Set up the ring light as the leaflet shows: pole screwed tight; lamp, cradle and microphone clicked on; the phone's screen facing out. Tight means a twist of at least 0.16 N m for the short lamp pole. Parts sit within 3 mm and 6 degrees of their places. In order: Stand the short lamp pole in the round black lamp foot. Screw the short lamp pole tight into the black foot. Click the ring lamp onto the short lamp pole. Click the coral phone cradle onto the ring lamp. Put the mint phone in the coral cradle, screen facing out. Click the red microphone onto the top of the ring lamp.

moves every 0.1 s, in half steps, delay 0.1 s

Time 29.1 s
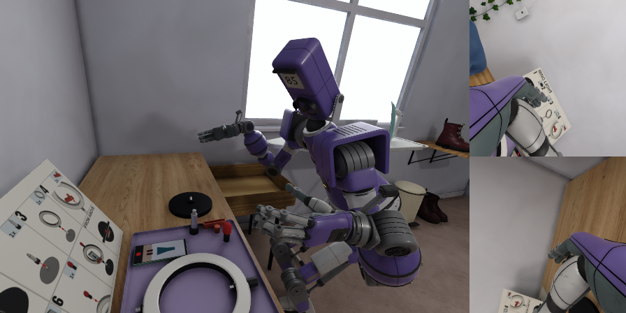C520 R475566498462486408414542529096t515488623i521606624m504606625r487607622e564619540 L524558346422486560561495579096t515512623i521394624m504394625r487393622e610623371

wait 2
Li501500500r500511501
Li502500500m501500500r500542494
Lm502500500r502564467
Li502500500r503552448
Lr503525455
Lr501504475
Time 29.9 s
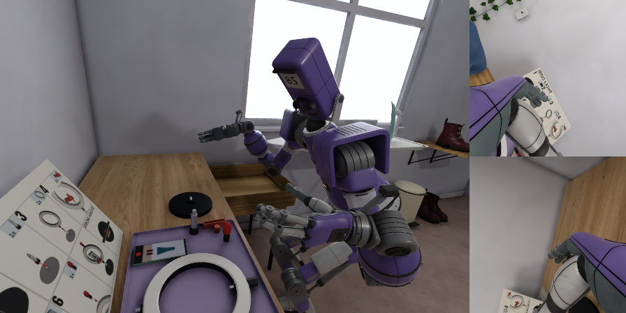C520 R475566498462486408414542529096t515488623i521606624m504606625r487607622e564619540 L524558346422486560561495579096t515512623i523395624m506394625r489456592e610623371

hold
Lr500499496
R501504488496498502500
R501510471491498506500
R506514452484496511500
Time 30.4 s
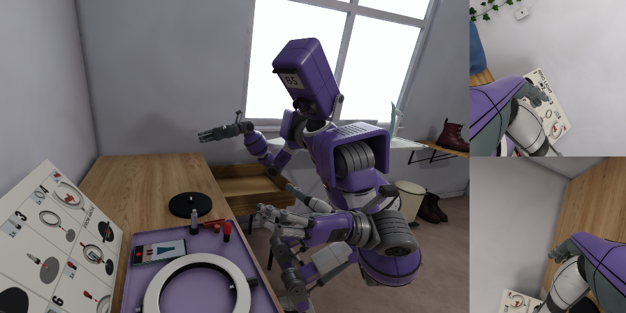C520 R475566498463485408414542528096t515488623i521606624m504606625r487607622e564620539 L524558346422486560561495579096t515512623i524395624m506394625r490460566e610623371

R509516437478496516500
R514512434475498521500
R521506438473500520500
R524500448472502517500
R523494455474504515500e544516443
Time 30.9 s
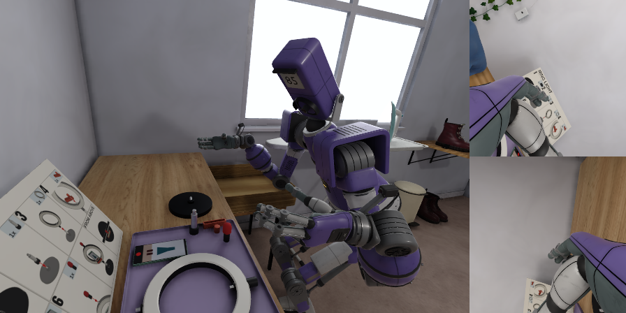C520 R478568482469461413407533519096t515488623i521606624m504606625r487607622e572630519 L524558346421486560561495579096t515512623i524395624m506394625r490459566e610623371

R527490460474506515500e549508461
R528488469472508514500e547504470
R527486477473510513500e541502475
R524484485477510511500e533500479
R519486491483508510500e523500482
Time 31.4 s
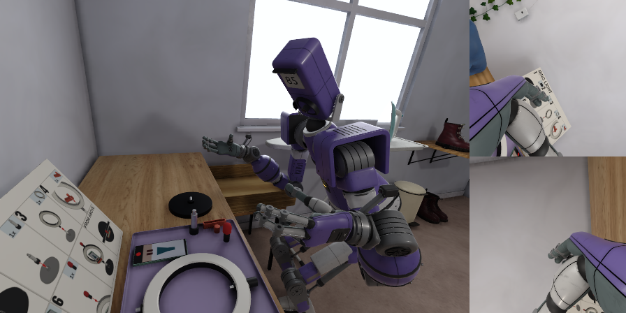C520 R485565473471439426405525518096t515488623i521606624m504606625r487607622e585632508 L524558346422486560561495579096t515512623i524395624m506394625r490459566e610623371

R512492494488506506500e515500486
R505496496493504502500
hold
hold
hold
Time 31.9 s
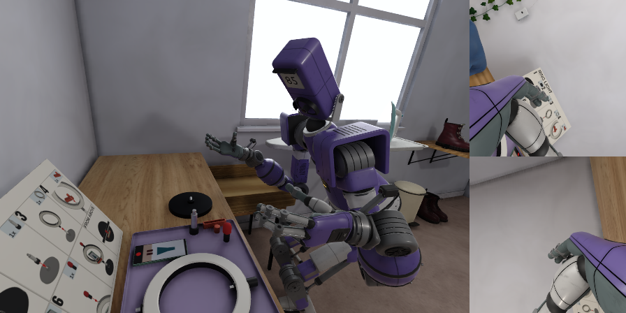C520 R488562472470429437405521521096t515488623i521606624m504606625r487607622e588632504 L524558346422486560561495579096t515512623i524395624m506394625r490459566e610623371

B499501496
B498503486
B495506472
B493508459
B491511447
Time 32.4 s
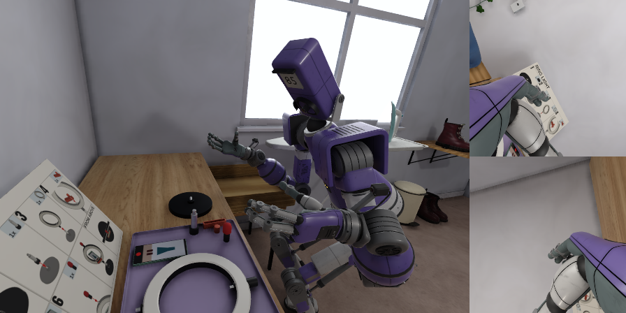C520 R491562477466429438406521526096t515488623i521606624m504606625r487607622e592632503 L520558349425486565566495575096t515512623i524395624m506394625r490459566e608623370

B490513439
B489514433
B488515427
B488516427
B488515428
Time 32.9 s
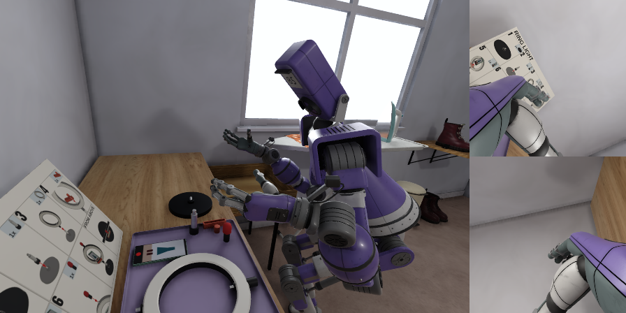C520 R507562498452429449415521549096t515488623i521606624m504606625r487607622e610632499 L503558367444486581583495556096t515512623i524395624m506394625r490459566e594623365

B488514432
B490513439
B491511447
B493509459
B495506471
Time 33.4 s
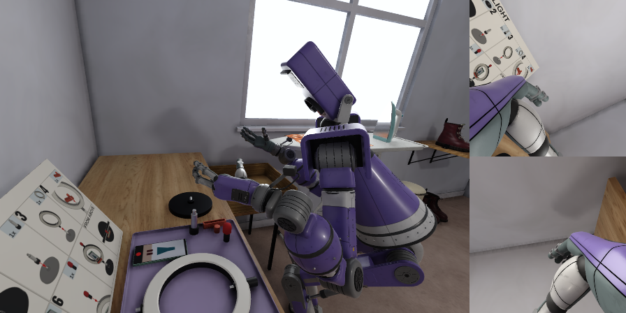C520 R526562513441429461429521567096t515488623i521606624m504606625r487607622e628632489 L492558386464486592593495535096t515512623i524395624m506394625r490459566e579623364

B498503484
hold
hold
hold
hold
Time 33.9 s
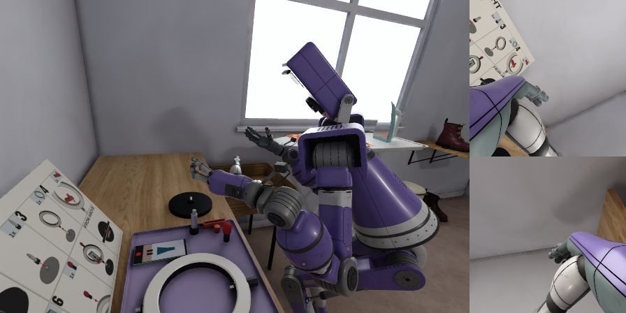C520 R530562515440429464432521570096t515488623i521606624m504606625r487607622e631632487 L490558390468486594595495532096t515512623i524395624m506394625r490459566e576623364

hold
hold
L499500502491502498500t500495501i500508501m500506500
L498500506482504497500t500489501i500514501m500511500
L497504508474504495500t500489501i500514501m500512500
L496512509468504496500t500487500i500511500m500512500
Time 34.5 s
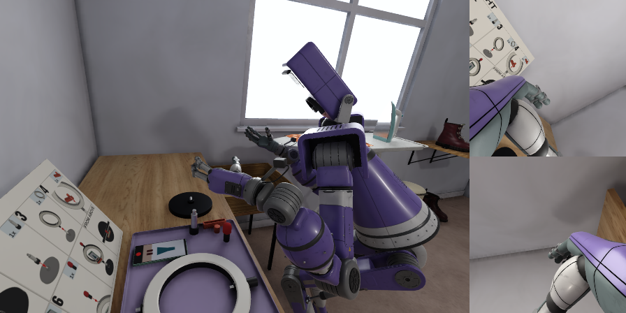C520 R530562515440429464432521570096t515488623i521606624m504606625r487607622e631632487 L490558391469492595595496530091t515507624i524403626m506399625r490459566e575621361

L494516511465506497500t500488500i500511500m500512500
L492518511465506494500t500487500i500511500m500512500
L490520510465506494500t500487500i500511500m500512500
L490520510465506497500t500488500i500510500m501512500
L489520512465506497500t500491500i500505500m501505500
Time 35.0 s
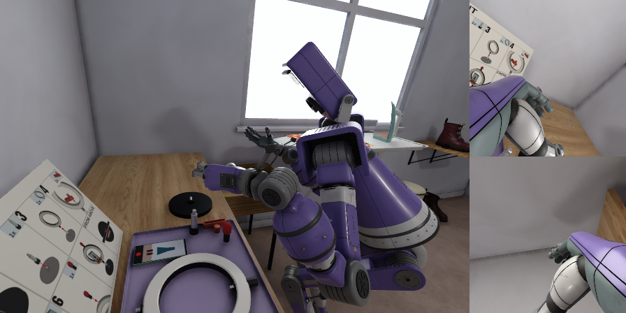C520 R530562515440429464432521570096t515488623i521606624m504606625r487607622e631632487 L488564394475524594597501526053t515488624i524421626m506418625r490459566e572612349

L486522512465506494500t500498500i500504500m500505500
L484524511464506495500t500498500m500503500
L483526512465506497500t500497499i500504499m500503499
L483526512465506497500t501484497i499509498m500508498r500500497
L483526512466506495500t500498500i500501500m500502500r500501500
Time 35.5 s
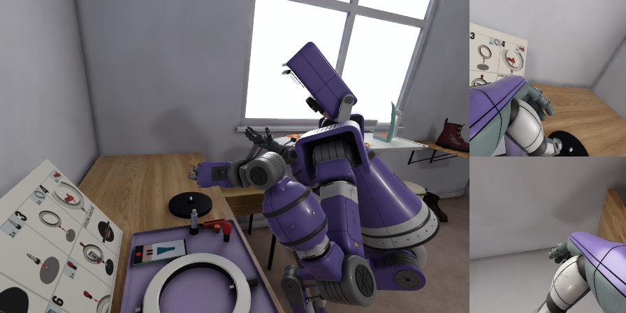C520 R530562515440429464432521570096t515488623i521606624m504606625r487607622e631632487 L484573397482558579598505518035t515479624i524429625m506428625r490459566e566601340

L483524512465506494500t500503501i500497501m500499501
L482524514464506495500r500500501
L482526514465506497500
L483526512465506497500t500501500
L482526511465506497500
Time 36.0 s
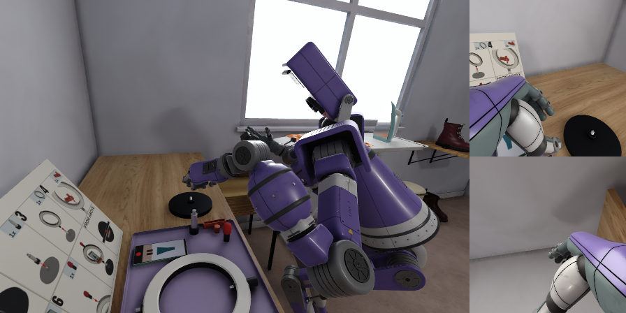C520 R530562515440429464432521570096t515488623i521606624m504606625r487607622e631632487 L480581399490582557599506510035t515479624i524428626m507428625r490460566e556588334

L482524511464506495500
L484522511465508497500
L486524509465508497500
L486524505465506497500
L488522503465506497500
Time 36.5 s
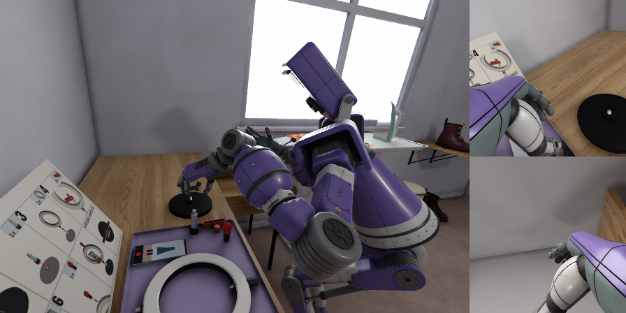C520 R530562515440429464432521570096t515488623i521606624m504606625r487607622e631632487 L475588401496596526600504502035t515478624i524428626m507428625r490460566e545572332

L492520501468506496500
L493518500471506496500
L494518501480504497500
L496518502488502499500
L499510502496502499500
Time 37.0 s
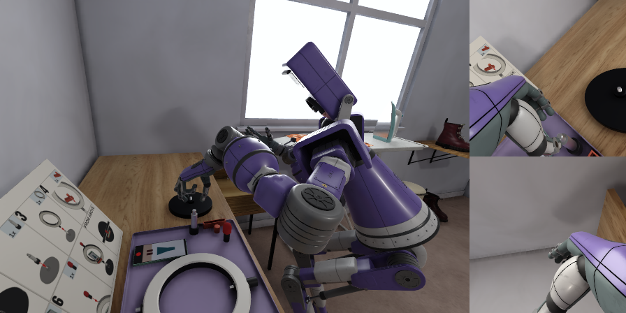C520 R530562515440429464432521570096t515488623i521606624m504606625r487607622e631632487 L473594400500600501600500496035t515478624i524428626m507428625r490460566e536560334

hold
hold
L502516497
L505532496500498500500
L505544496
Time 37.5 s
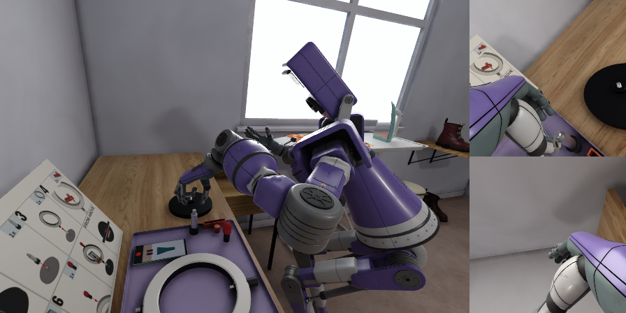C520 R530562515440429464432521570096t515488623i521606624m504606625r487607622e631632487 L474597400500600500600500496035t515478624i524428626m507428625r490460566e536559334

L501548498
L500550500
L500550500
L500546500
L500540500
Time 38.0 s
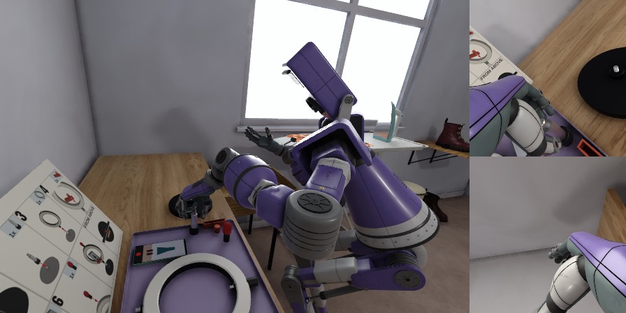C520 R530562515440429464432521570096t515488623i521606624m504606625r487607622e631632487 L474610400500600500600500496035t515478624i524428626m507428625r490460566e538562333

L500530500
L501522498
L500510500
L500504500
L500500500
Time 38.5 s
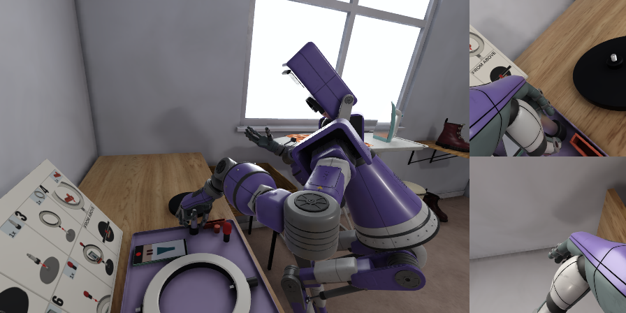C520 R530562515440429464432521570096t515488623i521606624m504606625r487607622e631632487 L474616400500600500600500497035t515478624i524428626m507428625r490460566e538562333

hold
Lt500497500i500504500m500503500
Lt500495500i500506500m500505500
Li500506500m500505500
Lt500496500i500507500m500505500
Lt500496500i500506500m500505500
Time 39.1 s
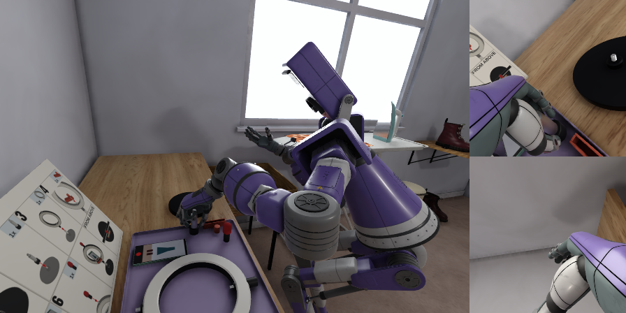C520 R530562515440429464432521570096t515488623i521606624m504606625r487607622e631632487 L474616400500600500600500497027t515475624i524433626m506432625r490460566e538562333

Lt500496500i500507500m500505500
Lt500496500i500507500m500505500
Lt500496500i500507500m500505500
Lt500498500i500504499m500506500
Li500503499m500501500
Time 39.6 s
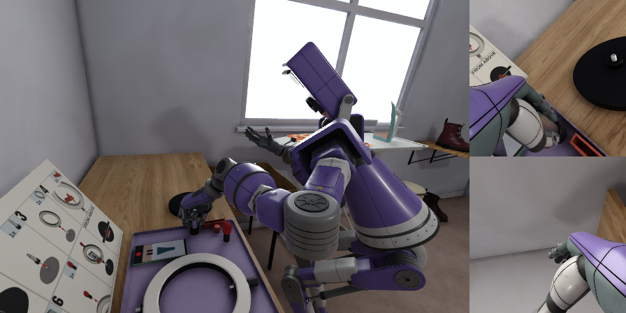C520 R530562515440429464432521570096t515488623i521606624m504606625r487607622e631632487 L474616400500600500600500497015t515470625i524442626m507439626r490460566e538562333

Lt500492498i499504498m500502498r500500499
Lt501486496i498506498m499504497r500500497
L500498500t502484495i498508497m499507497
L500488500r500500497
L499474502i499509497r500500497
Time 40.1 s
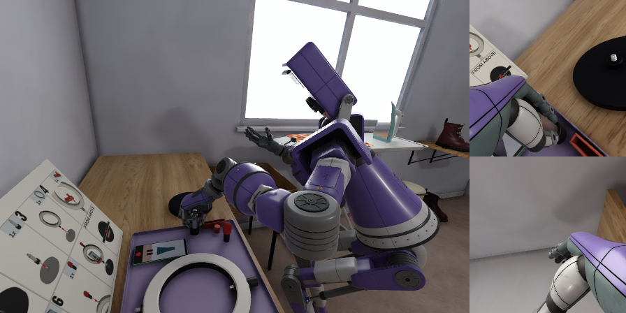C520 R530562515440429464432521570096t515488623i521606624m504606625r487607622e631632487 L474616400500600500600500497012t515469624i524443626m506440625r490460563e538562333

L498460506500492500500m500507497
L495452516500480500500r500500497
L491464536500472500500
L488480553500468500500m500508497r500499497
L483494570497466500500e410394588
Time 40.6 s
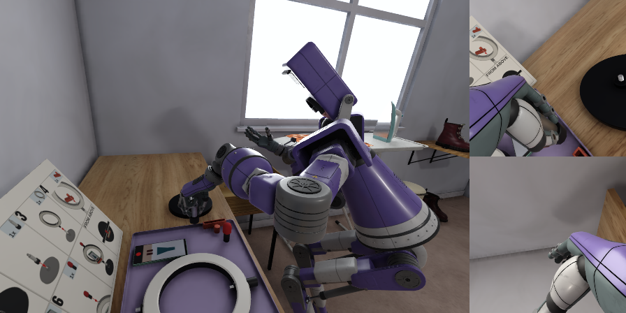C520 R530562515440429464432521570096t515488623i521606624m504606625r487607622e631632487 L473607402500600500600500506011t515468624i525445625m506440625r490460560e531553337

L479502582497466500500
L478502591500466500500r500499499
L478496591502468501500
L481494583502470501500
L483492567500472500500r499499499
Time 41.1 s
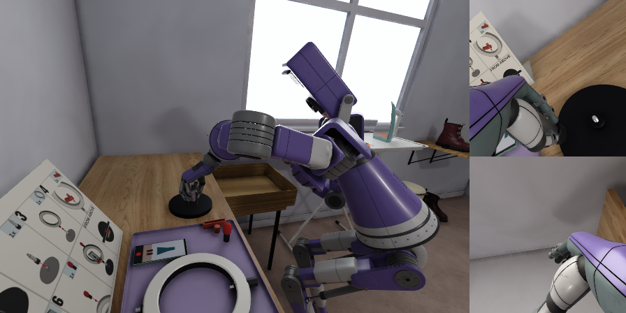C520 R530562515440429464432522570096t515488623i521606624m504606625r487607622e631632486 L467606426500600499591500540011t515468624i525445625m506440626r490458557e508531368

L485492551502474501500
L489496534502478501500
L493504522503484500500e489506534
L496510512500490500500e490518517
L498508506
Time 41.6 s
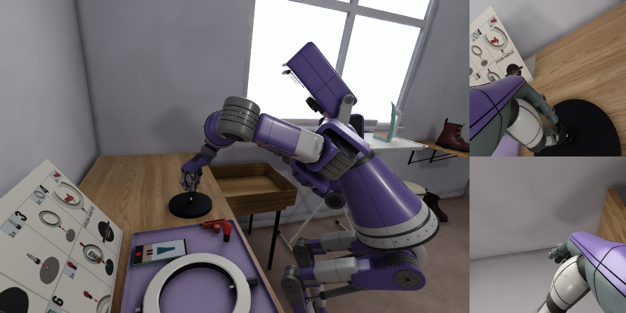C520 R530562515440429464432521570096t515488623i521606624m504606625r487607622e631632486 L464605439500600500580500560011t515468624i525445625m506440626r489457556e503529386

hold
hold
hold
L498500499497500500500
L497502500494500501500
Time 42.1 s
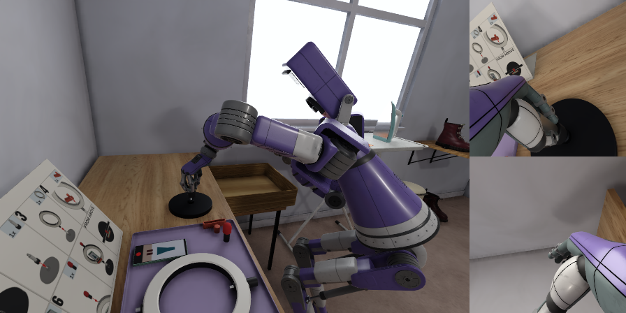C520 R530562515440429464432521570096t515488623i521606624m504606625r487607622e631632487 L464606439500600500579500561011t515468624i525445625m506440626r489457556e502530387

hold
L499504502
L498504499
L500506500
L500506500
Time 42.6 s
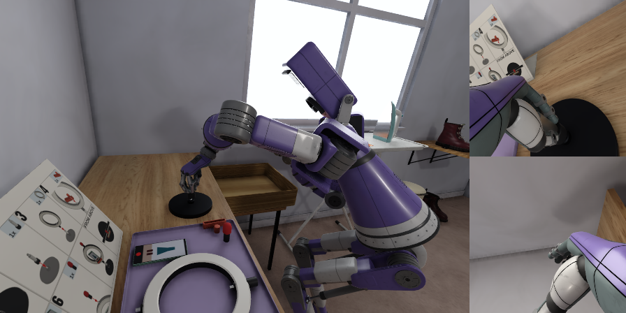C520 R530562515440429464432521570096t515488623i521606624m504606625r487607622e631632487 L463607439499600497579502561011t515468624i525445625m506440626r489457556e501531389

L500508500e496516499
L500508500e495522494
L500506500e495520496
L502502501
hold
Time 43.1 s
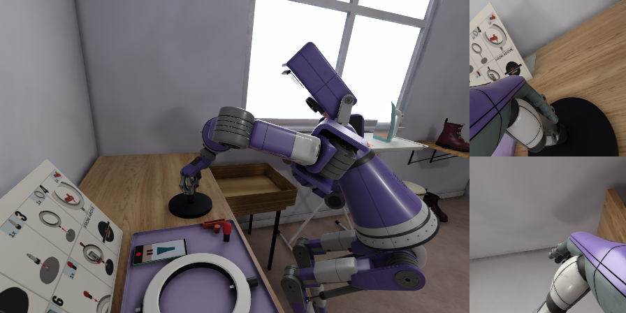C520 R530562515440429464432521570096t515488623i521606624m504606625r487607622e631632486 L463609439499600497579502561011t515468624i525445626m506440626r489457556e500534388

Lt503486496i497508497m500509495
hold
L503502500500504500500
L503502500500526500500
L502502501501550498500
L504502501501574498500
L504502501500594500500
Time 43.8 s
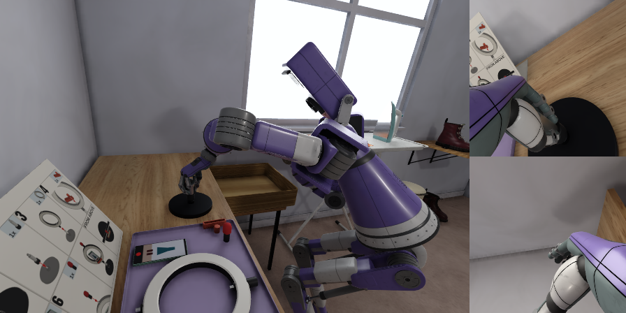C520 R530562515440429464432521570096t515488623i521606624m504606625r487607622e631632487 L463609439499600498589502546011t517468624i524444626m507440625r489457556e502534383

L504502501500600500500
L504502501500602500500
L504502501500598500500t500487496m499508497
L506502499501596498500
L506502499501584498500
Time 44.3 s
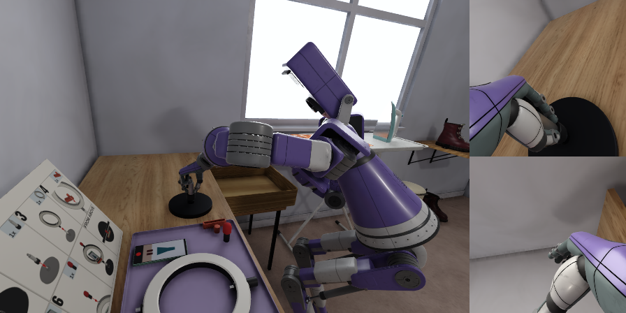C520 R530562515440429463432521570096t515488623i521606624m504606625r487607622e631632487 L464609439497600499591502458011t517468624i524444626m507440625r489457556e510537361

L504502498500572500500
L504502498500566500500
L501502498501562498500e498528493
L501502498501564498500
L501502498501566498500
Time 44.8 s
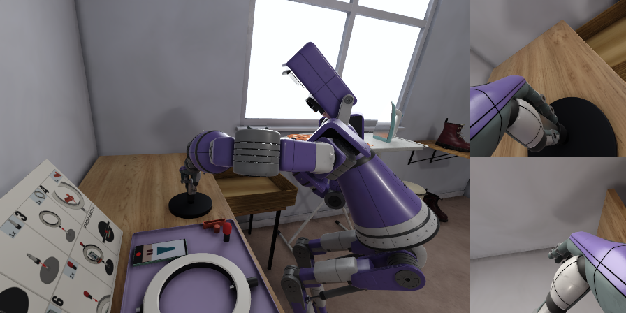C520 R530562515440429464432521570096t515488623i521606624m504606625r487607622e631632487 L464609439498600501543502410011t517468624i524444626m506440625r489457556e513540357

L501502498500574500500t499487496i498508497
L501502498502584501500
L501502498502594501500
L500502497500600500500
L498502499500600500500
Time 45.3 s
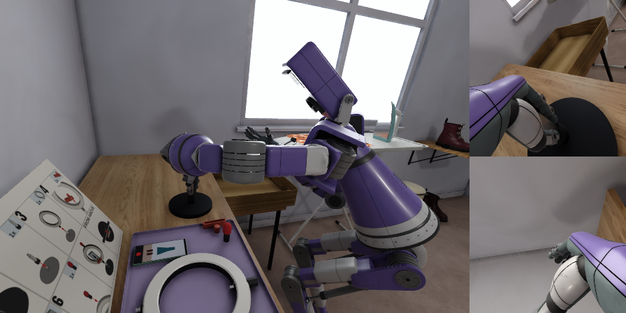C520 R530562515440429464432521570096t515488623i521606624m504606625r487607622e631632487 L464609439499600503471503404011t516468624i524444626m506440625r489457556e506546366

L498502499500600500500
L498502499499592502500
L499502502499574502500
L499502502497550500500
L500502500497524500500
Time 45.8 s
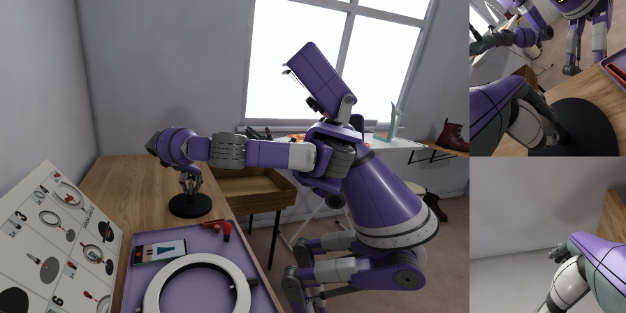C520 R530562515440429464432521570096t515488623i521606624m504606625r487607622e631632486 L464609438502600504409504459011t517469624i524445625m506441625r489457556e498550390

hold
hold
L499502502499494502500t498489497i499505499m500505498
L499504502499486502500t499496499i500502499m500502499
L499506502499468502500t500501500i500499500m500499500
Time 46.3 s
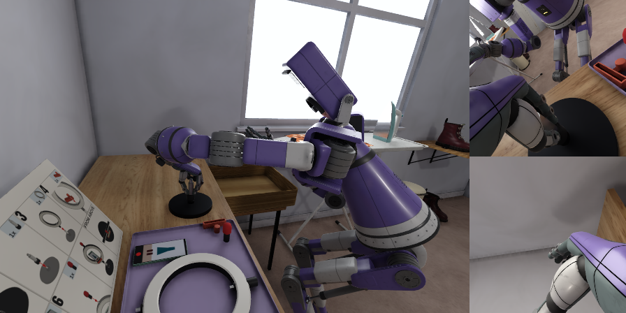C520 R530562515440429464432521570096t515488623i521606624m504606625r487607622e631632487 L464609438503600503405504468011t517469624i524445626m506441625r489457556e497550393

L499508502497450500500t500501500i500498500m500499500
L499508502497426500500t501501500i499497500m500498500
L497508500499408502500t500502500i500496500m500498500
L497510500499400502500t500505500i500491501m500493500r500501502
L497512500499398502500t499511500i500480500m500486500r500501505e544494403
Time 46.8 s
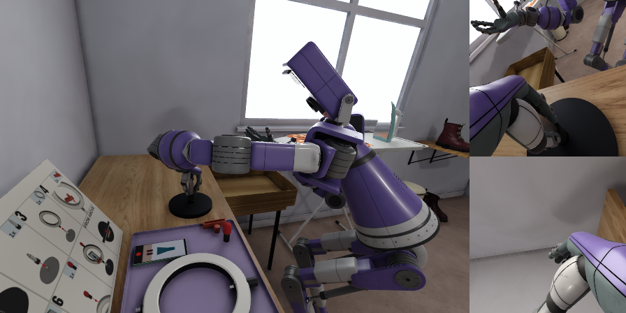C520 R530562515440429464432521570096t515488623i521606624m504606625r487607622e631632487 L464610439501600503436503423015t517472624i524444625m506439625r489457556e501548377

L498512499500400500500t499508500i500477500m500484500r501503506e542494417
L498512499500402500500t499504500i500478500m500491500r501502506e540482440
L499502502500418503500i500496500m500499500r500501505
L500498503502430501500i500504501r500500504
L502500501502438501500i500506501
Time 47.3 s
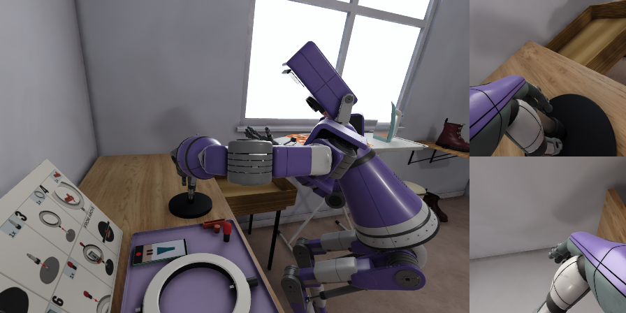C520 R530562515440429464432521570096t515488623i521606624m504606625r487607622e632632487 L464612438499600501513501401043t516480624i523421624m506424625r490460563e511544358

L500502500502440501500
L502502501500440500500e503482502
L500502503500440500500e498510499
L497502500500434500500e492524504
L496502499500420500500e481518523
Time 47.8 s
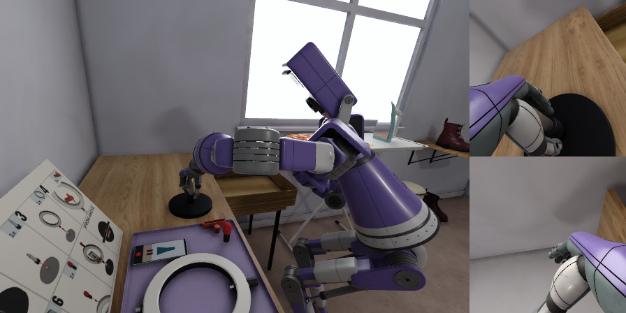C520 R530562515440429464432521570096t515488623i521606624m504606625r487607622e631632486 L464612439498600500570502428039t515480625i523426625m506426625r490460566e512540357

L497502500500406500500
L498500503500400503500
L499502502499398502500
L500504500500398500500
L500504500498398499500
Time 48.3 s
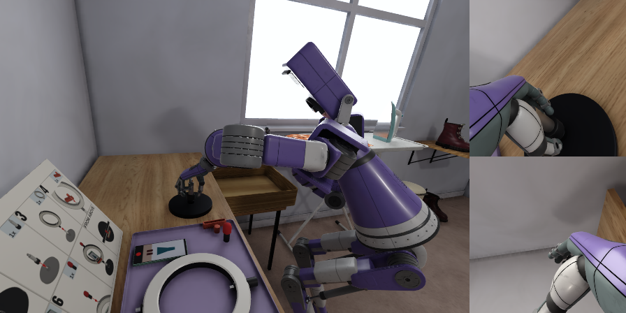C520 R530562515440429464432521570096t515488623i521606624m504606625r487607622e631632486 L464613439498600499600502505039t515480625i523426625m506426625r490460566e505539371

L500504500498398499500e471508596
L500504500498404499500
L500504500498420499500
L502502501498442499500
L502502501500472500500
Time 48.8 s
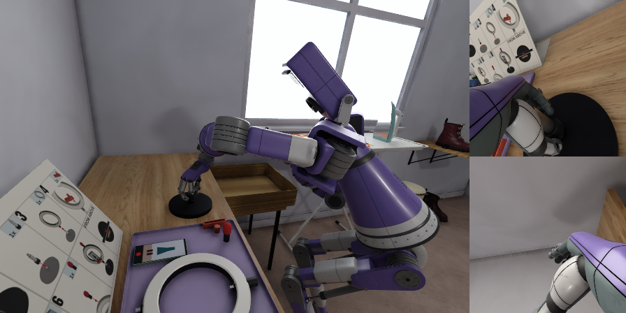C520 R530562515440429464432521570096t515488623i521606624m504606625r487607622e631632486 L464614438500600498558502581039t515480625i523426625m506426625r490460566e498540393

L500502500500492500500
hold
hold
Lt500496500i500504500m500503500
Lt500495500i500505500m500504500
Lm500504500
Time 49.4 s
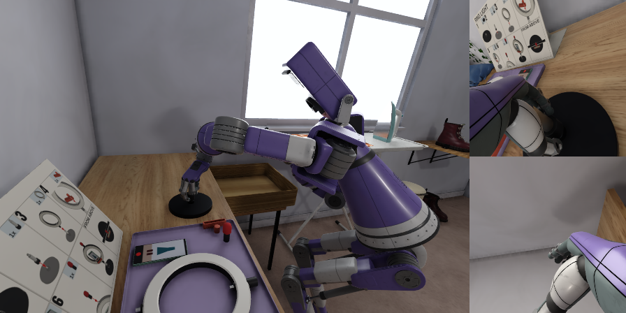C520 R530562515440429464432521570096t515488623i521606624m504606625r487607622e631632486 L464614439501600497547502588037t515480625i523427625m506427625r490460566e498541396

Lt500495500i500505500m500504500
Lt499500500i500505500m500504501
Li500505500m500504501
Li501500500m500505500
Li500499500m500506500
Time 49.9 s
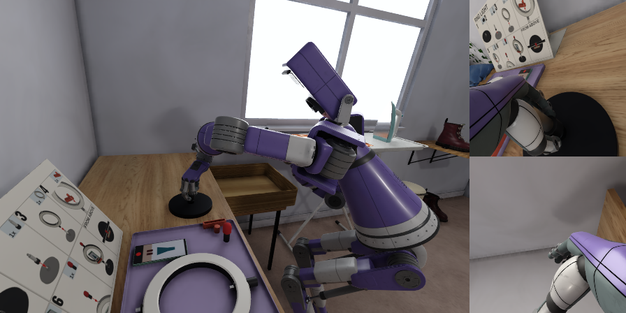C520 R530562515440429464432521570096t515488623i521606624m504606625r487607622e631632486 L464614439501600497547502588028t515477625i524434626m506433626r490460566e498541396

Lm500503500
Lt500493499i499504499m500502499
Lt501489498i499507499m500504498r500500497
Lt501488497m500505497
L500500500500508500500i500506499m500506498r500500497
L500498500500530500500t501489498r500500497
L500498500500556500500i499506498m500506498
L500498500500580500500r500500497e512494434
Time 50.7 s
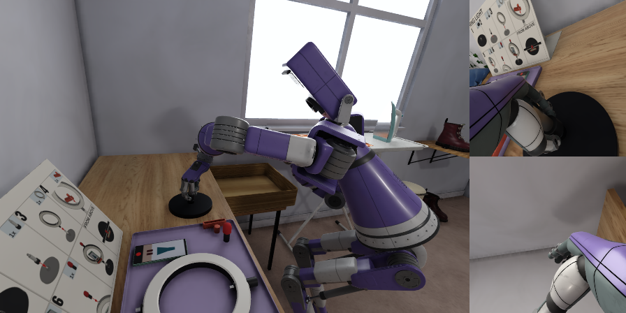C520 R530562515440429464432521570096t515488623i521606624m504606625r487607622e631632486 L464614438501600497552502585024t515475624i524435626m506436626r490460563e498540394

L500500500502594501500
L500500500502598501500t500487497i499507498m500507497r500499497
L502498501500600500500t500486496i499508498
L502500501500598500500t500485496i499509498r500499498
L502500501501600498500m500508497r500499498
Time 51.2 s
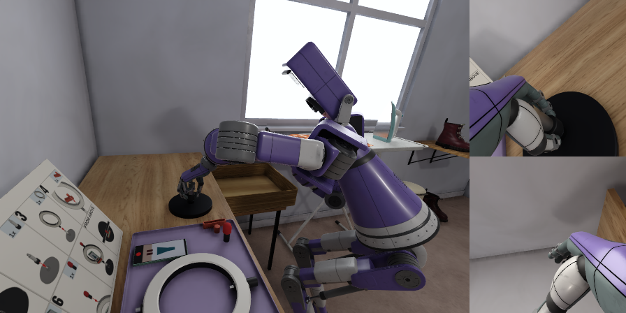C520 R530562515440429463432521570096t515488623i521606624m504606625r487607622e631632487 L464614438498600498599502512024t516474624i524435626m506436626r490459558e504539373

L502500501501600498500
L503500500501592498500r500499499
L503500500503580500500
L503500500503566500500
L503500500500560500500
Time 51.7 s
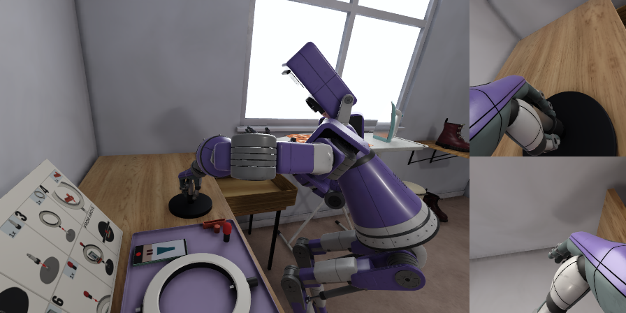C520 R530562515440429464432521570096t515488623i521606624m504606625r487607622e631632487 L463614439497600500572502431024t515474624i524435626m507435626r490458556e512541357

L503500500500558500500e497512500
L503500500500560497500e493534500
L503500500500562497500
L503500500500568497500
L503500500500580497500
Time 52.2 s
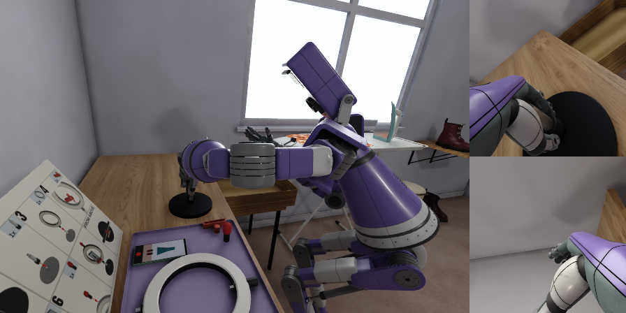C520 R530562515440429464432521570096t515488623i521606624m504606625r487607622e631632486 L463614439497600502524502403024t515474624i524434626m507435626r490458556e511546357

L503500500500590497500
L503500500500596497500
L503500500500602497500
L504500498500602497500
L504500498500596497500t502487497m499510496r500499500
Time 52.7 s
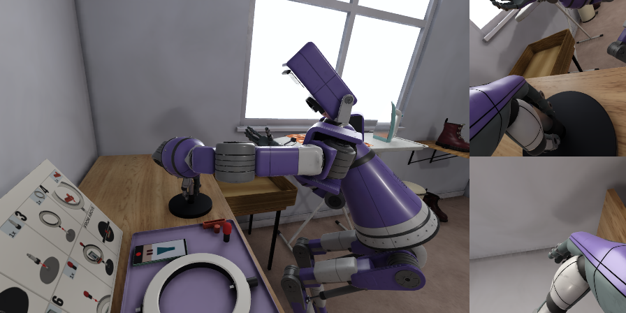C520 R530562515440429464432522570096t515488623i521606624m504606625r487607622e631632486 L463614439499600503442502418024t515474624i524434626m507435626r490458556e501551375

L503498500500582497500
L503498500498560499500
L503498500498530499500
L502498497498510499500
hold
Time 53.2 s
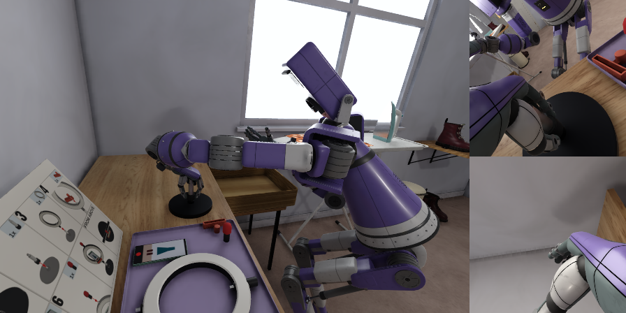C520 R530562515440429464432522570096t515488623i521606624m504606625r487607622e631632486 L464614439502600503405503469024t515475624i524435626m506436626r490457556e497553394

hold
L501498498500492500500t502490498i499505498m500505498
L501498498500484500500t500498500i500501500m500501500
L501498498500468500500t500501500i500499500m500499500
L501500498500448500500t501502500i500499500m500499500
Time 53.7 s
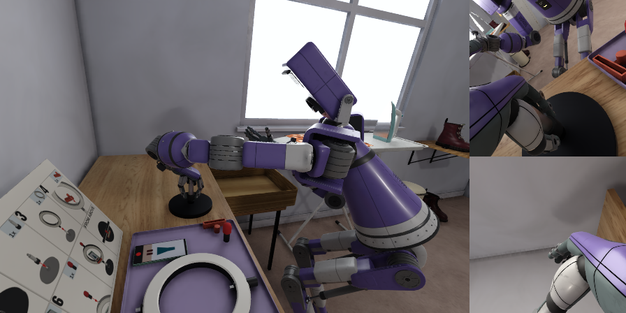C520 R530562515440429464432521570096t515488623i521606624m504606625r487607622e631632486 L464614439501600503406502465025t514475624i524435626m506435626r490457556e497553393

L502500501500424500500t501502500i500498500m500499500
L500500503501406498500t501503500i500497500m500499499
L499498502501400498500t500505500i500492500m500494499r500501502
L499498502501398498500t500502500r500502506
L500498503503400500500i500496500r500503507
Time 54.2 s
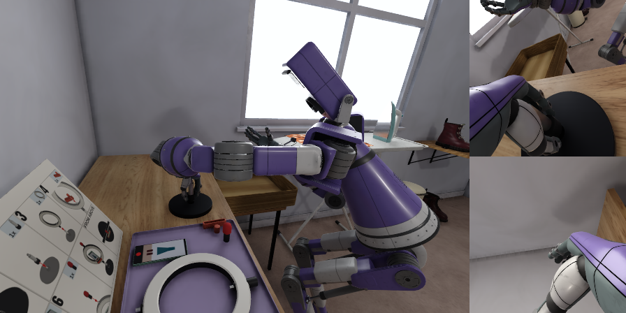C520 R530562515440429463432521570096t515488623i521606624m504606625r487607622e631632487 L463614438499600502452501413032t515479625i524431626m506431626r490457556e503550372

L502498504503404500500i500500499m500499500r500502506
L503498502503418500500r500501504
L503498502503430500500i500501500m501501500r500500503
L502498501502438501500
L500498503500440500500e507474498
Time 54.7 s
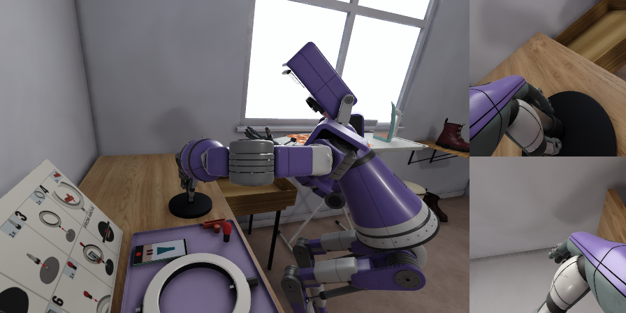C520 R530562515440429464432521570096t515488623i521606624m504606625r487607622e631632487 L463614439498600501531502405037t515479625i524427625m506427626r490460565e511544358

L500500503501442498500e502498497
L500500500500442500500e500520493
L498500499500438500500
L496500499500426500500
L496498502499414502500e474496538
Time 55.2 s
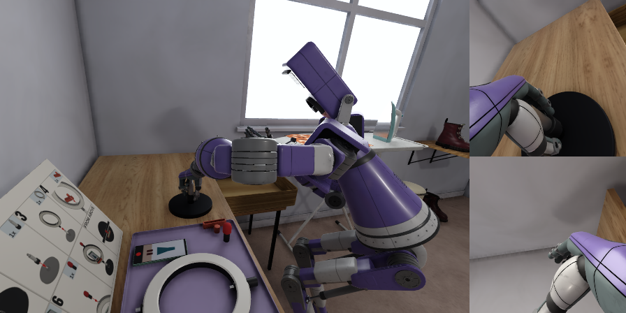C520 R530562515440429464432521570096t515488623i521606624m504606625r487607622e631632486 L464614439498600500577501436037t515479625i524428626m507427626r490460566e512543357

L499498502499406502500
L499500502500400500500
L498500499500400500500
L500500500500398500500
L500500500498398499500
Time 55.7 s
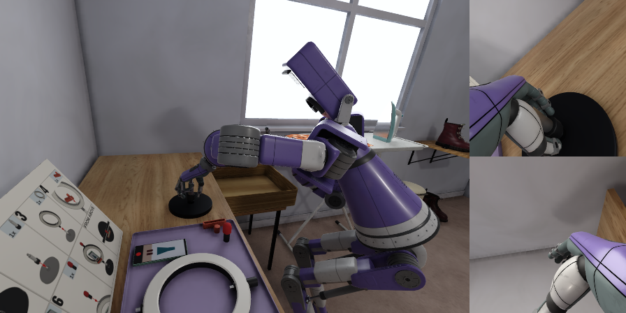C520 R530562515440429464432521570096t515488623i521606624m504606625r487607622e631632486 L463614439498600499598502518037t515479625i524428626m507427626r490460566e503540374

L500502500498400499500e474512588
L502502501498414499500
L502500501498434499500
L502500501498460499500
hold
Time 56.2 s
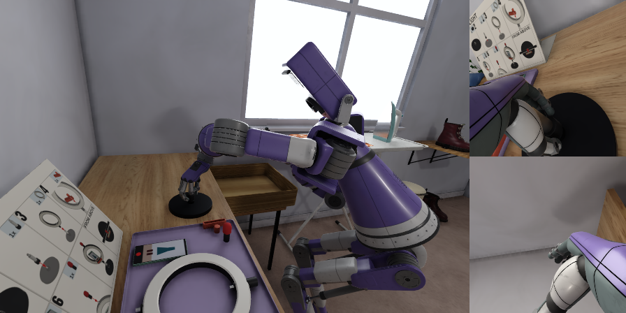C520 R530562515440429464432522570096t515488623i521606624m504606625r487607622e631632486 L463614439500600498557502582037t515479625i524428626m507427626r490460566e498542394

L500500500
hold
Lt500497500i500503500m500503500
Lt500494500i500506500m500506500
Li500506500
Lt500498500i500506500m500506500
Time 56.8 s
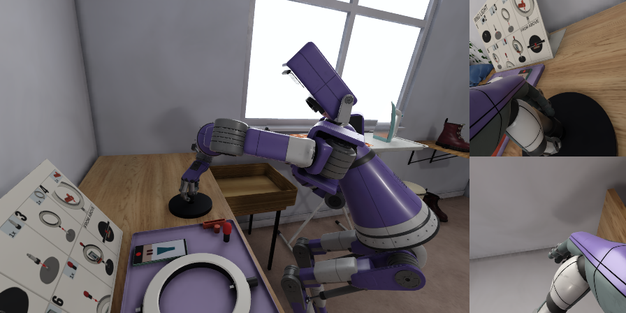C520 R530562515440429464432521570096t515488623i521606624m504606625r487607622e631632486 L463614439501600497547502588032t515477625i524430626m507430626r490460566e498542396

Lt500501500i500506500m500506500
Lt500498499i500502499m500501499
Lt501492499i499503499m499502499
Lt501485497i499504498m499504498r500500497
L500500500500502500500t502483496i499507498m499507497
L500500500500522500500m500507497r500500497
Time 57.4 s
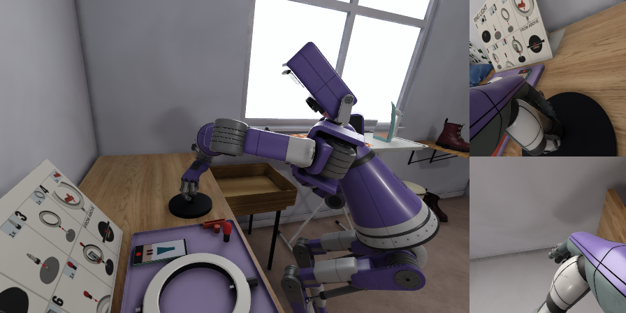C520 R530562515440429464432521570096t515488623i521606624m504606625r487607622e631632486 L463614439501600497547502588025t515475625i524435625m506434626r490460565e498542395

L501498498500548500500i499508498m500508497r500500497
L500498497500574500500t501485496
L498500499500590500500t500485496m500507498r500500497e516498422
L498500499502598501500
L500498500502600501500r500499497
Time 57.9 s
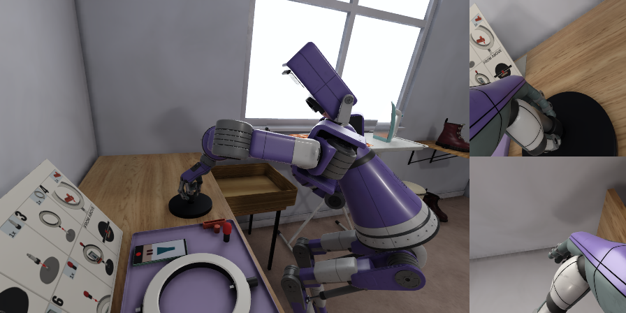C520 R530562515440429464432521570096t515488623i521606624m504606625r487607622e631632486 L463614439500600498590502544024t516475624i524436625m506435625r490460560e500541384

L500500500500600500500
L500500500500602500500
L501500498502602501500t499484496r500499498
L501500498503598500500
L501500498501586498500
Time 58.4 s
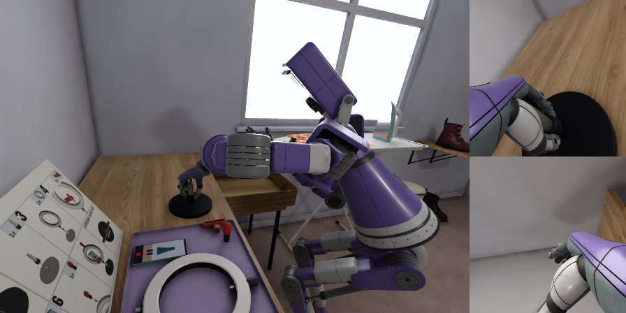C520 R530562515440429463432521570096t515488623i521606624m504606625r487607622e631632486 L464614439498600499588501453024t515474624i524435625m506435626r490458557e509542361

L498500499502568501500
L498500499502560501500
L498500499501558498500
L498500499500560500500
L498500499502560501500
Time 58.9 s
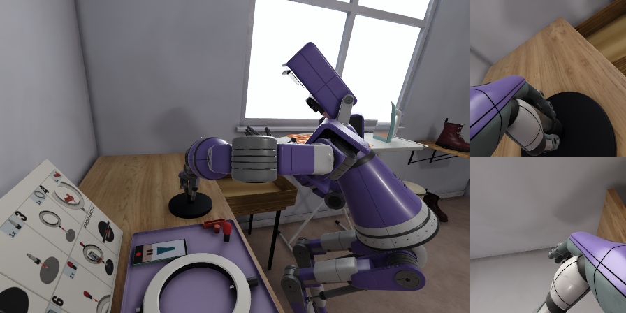C520 R530562515440429464432521570096t515488623i521606624m504606625r487607622e631632486 L464614439498600501544502410024t514474624i524435625m506435626r490458556e512542357

L498500499500562500500
L498500499500576500500
L500500500500590500500
L500500500500598500500
L500500500500602500500
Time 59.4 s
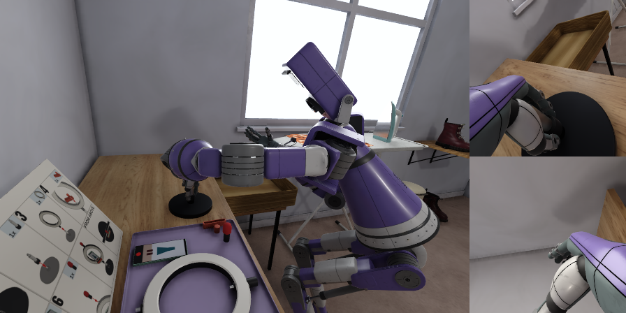C520 R530562515440429464432521570096t515488623i521606624m504606625r487607622e631632486 L464614439499600502475502403024t514474624i524435626m506434626r490458556e507548364

L500500500501604498500
L500500500500602500500
L500500500500588500500
L500498500498568499500
L502498501497538500500
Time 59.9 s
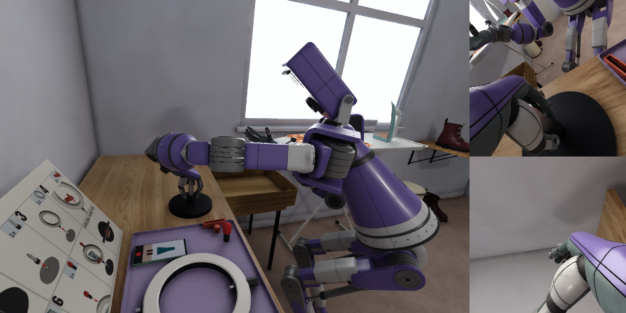C520 R530562515440429464432522570096t515488623i521606624m504606625r487607622e631632486 L463614439502600504409503458024t514474624i524435626m506434626r490458556e498552389

L502498501497516500500
hold
hold
L500498500498494499500t500488497i498507498m500506497r500499500
L500498500498486499500t500496499i499503499m500502499
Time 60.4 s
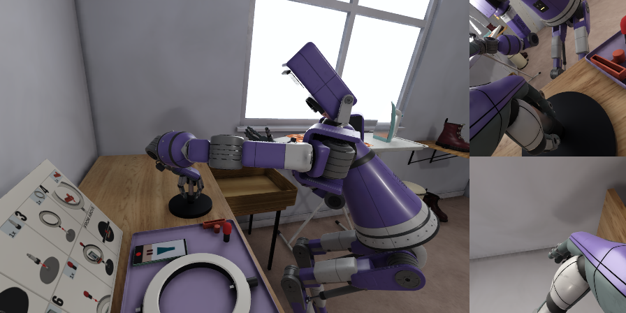C520 R530562515440429464432521570096t515488623i521606624m504606625r487607622e631632486 L463614439502600503405503469024t515474624i524435626m506435626r490458556e497553395

L500498500500468500500t500501500i500499500m500499500r500501500
L500498500500450500500m500499500r500501500
L500500500500428500500t500502500i500498500m500498500
L501500498500410500500t500502500i500498500m500498500
L502500497500402500500t501505500i500494500m500494500r500500501
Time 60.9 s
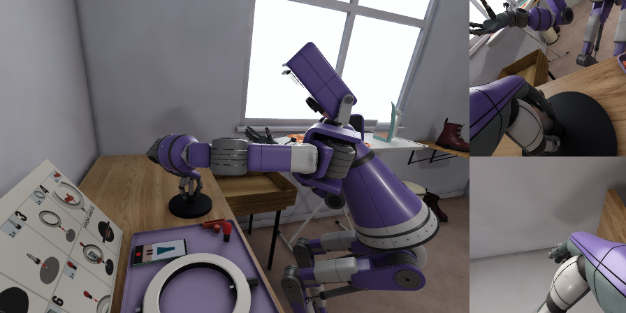C520 R530562515440429464432521570096t515488623i521606624m504606625r487607622e631632486 L463614439501600503430502429029t514476624i524432626m506432626r490458556e499551383

L501500498500400500500t501504500m500495500r500501505
L500500500500404500500t501502500
L500502500502410501500m500500499r500501506
L501502498502422501500t500499500r500501505
L501500498500434500500i499501500r500501504
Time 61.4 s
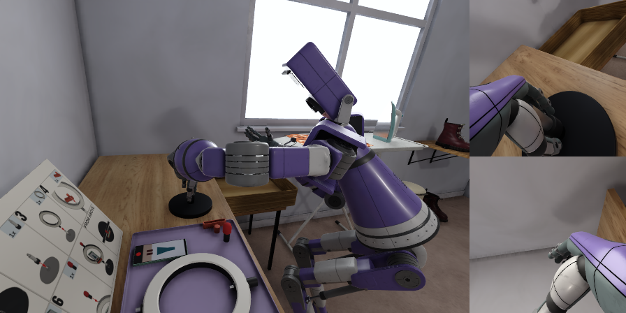C520 R530562515440429464432521570096t515488623i521606624m504606625r487607622e631632486 L463615439498600502511502401037t515480624i524427626m506427625r490459562e509546361

L500500500500442500500r500500503
L500498503501442498500
L502500501501444498500e504478501
L500500500500444500500e501500498
L498500499500444500500e497522498
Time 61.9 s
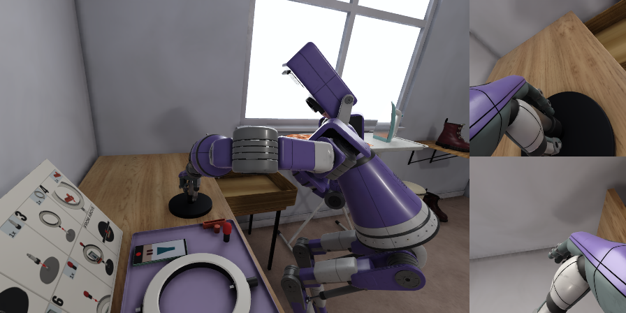C520 R530562515440429464432521570096t515488623i521606624m504606625r487607622e631632486 L464615439498600501561502421036t515479624i524428626m506428625r490460566e512538358

L498500499500432500500e490532503
L497500500499414502500
L499498502499402502500
L498498503500398503500
L497500500500400500500
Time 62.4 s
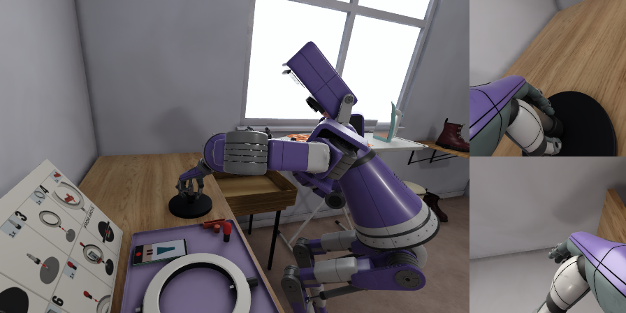C520 R530562515440429464432521570096t515488623i521606624m504606625r487607622e631632486 L464614439498600499599502485036t515479624i524428626m506428625r490460566e508542364

L497500500498400499500e464496593
L500500500498398499500
L502502501498400499500
L502500501498408499500
L502500501498426499500
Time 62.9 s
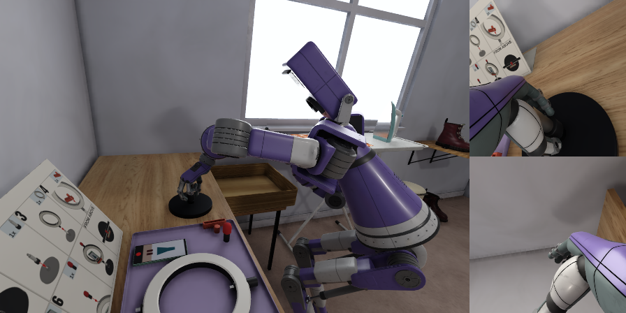C520 R530562515440429464432521570096t515488623i521606624m504606625r487607622e631632486 L463614438499600498576502565036t515479624i523428626m506428625r490460566e499541387

L500500500498454499500
L500500500498480499500
hold
hold
Lt500497500i500505500m500503500
Lt500495500i500506500m500505500
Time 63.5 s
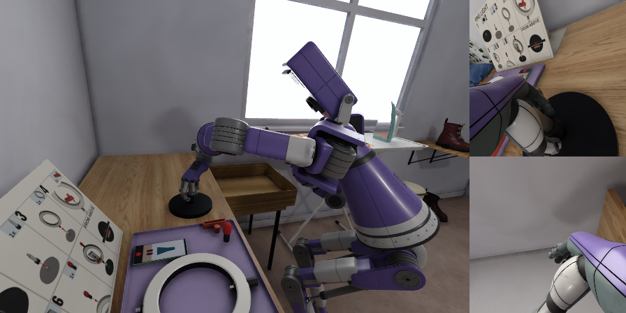C520 R530562515440429464432521570096t515488623i521606624m504606625r487607622e631632486 L464614439501600497547502588036t515479624i524428626m506428625r490460566e498542396

Li500506499
Lt500501500i500507499m500505500
Lt500501500i500501500m500505500
hold
Lt500496500i500502500m500501500
Lt501491499i499505499m500502499r500500498
L500500500500506500500t501491498m500503498r500500497
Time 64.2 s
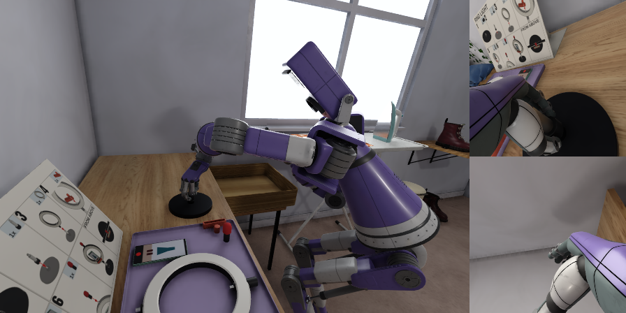C520 R530562515440429464432521570096t515488623i521606624m504606625r487607622e631632487 L463614438501600497547502588028t515477625i524434626m506435626r490460566e498542396

L500502500500528500500t501491498i499505498m500504498e502500477
L500500500502554501500t500491498r500500497
L500500500502578501500r500500497
L500500500500594500500
L500500500500598500500t500490498i500505499m500504499r500500497
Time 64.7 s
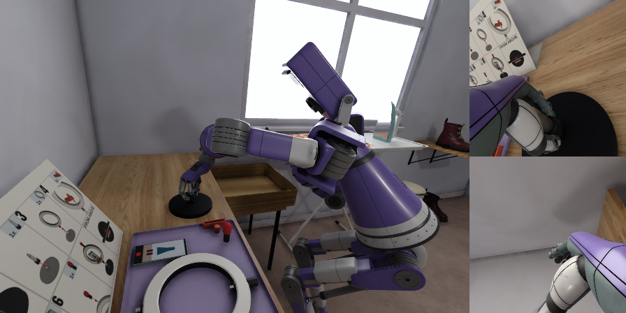C520 R530562515440429464432521570096t515488623i521606624m504606625r487607622e631632486 L463614439500600498577502564025t515475624i523435625m506435625r490460562e499540387

L500500500500598500500t500489497i499506498m500505498e530508405
L501500498500600500500t500487497i499507498r500499497
L501500498503600500500m499506498
L501500498503600500500r500499498
L503500500501596498500r500499498
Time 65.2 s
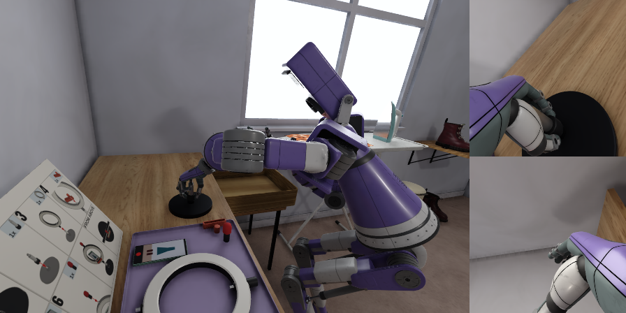C520 R530562515440429463432521570096t515488623i521606624m504606625r487607622e631632486 L463615439498600499597502476024t515474624i524435625m506435625r490459558e507542364

L501500498500580500500i499508498m500506498
L501500498501564498500
L501500498501558498500
L498500499501560498500
L498500499501558498500
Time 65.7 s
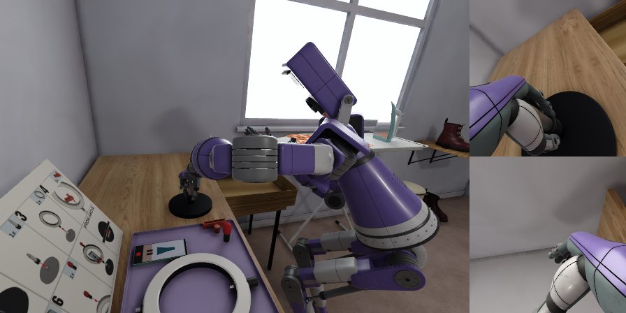C520 R530562515440429464432521570096t515488623i521606624m504606625r487607622e631632486 L464615439497600501556502417024t515474624i524434625m506435625r490458556e512542357

L500500500500558500500
L501500498498564499500
L501500498500576497500t499490497r500499500
L500500500501588498500
L500500500501594498500t499489497
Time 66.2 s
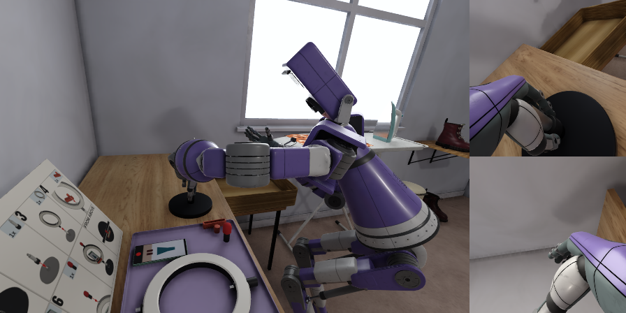C520 R530562515440429464432521570096t515488623i521606624m504606625r487607622e631632486 L463615439498600502497502400024t515473624i524434625m506435625r490458556e508547361

L500498500500600500500
L500500500500600500500
L500500500500598500500
L500498500498586499500
L501498498498564499500
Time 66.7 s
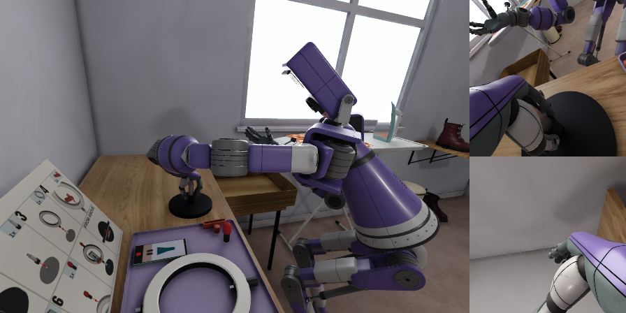C520 R530562515440429464432522570096t515488623i521606624m504606625r487607622e631632486 L464615439501600504419503442024t514474624i524435625m506435625r490457556e498552385

L501498498499538502500
Lt500493499i499506499m500505499
Lt501493499
Lt501491498m500505498
Lt501492498i500505498m500504498
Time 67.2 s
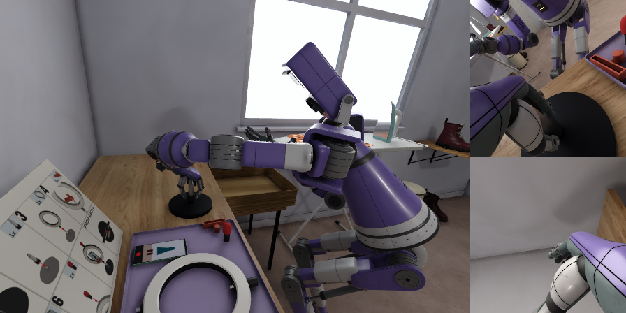C520 R530562515440429464432521570096t515488623i521606624m504606625r487607622e631632486 L464615439502600503405503470025t514475624i523435626m506435626r490457556e497553395

L500500500500494500500t500497499i500502499m500501499
L500498500500486500500t500501500i500499500m500499500
L500498500500468500500t500501500i500498500m500498500
L500500500500450500500t500502500i500498500m500498500
L501500498500428500500t500502500i500497500m500498500
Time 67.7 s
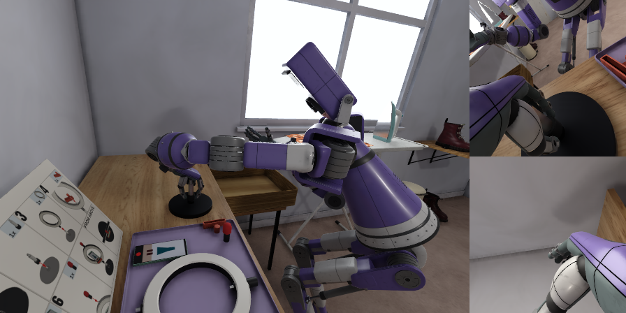C520 R530562515440429464432521570096t515488623i521606624m504606625r487607622e631632486 L464615439501600503412502453028t513476624i524433625m506433625r490457556e497552391

L501500498500408500500t500504500i500496500m500496500
L501500498501400498500t501502500i500495500m500496500r500501502
L500500500503400500500m500497500r500501503
L500500500502404501500r500502506
L500498500500410500500t501500500r500502506
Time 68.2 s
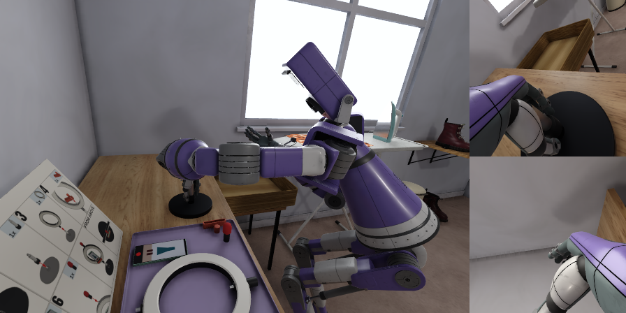C520 R530562515440429463432521570096t515488623i521606624m504606625r487607622e631632486 L464615438499600502469502405036t514479624i524428625m506428625r490458557e505549367

L502498501500422500500r500501505
L502500501502434501500r500501504
L500500500502442501500
L500500500501442498500r500500502
L502500501501444498500
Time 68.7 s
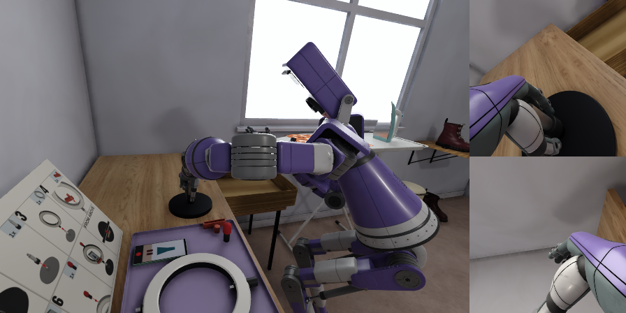C520 R530562515440429464432521570096t515488623i521606624m504606625r487607622e631632486 L464615438497600501544502410036t515479624i524427625m506428625r490460565e512541358

L502500501500446500500e501498498
L499500502498448499500e496528495
L497500500500434500500e490532503
L497500500500416500500
L497498500499404502500
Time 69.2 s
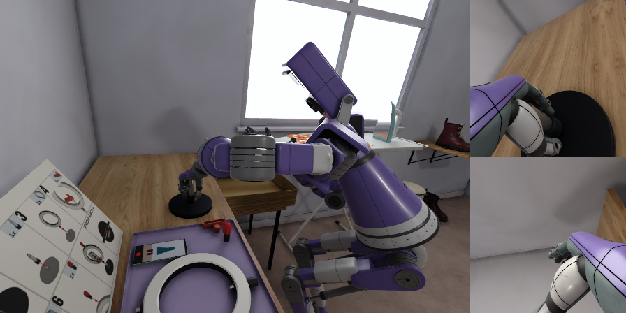C520 R530562515440429464432521570096t515488623i521606624m504606625r487607622e631632486 L464615439498600500581501442036t515479624i524427625m506428625r490460566e511542358

L497498500499402502500e462492571
L499500502499400502500
L500502500500398500500e462504591
L500500500498398499500
L500500500498398499500
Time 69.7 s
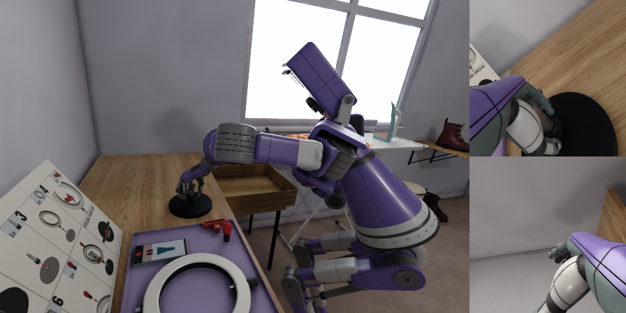C520 R530562515440429464432521570096t515488623i521606624m504606625r487607622e631632486 L463614439498600499595502530036t515479624i524427625m506428625r490460566e502541377

L500500500498408499500
L502502501498424499500
L502500501498448499500
L502500501498478499500
hold
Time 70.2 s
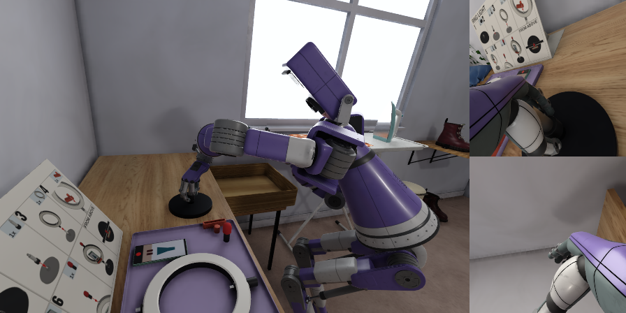C520 R530562515440429464432521570096t515488623i521606624m504606625r487607622e631632486 L464615439501600497547502588036t515479624i524427625m506428625r490460566e498543395

L500500500
hold
Lt500496500i500505500m500505500
hold
Lt500496500i500505500m500505500
Lt500496500i500505500m500505500
Lt500501500i500505500m500505500
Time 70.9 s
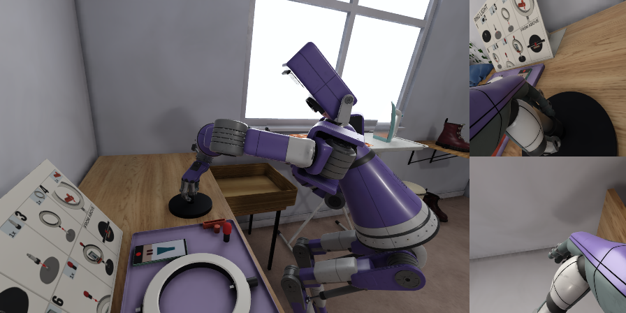C520 R530562515440429464432521570096t515488623i521606624m504606625r487607622e631632486 L464615439501600497547502588028t515476624i524433625m506433625r490460566e498543396

Li500505500m500501500
Lt501495499i499502499m500502499
Lt501488498i499503499m500504498r500500497
Lt501485497i499506498m500507497
Li499507498r500500497
L500500500500514500500t501486497i499509498m500508497r500500497
L500500500500538500500
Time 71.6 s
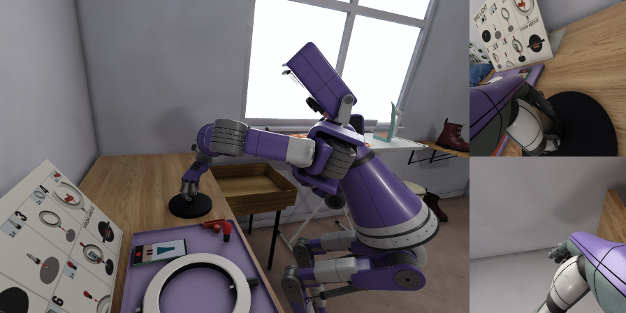C520 R530562515440429464432521570096t515488623i521606624m504606625r487607622e631632486 L464615439501600497548502588024t515474624i524435625m506435625r490460563e498543395

L498498499500564500500r500500497
L498500499500586500500r500500497
L500500500502596501500
L500500500503600500500i499507498m500506498r500499497
L502500501501600498500
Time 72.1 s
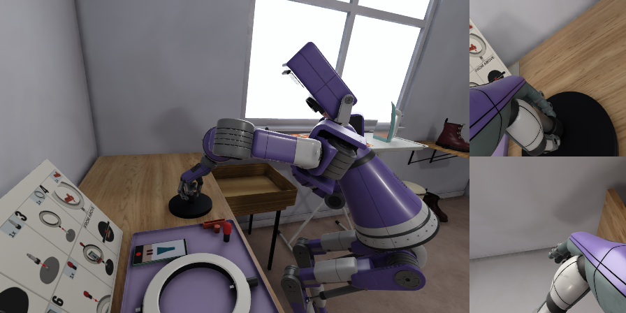C520 R530562515440429464432521570096t515488623i521606624m504606625r487607622e631632486 L463615439499600498590502543023t515475624i524436626m506436625r490459559e501540381

L502500501500602500500
L503500500500602500500r500499499e540518415
L503500500500596500500
L503500500501588498500
L501500498501576498500
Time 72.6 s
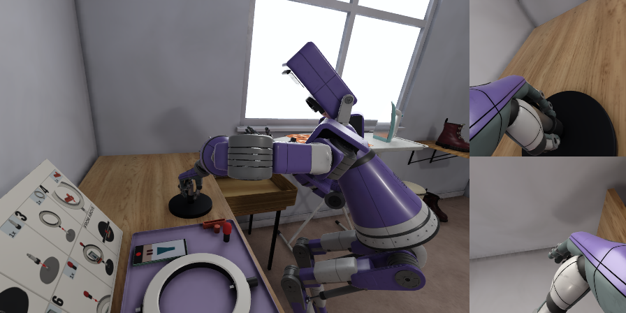C520 R530562515440429464432521570096t515488623i521606624m504606625r487607622e631632486 L464615439497600499588502452023t515474624i524435626m506435626r490458556e510542360

L500500500501562498500
L500500500501558498500
L500500500501558498500
L501500498500560500500e493532500
L501500498500560500500
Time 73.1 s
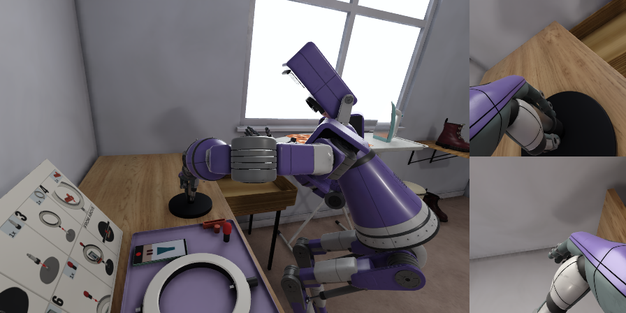C520 R530562515440429464432521570096t515488623i521606624m504606625r487607622e631632486 L463615439498600501537502407023t515473624i524435626m506435626r490458556e512542357

L501500498500568500500
L503500500500584500500
L503500500500592500500
L501500498500598500500
L501500498500602500500
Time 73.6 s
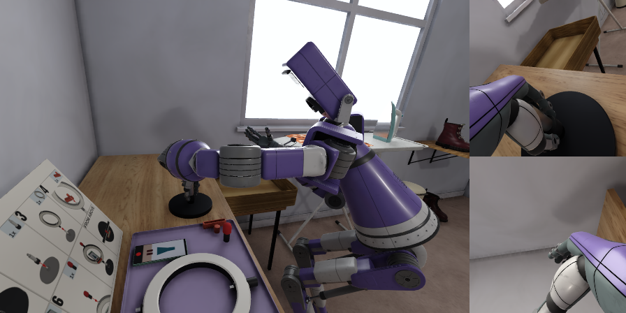C520 R530562515440429464432522570096t515488623i521606624m504606625r487607622e631632486 L463615439499600503465502406023t514473624i524435626m506435626r490458556e505550366

L501500498500602500500t502488497i498509497m500509497r500499500
L501500498500594500500
L501500498500576500500
L501498498500554500500
L501498498497526500500
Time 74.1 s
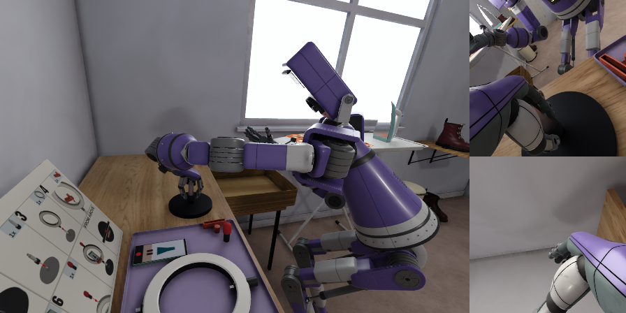C520 R530562515440429464432522570096t515488623i521606624m504606625r487607622e631632486 L464615439502600504407503463023t515474624i523435625m506436626r490457556e497553391

hold
hold
L500498497500492500500t501488498i500506499m500505498
L500498497500484500500t500496499i500502499m500502499
L500498497500468500500t500501500i500499500m500499500
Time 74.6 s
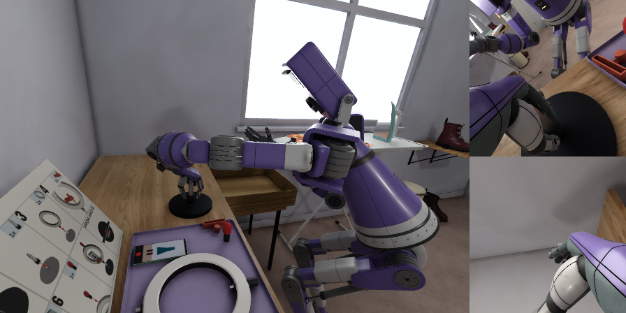C520 R530562515440429464432521570096t515488623i521606624m504606625r487607622e631632486 L464615439502600503406503467024t514474624i524435625m506436626r490457556e497553395

L501500498500448500500t501502500i499499500
L500500500500426500500t501502500i499498500m500499500
L500500500500408500500t501502500i500498500m500498500
L500498500502398501500t501504500i500494500m500495500r500501501
L500498500502398501500t501502500i500494500m500493499r500502505
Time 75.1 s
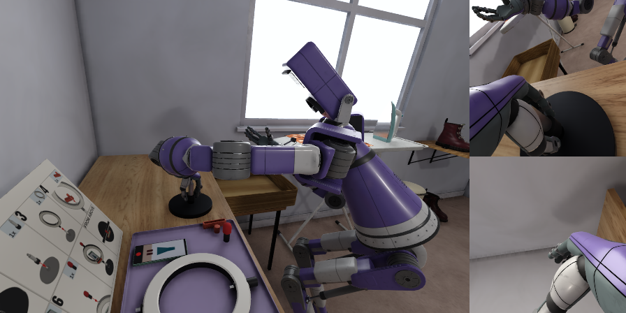C520 R530562515440429463432521570096t515488623i521606624m504606625r487607622e631632486 L464615439500600502443502418030t514477624i523432625m506432626r490457556e500551378

L500498500503400500500m500495499r500501505
L500498500503402500500i500499500m500498499r500501505
L502498501502418501500r500501505
L503498502502434501500m500501500r500501505
L502498501503438500500
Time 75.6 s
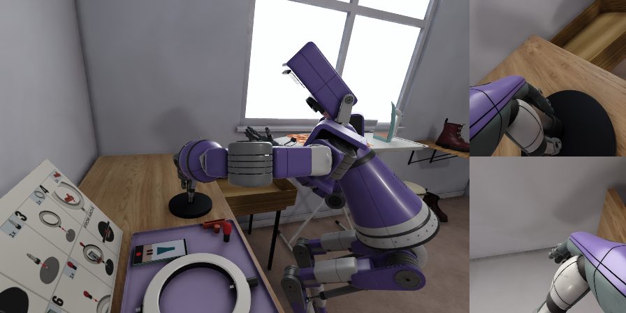C520 R530562515440429464432521570096t515488623i521606624m504606625r487607622e631632486 L463615438498600501525501403037t515479624i523428625m506427625r490459563e510545359

L500498500501440498500e507476498
L502500501500442500500e504498495
L500500503500444500500e500518493
L497498500500440500500
L497500500500428500500e486508515
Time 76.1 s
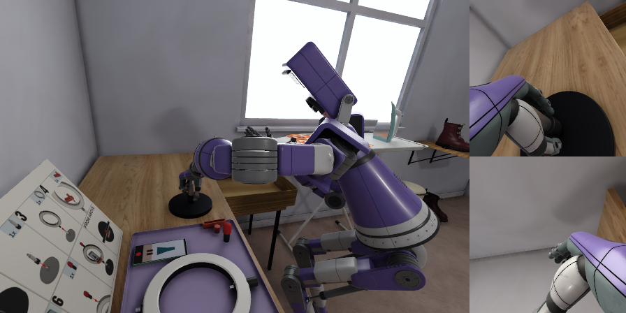C520 R530562515440429464432521570096t515488623i521606624m504606625r487607622e631632486 L464615439498600500572501431036t515479624i523428625m506428625r490459566e512543357

L499498502502414501500
L497500500499406502500
L497500500499402502500
L499500502500400500500
L499500502500398500500
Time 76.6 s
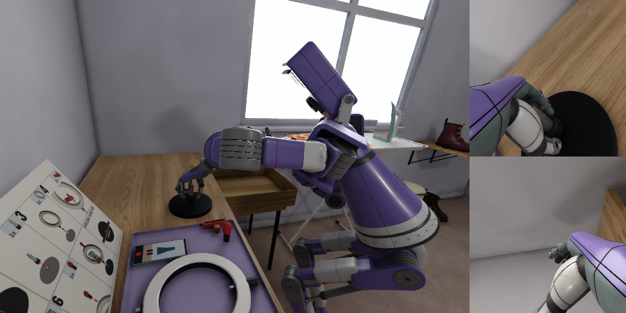C520 R530562515440429464432521570096t515488623i521606624m504606625r487607622e631632486 L463615439498600499600502498036t515479624i523428625m506428625r490459566e505542369

L500500500498398499500e471504590
L500500500498400499500
L500502500498412499500
L502500501498432499500
L503500500498460499500
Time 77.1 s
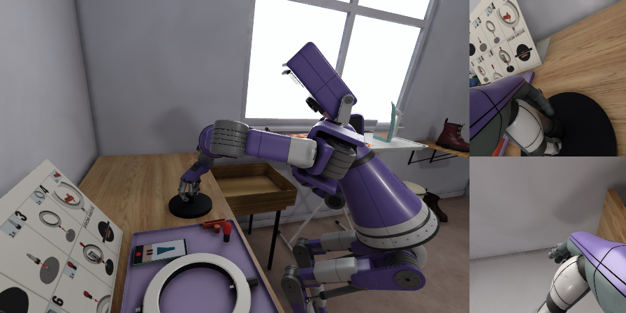C520 R530562515440429464432521570096t515488623i521606624m504606625r487607622e631632486 L463615439500600498562502578036t515479624i523428625m506428625r490459566e498542391

L500500500498484499500
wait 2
Lt500498500i500502500m500501500
Lt500495500i500505500m500505500
Li500505500
Lt500496500i500505500m500505500
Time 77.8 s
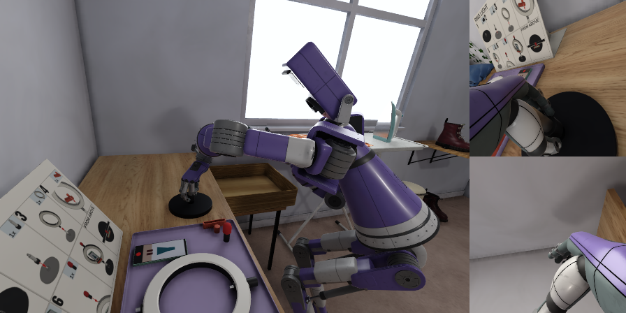C520 R530562515440429464432521570096t515488623i521606624m504606625r487607622e631632486 L463615439501600497547502588033t515477624i523430625m506429625r490459566e498543396

Lt500501500i500505500m500505500
Li500505500m500505500
Lt500498500i500501500m500501500
Lt501491498i500502499m500501499r500500499
Lt501485497i499504498m500503498r500500497
Lt501484496i499507498m500506498
L500498500502502501500m500506498r500500497
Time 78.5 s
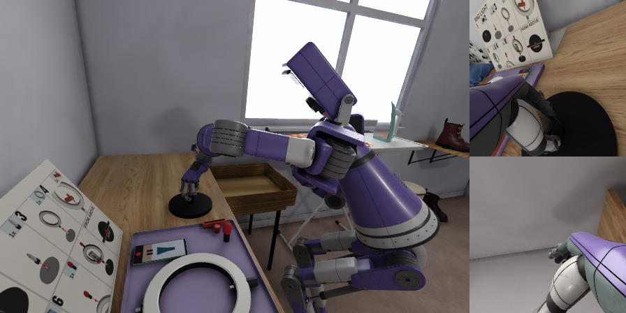C520 R530562515440429464432521570096t515488623i521606624m504606625r487607622e631632486 L464615439501600497547502588025t515475624i524435625m506434625r490459565e498543396

L500498500502520501500i499508498m500506498r500500497
L500498500500546500500
L500498500500570500500r500500497e509492444
L500500500500590500500r500500497
L500498500501600498500
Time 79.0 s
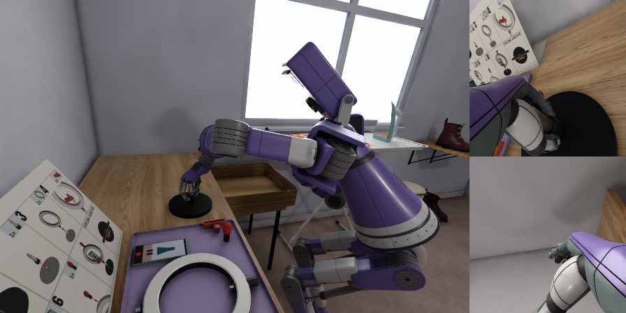C520 R530562515440429464432521570096t515488623i521606624m504606625r487607622e631632486 L464615439500600497572502569024t515474624i524435625m506435625r490459560e499542389

L500498500501600498500r500499497
L500500500502598501500
L500500500502600501500
L501500498501600498500r500499499e540516423
L503500500501600498500
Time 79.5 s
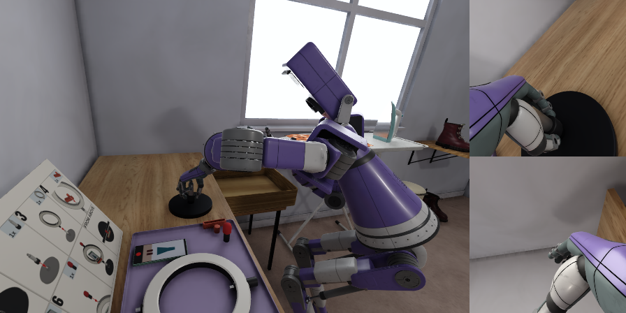C520 R530562515440429463432521570096t515488623i521606624m504606625r487607622e631632486 L463615439498600498600502491024t515474624i524435625m506435625r490458557e507542365

L501500498501586498500
L501500498501568498500
L501500498501560498500
L500500500501558498500
L500500500500558500500
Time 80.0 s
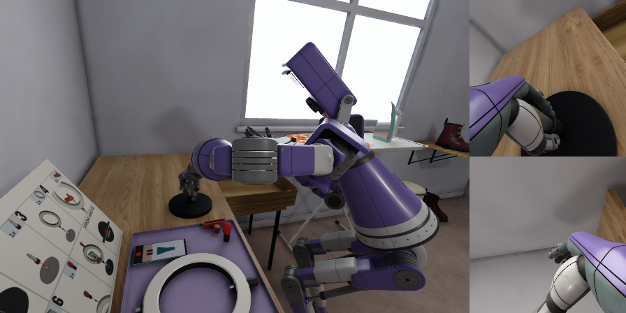C520 R530562515440429464432521570096t515488623i521606624m504606625r487607622e631632486 L464615439497600501563502422024t515473624i524434625m506435625r490458556e512543356

L500500500500558500500
L500500500498562499500
L501500498498574499500
L501500498500586500500
L501500498502594501500
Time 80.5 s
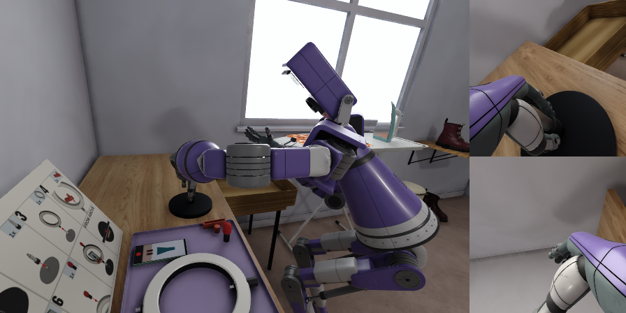C520 R530562515440429464432521570096t515488623i521606624m504606625r487607622e631632486 L463615439499600502503502400024t515473624i524434625m506435625r490457556e509547361

L500498500500598500500
L500500500500602500500
L500500500500602500500
L501498498500588500500
L501498498499572502500
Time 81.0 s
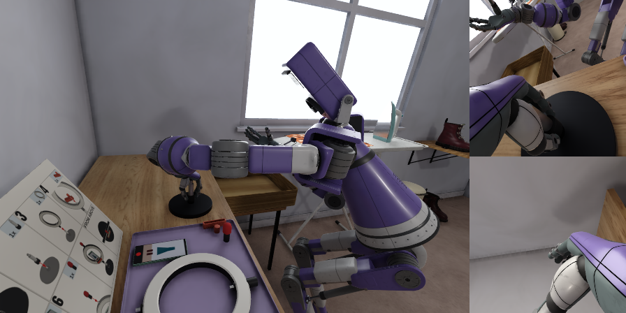C520 R530562515440429464432522570096t515488623i521606624m504606625r487607622e630632486 L464615439501600504422503438024t515473624i524434625m506435625r490457556e499552384

L501498498497546500500
L501498498497518500500
hold
L501498498499500502500
Lt501487497i499507498r500499500
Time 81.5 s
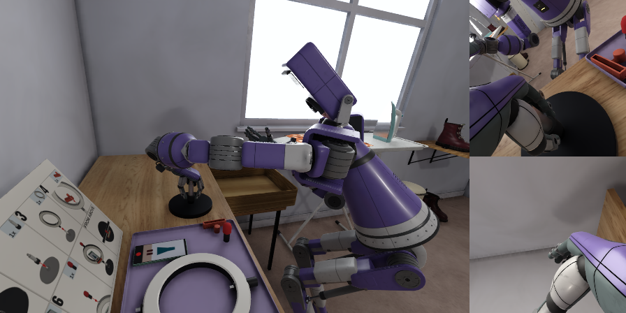C520 R530562515440429464432521570096t515488623i521606624m504606625r487607622e631632486 L464615439503600503405503469024t515474624i524435625m506435625r490457556e497553395

L500498497499496502500t500494499i500503499m500502499
L500498497500488500500t500501500i500499500m500499500r500501500
L501498498500474500500i500499500m500499500r500501500
L500500500499456502500t501502500i500498500m500498500
L500500497499432502500t501501500i500497500m500498500
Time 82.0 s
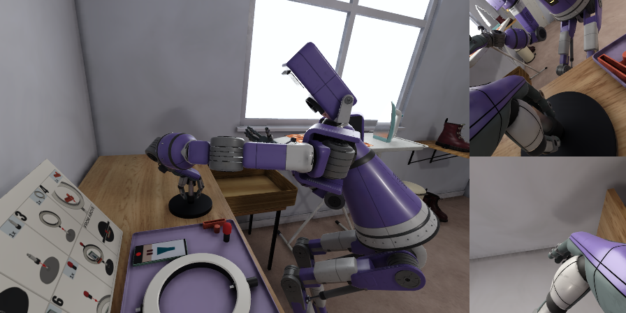C520 R530562515440429464432521570096t515488623i521606624m504606625r487607622e631632486 L464615439502600503410503456027t514476624i524434625m506434625r490458556e497553392

L500498497500414500500t501503500i500496500m500496500
L501500498500404500500t500503500
L500500500500400500500t500501500
L500500500503402500500i500498500m500498500r500500502
L500500500502408501500i500498500m500498500r500501505
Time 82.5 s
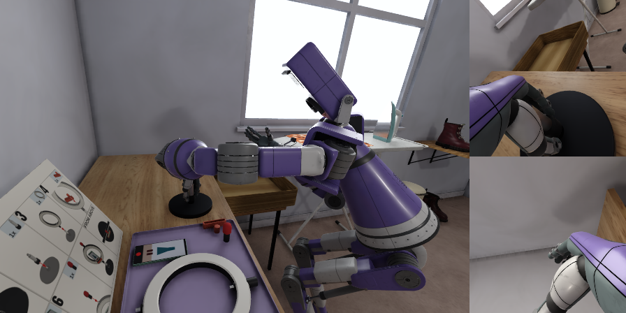C520 R530562515440429463432521570096t515488623i521606624m504606625r487607622e631632486 L464615439499600502464501407034t515479624i524430625m506430625r490458556e504549369

L500500500502418501500r500501506
L502498501502430501500r500501506
L502498501500438500500r500501505
L500500500500442500500r500501504
L500500500501444498500
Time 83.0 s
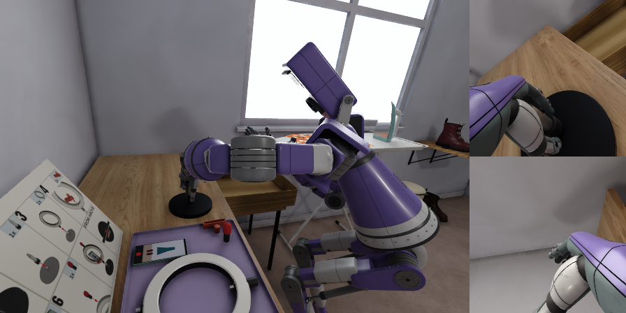C520 R530562515440429464432521570096t515488623i521606624m504606625r487607622e631632486 L464615439498600501541502409035t515478624i524428625m506428625r490460564e511542358

L502500501501446498500e502496497
L502500501500446500500e498522496
L498500499499438502500e494532498
L496500499500422500500
L497498500500406500500e470502547
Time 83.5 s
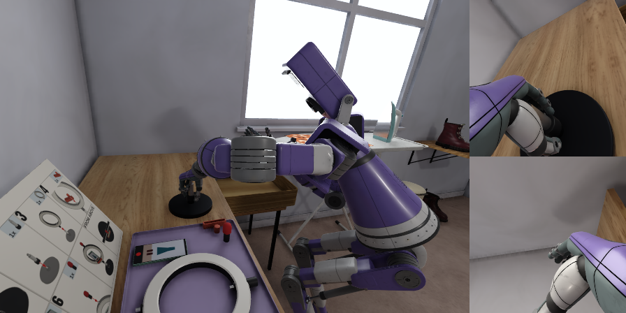C520 R530562515440429464432521570096t515488623i521606624m504606625r487607622e631632486 L464615438498600500583501444035t515478624i524428625m506428625r490460566e511542358

L499498502499400502500
L499500502499398502500
L499500502500400500500
L499500502498398499500e467500592
L498502499498398499500
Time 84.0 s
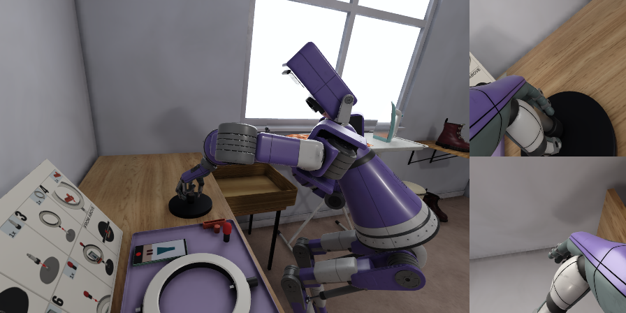C520 R530562515440429464432521570096t515488623i521606624m504606625r487607622e631632486 L464615439498600499597502524035t515478624i524428625m506428625r490460566e502541375

L500502500498404499500
L502500501498420499500
L502498501498442499500
L500500500498470499500
L500500500
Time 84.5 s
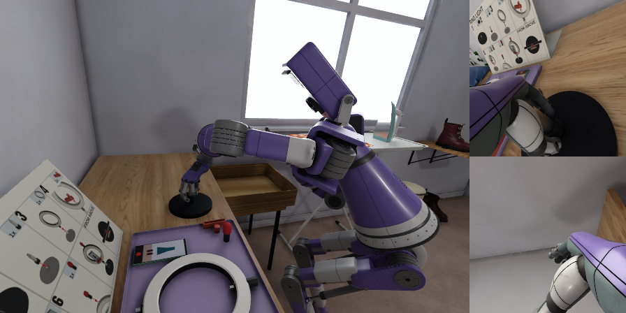C520 R530562515440429464432521570096t515488623i521606624m504606625r487607622e631632486 L464615439501600498551502586035t515478624i524428625m506428625r490460566e498543394

hold
L500500500500500500500
Lt500496500i500504500m500504500
Lt500495500i500505500m500505500
Li500505500m500505500
Lt500501500i500506500m500505500
Li500505500m500505500
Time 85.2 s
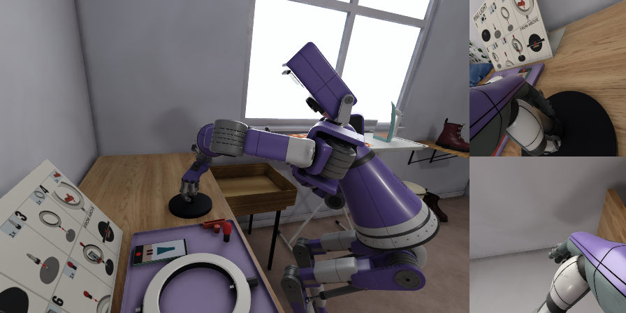C520 R530562515440429464432521570096t515488623i521606624m504606625r487607622e631632486 L464615439501600498547502588028t515476625i524432626m506432625r490460566e498543395

Li500501500m500506500
Lt500491499i499504499m500503499
Lt502479495i499508497m499506497r500500497
Lt502474492i498512496m499509495
Lt502479494i499510497m499508496r500500497
L500498500500508500500t501479494i498512497m500510496r500500497
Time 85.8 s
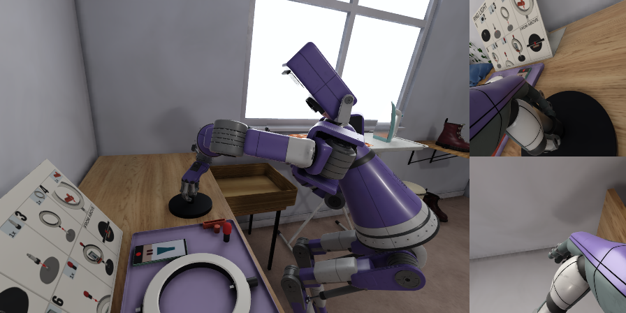C520 R530562515440429464432521570096t515488623i521606624m504606625r487607622e631632486 L464615439501600497547502588023t515474624i524435625m506436625r490460564e498543395

L500498500500530500500r500500497
L500498500500554500500t501478493
L500498500500576500500t502477493i498513496r500500497e510494440
L500498500502590501500m500511496
L500500500502596501500t502475491i498514495m500512495r500499497
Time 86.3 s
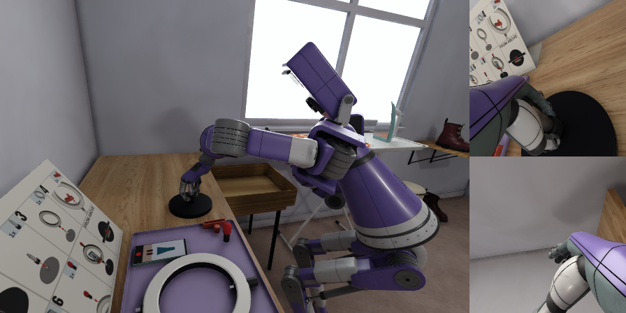C520 R530562515440429464432521570096t515488623i521606624m504606625r487607622e631632486 L464615439500600497570502571023t515474624i524435626m506436625r490460560e499541388

L501500498500596500500t503472490i498515495m499513494
L501498498501598498500
L500498500501596498500r500499499
L503500500500596500500i498516495
L503500500500594500500
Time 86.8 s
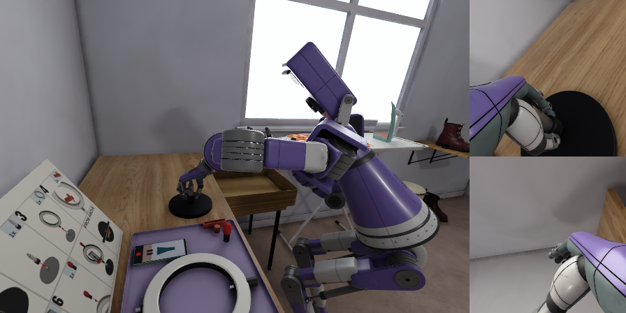C520 R530562515440429463432521570096t515488623i521606624m504606625r487607622e631632486 L463615439498600499598502479022t515473624i523435625m505436625r490459557e507542365

L501500498501580498500r499498499
L501500498501568498500
L503500500500564497500
L501500498500560497500
L501500498501558498500
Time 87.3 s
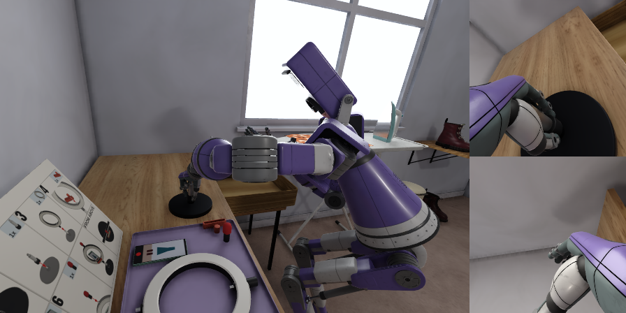C520 R530562515440429464432521570096t515488623i521606624m504606625r487607622e631632486 L464615439497600501557502418022t515473624i523435626m505436625r489456555e512542357

L501500498500558500500
L501500498498568499500
L503498500500576497500t501473490
L503498500500582497500
L501498498500592497500
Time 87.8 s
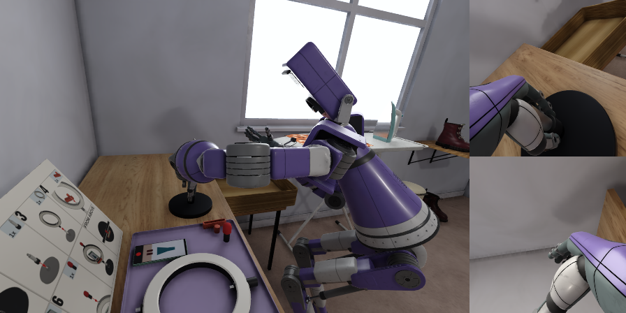C520 R530562515440429464432521570096t515488623i521606624m504606625r487607622e631632486 L463615439497600502499502400022t515473624i523434626m505436625r489456555e509547361

L500498500500588497500
L502498501500574497500
L503498500500550500500
L503498500500522500500
L504498498498506499500
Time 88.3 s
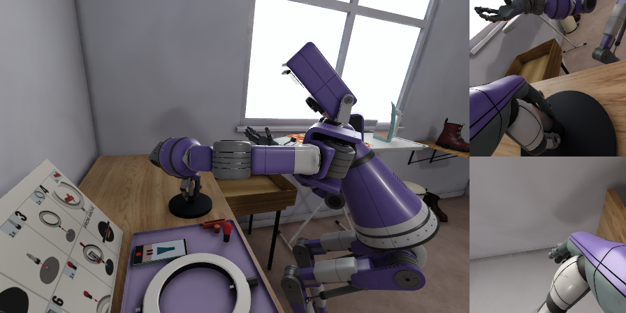C520 R530562515440429464432522570096t515488623i521606624m504606625r487607622e631632486 L463615439500600504435503424022t516473624i523434626m505437625r489456555e500551378

hold
hold
L504498498500510500500t498473491m501512495
L503498500500520500500
L503498500498524499500
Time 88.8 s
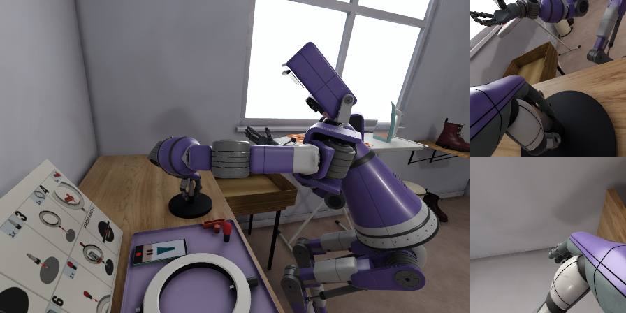C520 R530562515440429464432521570096t515488623i521606624m504606625r487607622e631632486 L463615439500600504431503427022t517473624i523434626m505437625r489456555e500551379

L504498498498522499500
L504498498498516499500
hold
Lt496473490i498518494
hold
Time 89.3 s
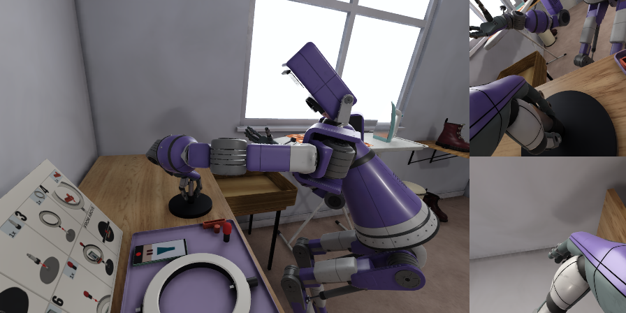C520 R530562515440429464432521570096t515488623i521606624m504606625r487607622e631632486 L463615439501600504421503438022t517473624i523434626m505437625r489456555e499552384

hold
L502498497498510499500
L502498497500520500500
L504498498500524500500t495473490
L504498498498524499500
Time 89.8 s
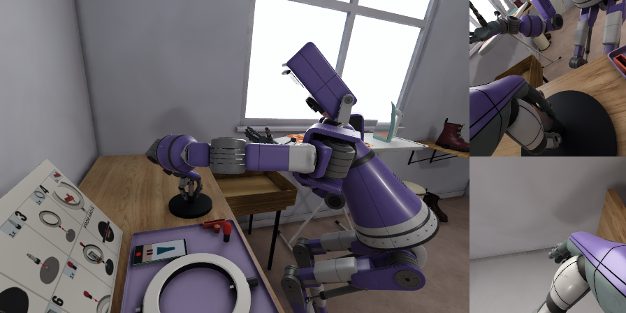C520 R530562515440429464432521570096t515488623i521606624m504606625r487607622e631632486 L463615439501600504416503446022t517473624i524434626m505437625r489456555e498552386

hold
L502498497497506500500t493473490
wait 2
Lt494480493i498513496m501508496
L504496495t497493498i499504499m501503499
Lt500501500i500499500m500499500
L504492495t500501500i500499500m500499500
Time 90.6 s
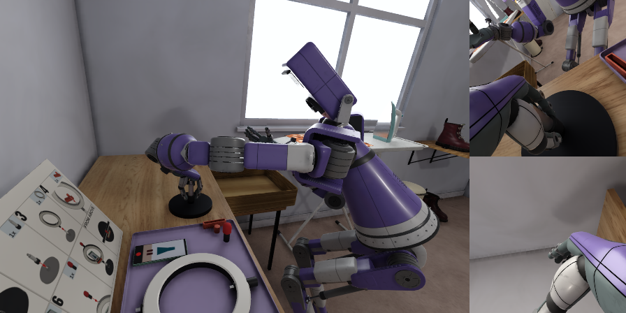C520 R530562515440429464432521570096t515488623i521606624m504606625r487607622e631632486 L463615439501600503412503452022t518473624i524434626m504437625r489456555e497552389

L502472497t500502500i500498500m500498500
L501450498t500501500i500498500m500499500
L502430501t500505500i500495500m500495499r500501502
L502420501t498509500i500491500m501489500r500502506
L500422500500492500500t498512500i500488500m501486500r501503506
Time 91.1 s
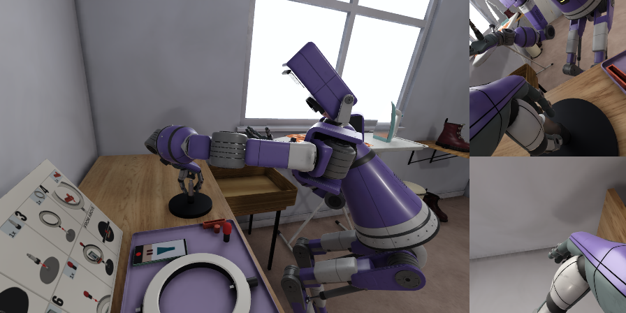C520 R530562515440429464432521570096t515488623i521606624m504606625r487607622e631632486 L464608438501600503412502453028t518476624i524431626m504434626r489456555e498548388

L498438496500482497500t498509500r501502507
L497460490500472497500m501494500
L497478488500464497500r500500504
L499490482498462499500t499500500r500500502
L499494474500462500500
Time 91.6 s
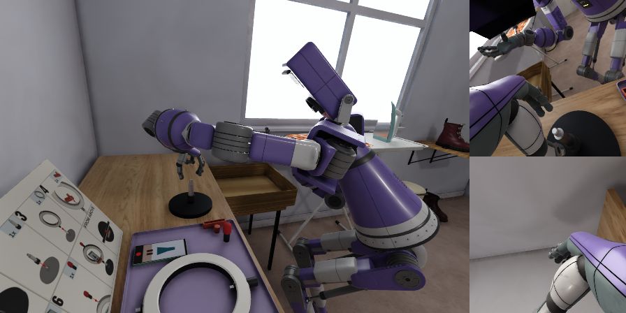C520 R530562515440429464432521570096t515488623i521606624m504606625r487607622e631632486 L463591437502600503420503440054t516488625i524419626m506419626r490460564e500541382

L499498467501464498500
L497498463501462498500
L498502459498462499500
L499502454498464499500
L499504452500464500500
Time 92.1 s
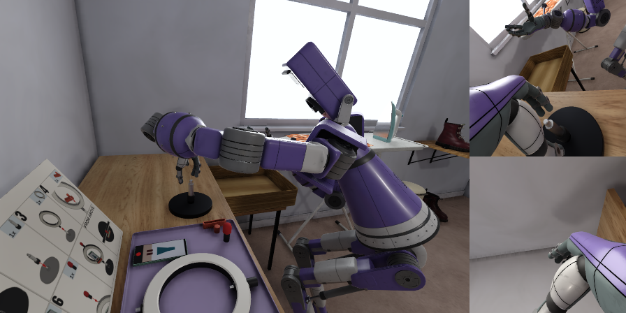C520 R530562515440429464432521570096t515488623i521606624m504606625r487607622e631632486 L463590428502600503450503413054t515488625i524419626m506418626r490460566e506541366

L497506448500464500500
L498508446500464500500
L499508444500462497500
L498508442498462499500
L497510440500464500500
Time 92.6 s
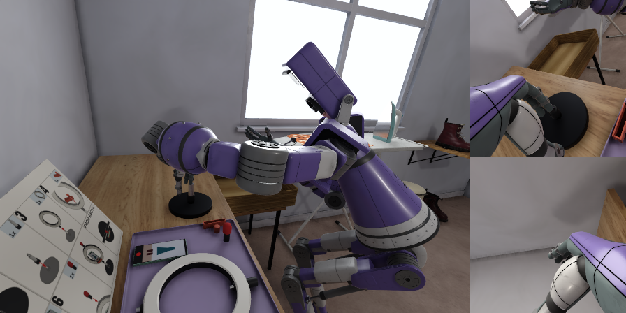C520 R530562515440429464432521570096t515488623i521606624m504606625r487607622e631632486 L462592413502600503484503401054t515488625i524419626m506418626r490460566e516545351

L498512439500464500500
L498510439498464499500
L499510437498464499500
L498512439500464500500
L498512439500464500500
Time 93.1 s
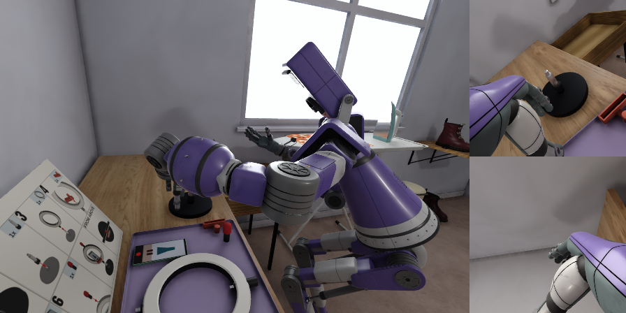C520 R530562515440429464432521570096t515488623i521606624m504606625r487607622e631632486 L462595396501600503519503402054t515488625i524419626m506418626r490460566e528551339

L496512438498462499500
L496512438497462500500
L498512442497464500500
L500514440500462500500e540518480
L498512442500464500500e536514485
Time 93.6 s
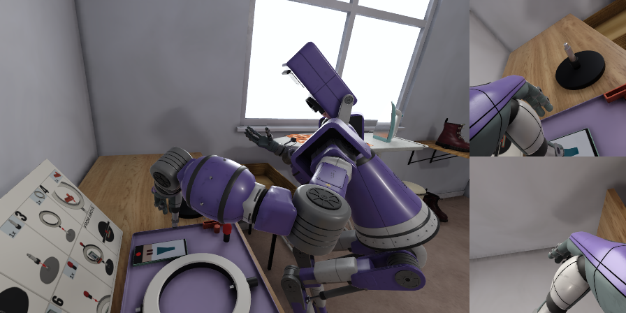C520 R530562515440429464432521570096t515488623i521606624m504606625r487607622e631632486 L461598379500600502552502415054t515488625i524419626m506418626r490460566e540560332

L497512443497464500500
L498512446497462500500
L499514447498464499500
L499512447498464499500
L499512452500464500500
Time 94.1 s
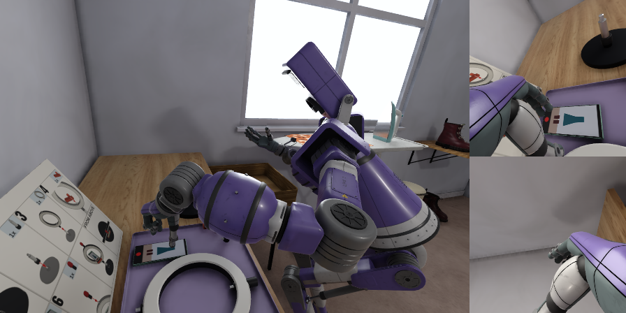C520 R530562515440429464432521570096t515488623i521606624m504606625r487607622e631632486 L461602364500600502579501439054t515488625i524419626m506418626r490460566e549564329

L499512454500464500500
L499512457498462499500
L500514460497462500500
L501514461497464500500
L500514463498464499500
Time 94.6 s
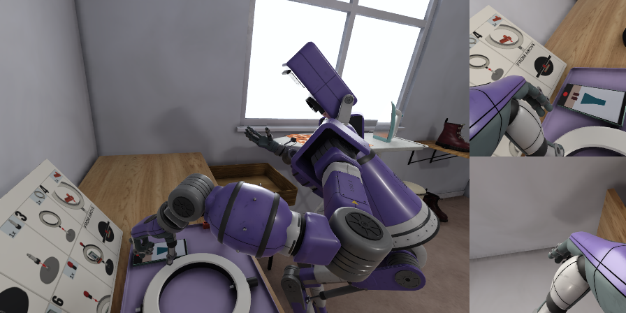C520 R530562515440429464432521570096t515488623i521606624m504606625r487607622e631632486 L460605351500600501595500470054t515488625i524419626m506418626r490460566e555567327

L501512468500466500500e510498497
L503514472500468500500e512498497
L503516480500478500500e507496498
L501516488498488499500e503500500
L499510494
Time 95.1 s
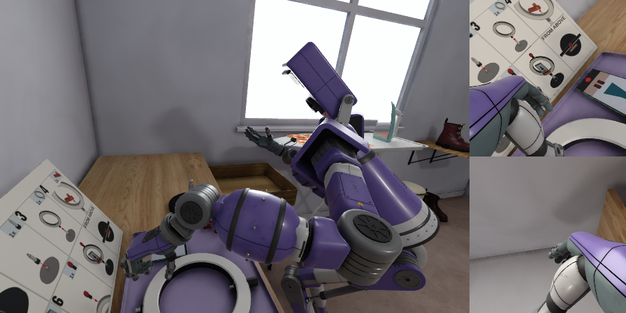C520 R530562515440429464432521570096t515488623i521606624m504606625r487607622e631632486 L461609343500600501600500499054t515488625i524419626m506418626r490460566e558567326

hold
L500502500
hold
hold
R500496500
R500492500e500494503 Le503492500
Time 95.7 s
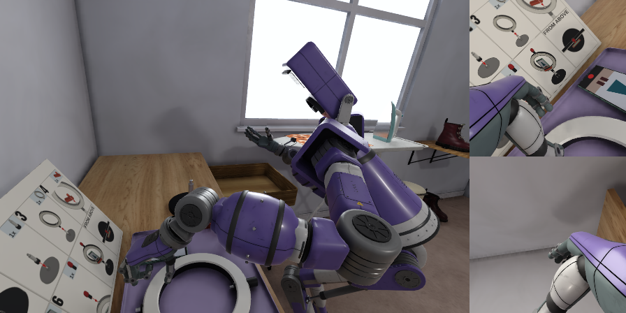C520 R530562515440429464432521570096t515488623i521606624m504606625r487607622e631632486 L461610342501600500600499502054t515488625i524419626m506418626r490460566e558567326

R500486500e502488504 L500502500e503486500
R500484500e502482501 Le501482498
R500478500e500478497 Le501480498
R500474500e500476497 Le501476498
R500470500e498472499 Le501472498
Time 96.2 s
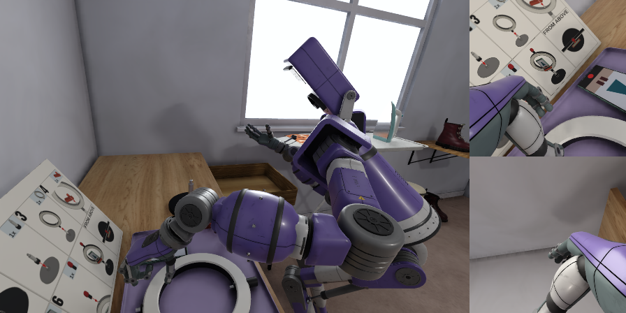C520 R530558515440429464432521570096t515488623i521606624m504606625r487607622e630628486 L461611342501600500600499502054t515488625i524419626m506418626r490460566e558563326

R500466500e498468499 Le501470498
R500462500e498466499 Le500466500
R500462500e497464498 L500502500e498464499
R500460500e496464495 Le498464499
R500458500e494464495 Le496462499
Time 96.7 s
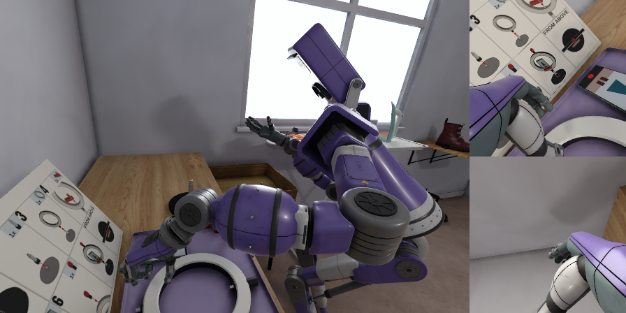C520 R530548515440429464432521570096t515488623i521606624m504606625r487607622e630620486 L461611342501600500600499502054t515488625i524419626m506418626r490460566e557555326

R500456500e494462495 Le496462499
R500458500e495462496 Le494462501
R500458500e495462496 Le492460501
R500458500e497462498 Le492460501
R500462500e500462500 Le490460503
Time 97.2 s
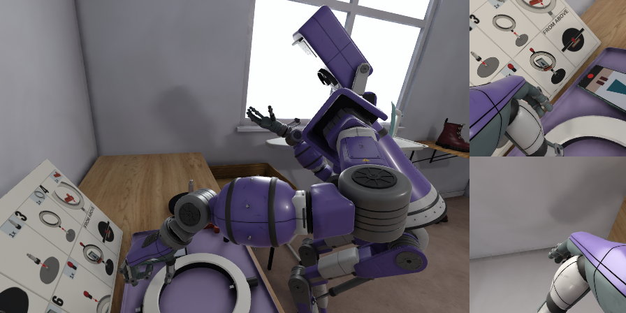C520 R530536515440429464432521570096t515488623i521606624m504606625r487607622e628609484 L461611342501600500600499501054t515488625i524419626m506418626r490460566e555544326

R500464500e502462501 Le488456503
R500466500e505460504 Le485456504
R500468500e505464504 Le485458504
R500474500e503470502 L500498500e488464503
R500478500e500476500 Le488470503
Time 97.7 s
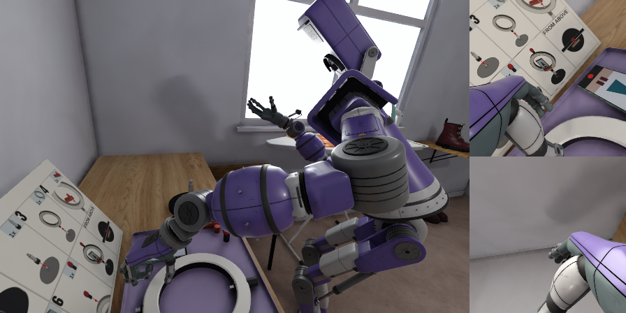C520 R530526515440429464432521570096t515488623i521606624m504606625r487607622e628599485 L461611342501600500600499502054t515488625i524419626m506418626r490460566e552532327

R500482500e500480500 L500498500e490476503
R500486500e500486500 L500498500e493480502
Re500490500 Le496488502
hold
hold
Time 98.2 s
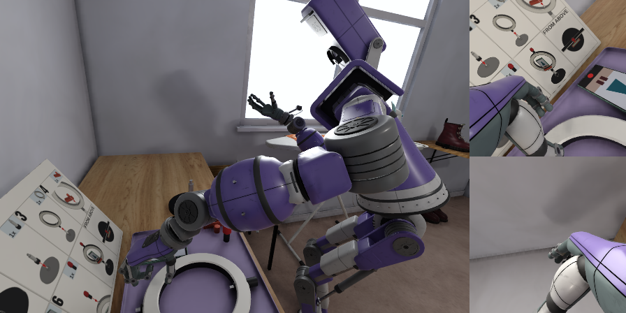C520 R530522515440429464432522570096t515488623i521606624m504606625r487607622e629594485 L461611342501600500600499502054t515488625i524419626m506418626r490460566e549526328

hold
R499498502 L500514500500498503500
L500532503
L499540502499498502500e456472519
L497536500e439458529
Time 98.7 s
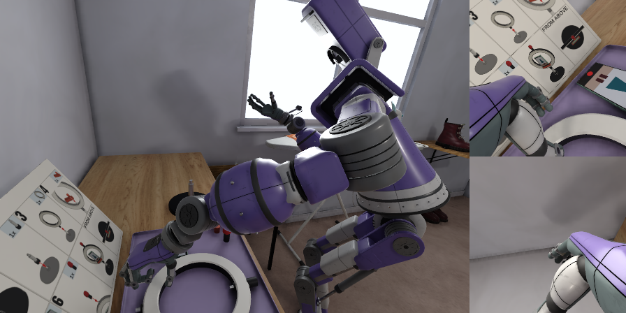C520 R530522515440429464432521570096t515488623i521606624m504606625r487607622e629594485 L461614342500600500600500502054t515488625i524419626m506418626r490460566e547525329

L500530497
L502522501
hold
L502504501
L499500502
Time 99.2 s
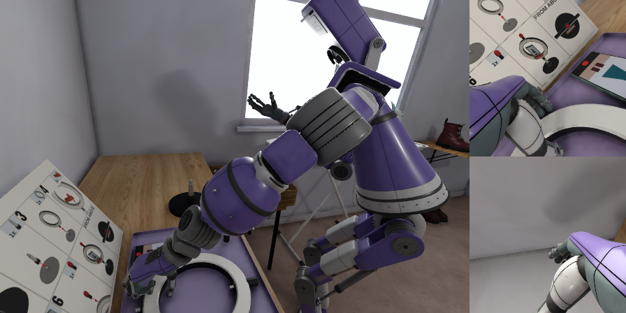C520 R530522515440429464432521570096t515488623i521606624m504606625r487607622e629594485 L461621342500600500600500503054t515488625i524419626m506418626r490460566e536519335

hold
hold
Lt500497500i500503500m500503500
Lt500495500i500505500m500505500
Lm500505500
Lt500495500i500507500m500506500
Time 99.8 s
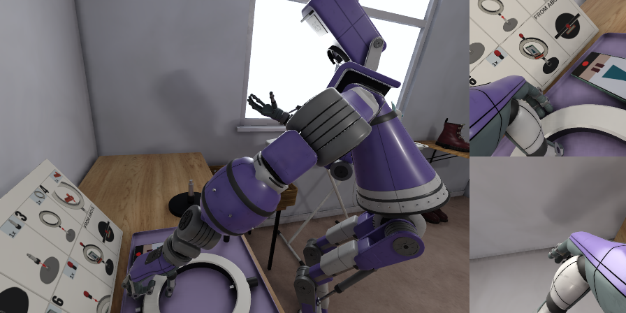C520 R530522515440429464432521570096t515488623i521606624m504606625r487607622e629594485 L461621342499600500600501503049t515486625i524421626m506421626r490460566e536519335

Lt500496500i500507500m500506500
Lt500496500i500507500m500506500
Lt500496500i500507500m500506500
Lt500496500i500507500m500506500
Lt500495500i500508500m500506500
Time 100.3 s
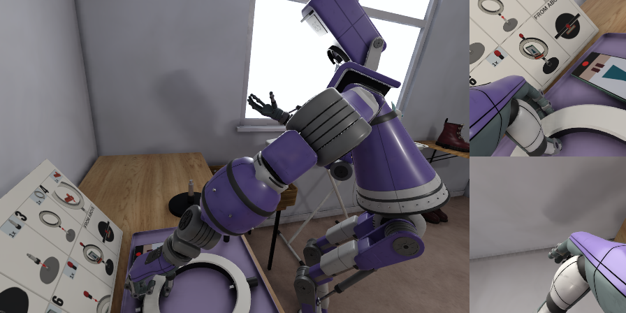C520 R530522515440429464432521570096t515488623i521606624m504606625r487607622e629594485 L461621342499600500600501503034t515479625i524431626m506430626r490460566e536519335

Lt500495500i499502499m500506500
Lt500499500m500506500
Lt500494499i499506499m500503499
Lt501485496i499512497m500506496r500500498
Lt502477493i498515496m500510495r500500497
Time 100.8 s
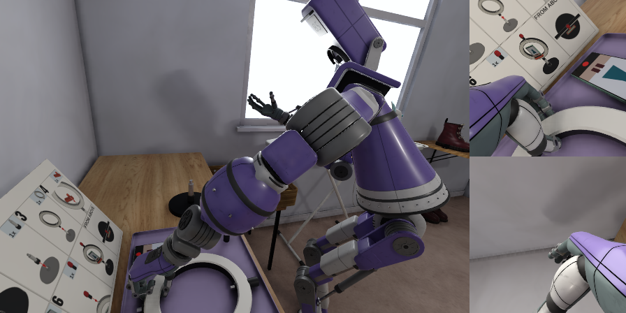C520 R530522515440429464432521570096t515488623i521606624m504606625r487607622e629594485 L461621342499600500600501503027t515477625i524435626m506435627r490460566e536519335

L500498500t502475492m500510495
L500490500i498514496m500511496r500500497
L500482500r500500497e507492490
Re505498504 L500480500e506488495
Re503502502 L496476502499502502500m499510496r500500497e501482498
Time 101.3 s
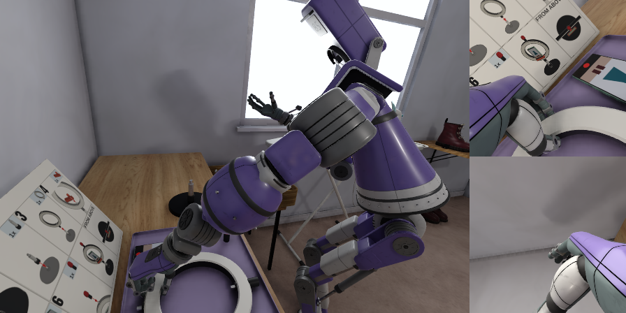C520 R530522515440429464432521570096t515488623i521606624m504606625r487607622e629594485 L461620342499600500600501503024t515475624i524437626m507436625r490460562e537519334

L493472502498500503500
L493466500498500506500
L496466499498500506500r500499498
L491458508494500511500
L483446520491498518500
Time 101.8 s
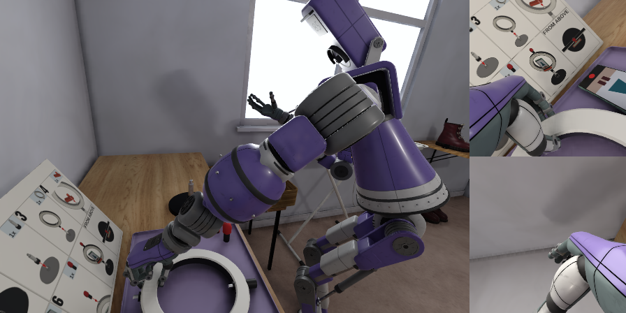C520 R530522515440429464432521570096t515488623i521606624m504606625r487607622e629594486 L459612342494600499600506502024t515477625i524438626m506437625r490459558e538513333

L476434532491498526500r500499499
L475428547490500530500
L474426558488500533500
L477430568489500532500
L480432575490500530500
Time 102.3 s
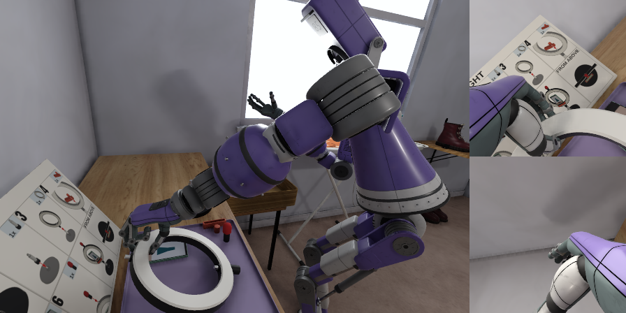C520 R530522515440429464432521570096t515488623i521606624m504606625r487607622e629594486 L452595352469594489595531502024t515477625i524438626m506437625r490458556e541508332

L484436575490500527500
L489438579490500527500
L492440581491500526500
L494442582491500526500i498512496m499508497r499499499
L496444582491500526500
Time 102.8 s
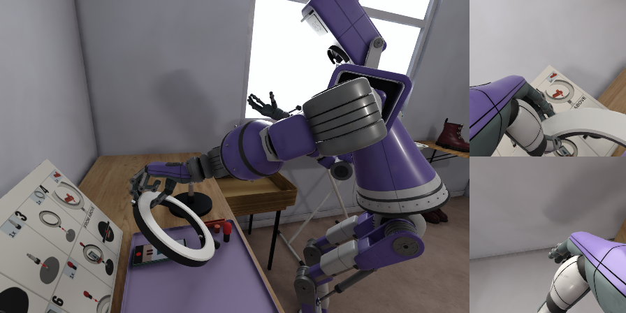C520 R530522515440429464432521570096t515488623i521606624m504606625r487607622e629594486 L447577373444581481583556498024t515477625i524438626m506438625r490458556e539516332

L502446584491500526500e488592523
L506446586491500526500e485598534
L508448586488500526500e481592543
L510446587490502527500e478582553
L511448586491502526500e476572559
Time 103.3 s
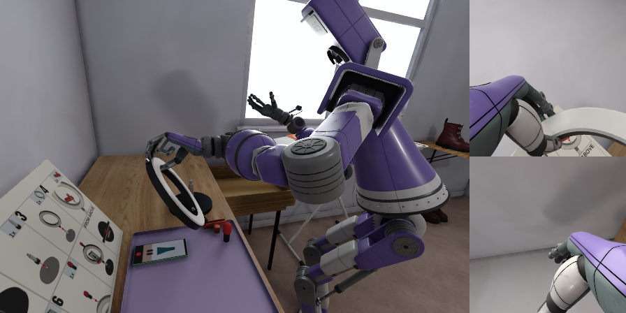C520 R530522515440429464432521570096t515488623i521606624m504606625r487607622e629594485 L447561396426562474566575492024t516477625i525438626m506438625r489457555e535540340

L516450586490500527500m500507498e474562565
L520452584490500527500e474554568
L523452587489502529500e476546569
L525454583489502529500e479540569
L528452580489500532500e480532567
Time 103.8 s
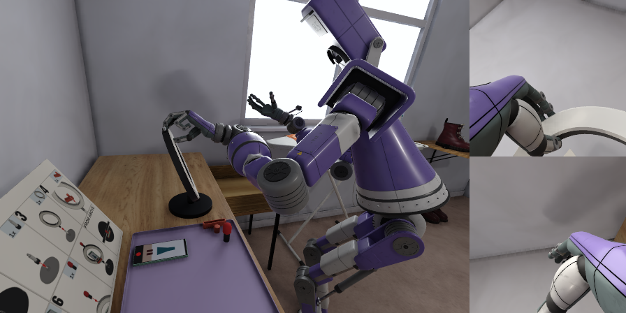C520 R530522515440429464432522570096t515488623i521606624m504606625r487607622e629594486 L451546420413538469544588484024t516477625i525438626m506438625r489457555e528557358

L530456577489500532500e482524564
L530462570490500530500e486518556
L529470561491500526500
L525482551491502518500
L520492540494502511500
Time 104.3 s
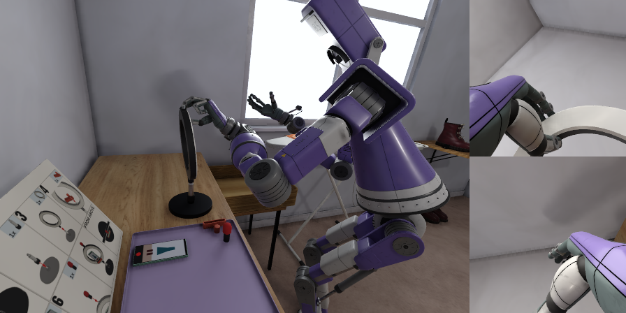C520 R530522515440429464432521570096t515488623i521606624m504606625r487607622e629594486 L459534440406509466518595475024t516477625i525438626m506437625r489457555e524564376

L516502529498500506500
L510506520499500504500
hold
hold
hold
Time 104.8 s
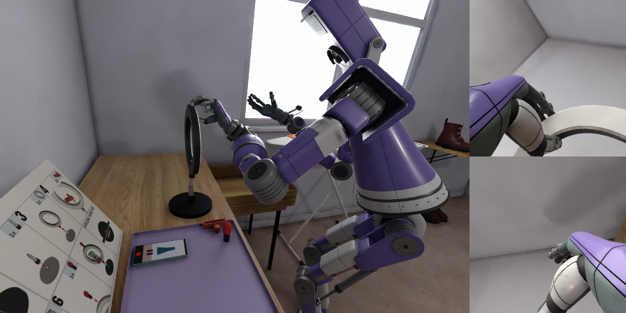C520 R530522515440429464432521570096t515488623i521606624m504606625r487607622e629594486 L463534447406502467511596473024t516477625i525438626m506437625r489457555e524567382

hold
L500500500t500474492
L500502500497502500500
hold
L500502500
hold
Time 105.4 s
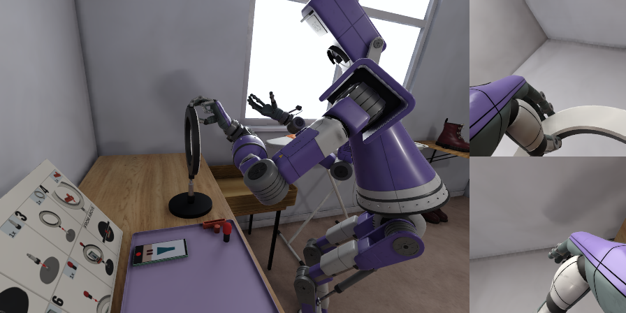C520 R530522515440429464432521570096t515488623i521606624m504606625r487607622e629594486 L463534447405501468511595472024t516476625i525438626m506437625r489457555e524567381

L499502502
L499502502499502502500
hold
hold
L500502500497500500500
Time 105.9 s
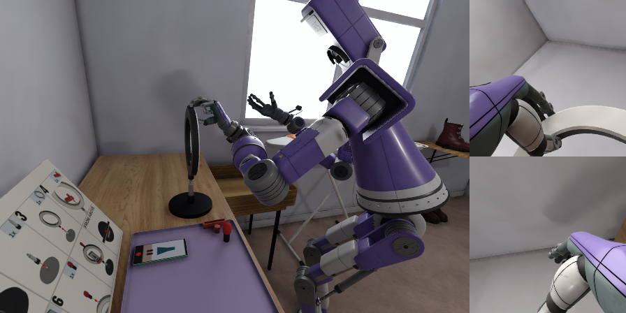C520 R530522515440429464432521570096t515488623i521606624m504606625r487607622e629594486 L462535447405501468510595471024t516476625i525438626m506437625r489457555e524567381

hold
hold
hold
L500500500
L500504500
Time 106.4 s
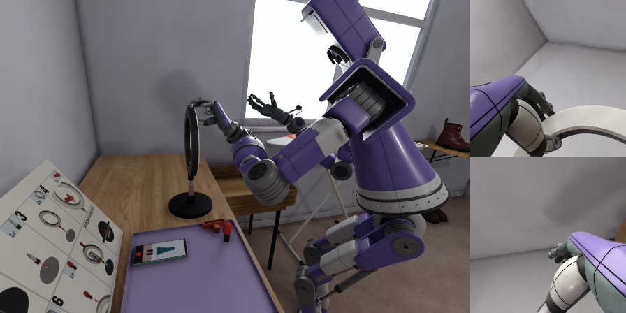C520 R530522515440429464432521570096t515488623i521606624m504606625r487607622e629594486 L462535447405500468510595470024t516476625i525438626m506437625r489457555e524567380

L501508498
L501508498
L500508500t499474492
L500506500
hold
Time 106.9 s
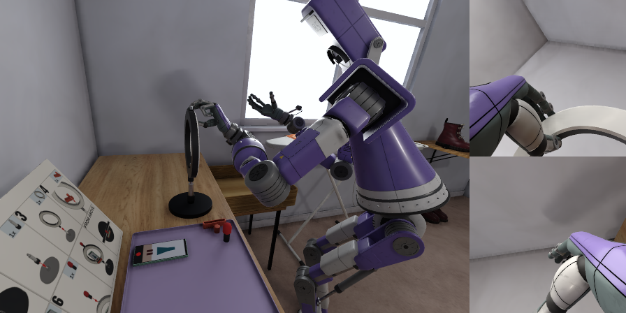C520 R530522515440429464432521570096t515488623i521606624m504606625r487607622e629594486 L462537447405500468510595470024t516476625i525438626m506437625r489457555e525567380

hold
hold
L500504500
L502508501
L502512501
L500514500
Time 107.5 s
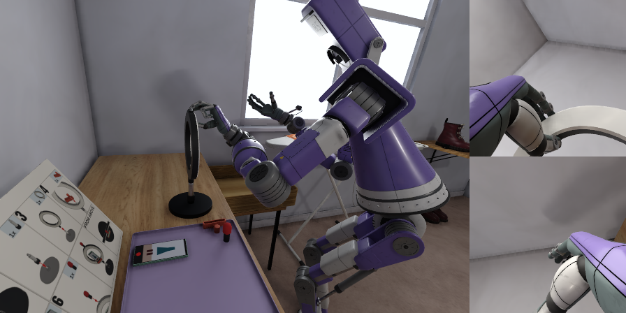C520 R530522515440429464432521570096t515488623i521606624m504606625r487607622e629594486 L463539447405500468510595470024t516476625i525438626m506437625r489457555e525568380

L500514500
L500518500e500500500
L500522500500500497500e501500498
L499526502t500478493i497517495m500512495e503504500
L499526502t500480493i496519494m500515494
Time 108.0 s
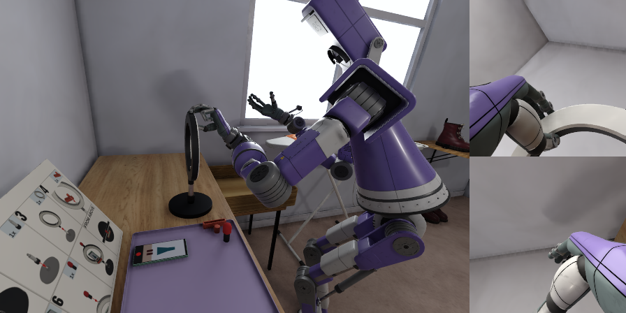C520 R530521515440429464432521570096t515488623i521606624m504606625r487607622e629594486 L463541447405499468509595471024t515472624i525433627m506433627r489457555e526568380

L497526500t502481494i497519494m500516494
hold
hold
L499516502
R497500500 L499510502
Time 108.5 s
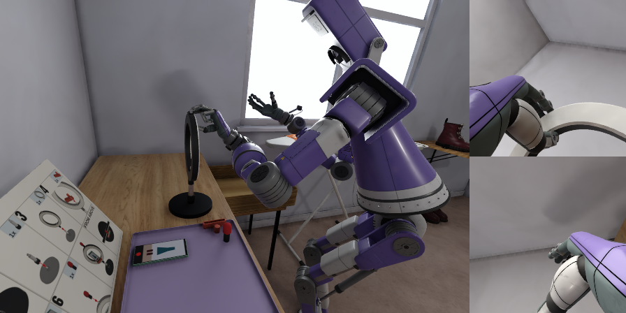C520 R530522515440429464432521570096t515488623i521606624m504606625r487607622e629594486 L463542447405498468508595471024t515469624i525430627m506430627r489457555e526568380

L497500500
L499492502
L499488502t501480493i497518495m499514495
L499488502i497515496m499511496
L500490500
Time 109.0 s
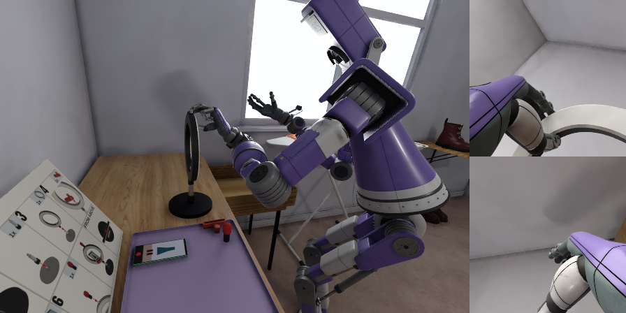C520 R530522515440429464432521570096t515488623i521606624m504606625r487607622e629594485 L463541447405500468510595470024t516474625i525435626m506435626r489457555e526568380

Li497511497m500507497
hold
hold
Lt500487497i499505498m500503498
L502496501t500499500i501500500m499500500
L504496501t500501500i501499500m500499500
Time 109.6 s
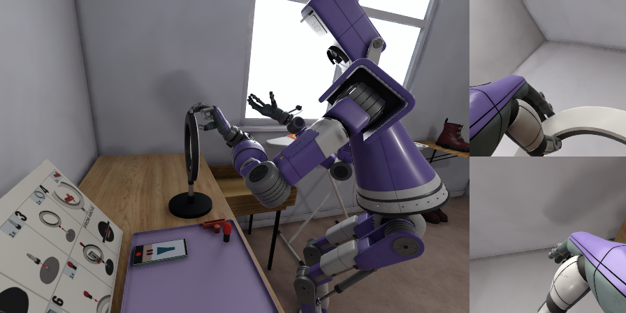C520 R530521515440429464432521570096t515488623i521606624m504606625r487607622e629594485 L463540447405501468511595471025t516478625i524438626m506438625r489457555e525568380

L506498502i500497501m500497501
L516500505t499499499i500497500m500496500
L533502509t499500499i500496500m500496500
L548506513502500497500t499504499i500488499m500490500r500502504
L550512513506498492500t499510499i500484499m500486500r501503506
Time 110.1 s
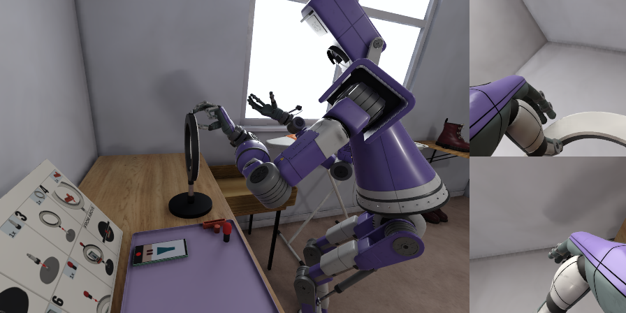C520 R530521515440429464432521570096t515488623i521606624m504606625r487607622e629594486 L468539449405501468511595471033t516481624i524434626m506433625r489457555e526569381

L537526500511496481500t500507500r501502507e516520515
L521536485516494472500t500502500r500501506e517518510
L516542475517492470500i499499500r500500505e522520504
L519546471518492469500t500498500e524522501
L521550468517492468500e534526498
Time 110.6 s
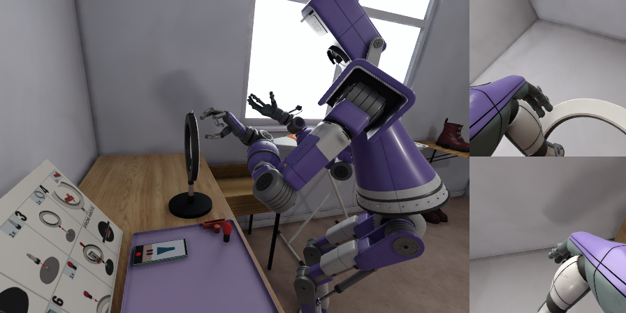C520 R530522515440429464432521570096t515488623i521606624m504606625r487607622e629594486 L476549446410525466532593484053t515488624i524419625m506420625r490460565e531574384

L523552465518492469500e552536497
L524556461518492469500e570544497
L524558458518492469500e568538493
L523558455518492469500e567530490
L523560452518492469500e564524485
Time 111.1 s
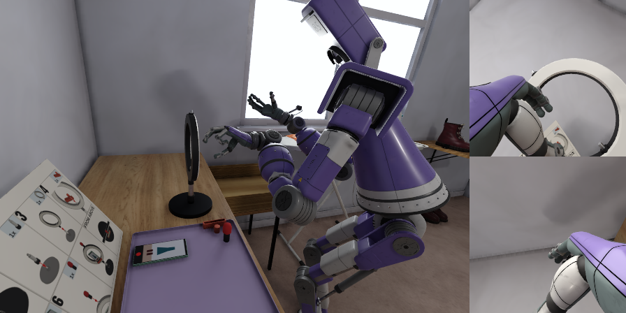C520 R530522515440429464432521570096t515488623i521606624m504606625r487607622e629594486 L483565435425557467560580503052t515487624i523420625m506420625r490460566e546584382

L520560450517492470500e551512475
L518560449518492469500e552512477
L515558449518490469500e559512481
L515560449518490469500e551506478
L512558447517492470500
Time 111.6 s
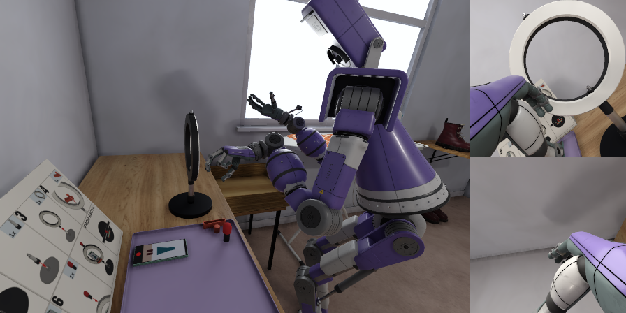C520 R530521515440429464432521570096t515488623i521606624m504606625r487607622e629594486 L489583421448582475580557521052t515487624i523420625m506420625r490460566e562588376

L507556448517492470500
L504554448518492469500
L503552452518492469500
L501548458518492469500
L499548462518490469500
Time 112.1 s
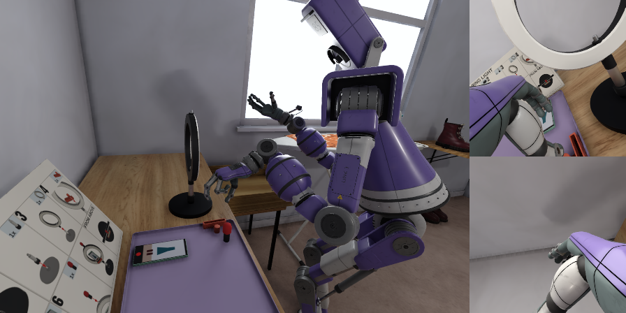C520 R530522515440429464432521570096t515488623i521606624m504606625r487607622e629594486 L492599408476596488590527534052t515487624i523420625m506420625r490460566e571587369

L500544470516492472500
L501538478515492474500
L501532488510494480500
L499524494506498489500e497500498
L500512497
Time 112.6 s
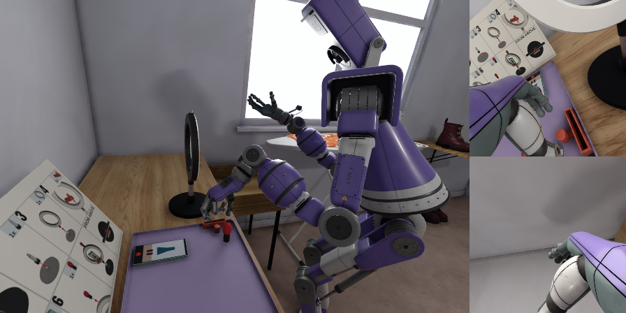C520 R530522515440429464432521570096t515488623i521606624m504606625r487607622e629594486 L493610402500600500591500542052t515487624i523420625m506420625r490460566e572587369

hold
hold
L500500500
L500504500t500497500i500503500m500503500
L498516499500498500500t500495500i500505500m500505500
L497530500499498502500
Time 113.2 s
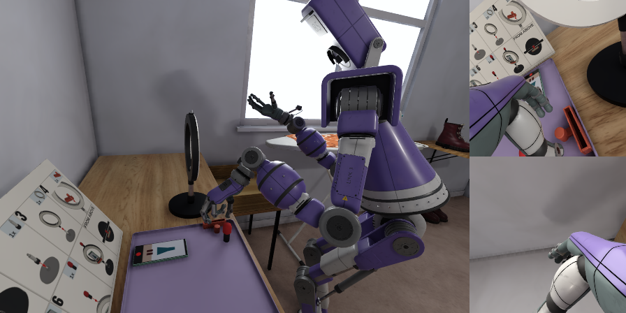C520 R530521515440429464432521570096t515488623i521606624m504606625r487607622e629594486 L493611402500600500591500542049t515486624i523421625m506421625r490460566e572587368

L499538502t500496500i500505500m501505500
L500538500t500496500
L500532500
L500520500t500495500i500502500m500503500
L500510500t500499500i500501500m499500500
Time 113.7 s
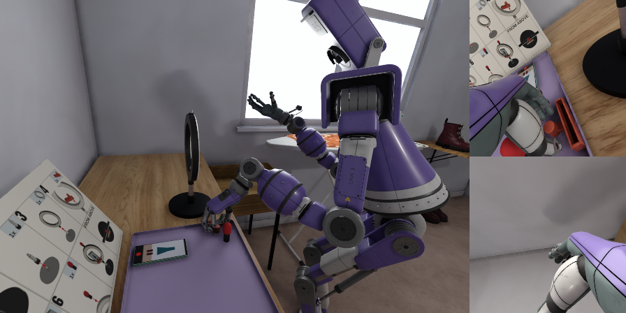C520 R530522515440429464432521570096t515488623i521606624m504606625r487607622e629594485 L492620402500600500590500543037t515480624i523427625m507427625r490460566e575588369

Lt500496499i500503499m499503499
Lt500501500i501500500m500499500
hold
Lt500500501i500501501m500502501
Lt500496500i500504500m500505500
Li500505500
Lt500495500i500506500m500505500
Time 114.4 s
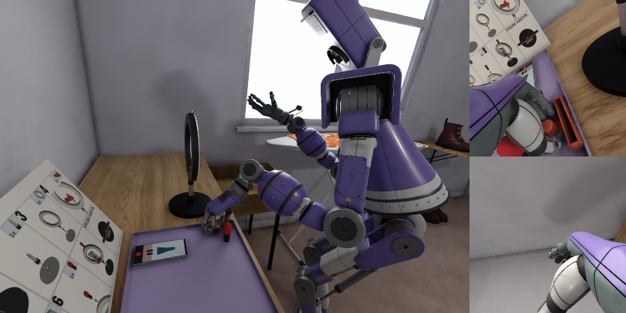C520 R530522515440429464432521570096t515488623i521606624m504606625r487607622e629594485 L492621402500600500590501543034t515478624i524429626m506429626r490460566e575588369

Lt500496500i500505500m500505500
Li500505500m500505500
Lt499496500i500506500m500505500
Lt499496500i500505500m500505500
Lt500496500i500506500m500505500
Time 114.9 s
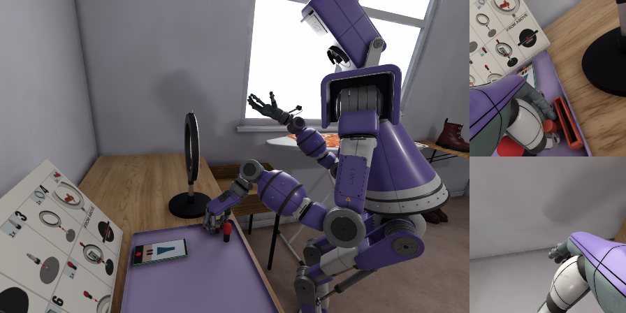C520 R530522515440429464432521570096t515488623i521606624m504606625r487607622e629594486 L492621402500600500590501543018t515471624i524438626m506438625r490460566e575588369

Lt500501500i500506500m500501500
Li500504500
Lt501491498i499503499m500504498r500500499
Lt502482495i498505497m500508496r500500497
Lt501485496i499503498m500506497
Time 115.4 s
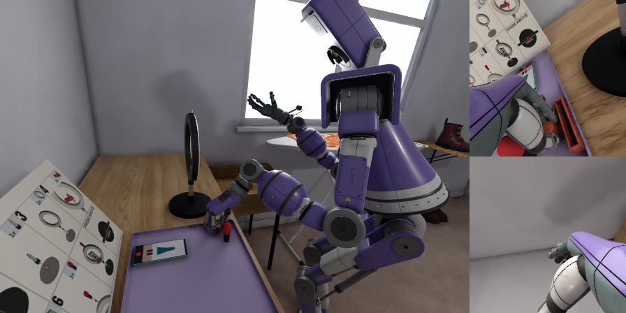C520 R530522515440429464432521570096t515488623i521606624m504606625r487607622e629594486 L492621402499600500590501543014t515471625i524444626m506441626r490460566e575588369

L500498500t501486496i499505498m499507497r500500497
L500484497t501486496i499506498r500500497
L499472494500504500500
L495478494500518500500t501485496m500508497r500500497
L490492490500530500500i498507497r500499497
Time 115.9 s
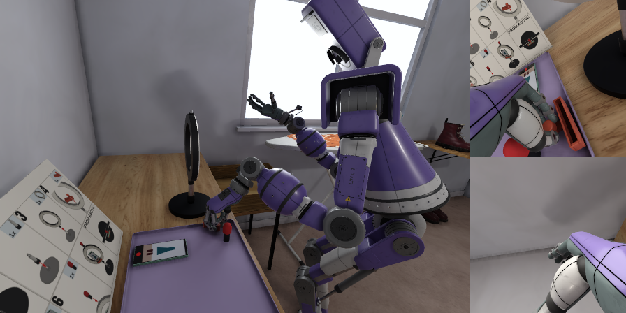C520 R530522515440429464432521570096t515488623i521606624m504606625r487607622e629594486 L492618401499600500591501542012t515469624i524443625m506441625r490459561e575587368

L487498488500536500500t501485495e494472448
L487500488500536500500m500509496r500499497e492468447
L487500488501536498500t501483494i498508497r500499498
L487500488501538498500
L487502488500538500500t501482494m499510495r500499499
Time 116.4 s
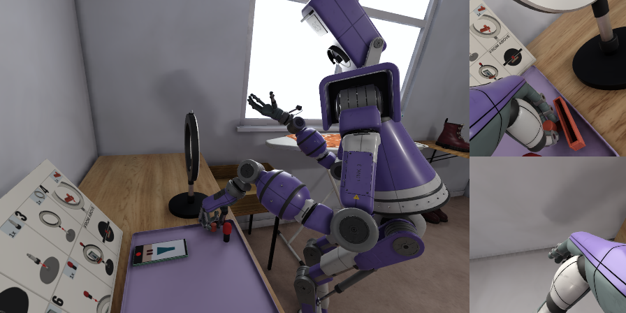C520 R530521515440429464432521570096t515488623i521606624m504606625r487607622e629594486 L489617399500600500599500511011t515468624i524443625m506441626r490458557e573580355

L486500489502536501500
L487500488502536501500
L487500488500536500500i499509497
L487500488500536500500
L487500488500536500500
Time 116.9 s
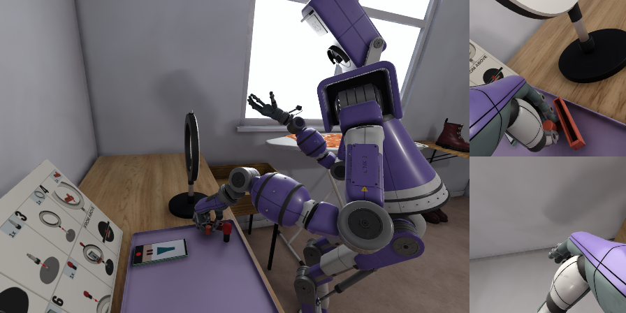C520 R530522515440429464432521570096t515488623i521606624m504606625r487607622e629594486 L485617395500600500597500475011t515468624i523443625m506441625r490457556e569570343

L486500489500536500500t501481494
L486500489500538500500
L487502488500538500500
L488502489501534498500
L490506490501530498500
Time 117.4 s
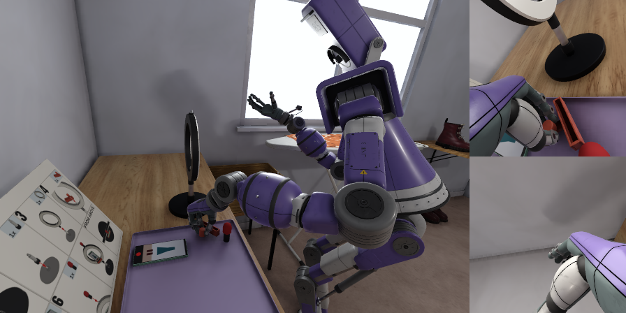C520 R530522515440429464432521570096t515488623i521606624m504606625r487607622e629594486 L481617392499600499582500443011t515468624i524444625m506441625r490457556e561556335

L490510493500522500500
L495516496500512500500
L500518500
L502512501
hold
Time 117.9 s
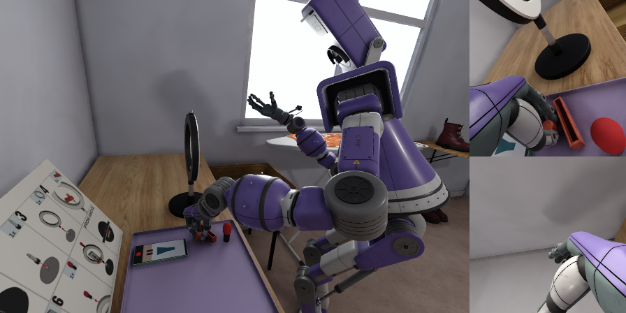C520 R530522515440429464432521570096t515488623i521606624m504606625r487607622e629594486 L480620391500600500571500430011t515468624i524444625m506441625r490457556e556552334

hold
hold
L500500500t500490497i499504499m500505498
Lt500501500i500501500m500501500
L500498500i500499500m500499500
L500494500t500501500i500498500m500498500
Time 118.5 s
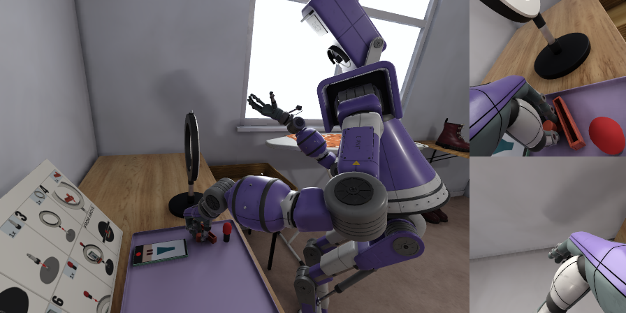C520 R530522515440429464432521570096t515488623i521606624m504606625r487607622e629594486 L480621391500600500571500430013t515470625i525443625m506440626r490457556e556553334

L500482500t500501500i500497500m500497500
L500468500500498500500t500502500i500497500m500497500
L498464499500488500500t500508500i500489500m500492500r500501504
L497472498500476500500t500512500i500485500m500487500r500502506
L497482498500468500500t500516500i499481500m500483500r500503507
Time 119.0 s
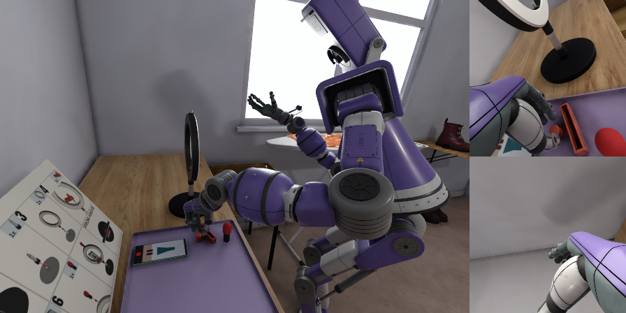C520 R530522515440429464432521570096t515488623i521606624m504606625r487607622e629594486 L480614390500600500576500435025t515475625i525435625m506434625r490458558e556550333

L498492499500464500500t500513500i499485500m500485500r500501505
L499496502500464500500r500500504
L499498502500462500500r500500503
L500498503500462500500
L502496504500464500500i500499500
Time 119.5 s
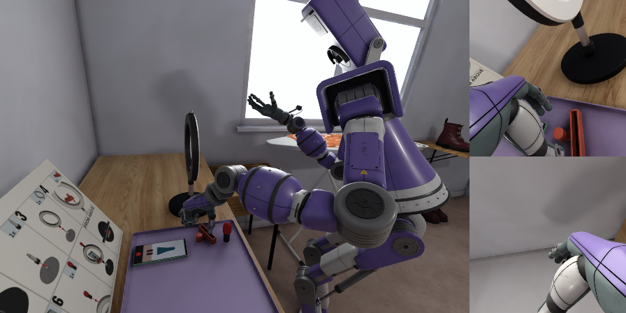C520 R530522515440429464432521570096t515488623i521606624m504606625r487607622e629594486 L479612390500600500593500464058t515490625i524417626m506416626r490460565e561558336

L504498505498464499500
L504498505498464499500
L502496507500464500500
L504496505500464500500
L505496506500464500500
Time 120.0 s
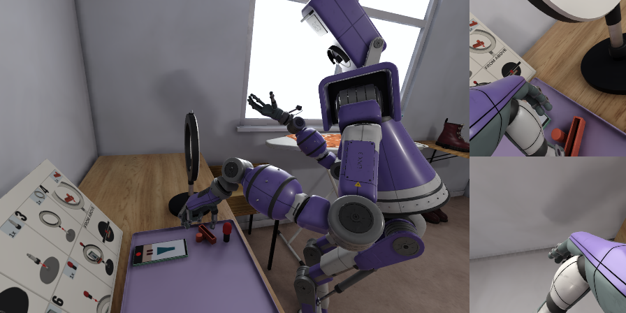C520 R530522515440429464432521570096t515488623i521606624m504606625r487607622e629594486 L480611392501600500600499495058t515490625i524417626m506416626r490460566e563568343

L502496507500464500500
L502494507500464500500
L504494505500462500500
L503496502500462500500
L503496502498464499500
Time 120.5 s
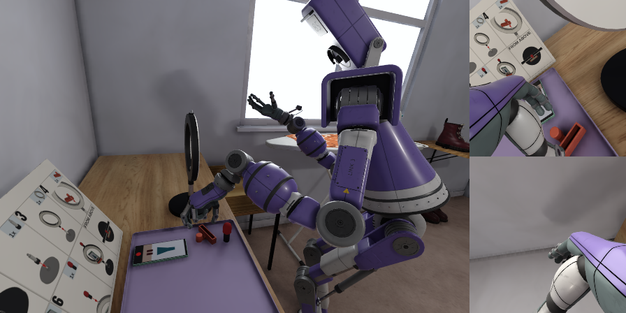C520 R530522515440429464432521570096t515488623i521606624m504606625r487607622e629594486 L481610393500600501594499534059t515490625i524417626m506416626r490460566e562576353

L504496501497464500500
L503498500499464502500
L504500498500466500500
L504504498498470499500
L503508500498478499500
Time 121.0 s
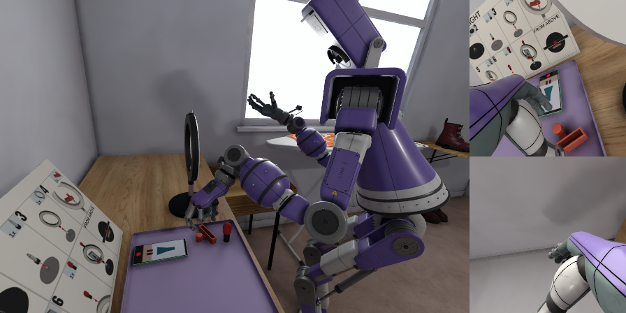C520 R530522515440429464432521570096t515488623i521606624m504606625r487607622e629594486 L482609393500600501580500560059t515490625i524417626m506416626r490460566e559582363

L502508501500488500500
L500506500500494500500
L500502500
hold
hold
L500514500500508500500e505496486
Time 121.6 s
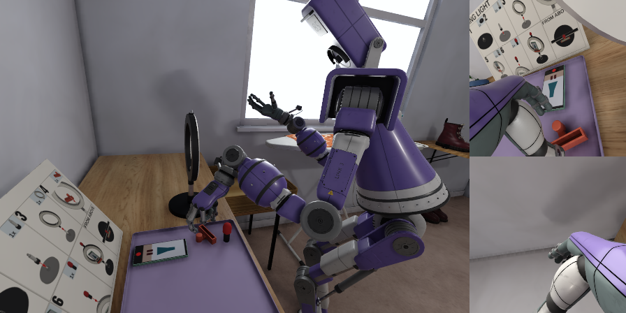C520 R530522515440429464432521570096t515488623i521606624m504606625r487607622e629594486 L482611393500600500572500570059t515490625i524417626m506416626r490460566e559584367

L500528497500512500500
L501538496500508500500
L500540500500504500500
L502534501
L500524500
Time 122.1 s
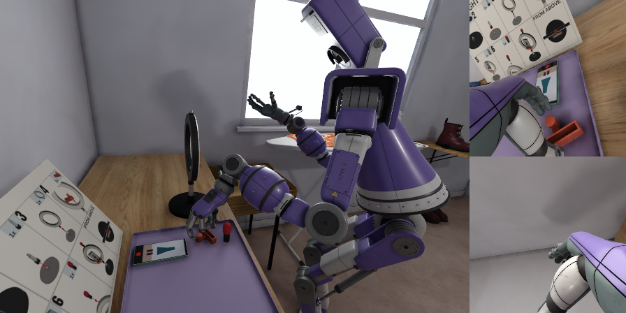C520 R530522515440429464432521570096t515488623i521606624m504606625r487607622e629594486 L482618393500600500576500565059t515490625i524417626m506416626r490460566e561584365

hold
L500502500
L500500500
hold
Lt500497500i500503500m500503500
Lt500495500i500505500m500505500
hold
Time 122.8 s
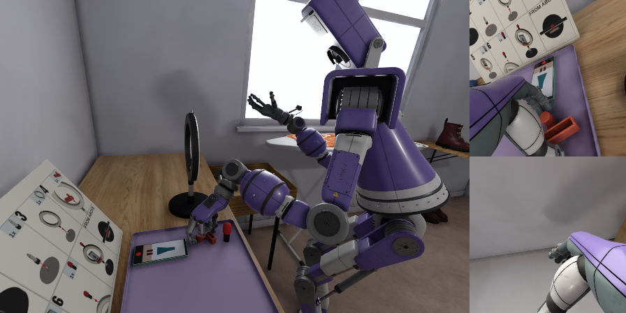C520 R530522515440429464432521570096t515488623i521606624m504606625r487607622e629594486 L482621393500600500576500565058t515490625i524417626m506417626r490460566e563584365

Lt500496500i500505500m501505500
Lt500496500i500505500m501505500
Lt500496500i500505500m500505500
Lt500496500i500506500m500506500
Lt500501500i500506500m500501500
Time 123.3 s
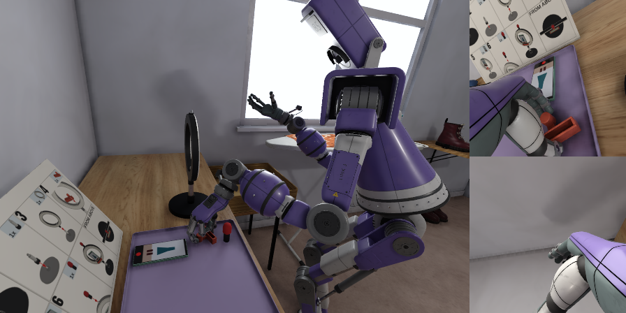C520 R530522515440429464432521570096t515488623i521606624m504606625r487607622e629594486 L482621393500600500576500565044t515484625i524425626m507424626r490460566e563584365

Lt500494499i500503499m500503499
Lt501482496i499506498m500507497r500499498
Lt502471493i499510497m499512496r500500497
Lt503470492i498513497m499513495
L500498500i498515497m500515496r500500497
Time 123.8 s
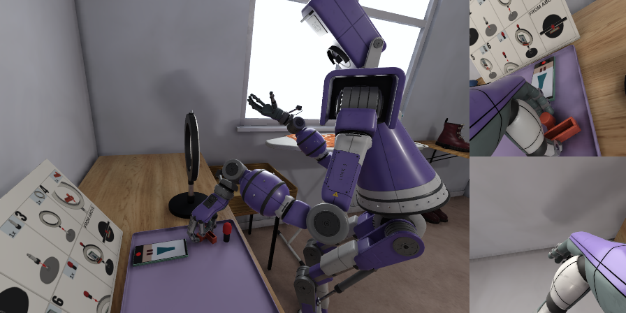C520 R530522515440429464432521570096t515488623i521606624m504606625r487607622e629594486 L482621393500600500576500565040t515482624i524427625m506426625r490459564e563584365

L500488500r500500497
L499472502502502501500t502472493
L499452514506510505500m500515495r500500497
L501438528511516508500e496490485
L509432544516520509500e500492487
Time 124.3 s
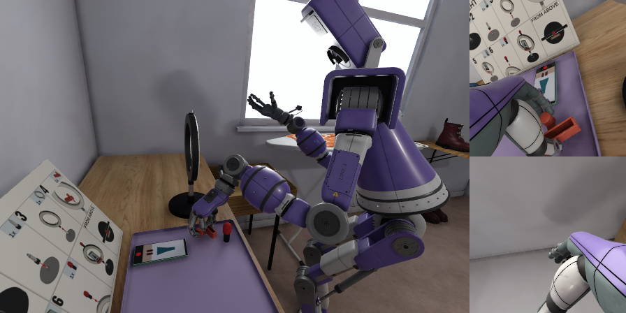C520 R530522515440429464432521570096t515488623i521606624m504606625r487607622e629594486 L482615394498600502578500562039t515481624i524428625m506427625r490460560e562583364

L520432557517524510500t502471492r500499498e502498494
L528438563516522509500e500504503
L531440565514520508500e493506512
L530444570511518506500r500499499e483506522
L528446576509518504500e473506533
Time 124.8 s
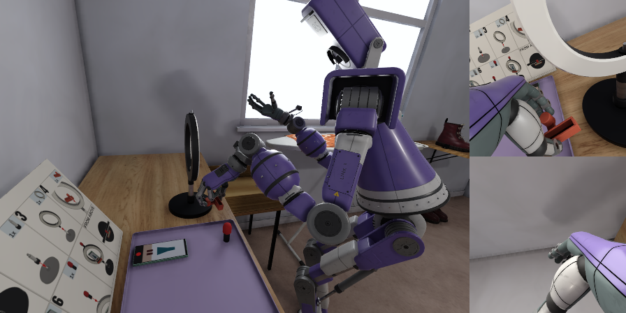C520 R530522515440429464432521570096t515488623i521606624m504606625r487607622e629594485 L488597410491598517589500546039t515481624i524428625m506427625r490459557e561583364

L520450577508516503500
L509450579506516502500r500499499
L489452579503514500500
L468456576497512498500
L444464566492508497500
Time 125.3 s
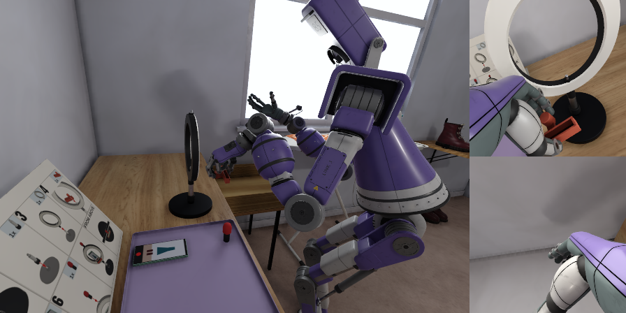C520 R530522515440429464432521570096t515488623i521606624m504606625r487607622e629594485 L491583431492597524595500532039t515481624i524428625m506427625r490457556e549584377

L429474549489506494500
L426482530485502494500
L433492513482498494500
L447500498481496496500
L457504491481496496500
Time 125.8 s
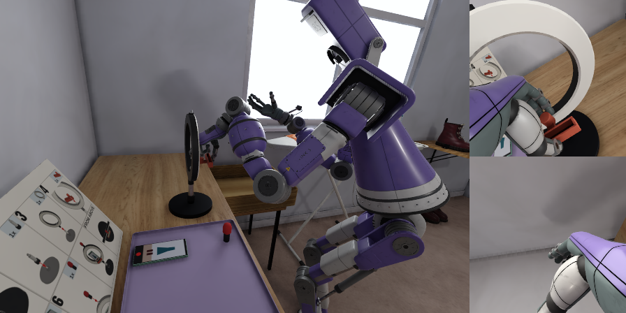C520 R530522515440429464432522570096t515488623i521606624m504606625r487607622e629594485 L474577443498599512596499528039t515481624i524428625m506427625r490457556e530575393

L473508490487496498500
L486510492491496498500
hold
hold
hold
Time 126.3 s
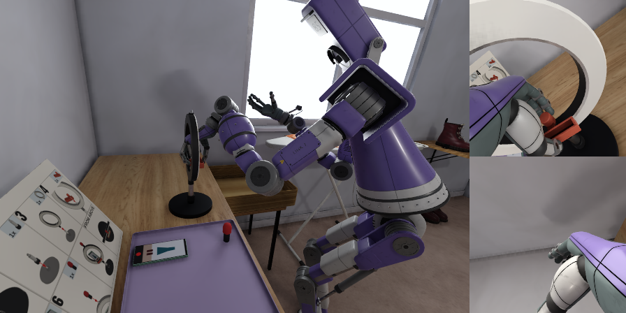C520 R530522515440429464432521570096t515488623i521606624m504606625r487607622e629594486 L467578440500600500595500531039t515481624i524428625m506427625r490457556e526571395

L498502499503500502500
L497502498505502504500
L500502497506502502500e502502487
L500502500
L498504499
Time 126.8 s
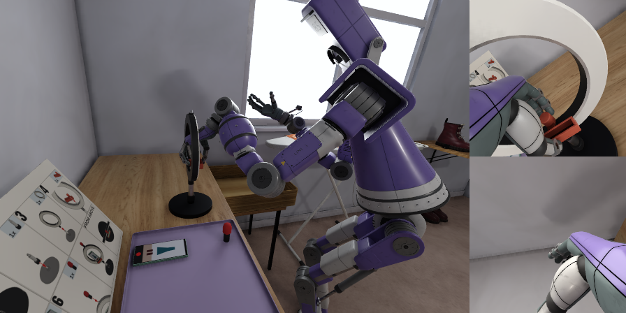C520 R530522515440429464432521570096t515488623i521606624m504606625r487607622e629594486 L467579440499600503595500530039t515481624i524428625m506427625r490457556e527572394

L498506499
L500506500
L500506500
L500508500
L500508500
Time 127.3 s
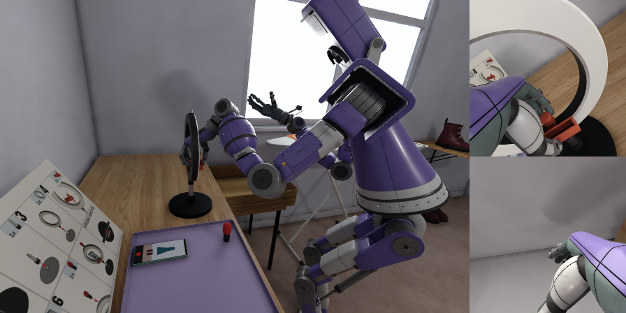C520 R530522515440429464432521570096t515488623i521606624m504606625r487607622e629594486 L467580440499600504595500530039t515481624i524428625m506427625r490457556e527572393

L500506500
L500504500
hold
hold
hold
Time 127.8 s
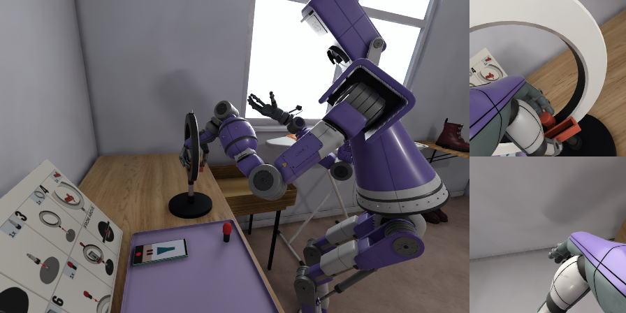C520 R530522515440429464432521570096t515488623i521606624m504606625r487607622e629594486 L467582440499600504595500530039t515481624i524428625m506427625r490457556e528573393

L500502500
L500506500
L500512500
L500516500
L500522500
L500526500
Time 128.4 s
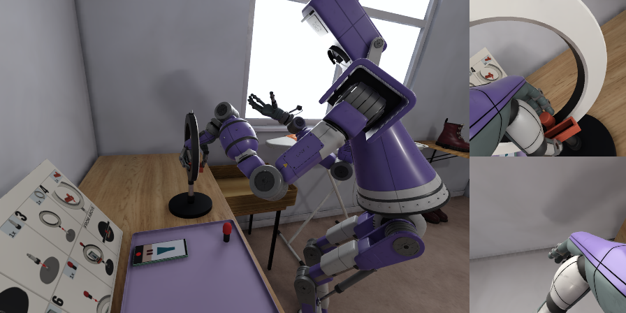C520 R530521515440429464432521570096t515488623i521606624m504606625r487607622e629594486 L467583440498600504595501530038t515482624i524428625m506428625r490457556e528573392

L501528498t501471492m500513496
L501530498
hold
hold
L500520500
L500510500
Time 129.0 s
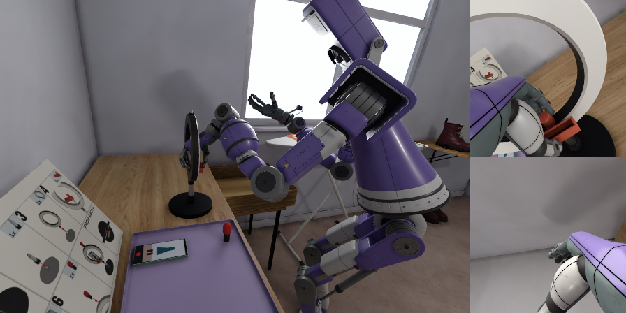C520 R531521515440429464432521570096t515488623i521606624m504606625r487607622e629594486 L467583440497600504595501531038t515482624i524429625m506428624r490457556e529574392

L501500498
L501492498
hold
L500494500
hold
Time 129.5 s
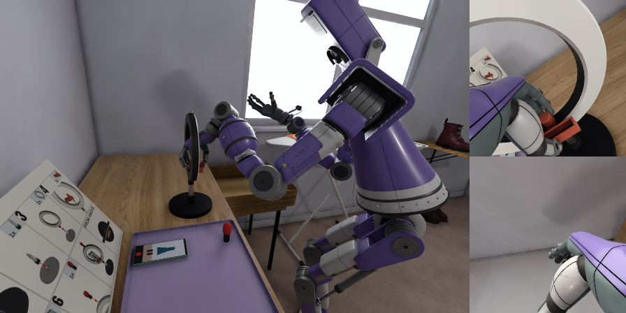C520 R530522515440429464432521570096t515488623i521606624m504606625r487607622e629594485 L467583440499600504595500530039t515482624i524428625m506427625r490457556e528573393

hold
Lt502478495i499511497m500511496
L503492500t500492499i500504499m500504499
Lt500501500i500499500m500499500
L502490501t500501500i499499500m500499500
L508476503t500502500i499498500m500499500
L514468508503504500500t500502500i500498500m500498500
L525464521507514498500t500505500i500494500m500496500r500501502
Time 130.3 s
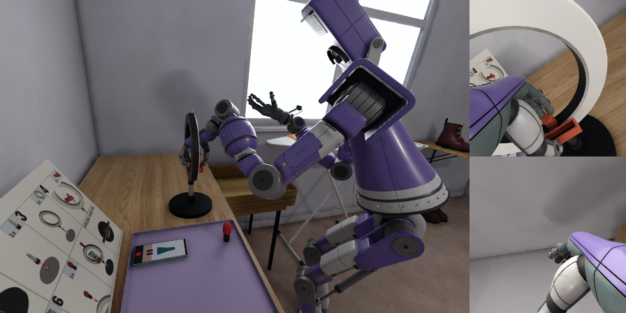C520 R530521515440429464432521570096t515488623i521606624m504606625r487607622e629594486 L468580440498600504595500531043t515483624i524426626m506424626r490457556e527573393

L536466532514522495500t500509500i500489500m500490499r500501505e494494501
L547476527516528495500t500513500i499485500m500486499r500503506
L554488518515532494500t500514500i499485500m500485500r500502506
L561498505514534491500r500501505
L563506492513532492500r500500504
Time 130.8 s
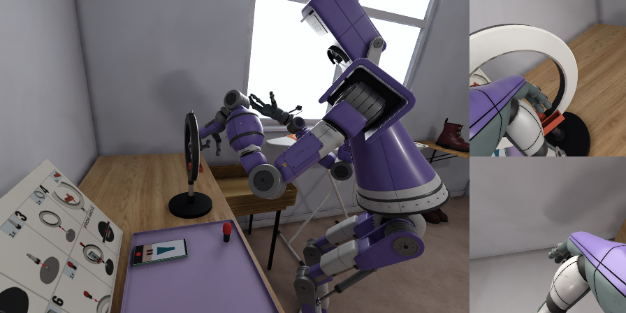C520 R530522515440429464432521570096t515488623i521606624m504606625r487607622e629594486 L478572447504599515599495509072t515497624i524410626m506409625r490460562e528573393

L565514476510534493500e533514432
L560520462509536492500e531496398
L552528447506536492500e534478371
L545534436505536494500e546470367
L529536427505536494500
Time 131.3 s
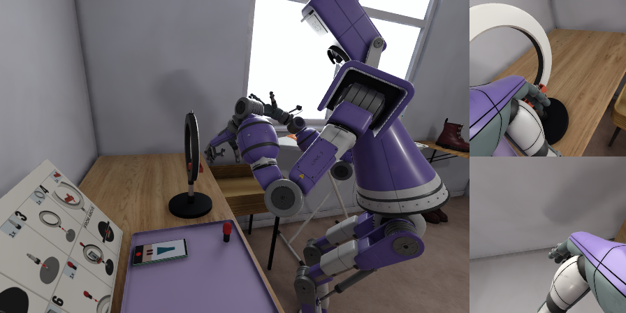C520 R530522515440429463432521570096t515488623i521606624m504606625r487607622e629594486 L495576439516597520596489476082t515502624i523405626m506405626r490460566e537574371

L514538418502536497500
L496540412498534499500
L482540410497534500500
L468538412499532502500e532482464
L459538415498530503500e517484478
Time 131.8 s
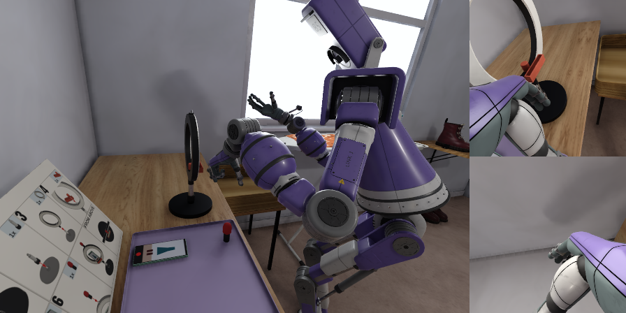C520 R530521515440429463432521570096t515488623i521606624m504606625r487607622e629594486 L498587417525596514583487445082t515502624i523405626m506405626r490460566e553567347

R500500500 L450536420495530506500e499482484
L440534423496530509500
L435534427496528509500
L431532432496528512500
L428532436496528515500
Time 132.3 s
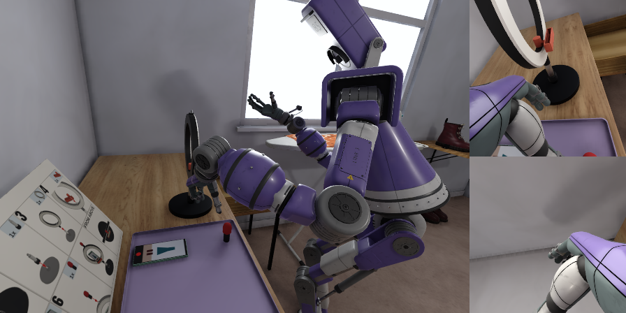C520 R530522515440429464432521570096t515488623i521606624m504606625r487607622e629594485 L485595396523597507567490426082t515502624i523405626m506405626r490460566e552563343

L427532441496528515500
L427532448498530516500
L427534454499530519500
L438534466499528519500
L449534477500526517500
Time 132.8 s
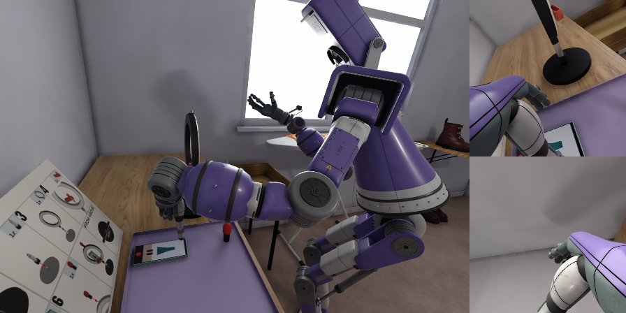C520 R530522515440429464432521570096t515488623i521606624m504606625r487607622e629594485 L465604380511599501545496411082t515502624i523405626m506405626r490460566e539558349

L470530487500516513500
L485526494500506507500
L495516496
L498506499
hold
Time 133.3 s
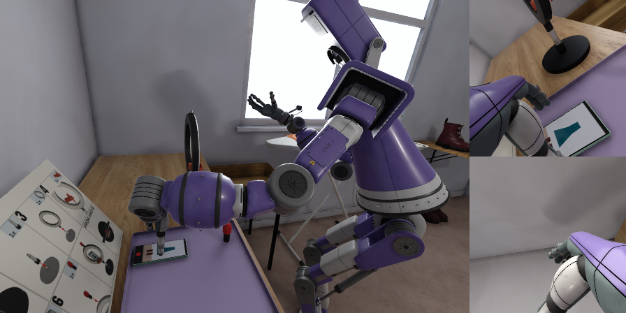C520 R530522515440429464432521570096t515488623i521606624m504606625r487607622e629594485 L455612376500600501531501405082t515502624i523405626m506405626r490460566e531558355

hold
L500516500
L501532498498500499500
L500538500
L500536500
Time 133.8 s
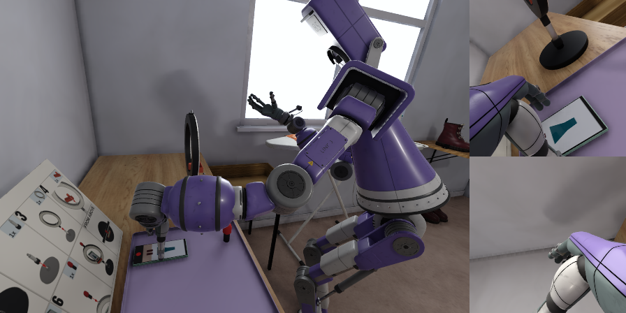C520 R530522515440429464432521570096t515488623i521606624m504606625r487607622e629594485 L455617375500600500531500405082t515502624i523405626m506405626r490460566e531559357

L500530500
L500520500
L500510500
hold
hold
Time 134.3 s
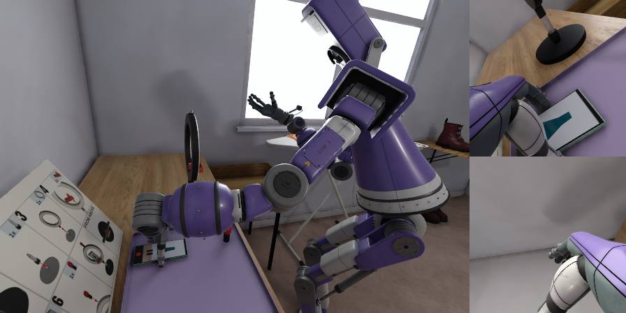C520 R530521515440429464432521570096t515488623i521606624m504606625r487607622e629594485 L455622375499600500531500405082t515502624i523405626m507405625r490460566e530560360

Lt500496500i500502500m500503500
Lt500494500i500504500m500505500
hold
Lt500495500i500504500m500505500
Lt500494500i500504500m500506501
Li500504500
Lt500499500i500505500m500505500
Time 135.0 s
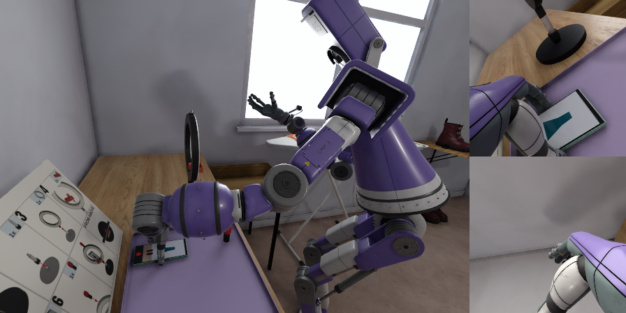C520 R530522515440429464432521570096t515488623i521606624m504606625r487607622e629594485 L454622376499600500531501405073t515496624i523409625m507408625r490460566e530560360

Li501500500
Li500499500m500505500
Lm500505500
hold
Lt500494500i500503500m500502500
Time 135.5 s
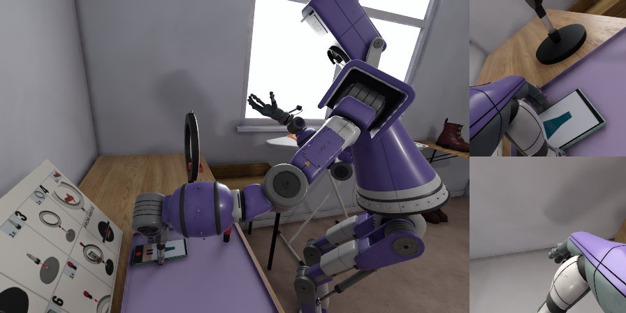C520 R530522515440429464432521570096t515488623i521606624m504606625r487607622e629594485 L454622376499600500531500405069t515495624i523411625m507412625r490460566e530560360

Lt500485500i500507500m499505500r500500498
Lt501478499i500510500m499509500r500500497
L503504500t501478498i499510500m499510499
L503494500t501478498i499511500m500512499r500500497
L504482501498502499500r500500497
L520476507500512500500i500512500
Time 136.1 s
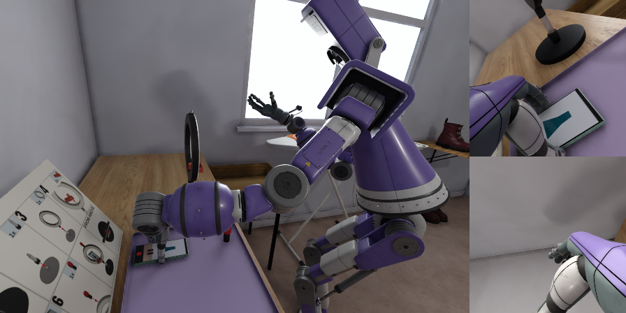C520 R530522515440429464432521570096t515488623i521606624m504606625r487607622e629594485 L455622375500600500531500405065t515492624i523412625m506412625r490460562e530560359

L540482513500524500500r500500497
L552490517500530500500
L556494519500534500500
L553498519501532498500r500499498
L548500516501528498500
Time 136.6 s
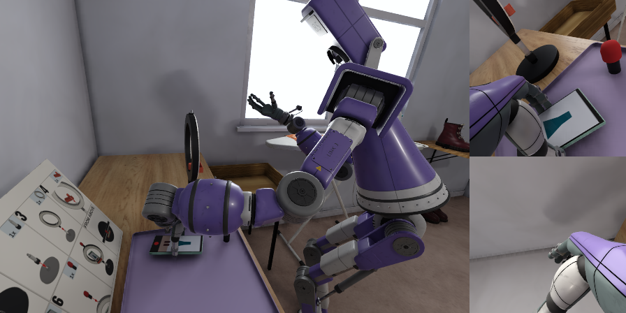C520 R530521515440429464432521570096t515488623i521606624m504606625r487607622e629594486 L467618379499600499506499400064t515492624i524413625m507413625r490460559e536561353

L536500512501520498500
L522498507500516500500r500499499
L509498504500530500500
L502500501501552498500
L498500499500572497500r500499499
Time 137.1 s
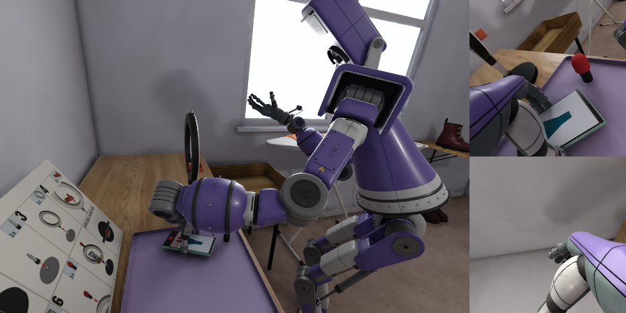C520 R530521515440429464432521570096t515488623i521606624m504606625r487607622e629594485 L474618382499600500485499401064t515492624i524413625m507413625r490458557e538562352

L500500500498588499500
L500498500500596500500
L499498502500596500500
L499498502498580499500
L500500500498562499500e475482531
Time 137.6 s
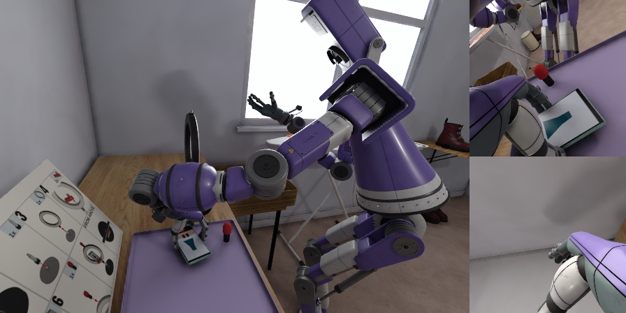C520 R530522515440429464432521570096t515488623i521606624m504606625r487607622e629594485 L474618382500600500414500449064t515492624i524413625m507413625r490457556e521555367

L500508500498534499500
L500516500
L502522501
L500522500499500502500
L500514500
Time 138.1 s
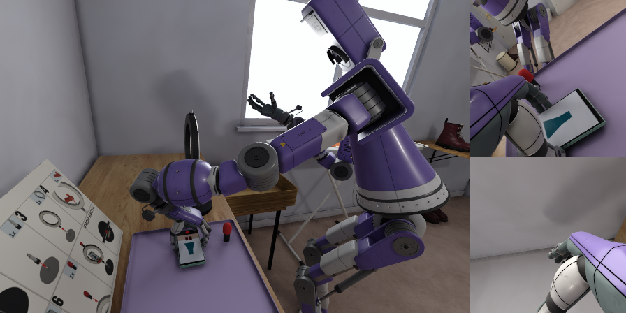C520 R530522515440429464432521570096t515488623i521606624m504606625r487607622e629594485 L474621382501600500405500468064t515492624i524413625m507413625r490457556e517553373

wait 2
Lt501484499i499508500m500508499
L500506500t500495500i500503500m500503500
Lt500501500i500499500m500499500
L500504500t500501500
L500496500t500501500i500498500m500498500
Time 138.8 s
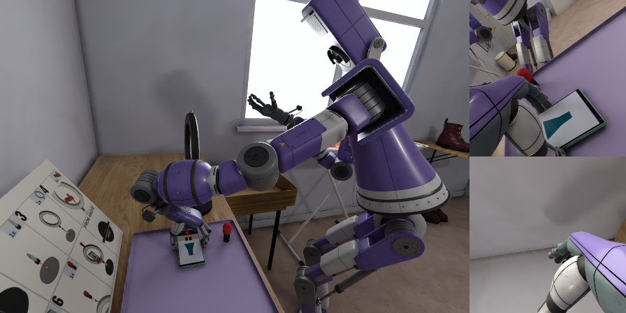C520 R530522515440429464432521570096t515488623i521606624m504606625r487607622e629594486 L474622382500600500405500469066t515494624i524412625m507412625r490457556e517553374

L501490498t500501500i500497500m500497500
L501484498t500506500i500494500m500494500r500501502
L500484500500496500500t500507500i500494500r500501505
L499492502502474501500r500503506
L500498500500448500500t500502500r500502506
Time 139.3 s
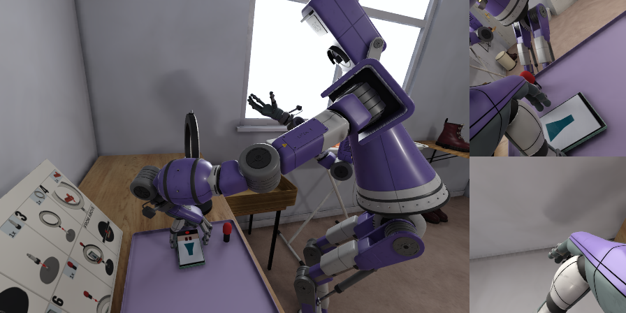C520 R530522515440429464432521570096t515488623i521606624m504606625r487607622e629594486 L474620382500600499405500468076t515498624i524407626m507408625r490458557e518553371

L501500498500424500500r500501505
L500500500502408501500m499499501r500500504
L498500499502400501500e566518424
L500500500502400501500
L500500500502400501500
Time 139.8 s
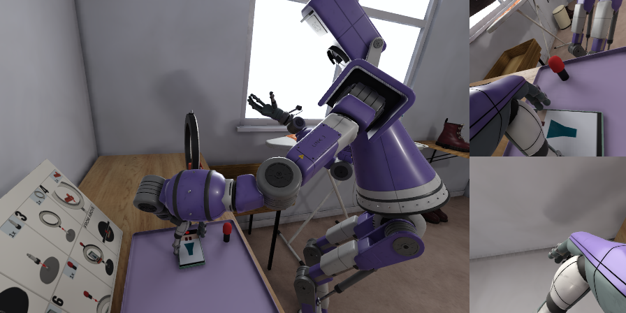C520 R530522515440429463432521570096t515488623i521606624m504606625r487607622e629594486 L474619382500600499451499413082t515502624i524405625m506405625r490460565e529557358

L501500498502400501500
L500500500502400501500
L500500500502400501500
L500500500500404503500e573508469
L502500501499404502500
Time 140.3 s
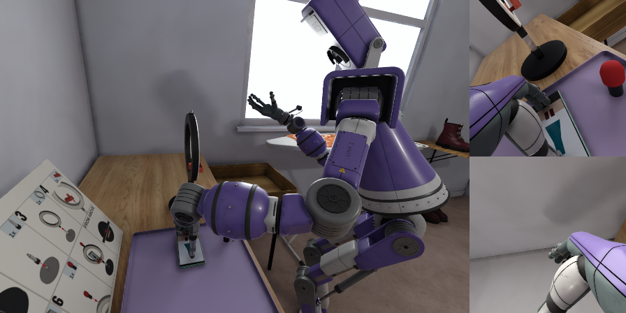C520 R530522515440429463432521570096t515488623i521606624m504606625r487607622e629594486 L474619382501600499543499410082t515502624i524405625m506404626r490460566e551560341

L500500503502404501500e557536507
L500500503502404501500
L500500500500402500500e541578563
L498500499499400502500
L499502502499412502500
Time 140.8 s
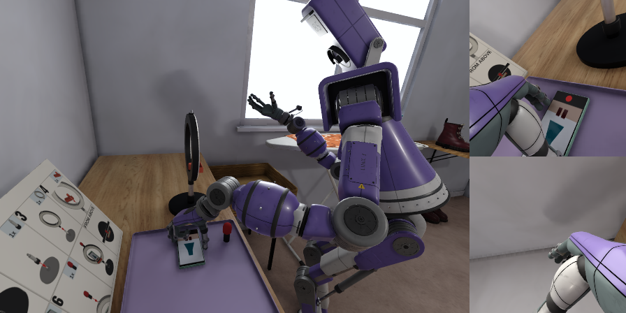C520 R530521515440429464432521570096t515488623i521606624m504606625r487607622e629594486 L474619382501600500598499478082t515502624i524405625m506404626r490460566e566571346

L500502503499430502500
L500508503498456499500
L500516503
L502520501
L503518500500502500500
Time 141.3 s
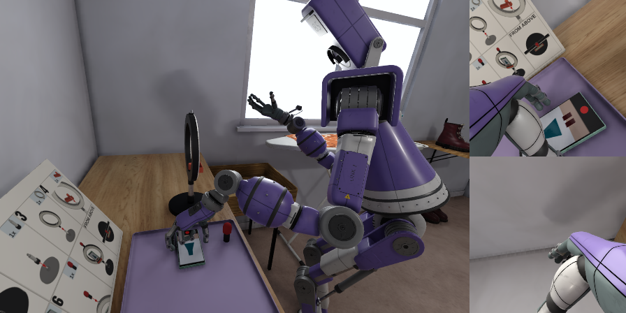C520 R530522515440429464432521570096t515488623i521606624m504606625r487607622e629594485 L474621382500600500595500532082t515502624i524405625m506404626r490460566e567583361

L503512500
hold
hold
Lt500498500i500501500m500502500
Lt500495500i500505500m500505500
hold
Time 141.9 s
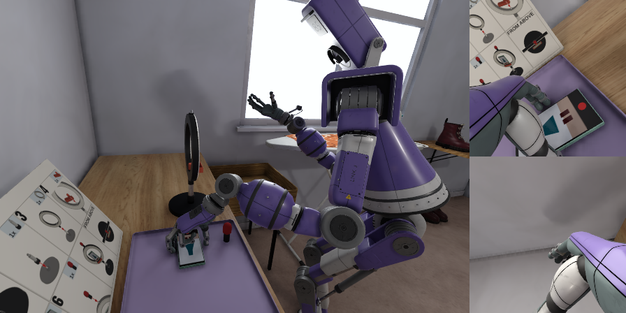C520 R530522515440429464432521570096t515488623i521606624m504606625r487607622e629594486 L474622382499600499595501531082t515502624i524405625m506404625r490460566e568583362

Lt500494500i500505500m500505500
Lt500494500i500505500m500505500
Lt500494500i500505500m500505500
Lt500494500i499500500m500505500
Lt500494500m500505500
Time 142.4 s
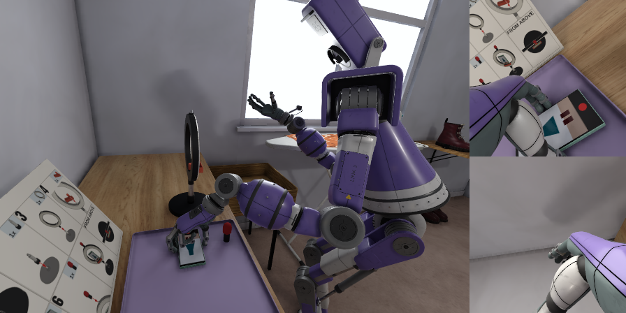C520 R530522515440429464432521570096t515488623i521606624m504606625r487607622e629594486 L474622382499600500595501531071t515497624i524412625m506409625r490460566e568583362

Lt500493500i500498500m500505500
Lt500499501m500505501
Lt500493500i500503500m500503500
Lt500485500i500507500m500506500r500500498
Lt501476498i499511500m500509499r500500497
L500496500m500510499
L500480500498502499500t501477498i499510500m500511499r500500497
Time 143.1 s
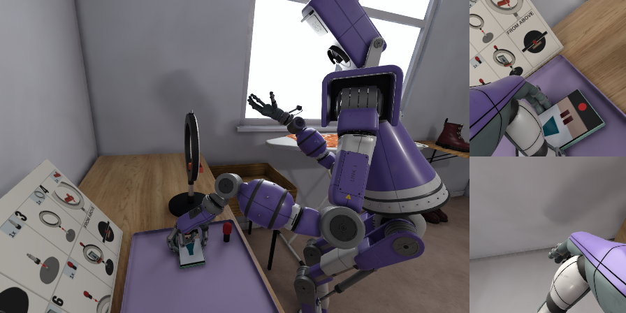C520 R530522515440429464432521570096t515488623i521606624m504606625r487607622e629594486 L474622382499600500595501531065t515494624i524413625m506413625r490460564e568583362

L502466501492508504500i499511500r500500497
L505458506482514507500m500512498
L508460509476518509500r500500497
L512466511473520513500
L517470518473522513500
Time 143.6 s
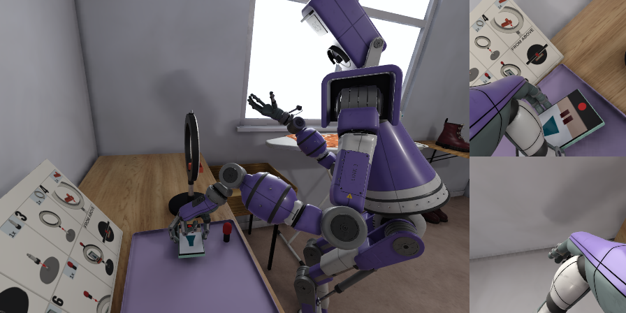C520 R530521515440429464432521570096t515488623i521606624m504606625r487607622e629594486 L475614382495599488597508522065t515493624i523413626m506413625r490460560e567581358

L519470521472522511500r500499498
L522472524472520511500
L526470529473520513500
L528470533474522511500r500499499e504490485
L530468537472522511500e500492487
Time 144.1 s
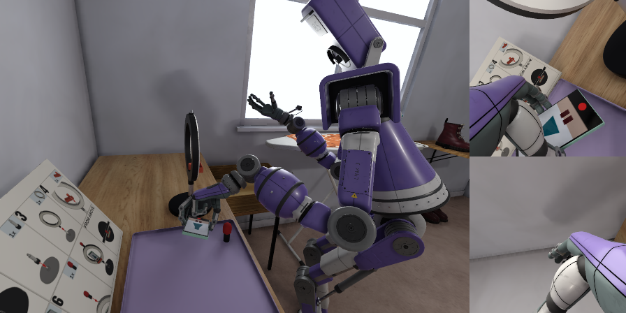C520 R530522515440429464432521570096t515488623i521606624m504606625r487607622e629594486 L480606387478591465597522498065t515493624i523413626m506413625r490459557e571579355

L529470541472520511500e498496496
L529468544473520513500r500499499
L530468547473520513500
L529468549474520511500
L526466552473522513500
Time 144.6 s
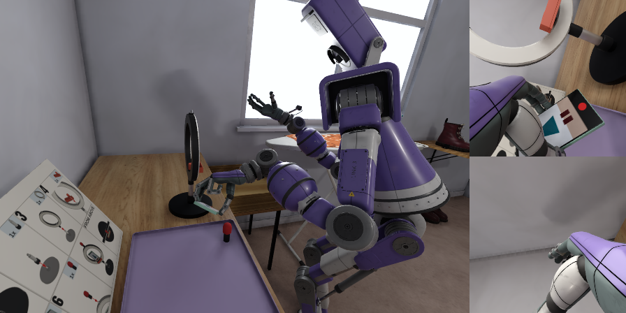C520 R530522515440429464432521570096t515488623i521606624m504606625r487607622e629594486 L487596398460576449591529472065t515493624i523413626m506413625r490457556e570579354

L523466552473520513500
L521464553473520513500
L517462555473522513500
L511464553473522513500e473508520
L506464552473520513500e469506522
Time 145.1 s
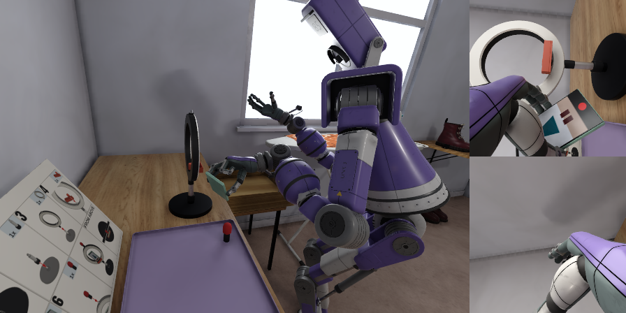C520 R530522515440429464432521570096t515488623i521606624m504606625r487607622e629594486 L493586412440556442579529447065t515493624i524413626m506413625r490457556e567581359

L499464552473520513500
L495464551475522514500
L489464552475524514500
L481464549475522514500
L474464545473522513500
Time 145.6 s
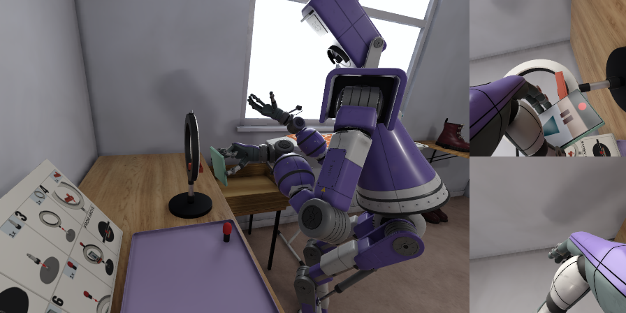C520 R530522515440429464432521570096t515488623i521606624m504606625r487607622e629594486 L492575427423533445563523426065t516493624i524413626m506413625r490457556e558582365

L467464541473522513500
L461466536475524514500
L459472532476524512500
L460476527477522511500e454466485
L461480523480520510500
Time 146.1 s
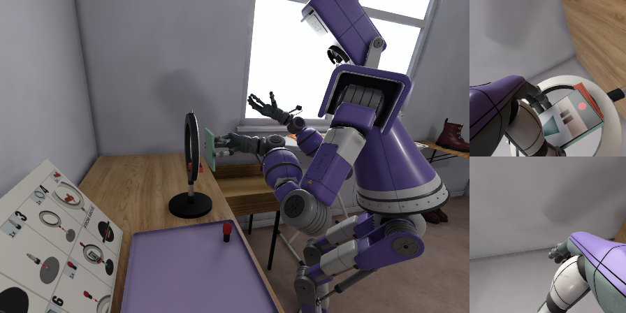C520 R530522515440429464432521570096t515488623i521606624m504606625r487607622e629594486 L482565438410510458543509410064t516493624i524413626m506413625r490457556e547578366

L465490514487516508500
L472500507493508502500
L483500502497504500500
hold
hold
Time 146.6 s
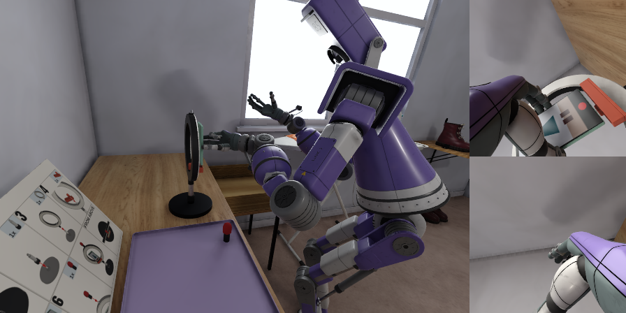C520 R530522515440429464432521570096t515488623i521606624m504606625r487607622e629594486 L473562442405500468532500405064t516493624i524413626m506413625r490457556e540572363

hold
L498502499
L497504498501500498500t499478498i500510500
L500506497
L501508498
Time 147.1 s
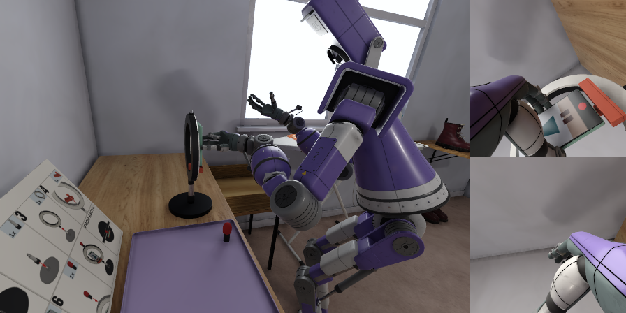C520 R530522515440429464432521570096t515488623i521606624m504606625r487607622e629594486 L473563442405501468532500405065t515493624i524413626m506413625r490457556e540572363

L500508500
L500506500
L500506500
L500508500
L500510500
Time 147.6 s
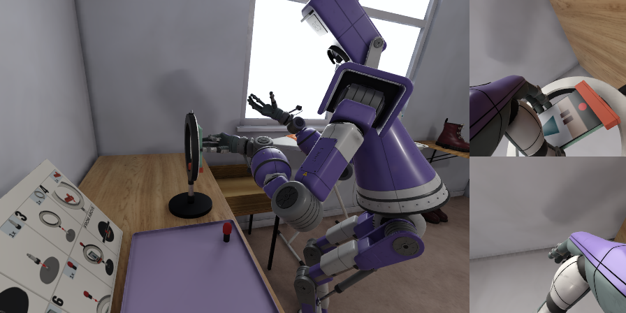C520 R530522515440429464432521570096t515488623i521606624m504606625r487607622e629594486 L473565442405501468532500405064t515493624i524413626m507413625r490457556e541572363

L500510500
L500508500
L500506500
L500506500
L500506500
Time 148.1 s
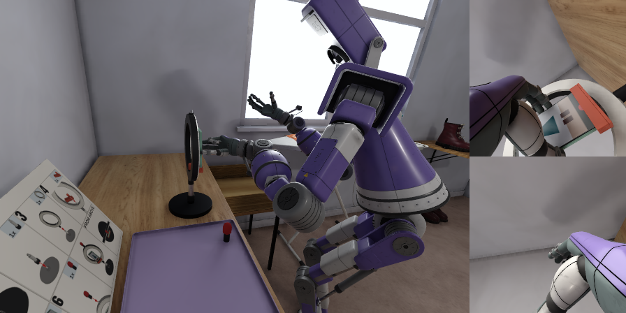C520 R530522515440429464432521570096t515488623i521606624m504606625r487607622e629594486 L473567442405501468532500405064t515493624i524413626m507413625r490457556e542573362

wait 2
Lt501483499i499508500m499508499
Lt500494500i500503500m500503500
Lt500501500i500499500m500499500
Lt500501500
Lt500501500i500498500m500498500
Lt500502500i500497500m500498500
Lt500506500i500494500m500494500r500501502
Lt500508500i500493500m500493500r500501505
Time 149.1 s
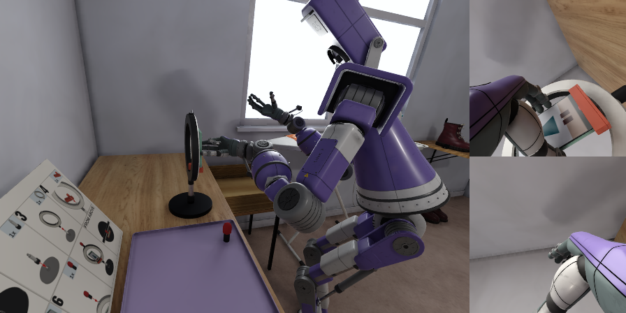C520 R530522515440429464432521570096t515488623i521606624m504606625r487607622e629594486 L473568442405501468532500405070t515496624i524411626m506411625r490457556e542573362

Lt500506500r500501506
Lr500501505
Lr500501505
Lr500501504
hold
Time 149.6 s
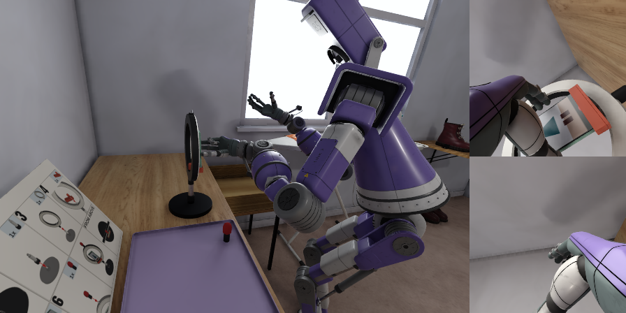C520 R530522515440429464432521570096t515488623i521606624m504606625r487607622e629594486 L473568442405501468532500405084t515503624i524404626m506404625r490459563e542573362

Lr500500502
Lr500500501
hold
L498500499501500498500
L494500498501500496500
L493500500501500496500
L494500498502500497500
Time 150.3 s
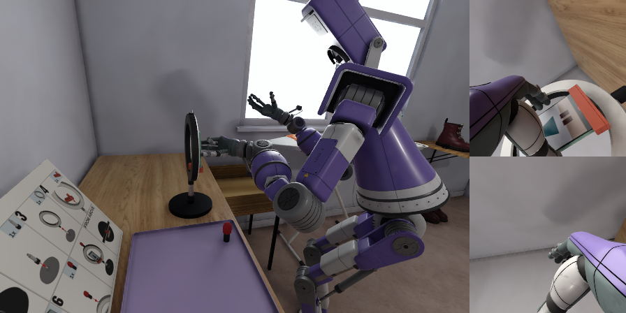C520 R530522515440429464432521570096t515488623i521606624m504606625r487607622e629594486 L472568442405503468532500405084t515503624i524404626m506404625r490460566e542573362

hold
hold
hold
Lt500495500i499504500m500505500
hold
Lt500495500i500504500m500505500
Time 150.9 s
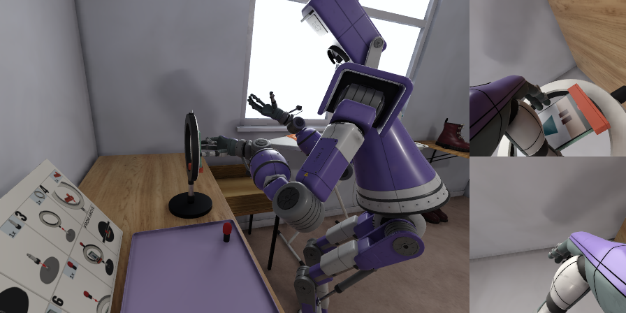C520 R530522515440429464432521570096t515488623i521606624m504606625r487607622e629594486 L472568442405504468532501405080t515501624i524406626m506406625r490460566e541572362

Lt500495500i500504500m500505500
Lt500495500i500504500m500505500
Lt500495500i500504500m500505500
Lt500495500i500504500m500505500
Lt500501500i500504500m500499500
Lt500499500i500499500m500501500
Lt500494500i500501500m500502500r500500499
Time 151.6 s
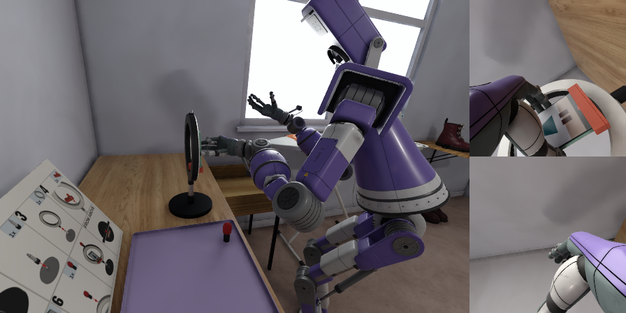C520 R530522515440429464432521570096t515488623i521606624m504606625r487607622e629594486 L472568442405504468532501405068t515496624i524413626m506412625r490460566e541572362

Lt500489500i500503500m500505500r500500497
Lt500487500i500505500m500506499
Li500505500r500500497
L502500501499498502500t501488500i499506500m500507499r500500497
L503500502498498503500
L503500502499500504500r500500497
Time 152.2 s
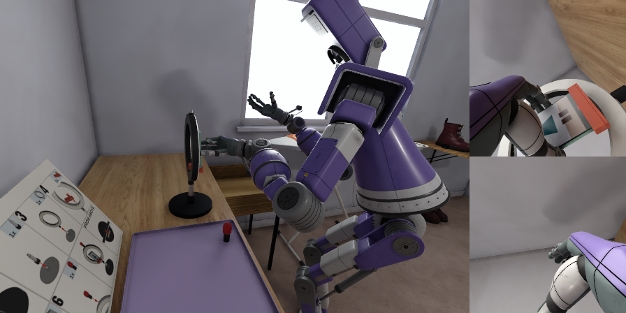C520 R530522515440429464432521570096t515488623i521606624m504606625r487607622e629594486 L472568442405504468532500405066t515493624i524413625m506413625r490459562e541573362

L502500501499500504500i500506500r500500497
L502500501
Lr500499497
hold
hold
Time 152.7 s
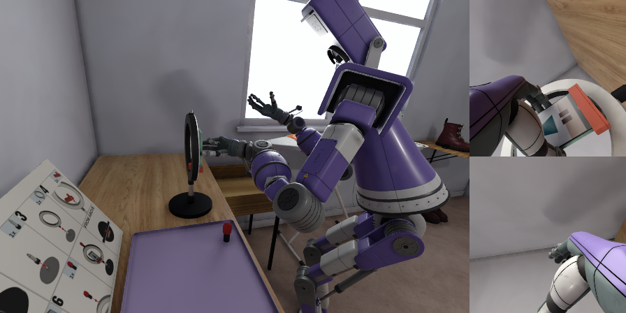C520 R530522515440429464432521570096t515488623i521606624m504606625r487607622e629594486 L472568442406501467533500405065t516494625i524413625m506413625r490459558e542573363

Lt500494500i500503500m500503500
Lt500501500i500501500m500501500r500501501
Li500499500m500499500
Lt500501500i500498500m500498500
Lt500501500i500497500m500497500
Lt500502500i500497500m500497500
Lt500507500i500493500m500493500r500500503
Lr500501505
Lr500501506
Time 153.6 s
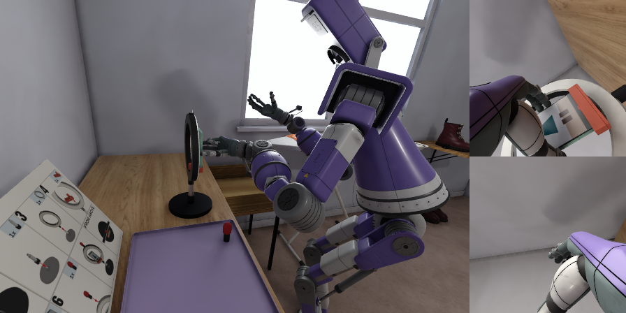C520 R530522515440429464432521570096t515488623i521606624m504606625r487607622e629594486 L472568442405501467533500405075t516498625i524408626m507408625r490460558e542573363

Lr500500505
Lr500499504
hold
hold
L502502501498502503500
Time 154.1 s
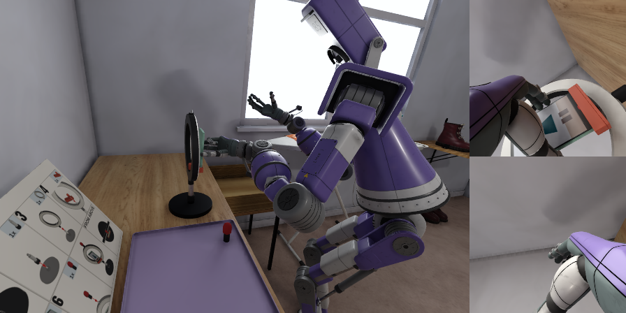C520 R530522515440429464432521570096t515488623i521606624m504606625r487607622e629594486 L472568442405501467533500405084t516503624i524404625m507404625r490460566e542573363

L503502502497502508500
L504502501497500508500
L502502501498500506500
hold
L500500500
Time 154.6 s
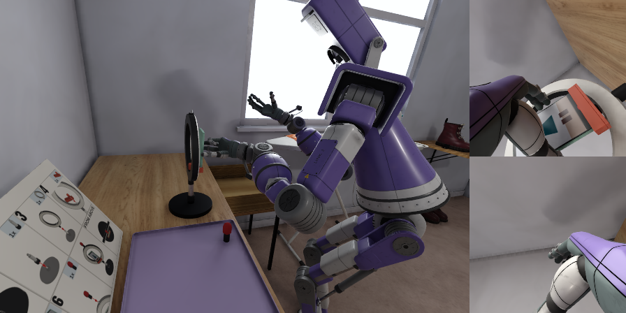C520 R530522515440429464432521570096t515488623i521606624m504606625r487607622e629594486 L473568442405496468532500405084t516503624i524404625m507404625r490459566e543574363

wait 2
Lt499497500i500502500m500503500
Lt499495500i500505500m500505500
Lm500505500
Lt500496500i500505500m500505500
Lt500496500i500505500m500505500
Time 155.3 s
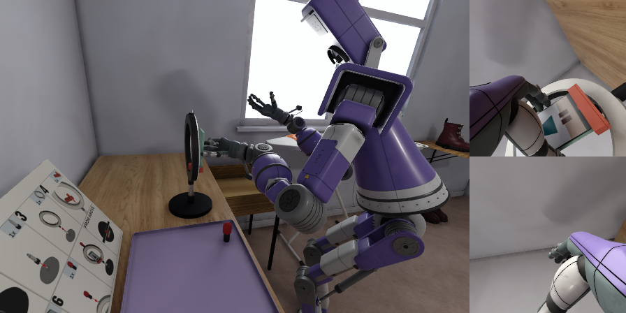C520 R530522515440429464432521570096t515488623i521606624m504606625r487607622e629594486 L473568442405495468532500405075t515499624i524408625m507408625r490459566e543574363

Lt500496500i500505500m500505500
Lt500496500i500505500m500505500
Lt500501500i499500500m499500500
Lt500496500i500501500m500502500
Lt500491500i500503500m500503499r500500497
Lt501487500i500506500m500506499
L498498499501500496500r500500497
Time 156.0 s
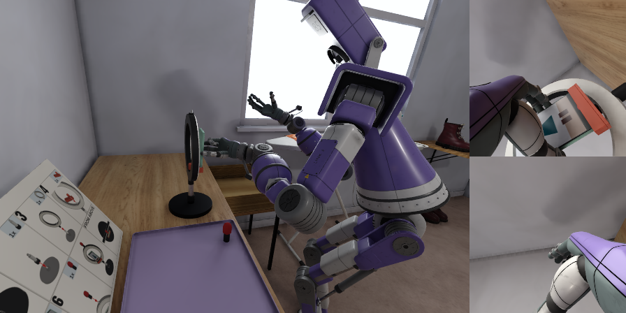C520 R530522515440429464432521570096t515488623i521606624m504606625r487607622e629594486 L473568442405495468532500405066t515495624i524413625m506413625r490459564e543574363

L496496499504500491500t501487500i499507500m500507500r500500497
L496496499504500491500t500488500r500500497
L498496499502500494500
L500500500r500500497
hold
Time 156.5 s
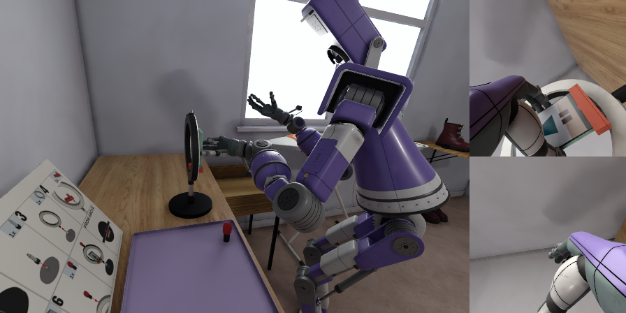C520 R530522515440429464432521570096t515488623i521606624m504606625r487607622e629594486 L472568442405502468532500405065t515495624i524414625m507414625r490459560e542573363

hold
Lt500487500r500499498
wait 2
Lt500494500i500503500m500503500
Lt500501500i500501500m500501500r500501501
Li500499500m500499500
Lt500501500i500498500m500498500
Lt500502500i500497500m500497500
Lt500503500i500497500m500497500
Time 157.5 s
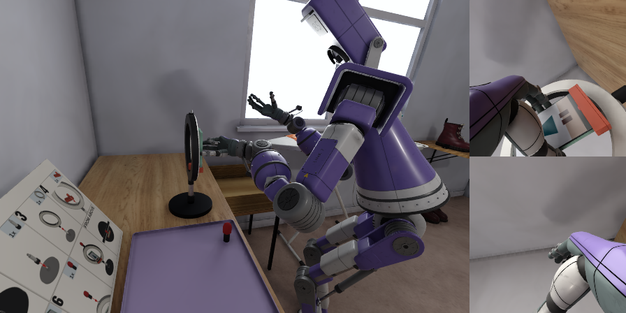C520 R530522515440429464432521570096t515488623i521606624m504606625r487607622e629594486 L472568442405502468532500405070t515497624i524412625m507412626r490459558e542573363

Lt500507500i500492500m500492500r500500503
Lt500505500r500501505
Lr500501506
Lr500500505
hold
hold
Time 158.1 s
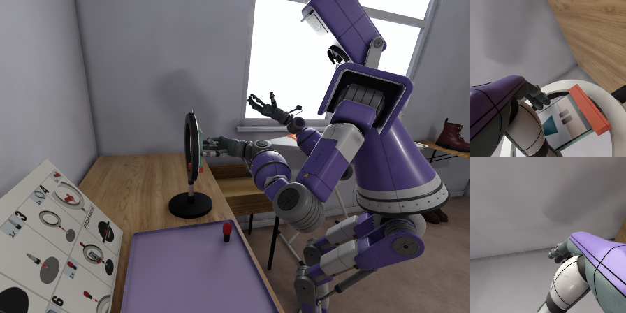C520 R530522515440429464432521570096t515488623i521606624m504606625r487607622e629594486 L472568442405502468532500405084t515503624i524404625m507404626r490460563e542573363

Lr500500501
hold
hold
L518500506
L534502511
L543506512502500491500e507510508
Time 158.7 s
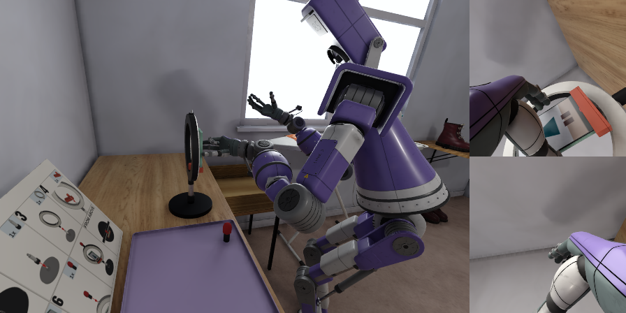C520 R530522515440429464432521570096t515488623i521606624m504606625r487607622e629594486 L475568443405502468532500405084t515503624i524404625m507404626r490460566e543574363

L542510511501502481500e502508507
L530514503503502472500e500504503
L519520494504502468500e497496498
L513520490503502465500e493488490
L511522486503502465500e490482483
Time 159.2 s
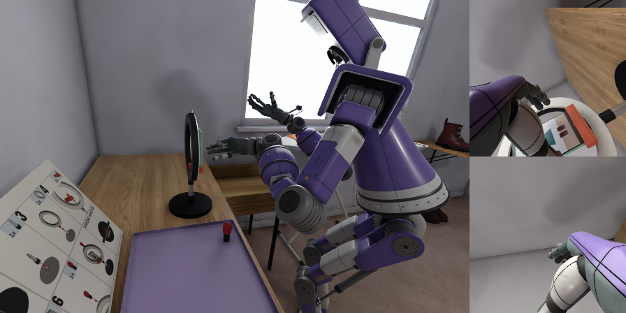C520 R530522515440429464432521570096t515488623i521606624m504606625r487607622e629594485 L483572444407520470530496405084t515503624i524404625m507404626r490460566e543575364

L508520479505504466500e490476473
L507520470505504464500
L508520466505504464500
L507522463506504465500
L507522458506504465500
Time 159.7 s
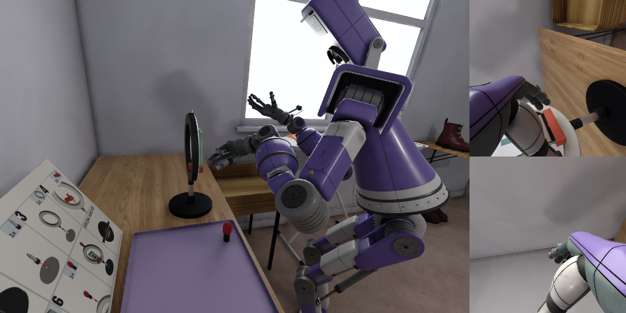C520 R530522515440429464432521570096t515488623i521606624m504606625r487607622e629594485 L486580437420554475524491403084t515503624i524404625m507404626r490460566e541568356

L507520453505504464500
L508520449505504464500
L509520444506504465500
L510520440508504466500
L508518439507504468500
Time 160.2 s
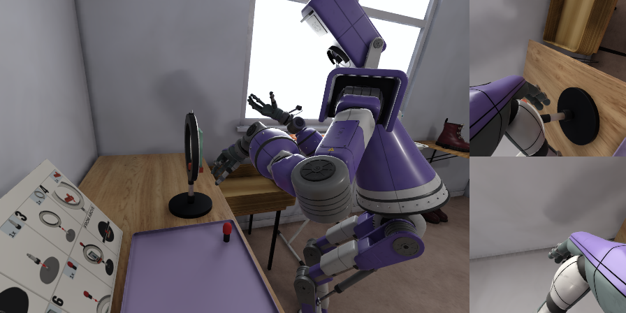C520 R530522515440429464432521570096t515488623i521606624m504606625r487607622e629594486 L489586423441579481516489402084t515503624i524404625m507404626r490460566e542547339

L507514450506502475500e469310482
L509512467505504479500e458314513
L509510472504504481500e473370527
L508508469503502482500e488412523
L509510457505502479500e489410532
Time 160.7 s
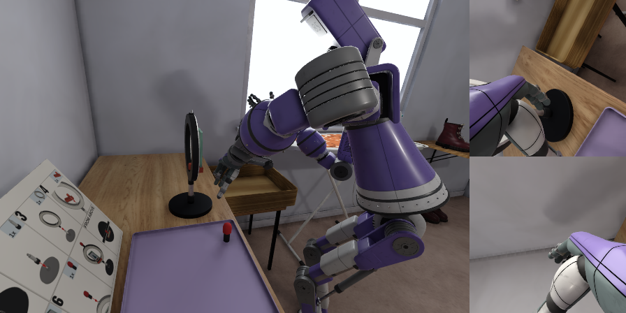C520 R530522515440429464432522570096t515488623i521606624m504606625r487607622e629594485 L492591412460591487511491401084t515503624i524404625m507404626r490460566e536505335

L515516446507504470500
L517522440509504467500
L516522445509502467500e443426607
L517524453509502467500e446470590
L521524465510502470500e455504561
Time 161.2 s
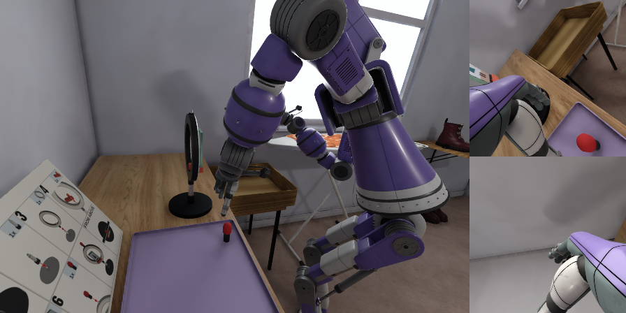C520 R530522515440429464432522570096t515488623i521606624m504606625r487607622e629594485 L497596397486599495507496400084t515503624i524404625m507404626r490460566e527480355

L516524475509502477500
L509524484505502486500
L506520492502500494500
hold
hold
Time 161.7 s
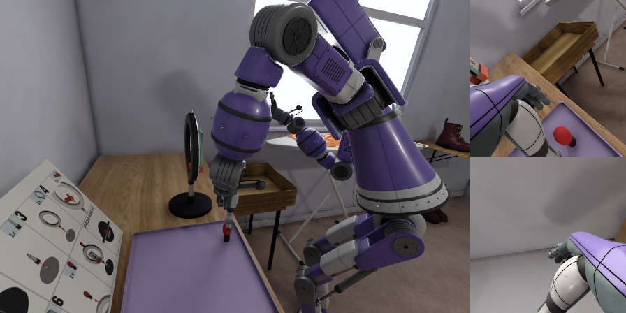C520 R530522515440429464432521570096t515488623i521606624m504606625r487607622e629594485 L501602392501600500506500400084t515503624i524404625m507404626r490460566e519484363

hold
hold
L499516502t500497500i500503500m500503500
L499534502t500491500i500509500m500508500
L500540500499500502500t500488500i500512500m500512500
L500540500t500489500i500511500m500512500
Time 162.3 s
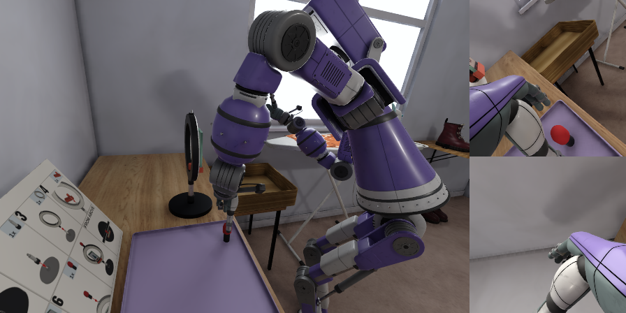C520 R530522515440429464432521570096t515488623i521606624m504606625r487607622e629594485 L501606393500600500506500400077t515500625i524407626m507407626r490460566e518487362

L499532502t500489500i500511500m500512500
L500522500t500490500i500505500m500505500
L500512500t500497500i500505500m500505500
Lt500497500i500504500m500504500
Lt500501500i500501500m500501500
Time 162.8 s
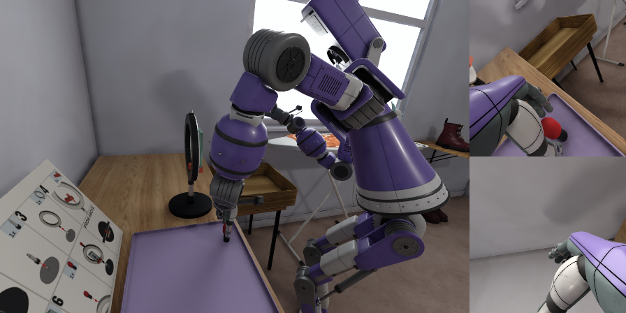C520 R530522515440429464432521570096t515488623i521606624m504606625r487607622e629594485 L501613392500600500506500400048t515484625i524421626m507421626r490460566e517495359

Lt500495499i500503499m500503499r500500499
Lt500498500i500503500m500503500r500500501
Lt500495500i500505500m500505500
Lt500496500i500504500m500505500r500500501
Lt500496500i500505500m500505500
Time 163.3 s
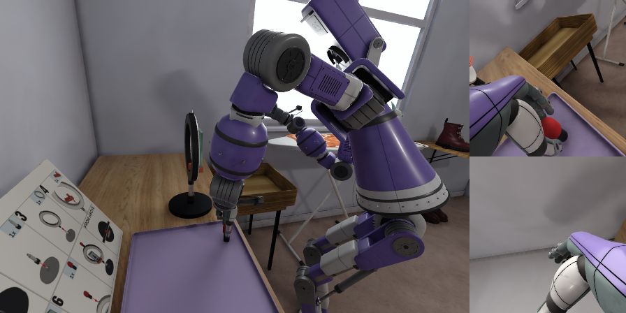C520 R530522515440429464432521570096t515488623i521606624m504606625r487607622e629594485 L501613393500600500506500400038t515480624i524427625m507427625r490460566e517495359

Lt500496500i500505500m500505500
Lt500496500i500504500m500505500
Lt500496500i500505500m500505500
Lt500496500i500505500m500505500
Lt500496500i500505500m500505500
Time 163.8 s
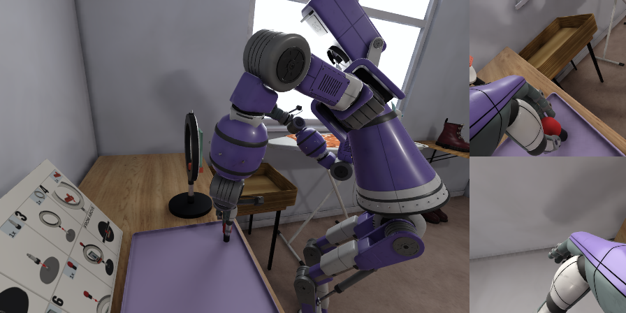C520 R530522515440429464432521570096t515488623i521606624m504606625r487607622e629594485 L501613393500600500506500400025t515475624i524434625m507435625r490460566e517495359

Lt499500500i500505500m500501500
Lt500493498i499503499m500503498r500500499
Lt501479494i498508497m499509496r500500497
Lt504467488i498513495m499515493
Lt504465486i498516494m499517492r500500497
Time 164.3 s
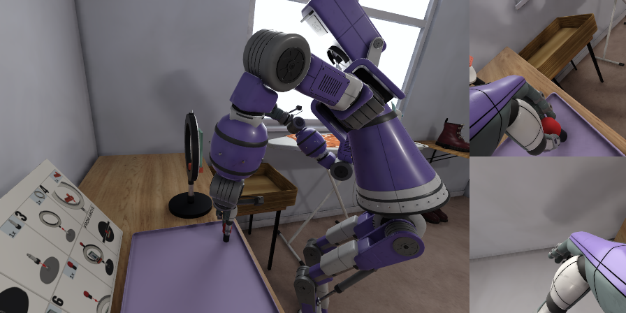C520 R530522515440429464432521570096t515488623i521606624m504606625r487607622e629594485 L501613393500600500506500400021t515474624i524437625m506437625r490460565e517495359

L500498500i498517494r500500497
L500486500m499518492r500500497
L500470503r500500497
L500444510502504497500r500500497
L499424519506508492500
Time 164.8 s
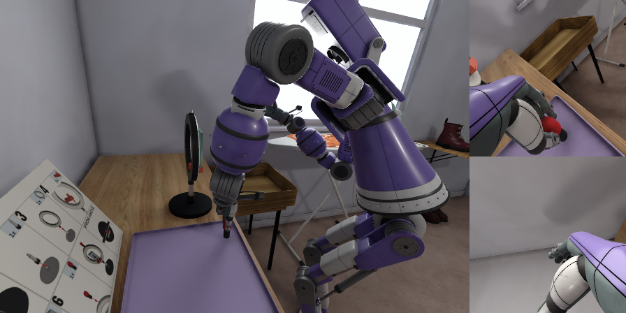C520 R530522515440429464432521570096t515488623i521606624m504606625r487607622e629594485 L501608393500600500505500400019t515472624i525438625m506437625r490460560e518492359

L495414531510510490500r500499497e509436542
L493410540511512488500e518446523
L489410542511512488500e525452506
L485410544510510490500r500499499e528460499
L482412544507508490500e528466496
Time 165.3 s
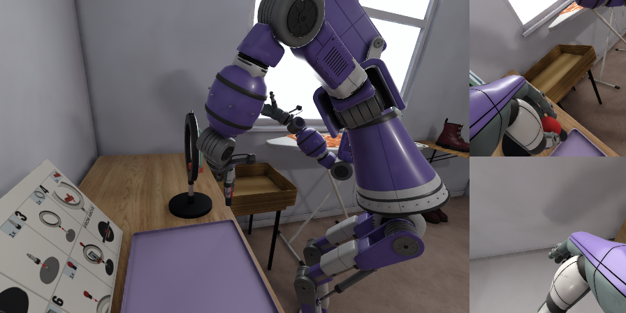C520 R530521515440429464432521570096t515488623i521606624m504606625r487607622e629594486 L499584403509599509496509401019t515472624i525438625m506437625r490459557e522475367

L477414545505506494500e528472493
L474416545504504495500t504467486i496517493r499499499e524478491
L472416544505504496500e520484490
L469416545e516490489
L467416545e510496490
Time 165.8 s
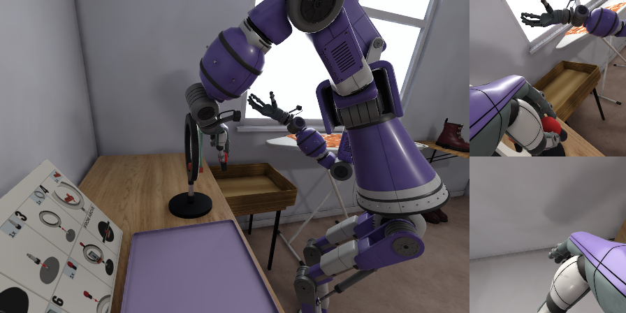C520 R530521515440429464432521570096t515488623i521606624m504606625r487607622e629594485 L493560415515598513491514401019t516472624i524438625m506437625r489457556e529468365

L465418544e505500494
L462420544e498504499
L459420545499498502500e492506504
L457422545496496502500e487504510
L452422544495494504500e483504520
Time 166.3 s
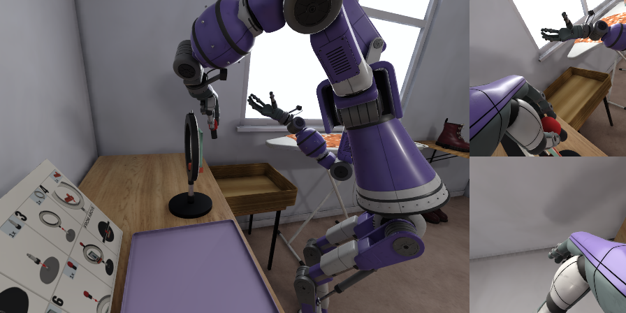C520 R530521515440429464432521570096t515488623i521606624m504606625r487607622e629594485 L482537428514598512491513401019t516472624i524438625m506437625r489457555e530468364

L452428541495492506500e481504526
L453434537493490510500e483500530
L456448532490490510500e485498531
L459462525490488510500e489498529
L464474518492488511500e494496525
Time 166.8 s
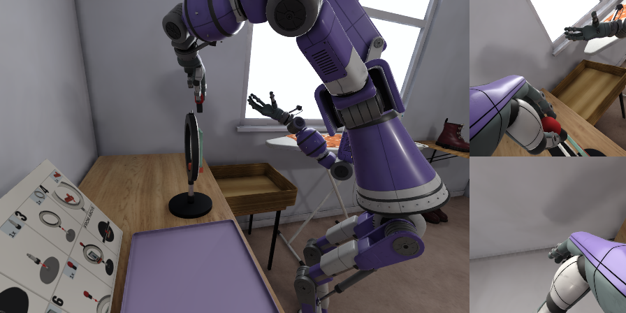C520 R530521515440429464432521570096t515488623i521606624m504606625r487607622e629594485 L469520438506600505499505400019t516472624i524438625m506437625r489457555e525468372

L473488510493490510500e496498515
L482498507494494508500e497500508
hold
L497502500499498502500
hold
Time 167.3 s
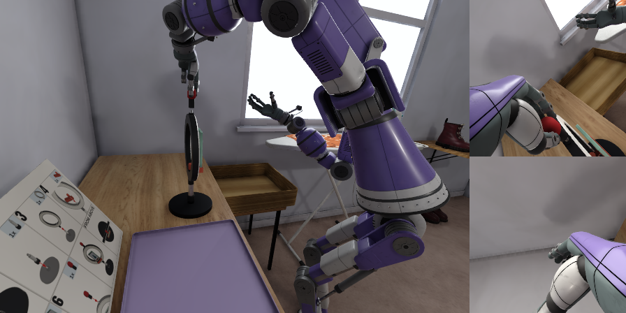C520 R530522515440429464432521570096t515488623i521606624m504606625r487607622e629594485 L464518440500600500505500400019t516472624i524438625m506437625r489457555e523468376

hold
L501502498503500500500
L501504496e496512485
L501508496e494516485
L501510498e494512491
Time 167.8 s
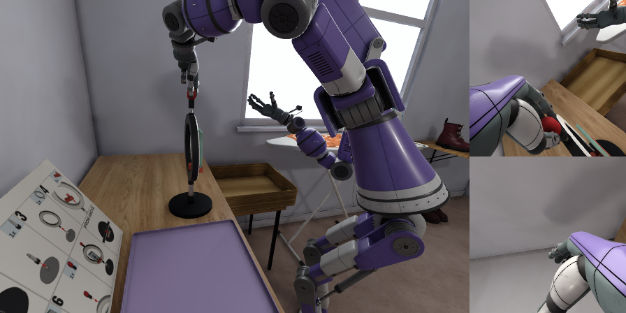C520 R530522515440429464432521570096t515488623i521606624m504606625r487607622e629594485 L464518439500600501506501400019t516472624i524438625m506437625r489457555e523468374

L500508500
L500506500
L500506500
L500506500
L500506500
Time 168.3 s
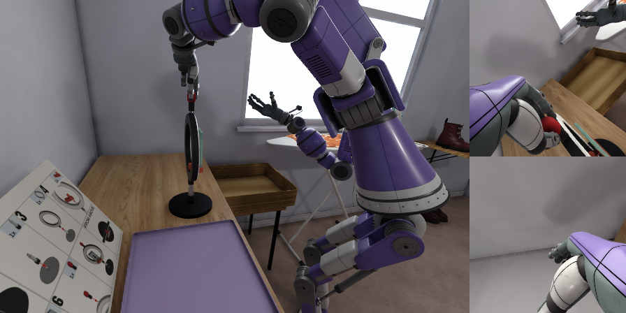C520 R530522515440429464432521570096t515488623i521606624m504606625r487607622e629594485 L464520439500600501506501400019t516472624i524438625m506437625r489457555e522470373

L500506500
hold
hold
hold
L500504500
L500508500
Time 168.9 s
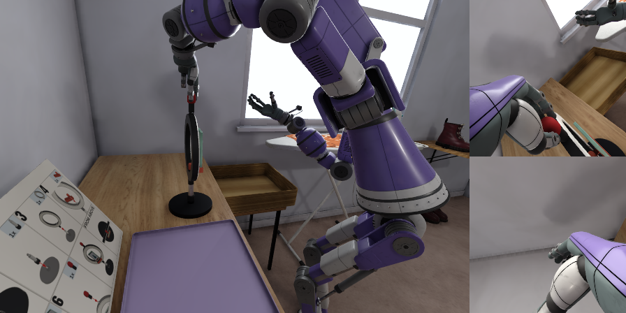C520 R530522515440429464432521570096t515488623i521606624m504606625r487607622e629594485 L464522439500600501506501400019t516472624i524438625m506437625r489457555e522471373

L500512500
L500518500
L500524500
L498530499
L498532499
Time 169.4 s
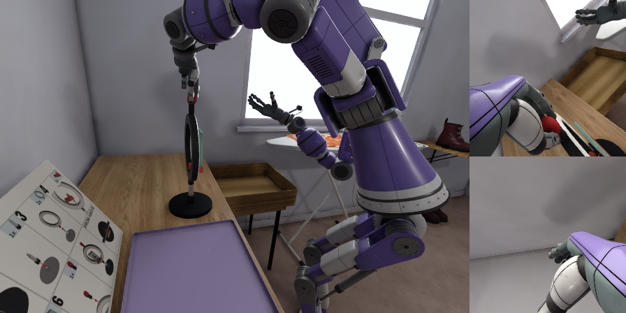C520 R530521515440429464432521570096t515488623i521606624m504606625r487607622e629594485 L464522439499600502506502400019t515472624i524439625m506438625r489457555e522471373

L498536496
hold
L497532498
L497528498
L498522496
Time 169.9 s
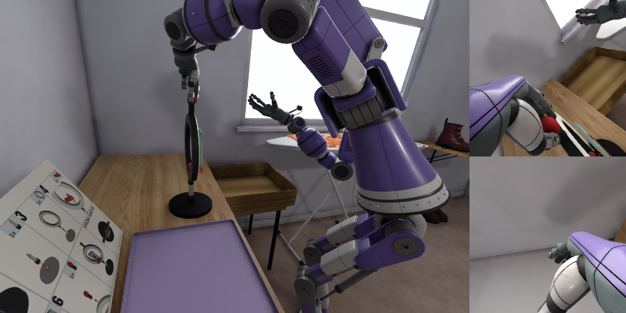C520 R531522515440429464432521570096t515488623i521606624m504606625r487607622e629594485 L464523439499600502506502400019t515472624i524439625m506438624r489457555e522471372

L498512496
L497504498
L498500499
L501494498
hold
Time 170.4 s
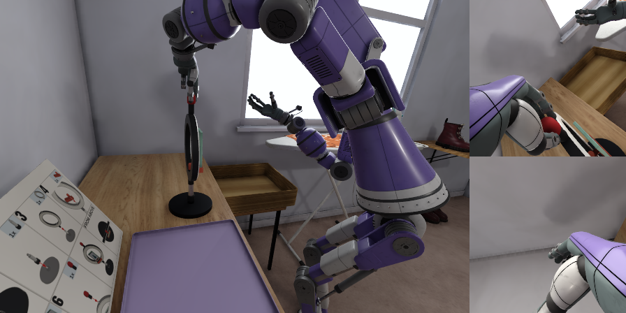C520 R530522515440429464432521570096t515488623i521606624m504606625r487607622e629594485 L464522439500600501506501400019t515472624i524439625m506438625r489457555e522471373

hold
L500494500t502474491i498512496m499513495
Lt501491498i499504499m500505498
L502492501t500501500i500499500m500499500
L502490501t500501500i500499500
L500478500t500501500i500498500m500498500
L504468498t500502500i500498500
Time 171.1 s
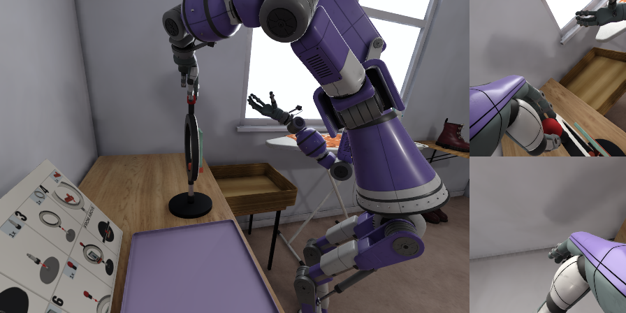C520 R530521515440429464432521570096t515488623i521606624m504606625r487607622e629594485 L464521439500600501506501400024t515475624i525436625m506436626r489457555e522470373

L518456493t500505500i500494500m500494500r500501502
L535452486t500509500i500489500m500489500r500501505
L553454479t500512500i499485500m500485500r501503506
L565460476t500509500r501502506
L571462475t500505500r500501505
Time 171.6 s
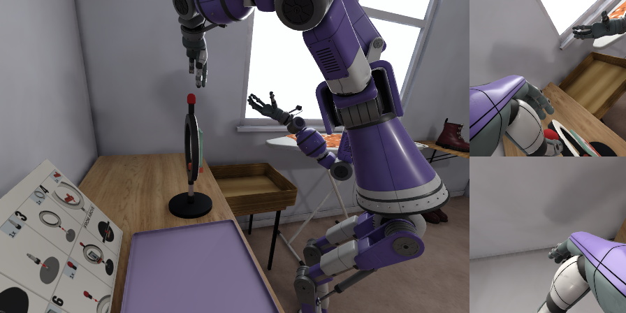C520 R530522515440429464432521570096t515488623i521606624m504606625r487607622e629594485 L473508436500600501506501400047t515485624i524423625m506422626r490460561e529465369

L564466478r500500504e541494455
L546474485e528498469
L527484490
L514492495r500500501
hold
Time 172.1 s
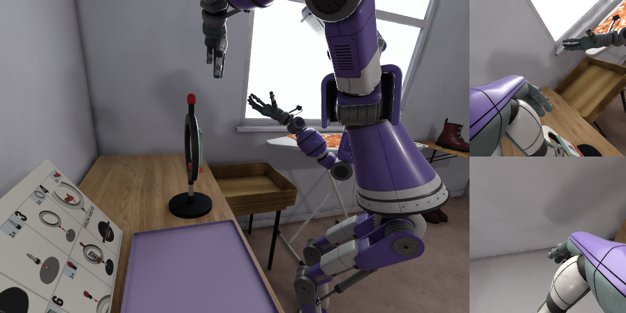C520 R530522515440429464432521570096t515488623i521606624m504606625r487607622e629594486 L486501431500600501506501400053t515488624i524419625m506419626r490460565e539463359

hold
hold
hold
hold
hold
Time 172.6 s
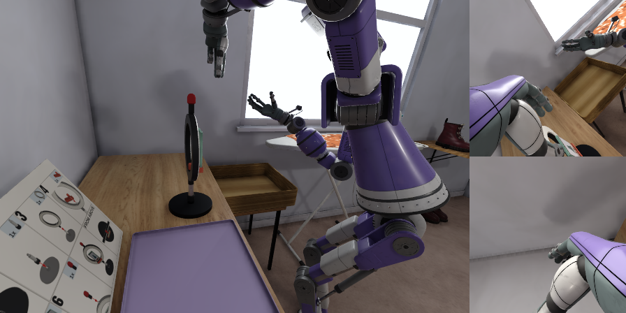C520 R530522515440429464432521570096t515488623i521606624m504606625r487607622e629594485 L486501431500600501506501400053t515488624i524419625m506419626r490460566e539463359

hold
hold
hold
hold
hold
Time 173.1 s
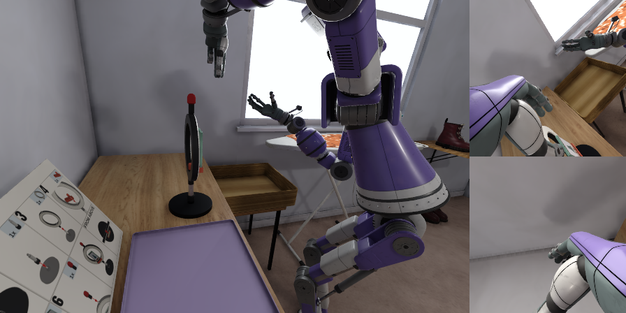C520 R530522515440429464432521570096t515488623i521606624m504606625r487607622e629594485 L486501431500600501506501400053t515488624i524419625m506419626r490460566e539463359

done
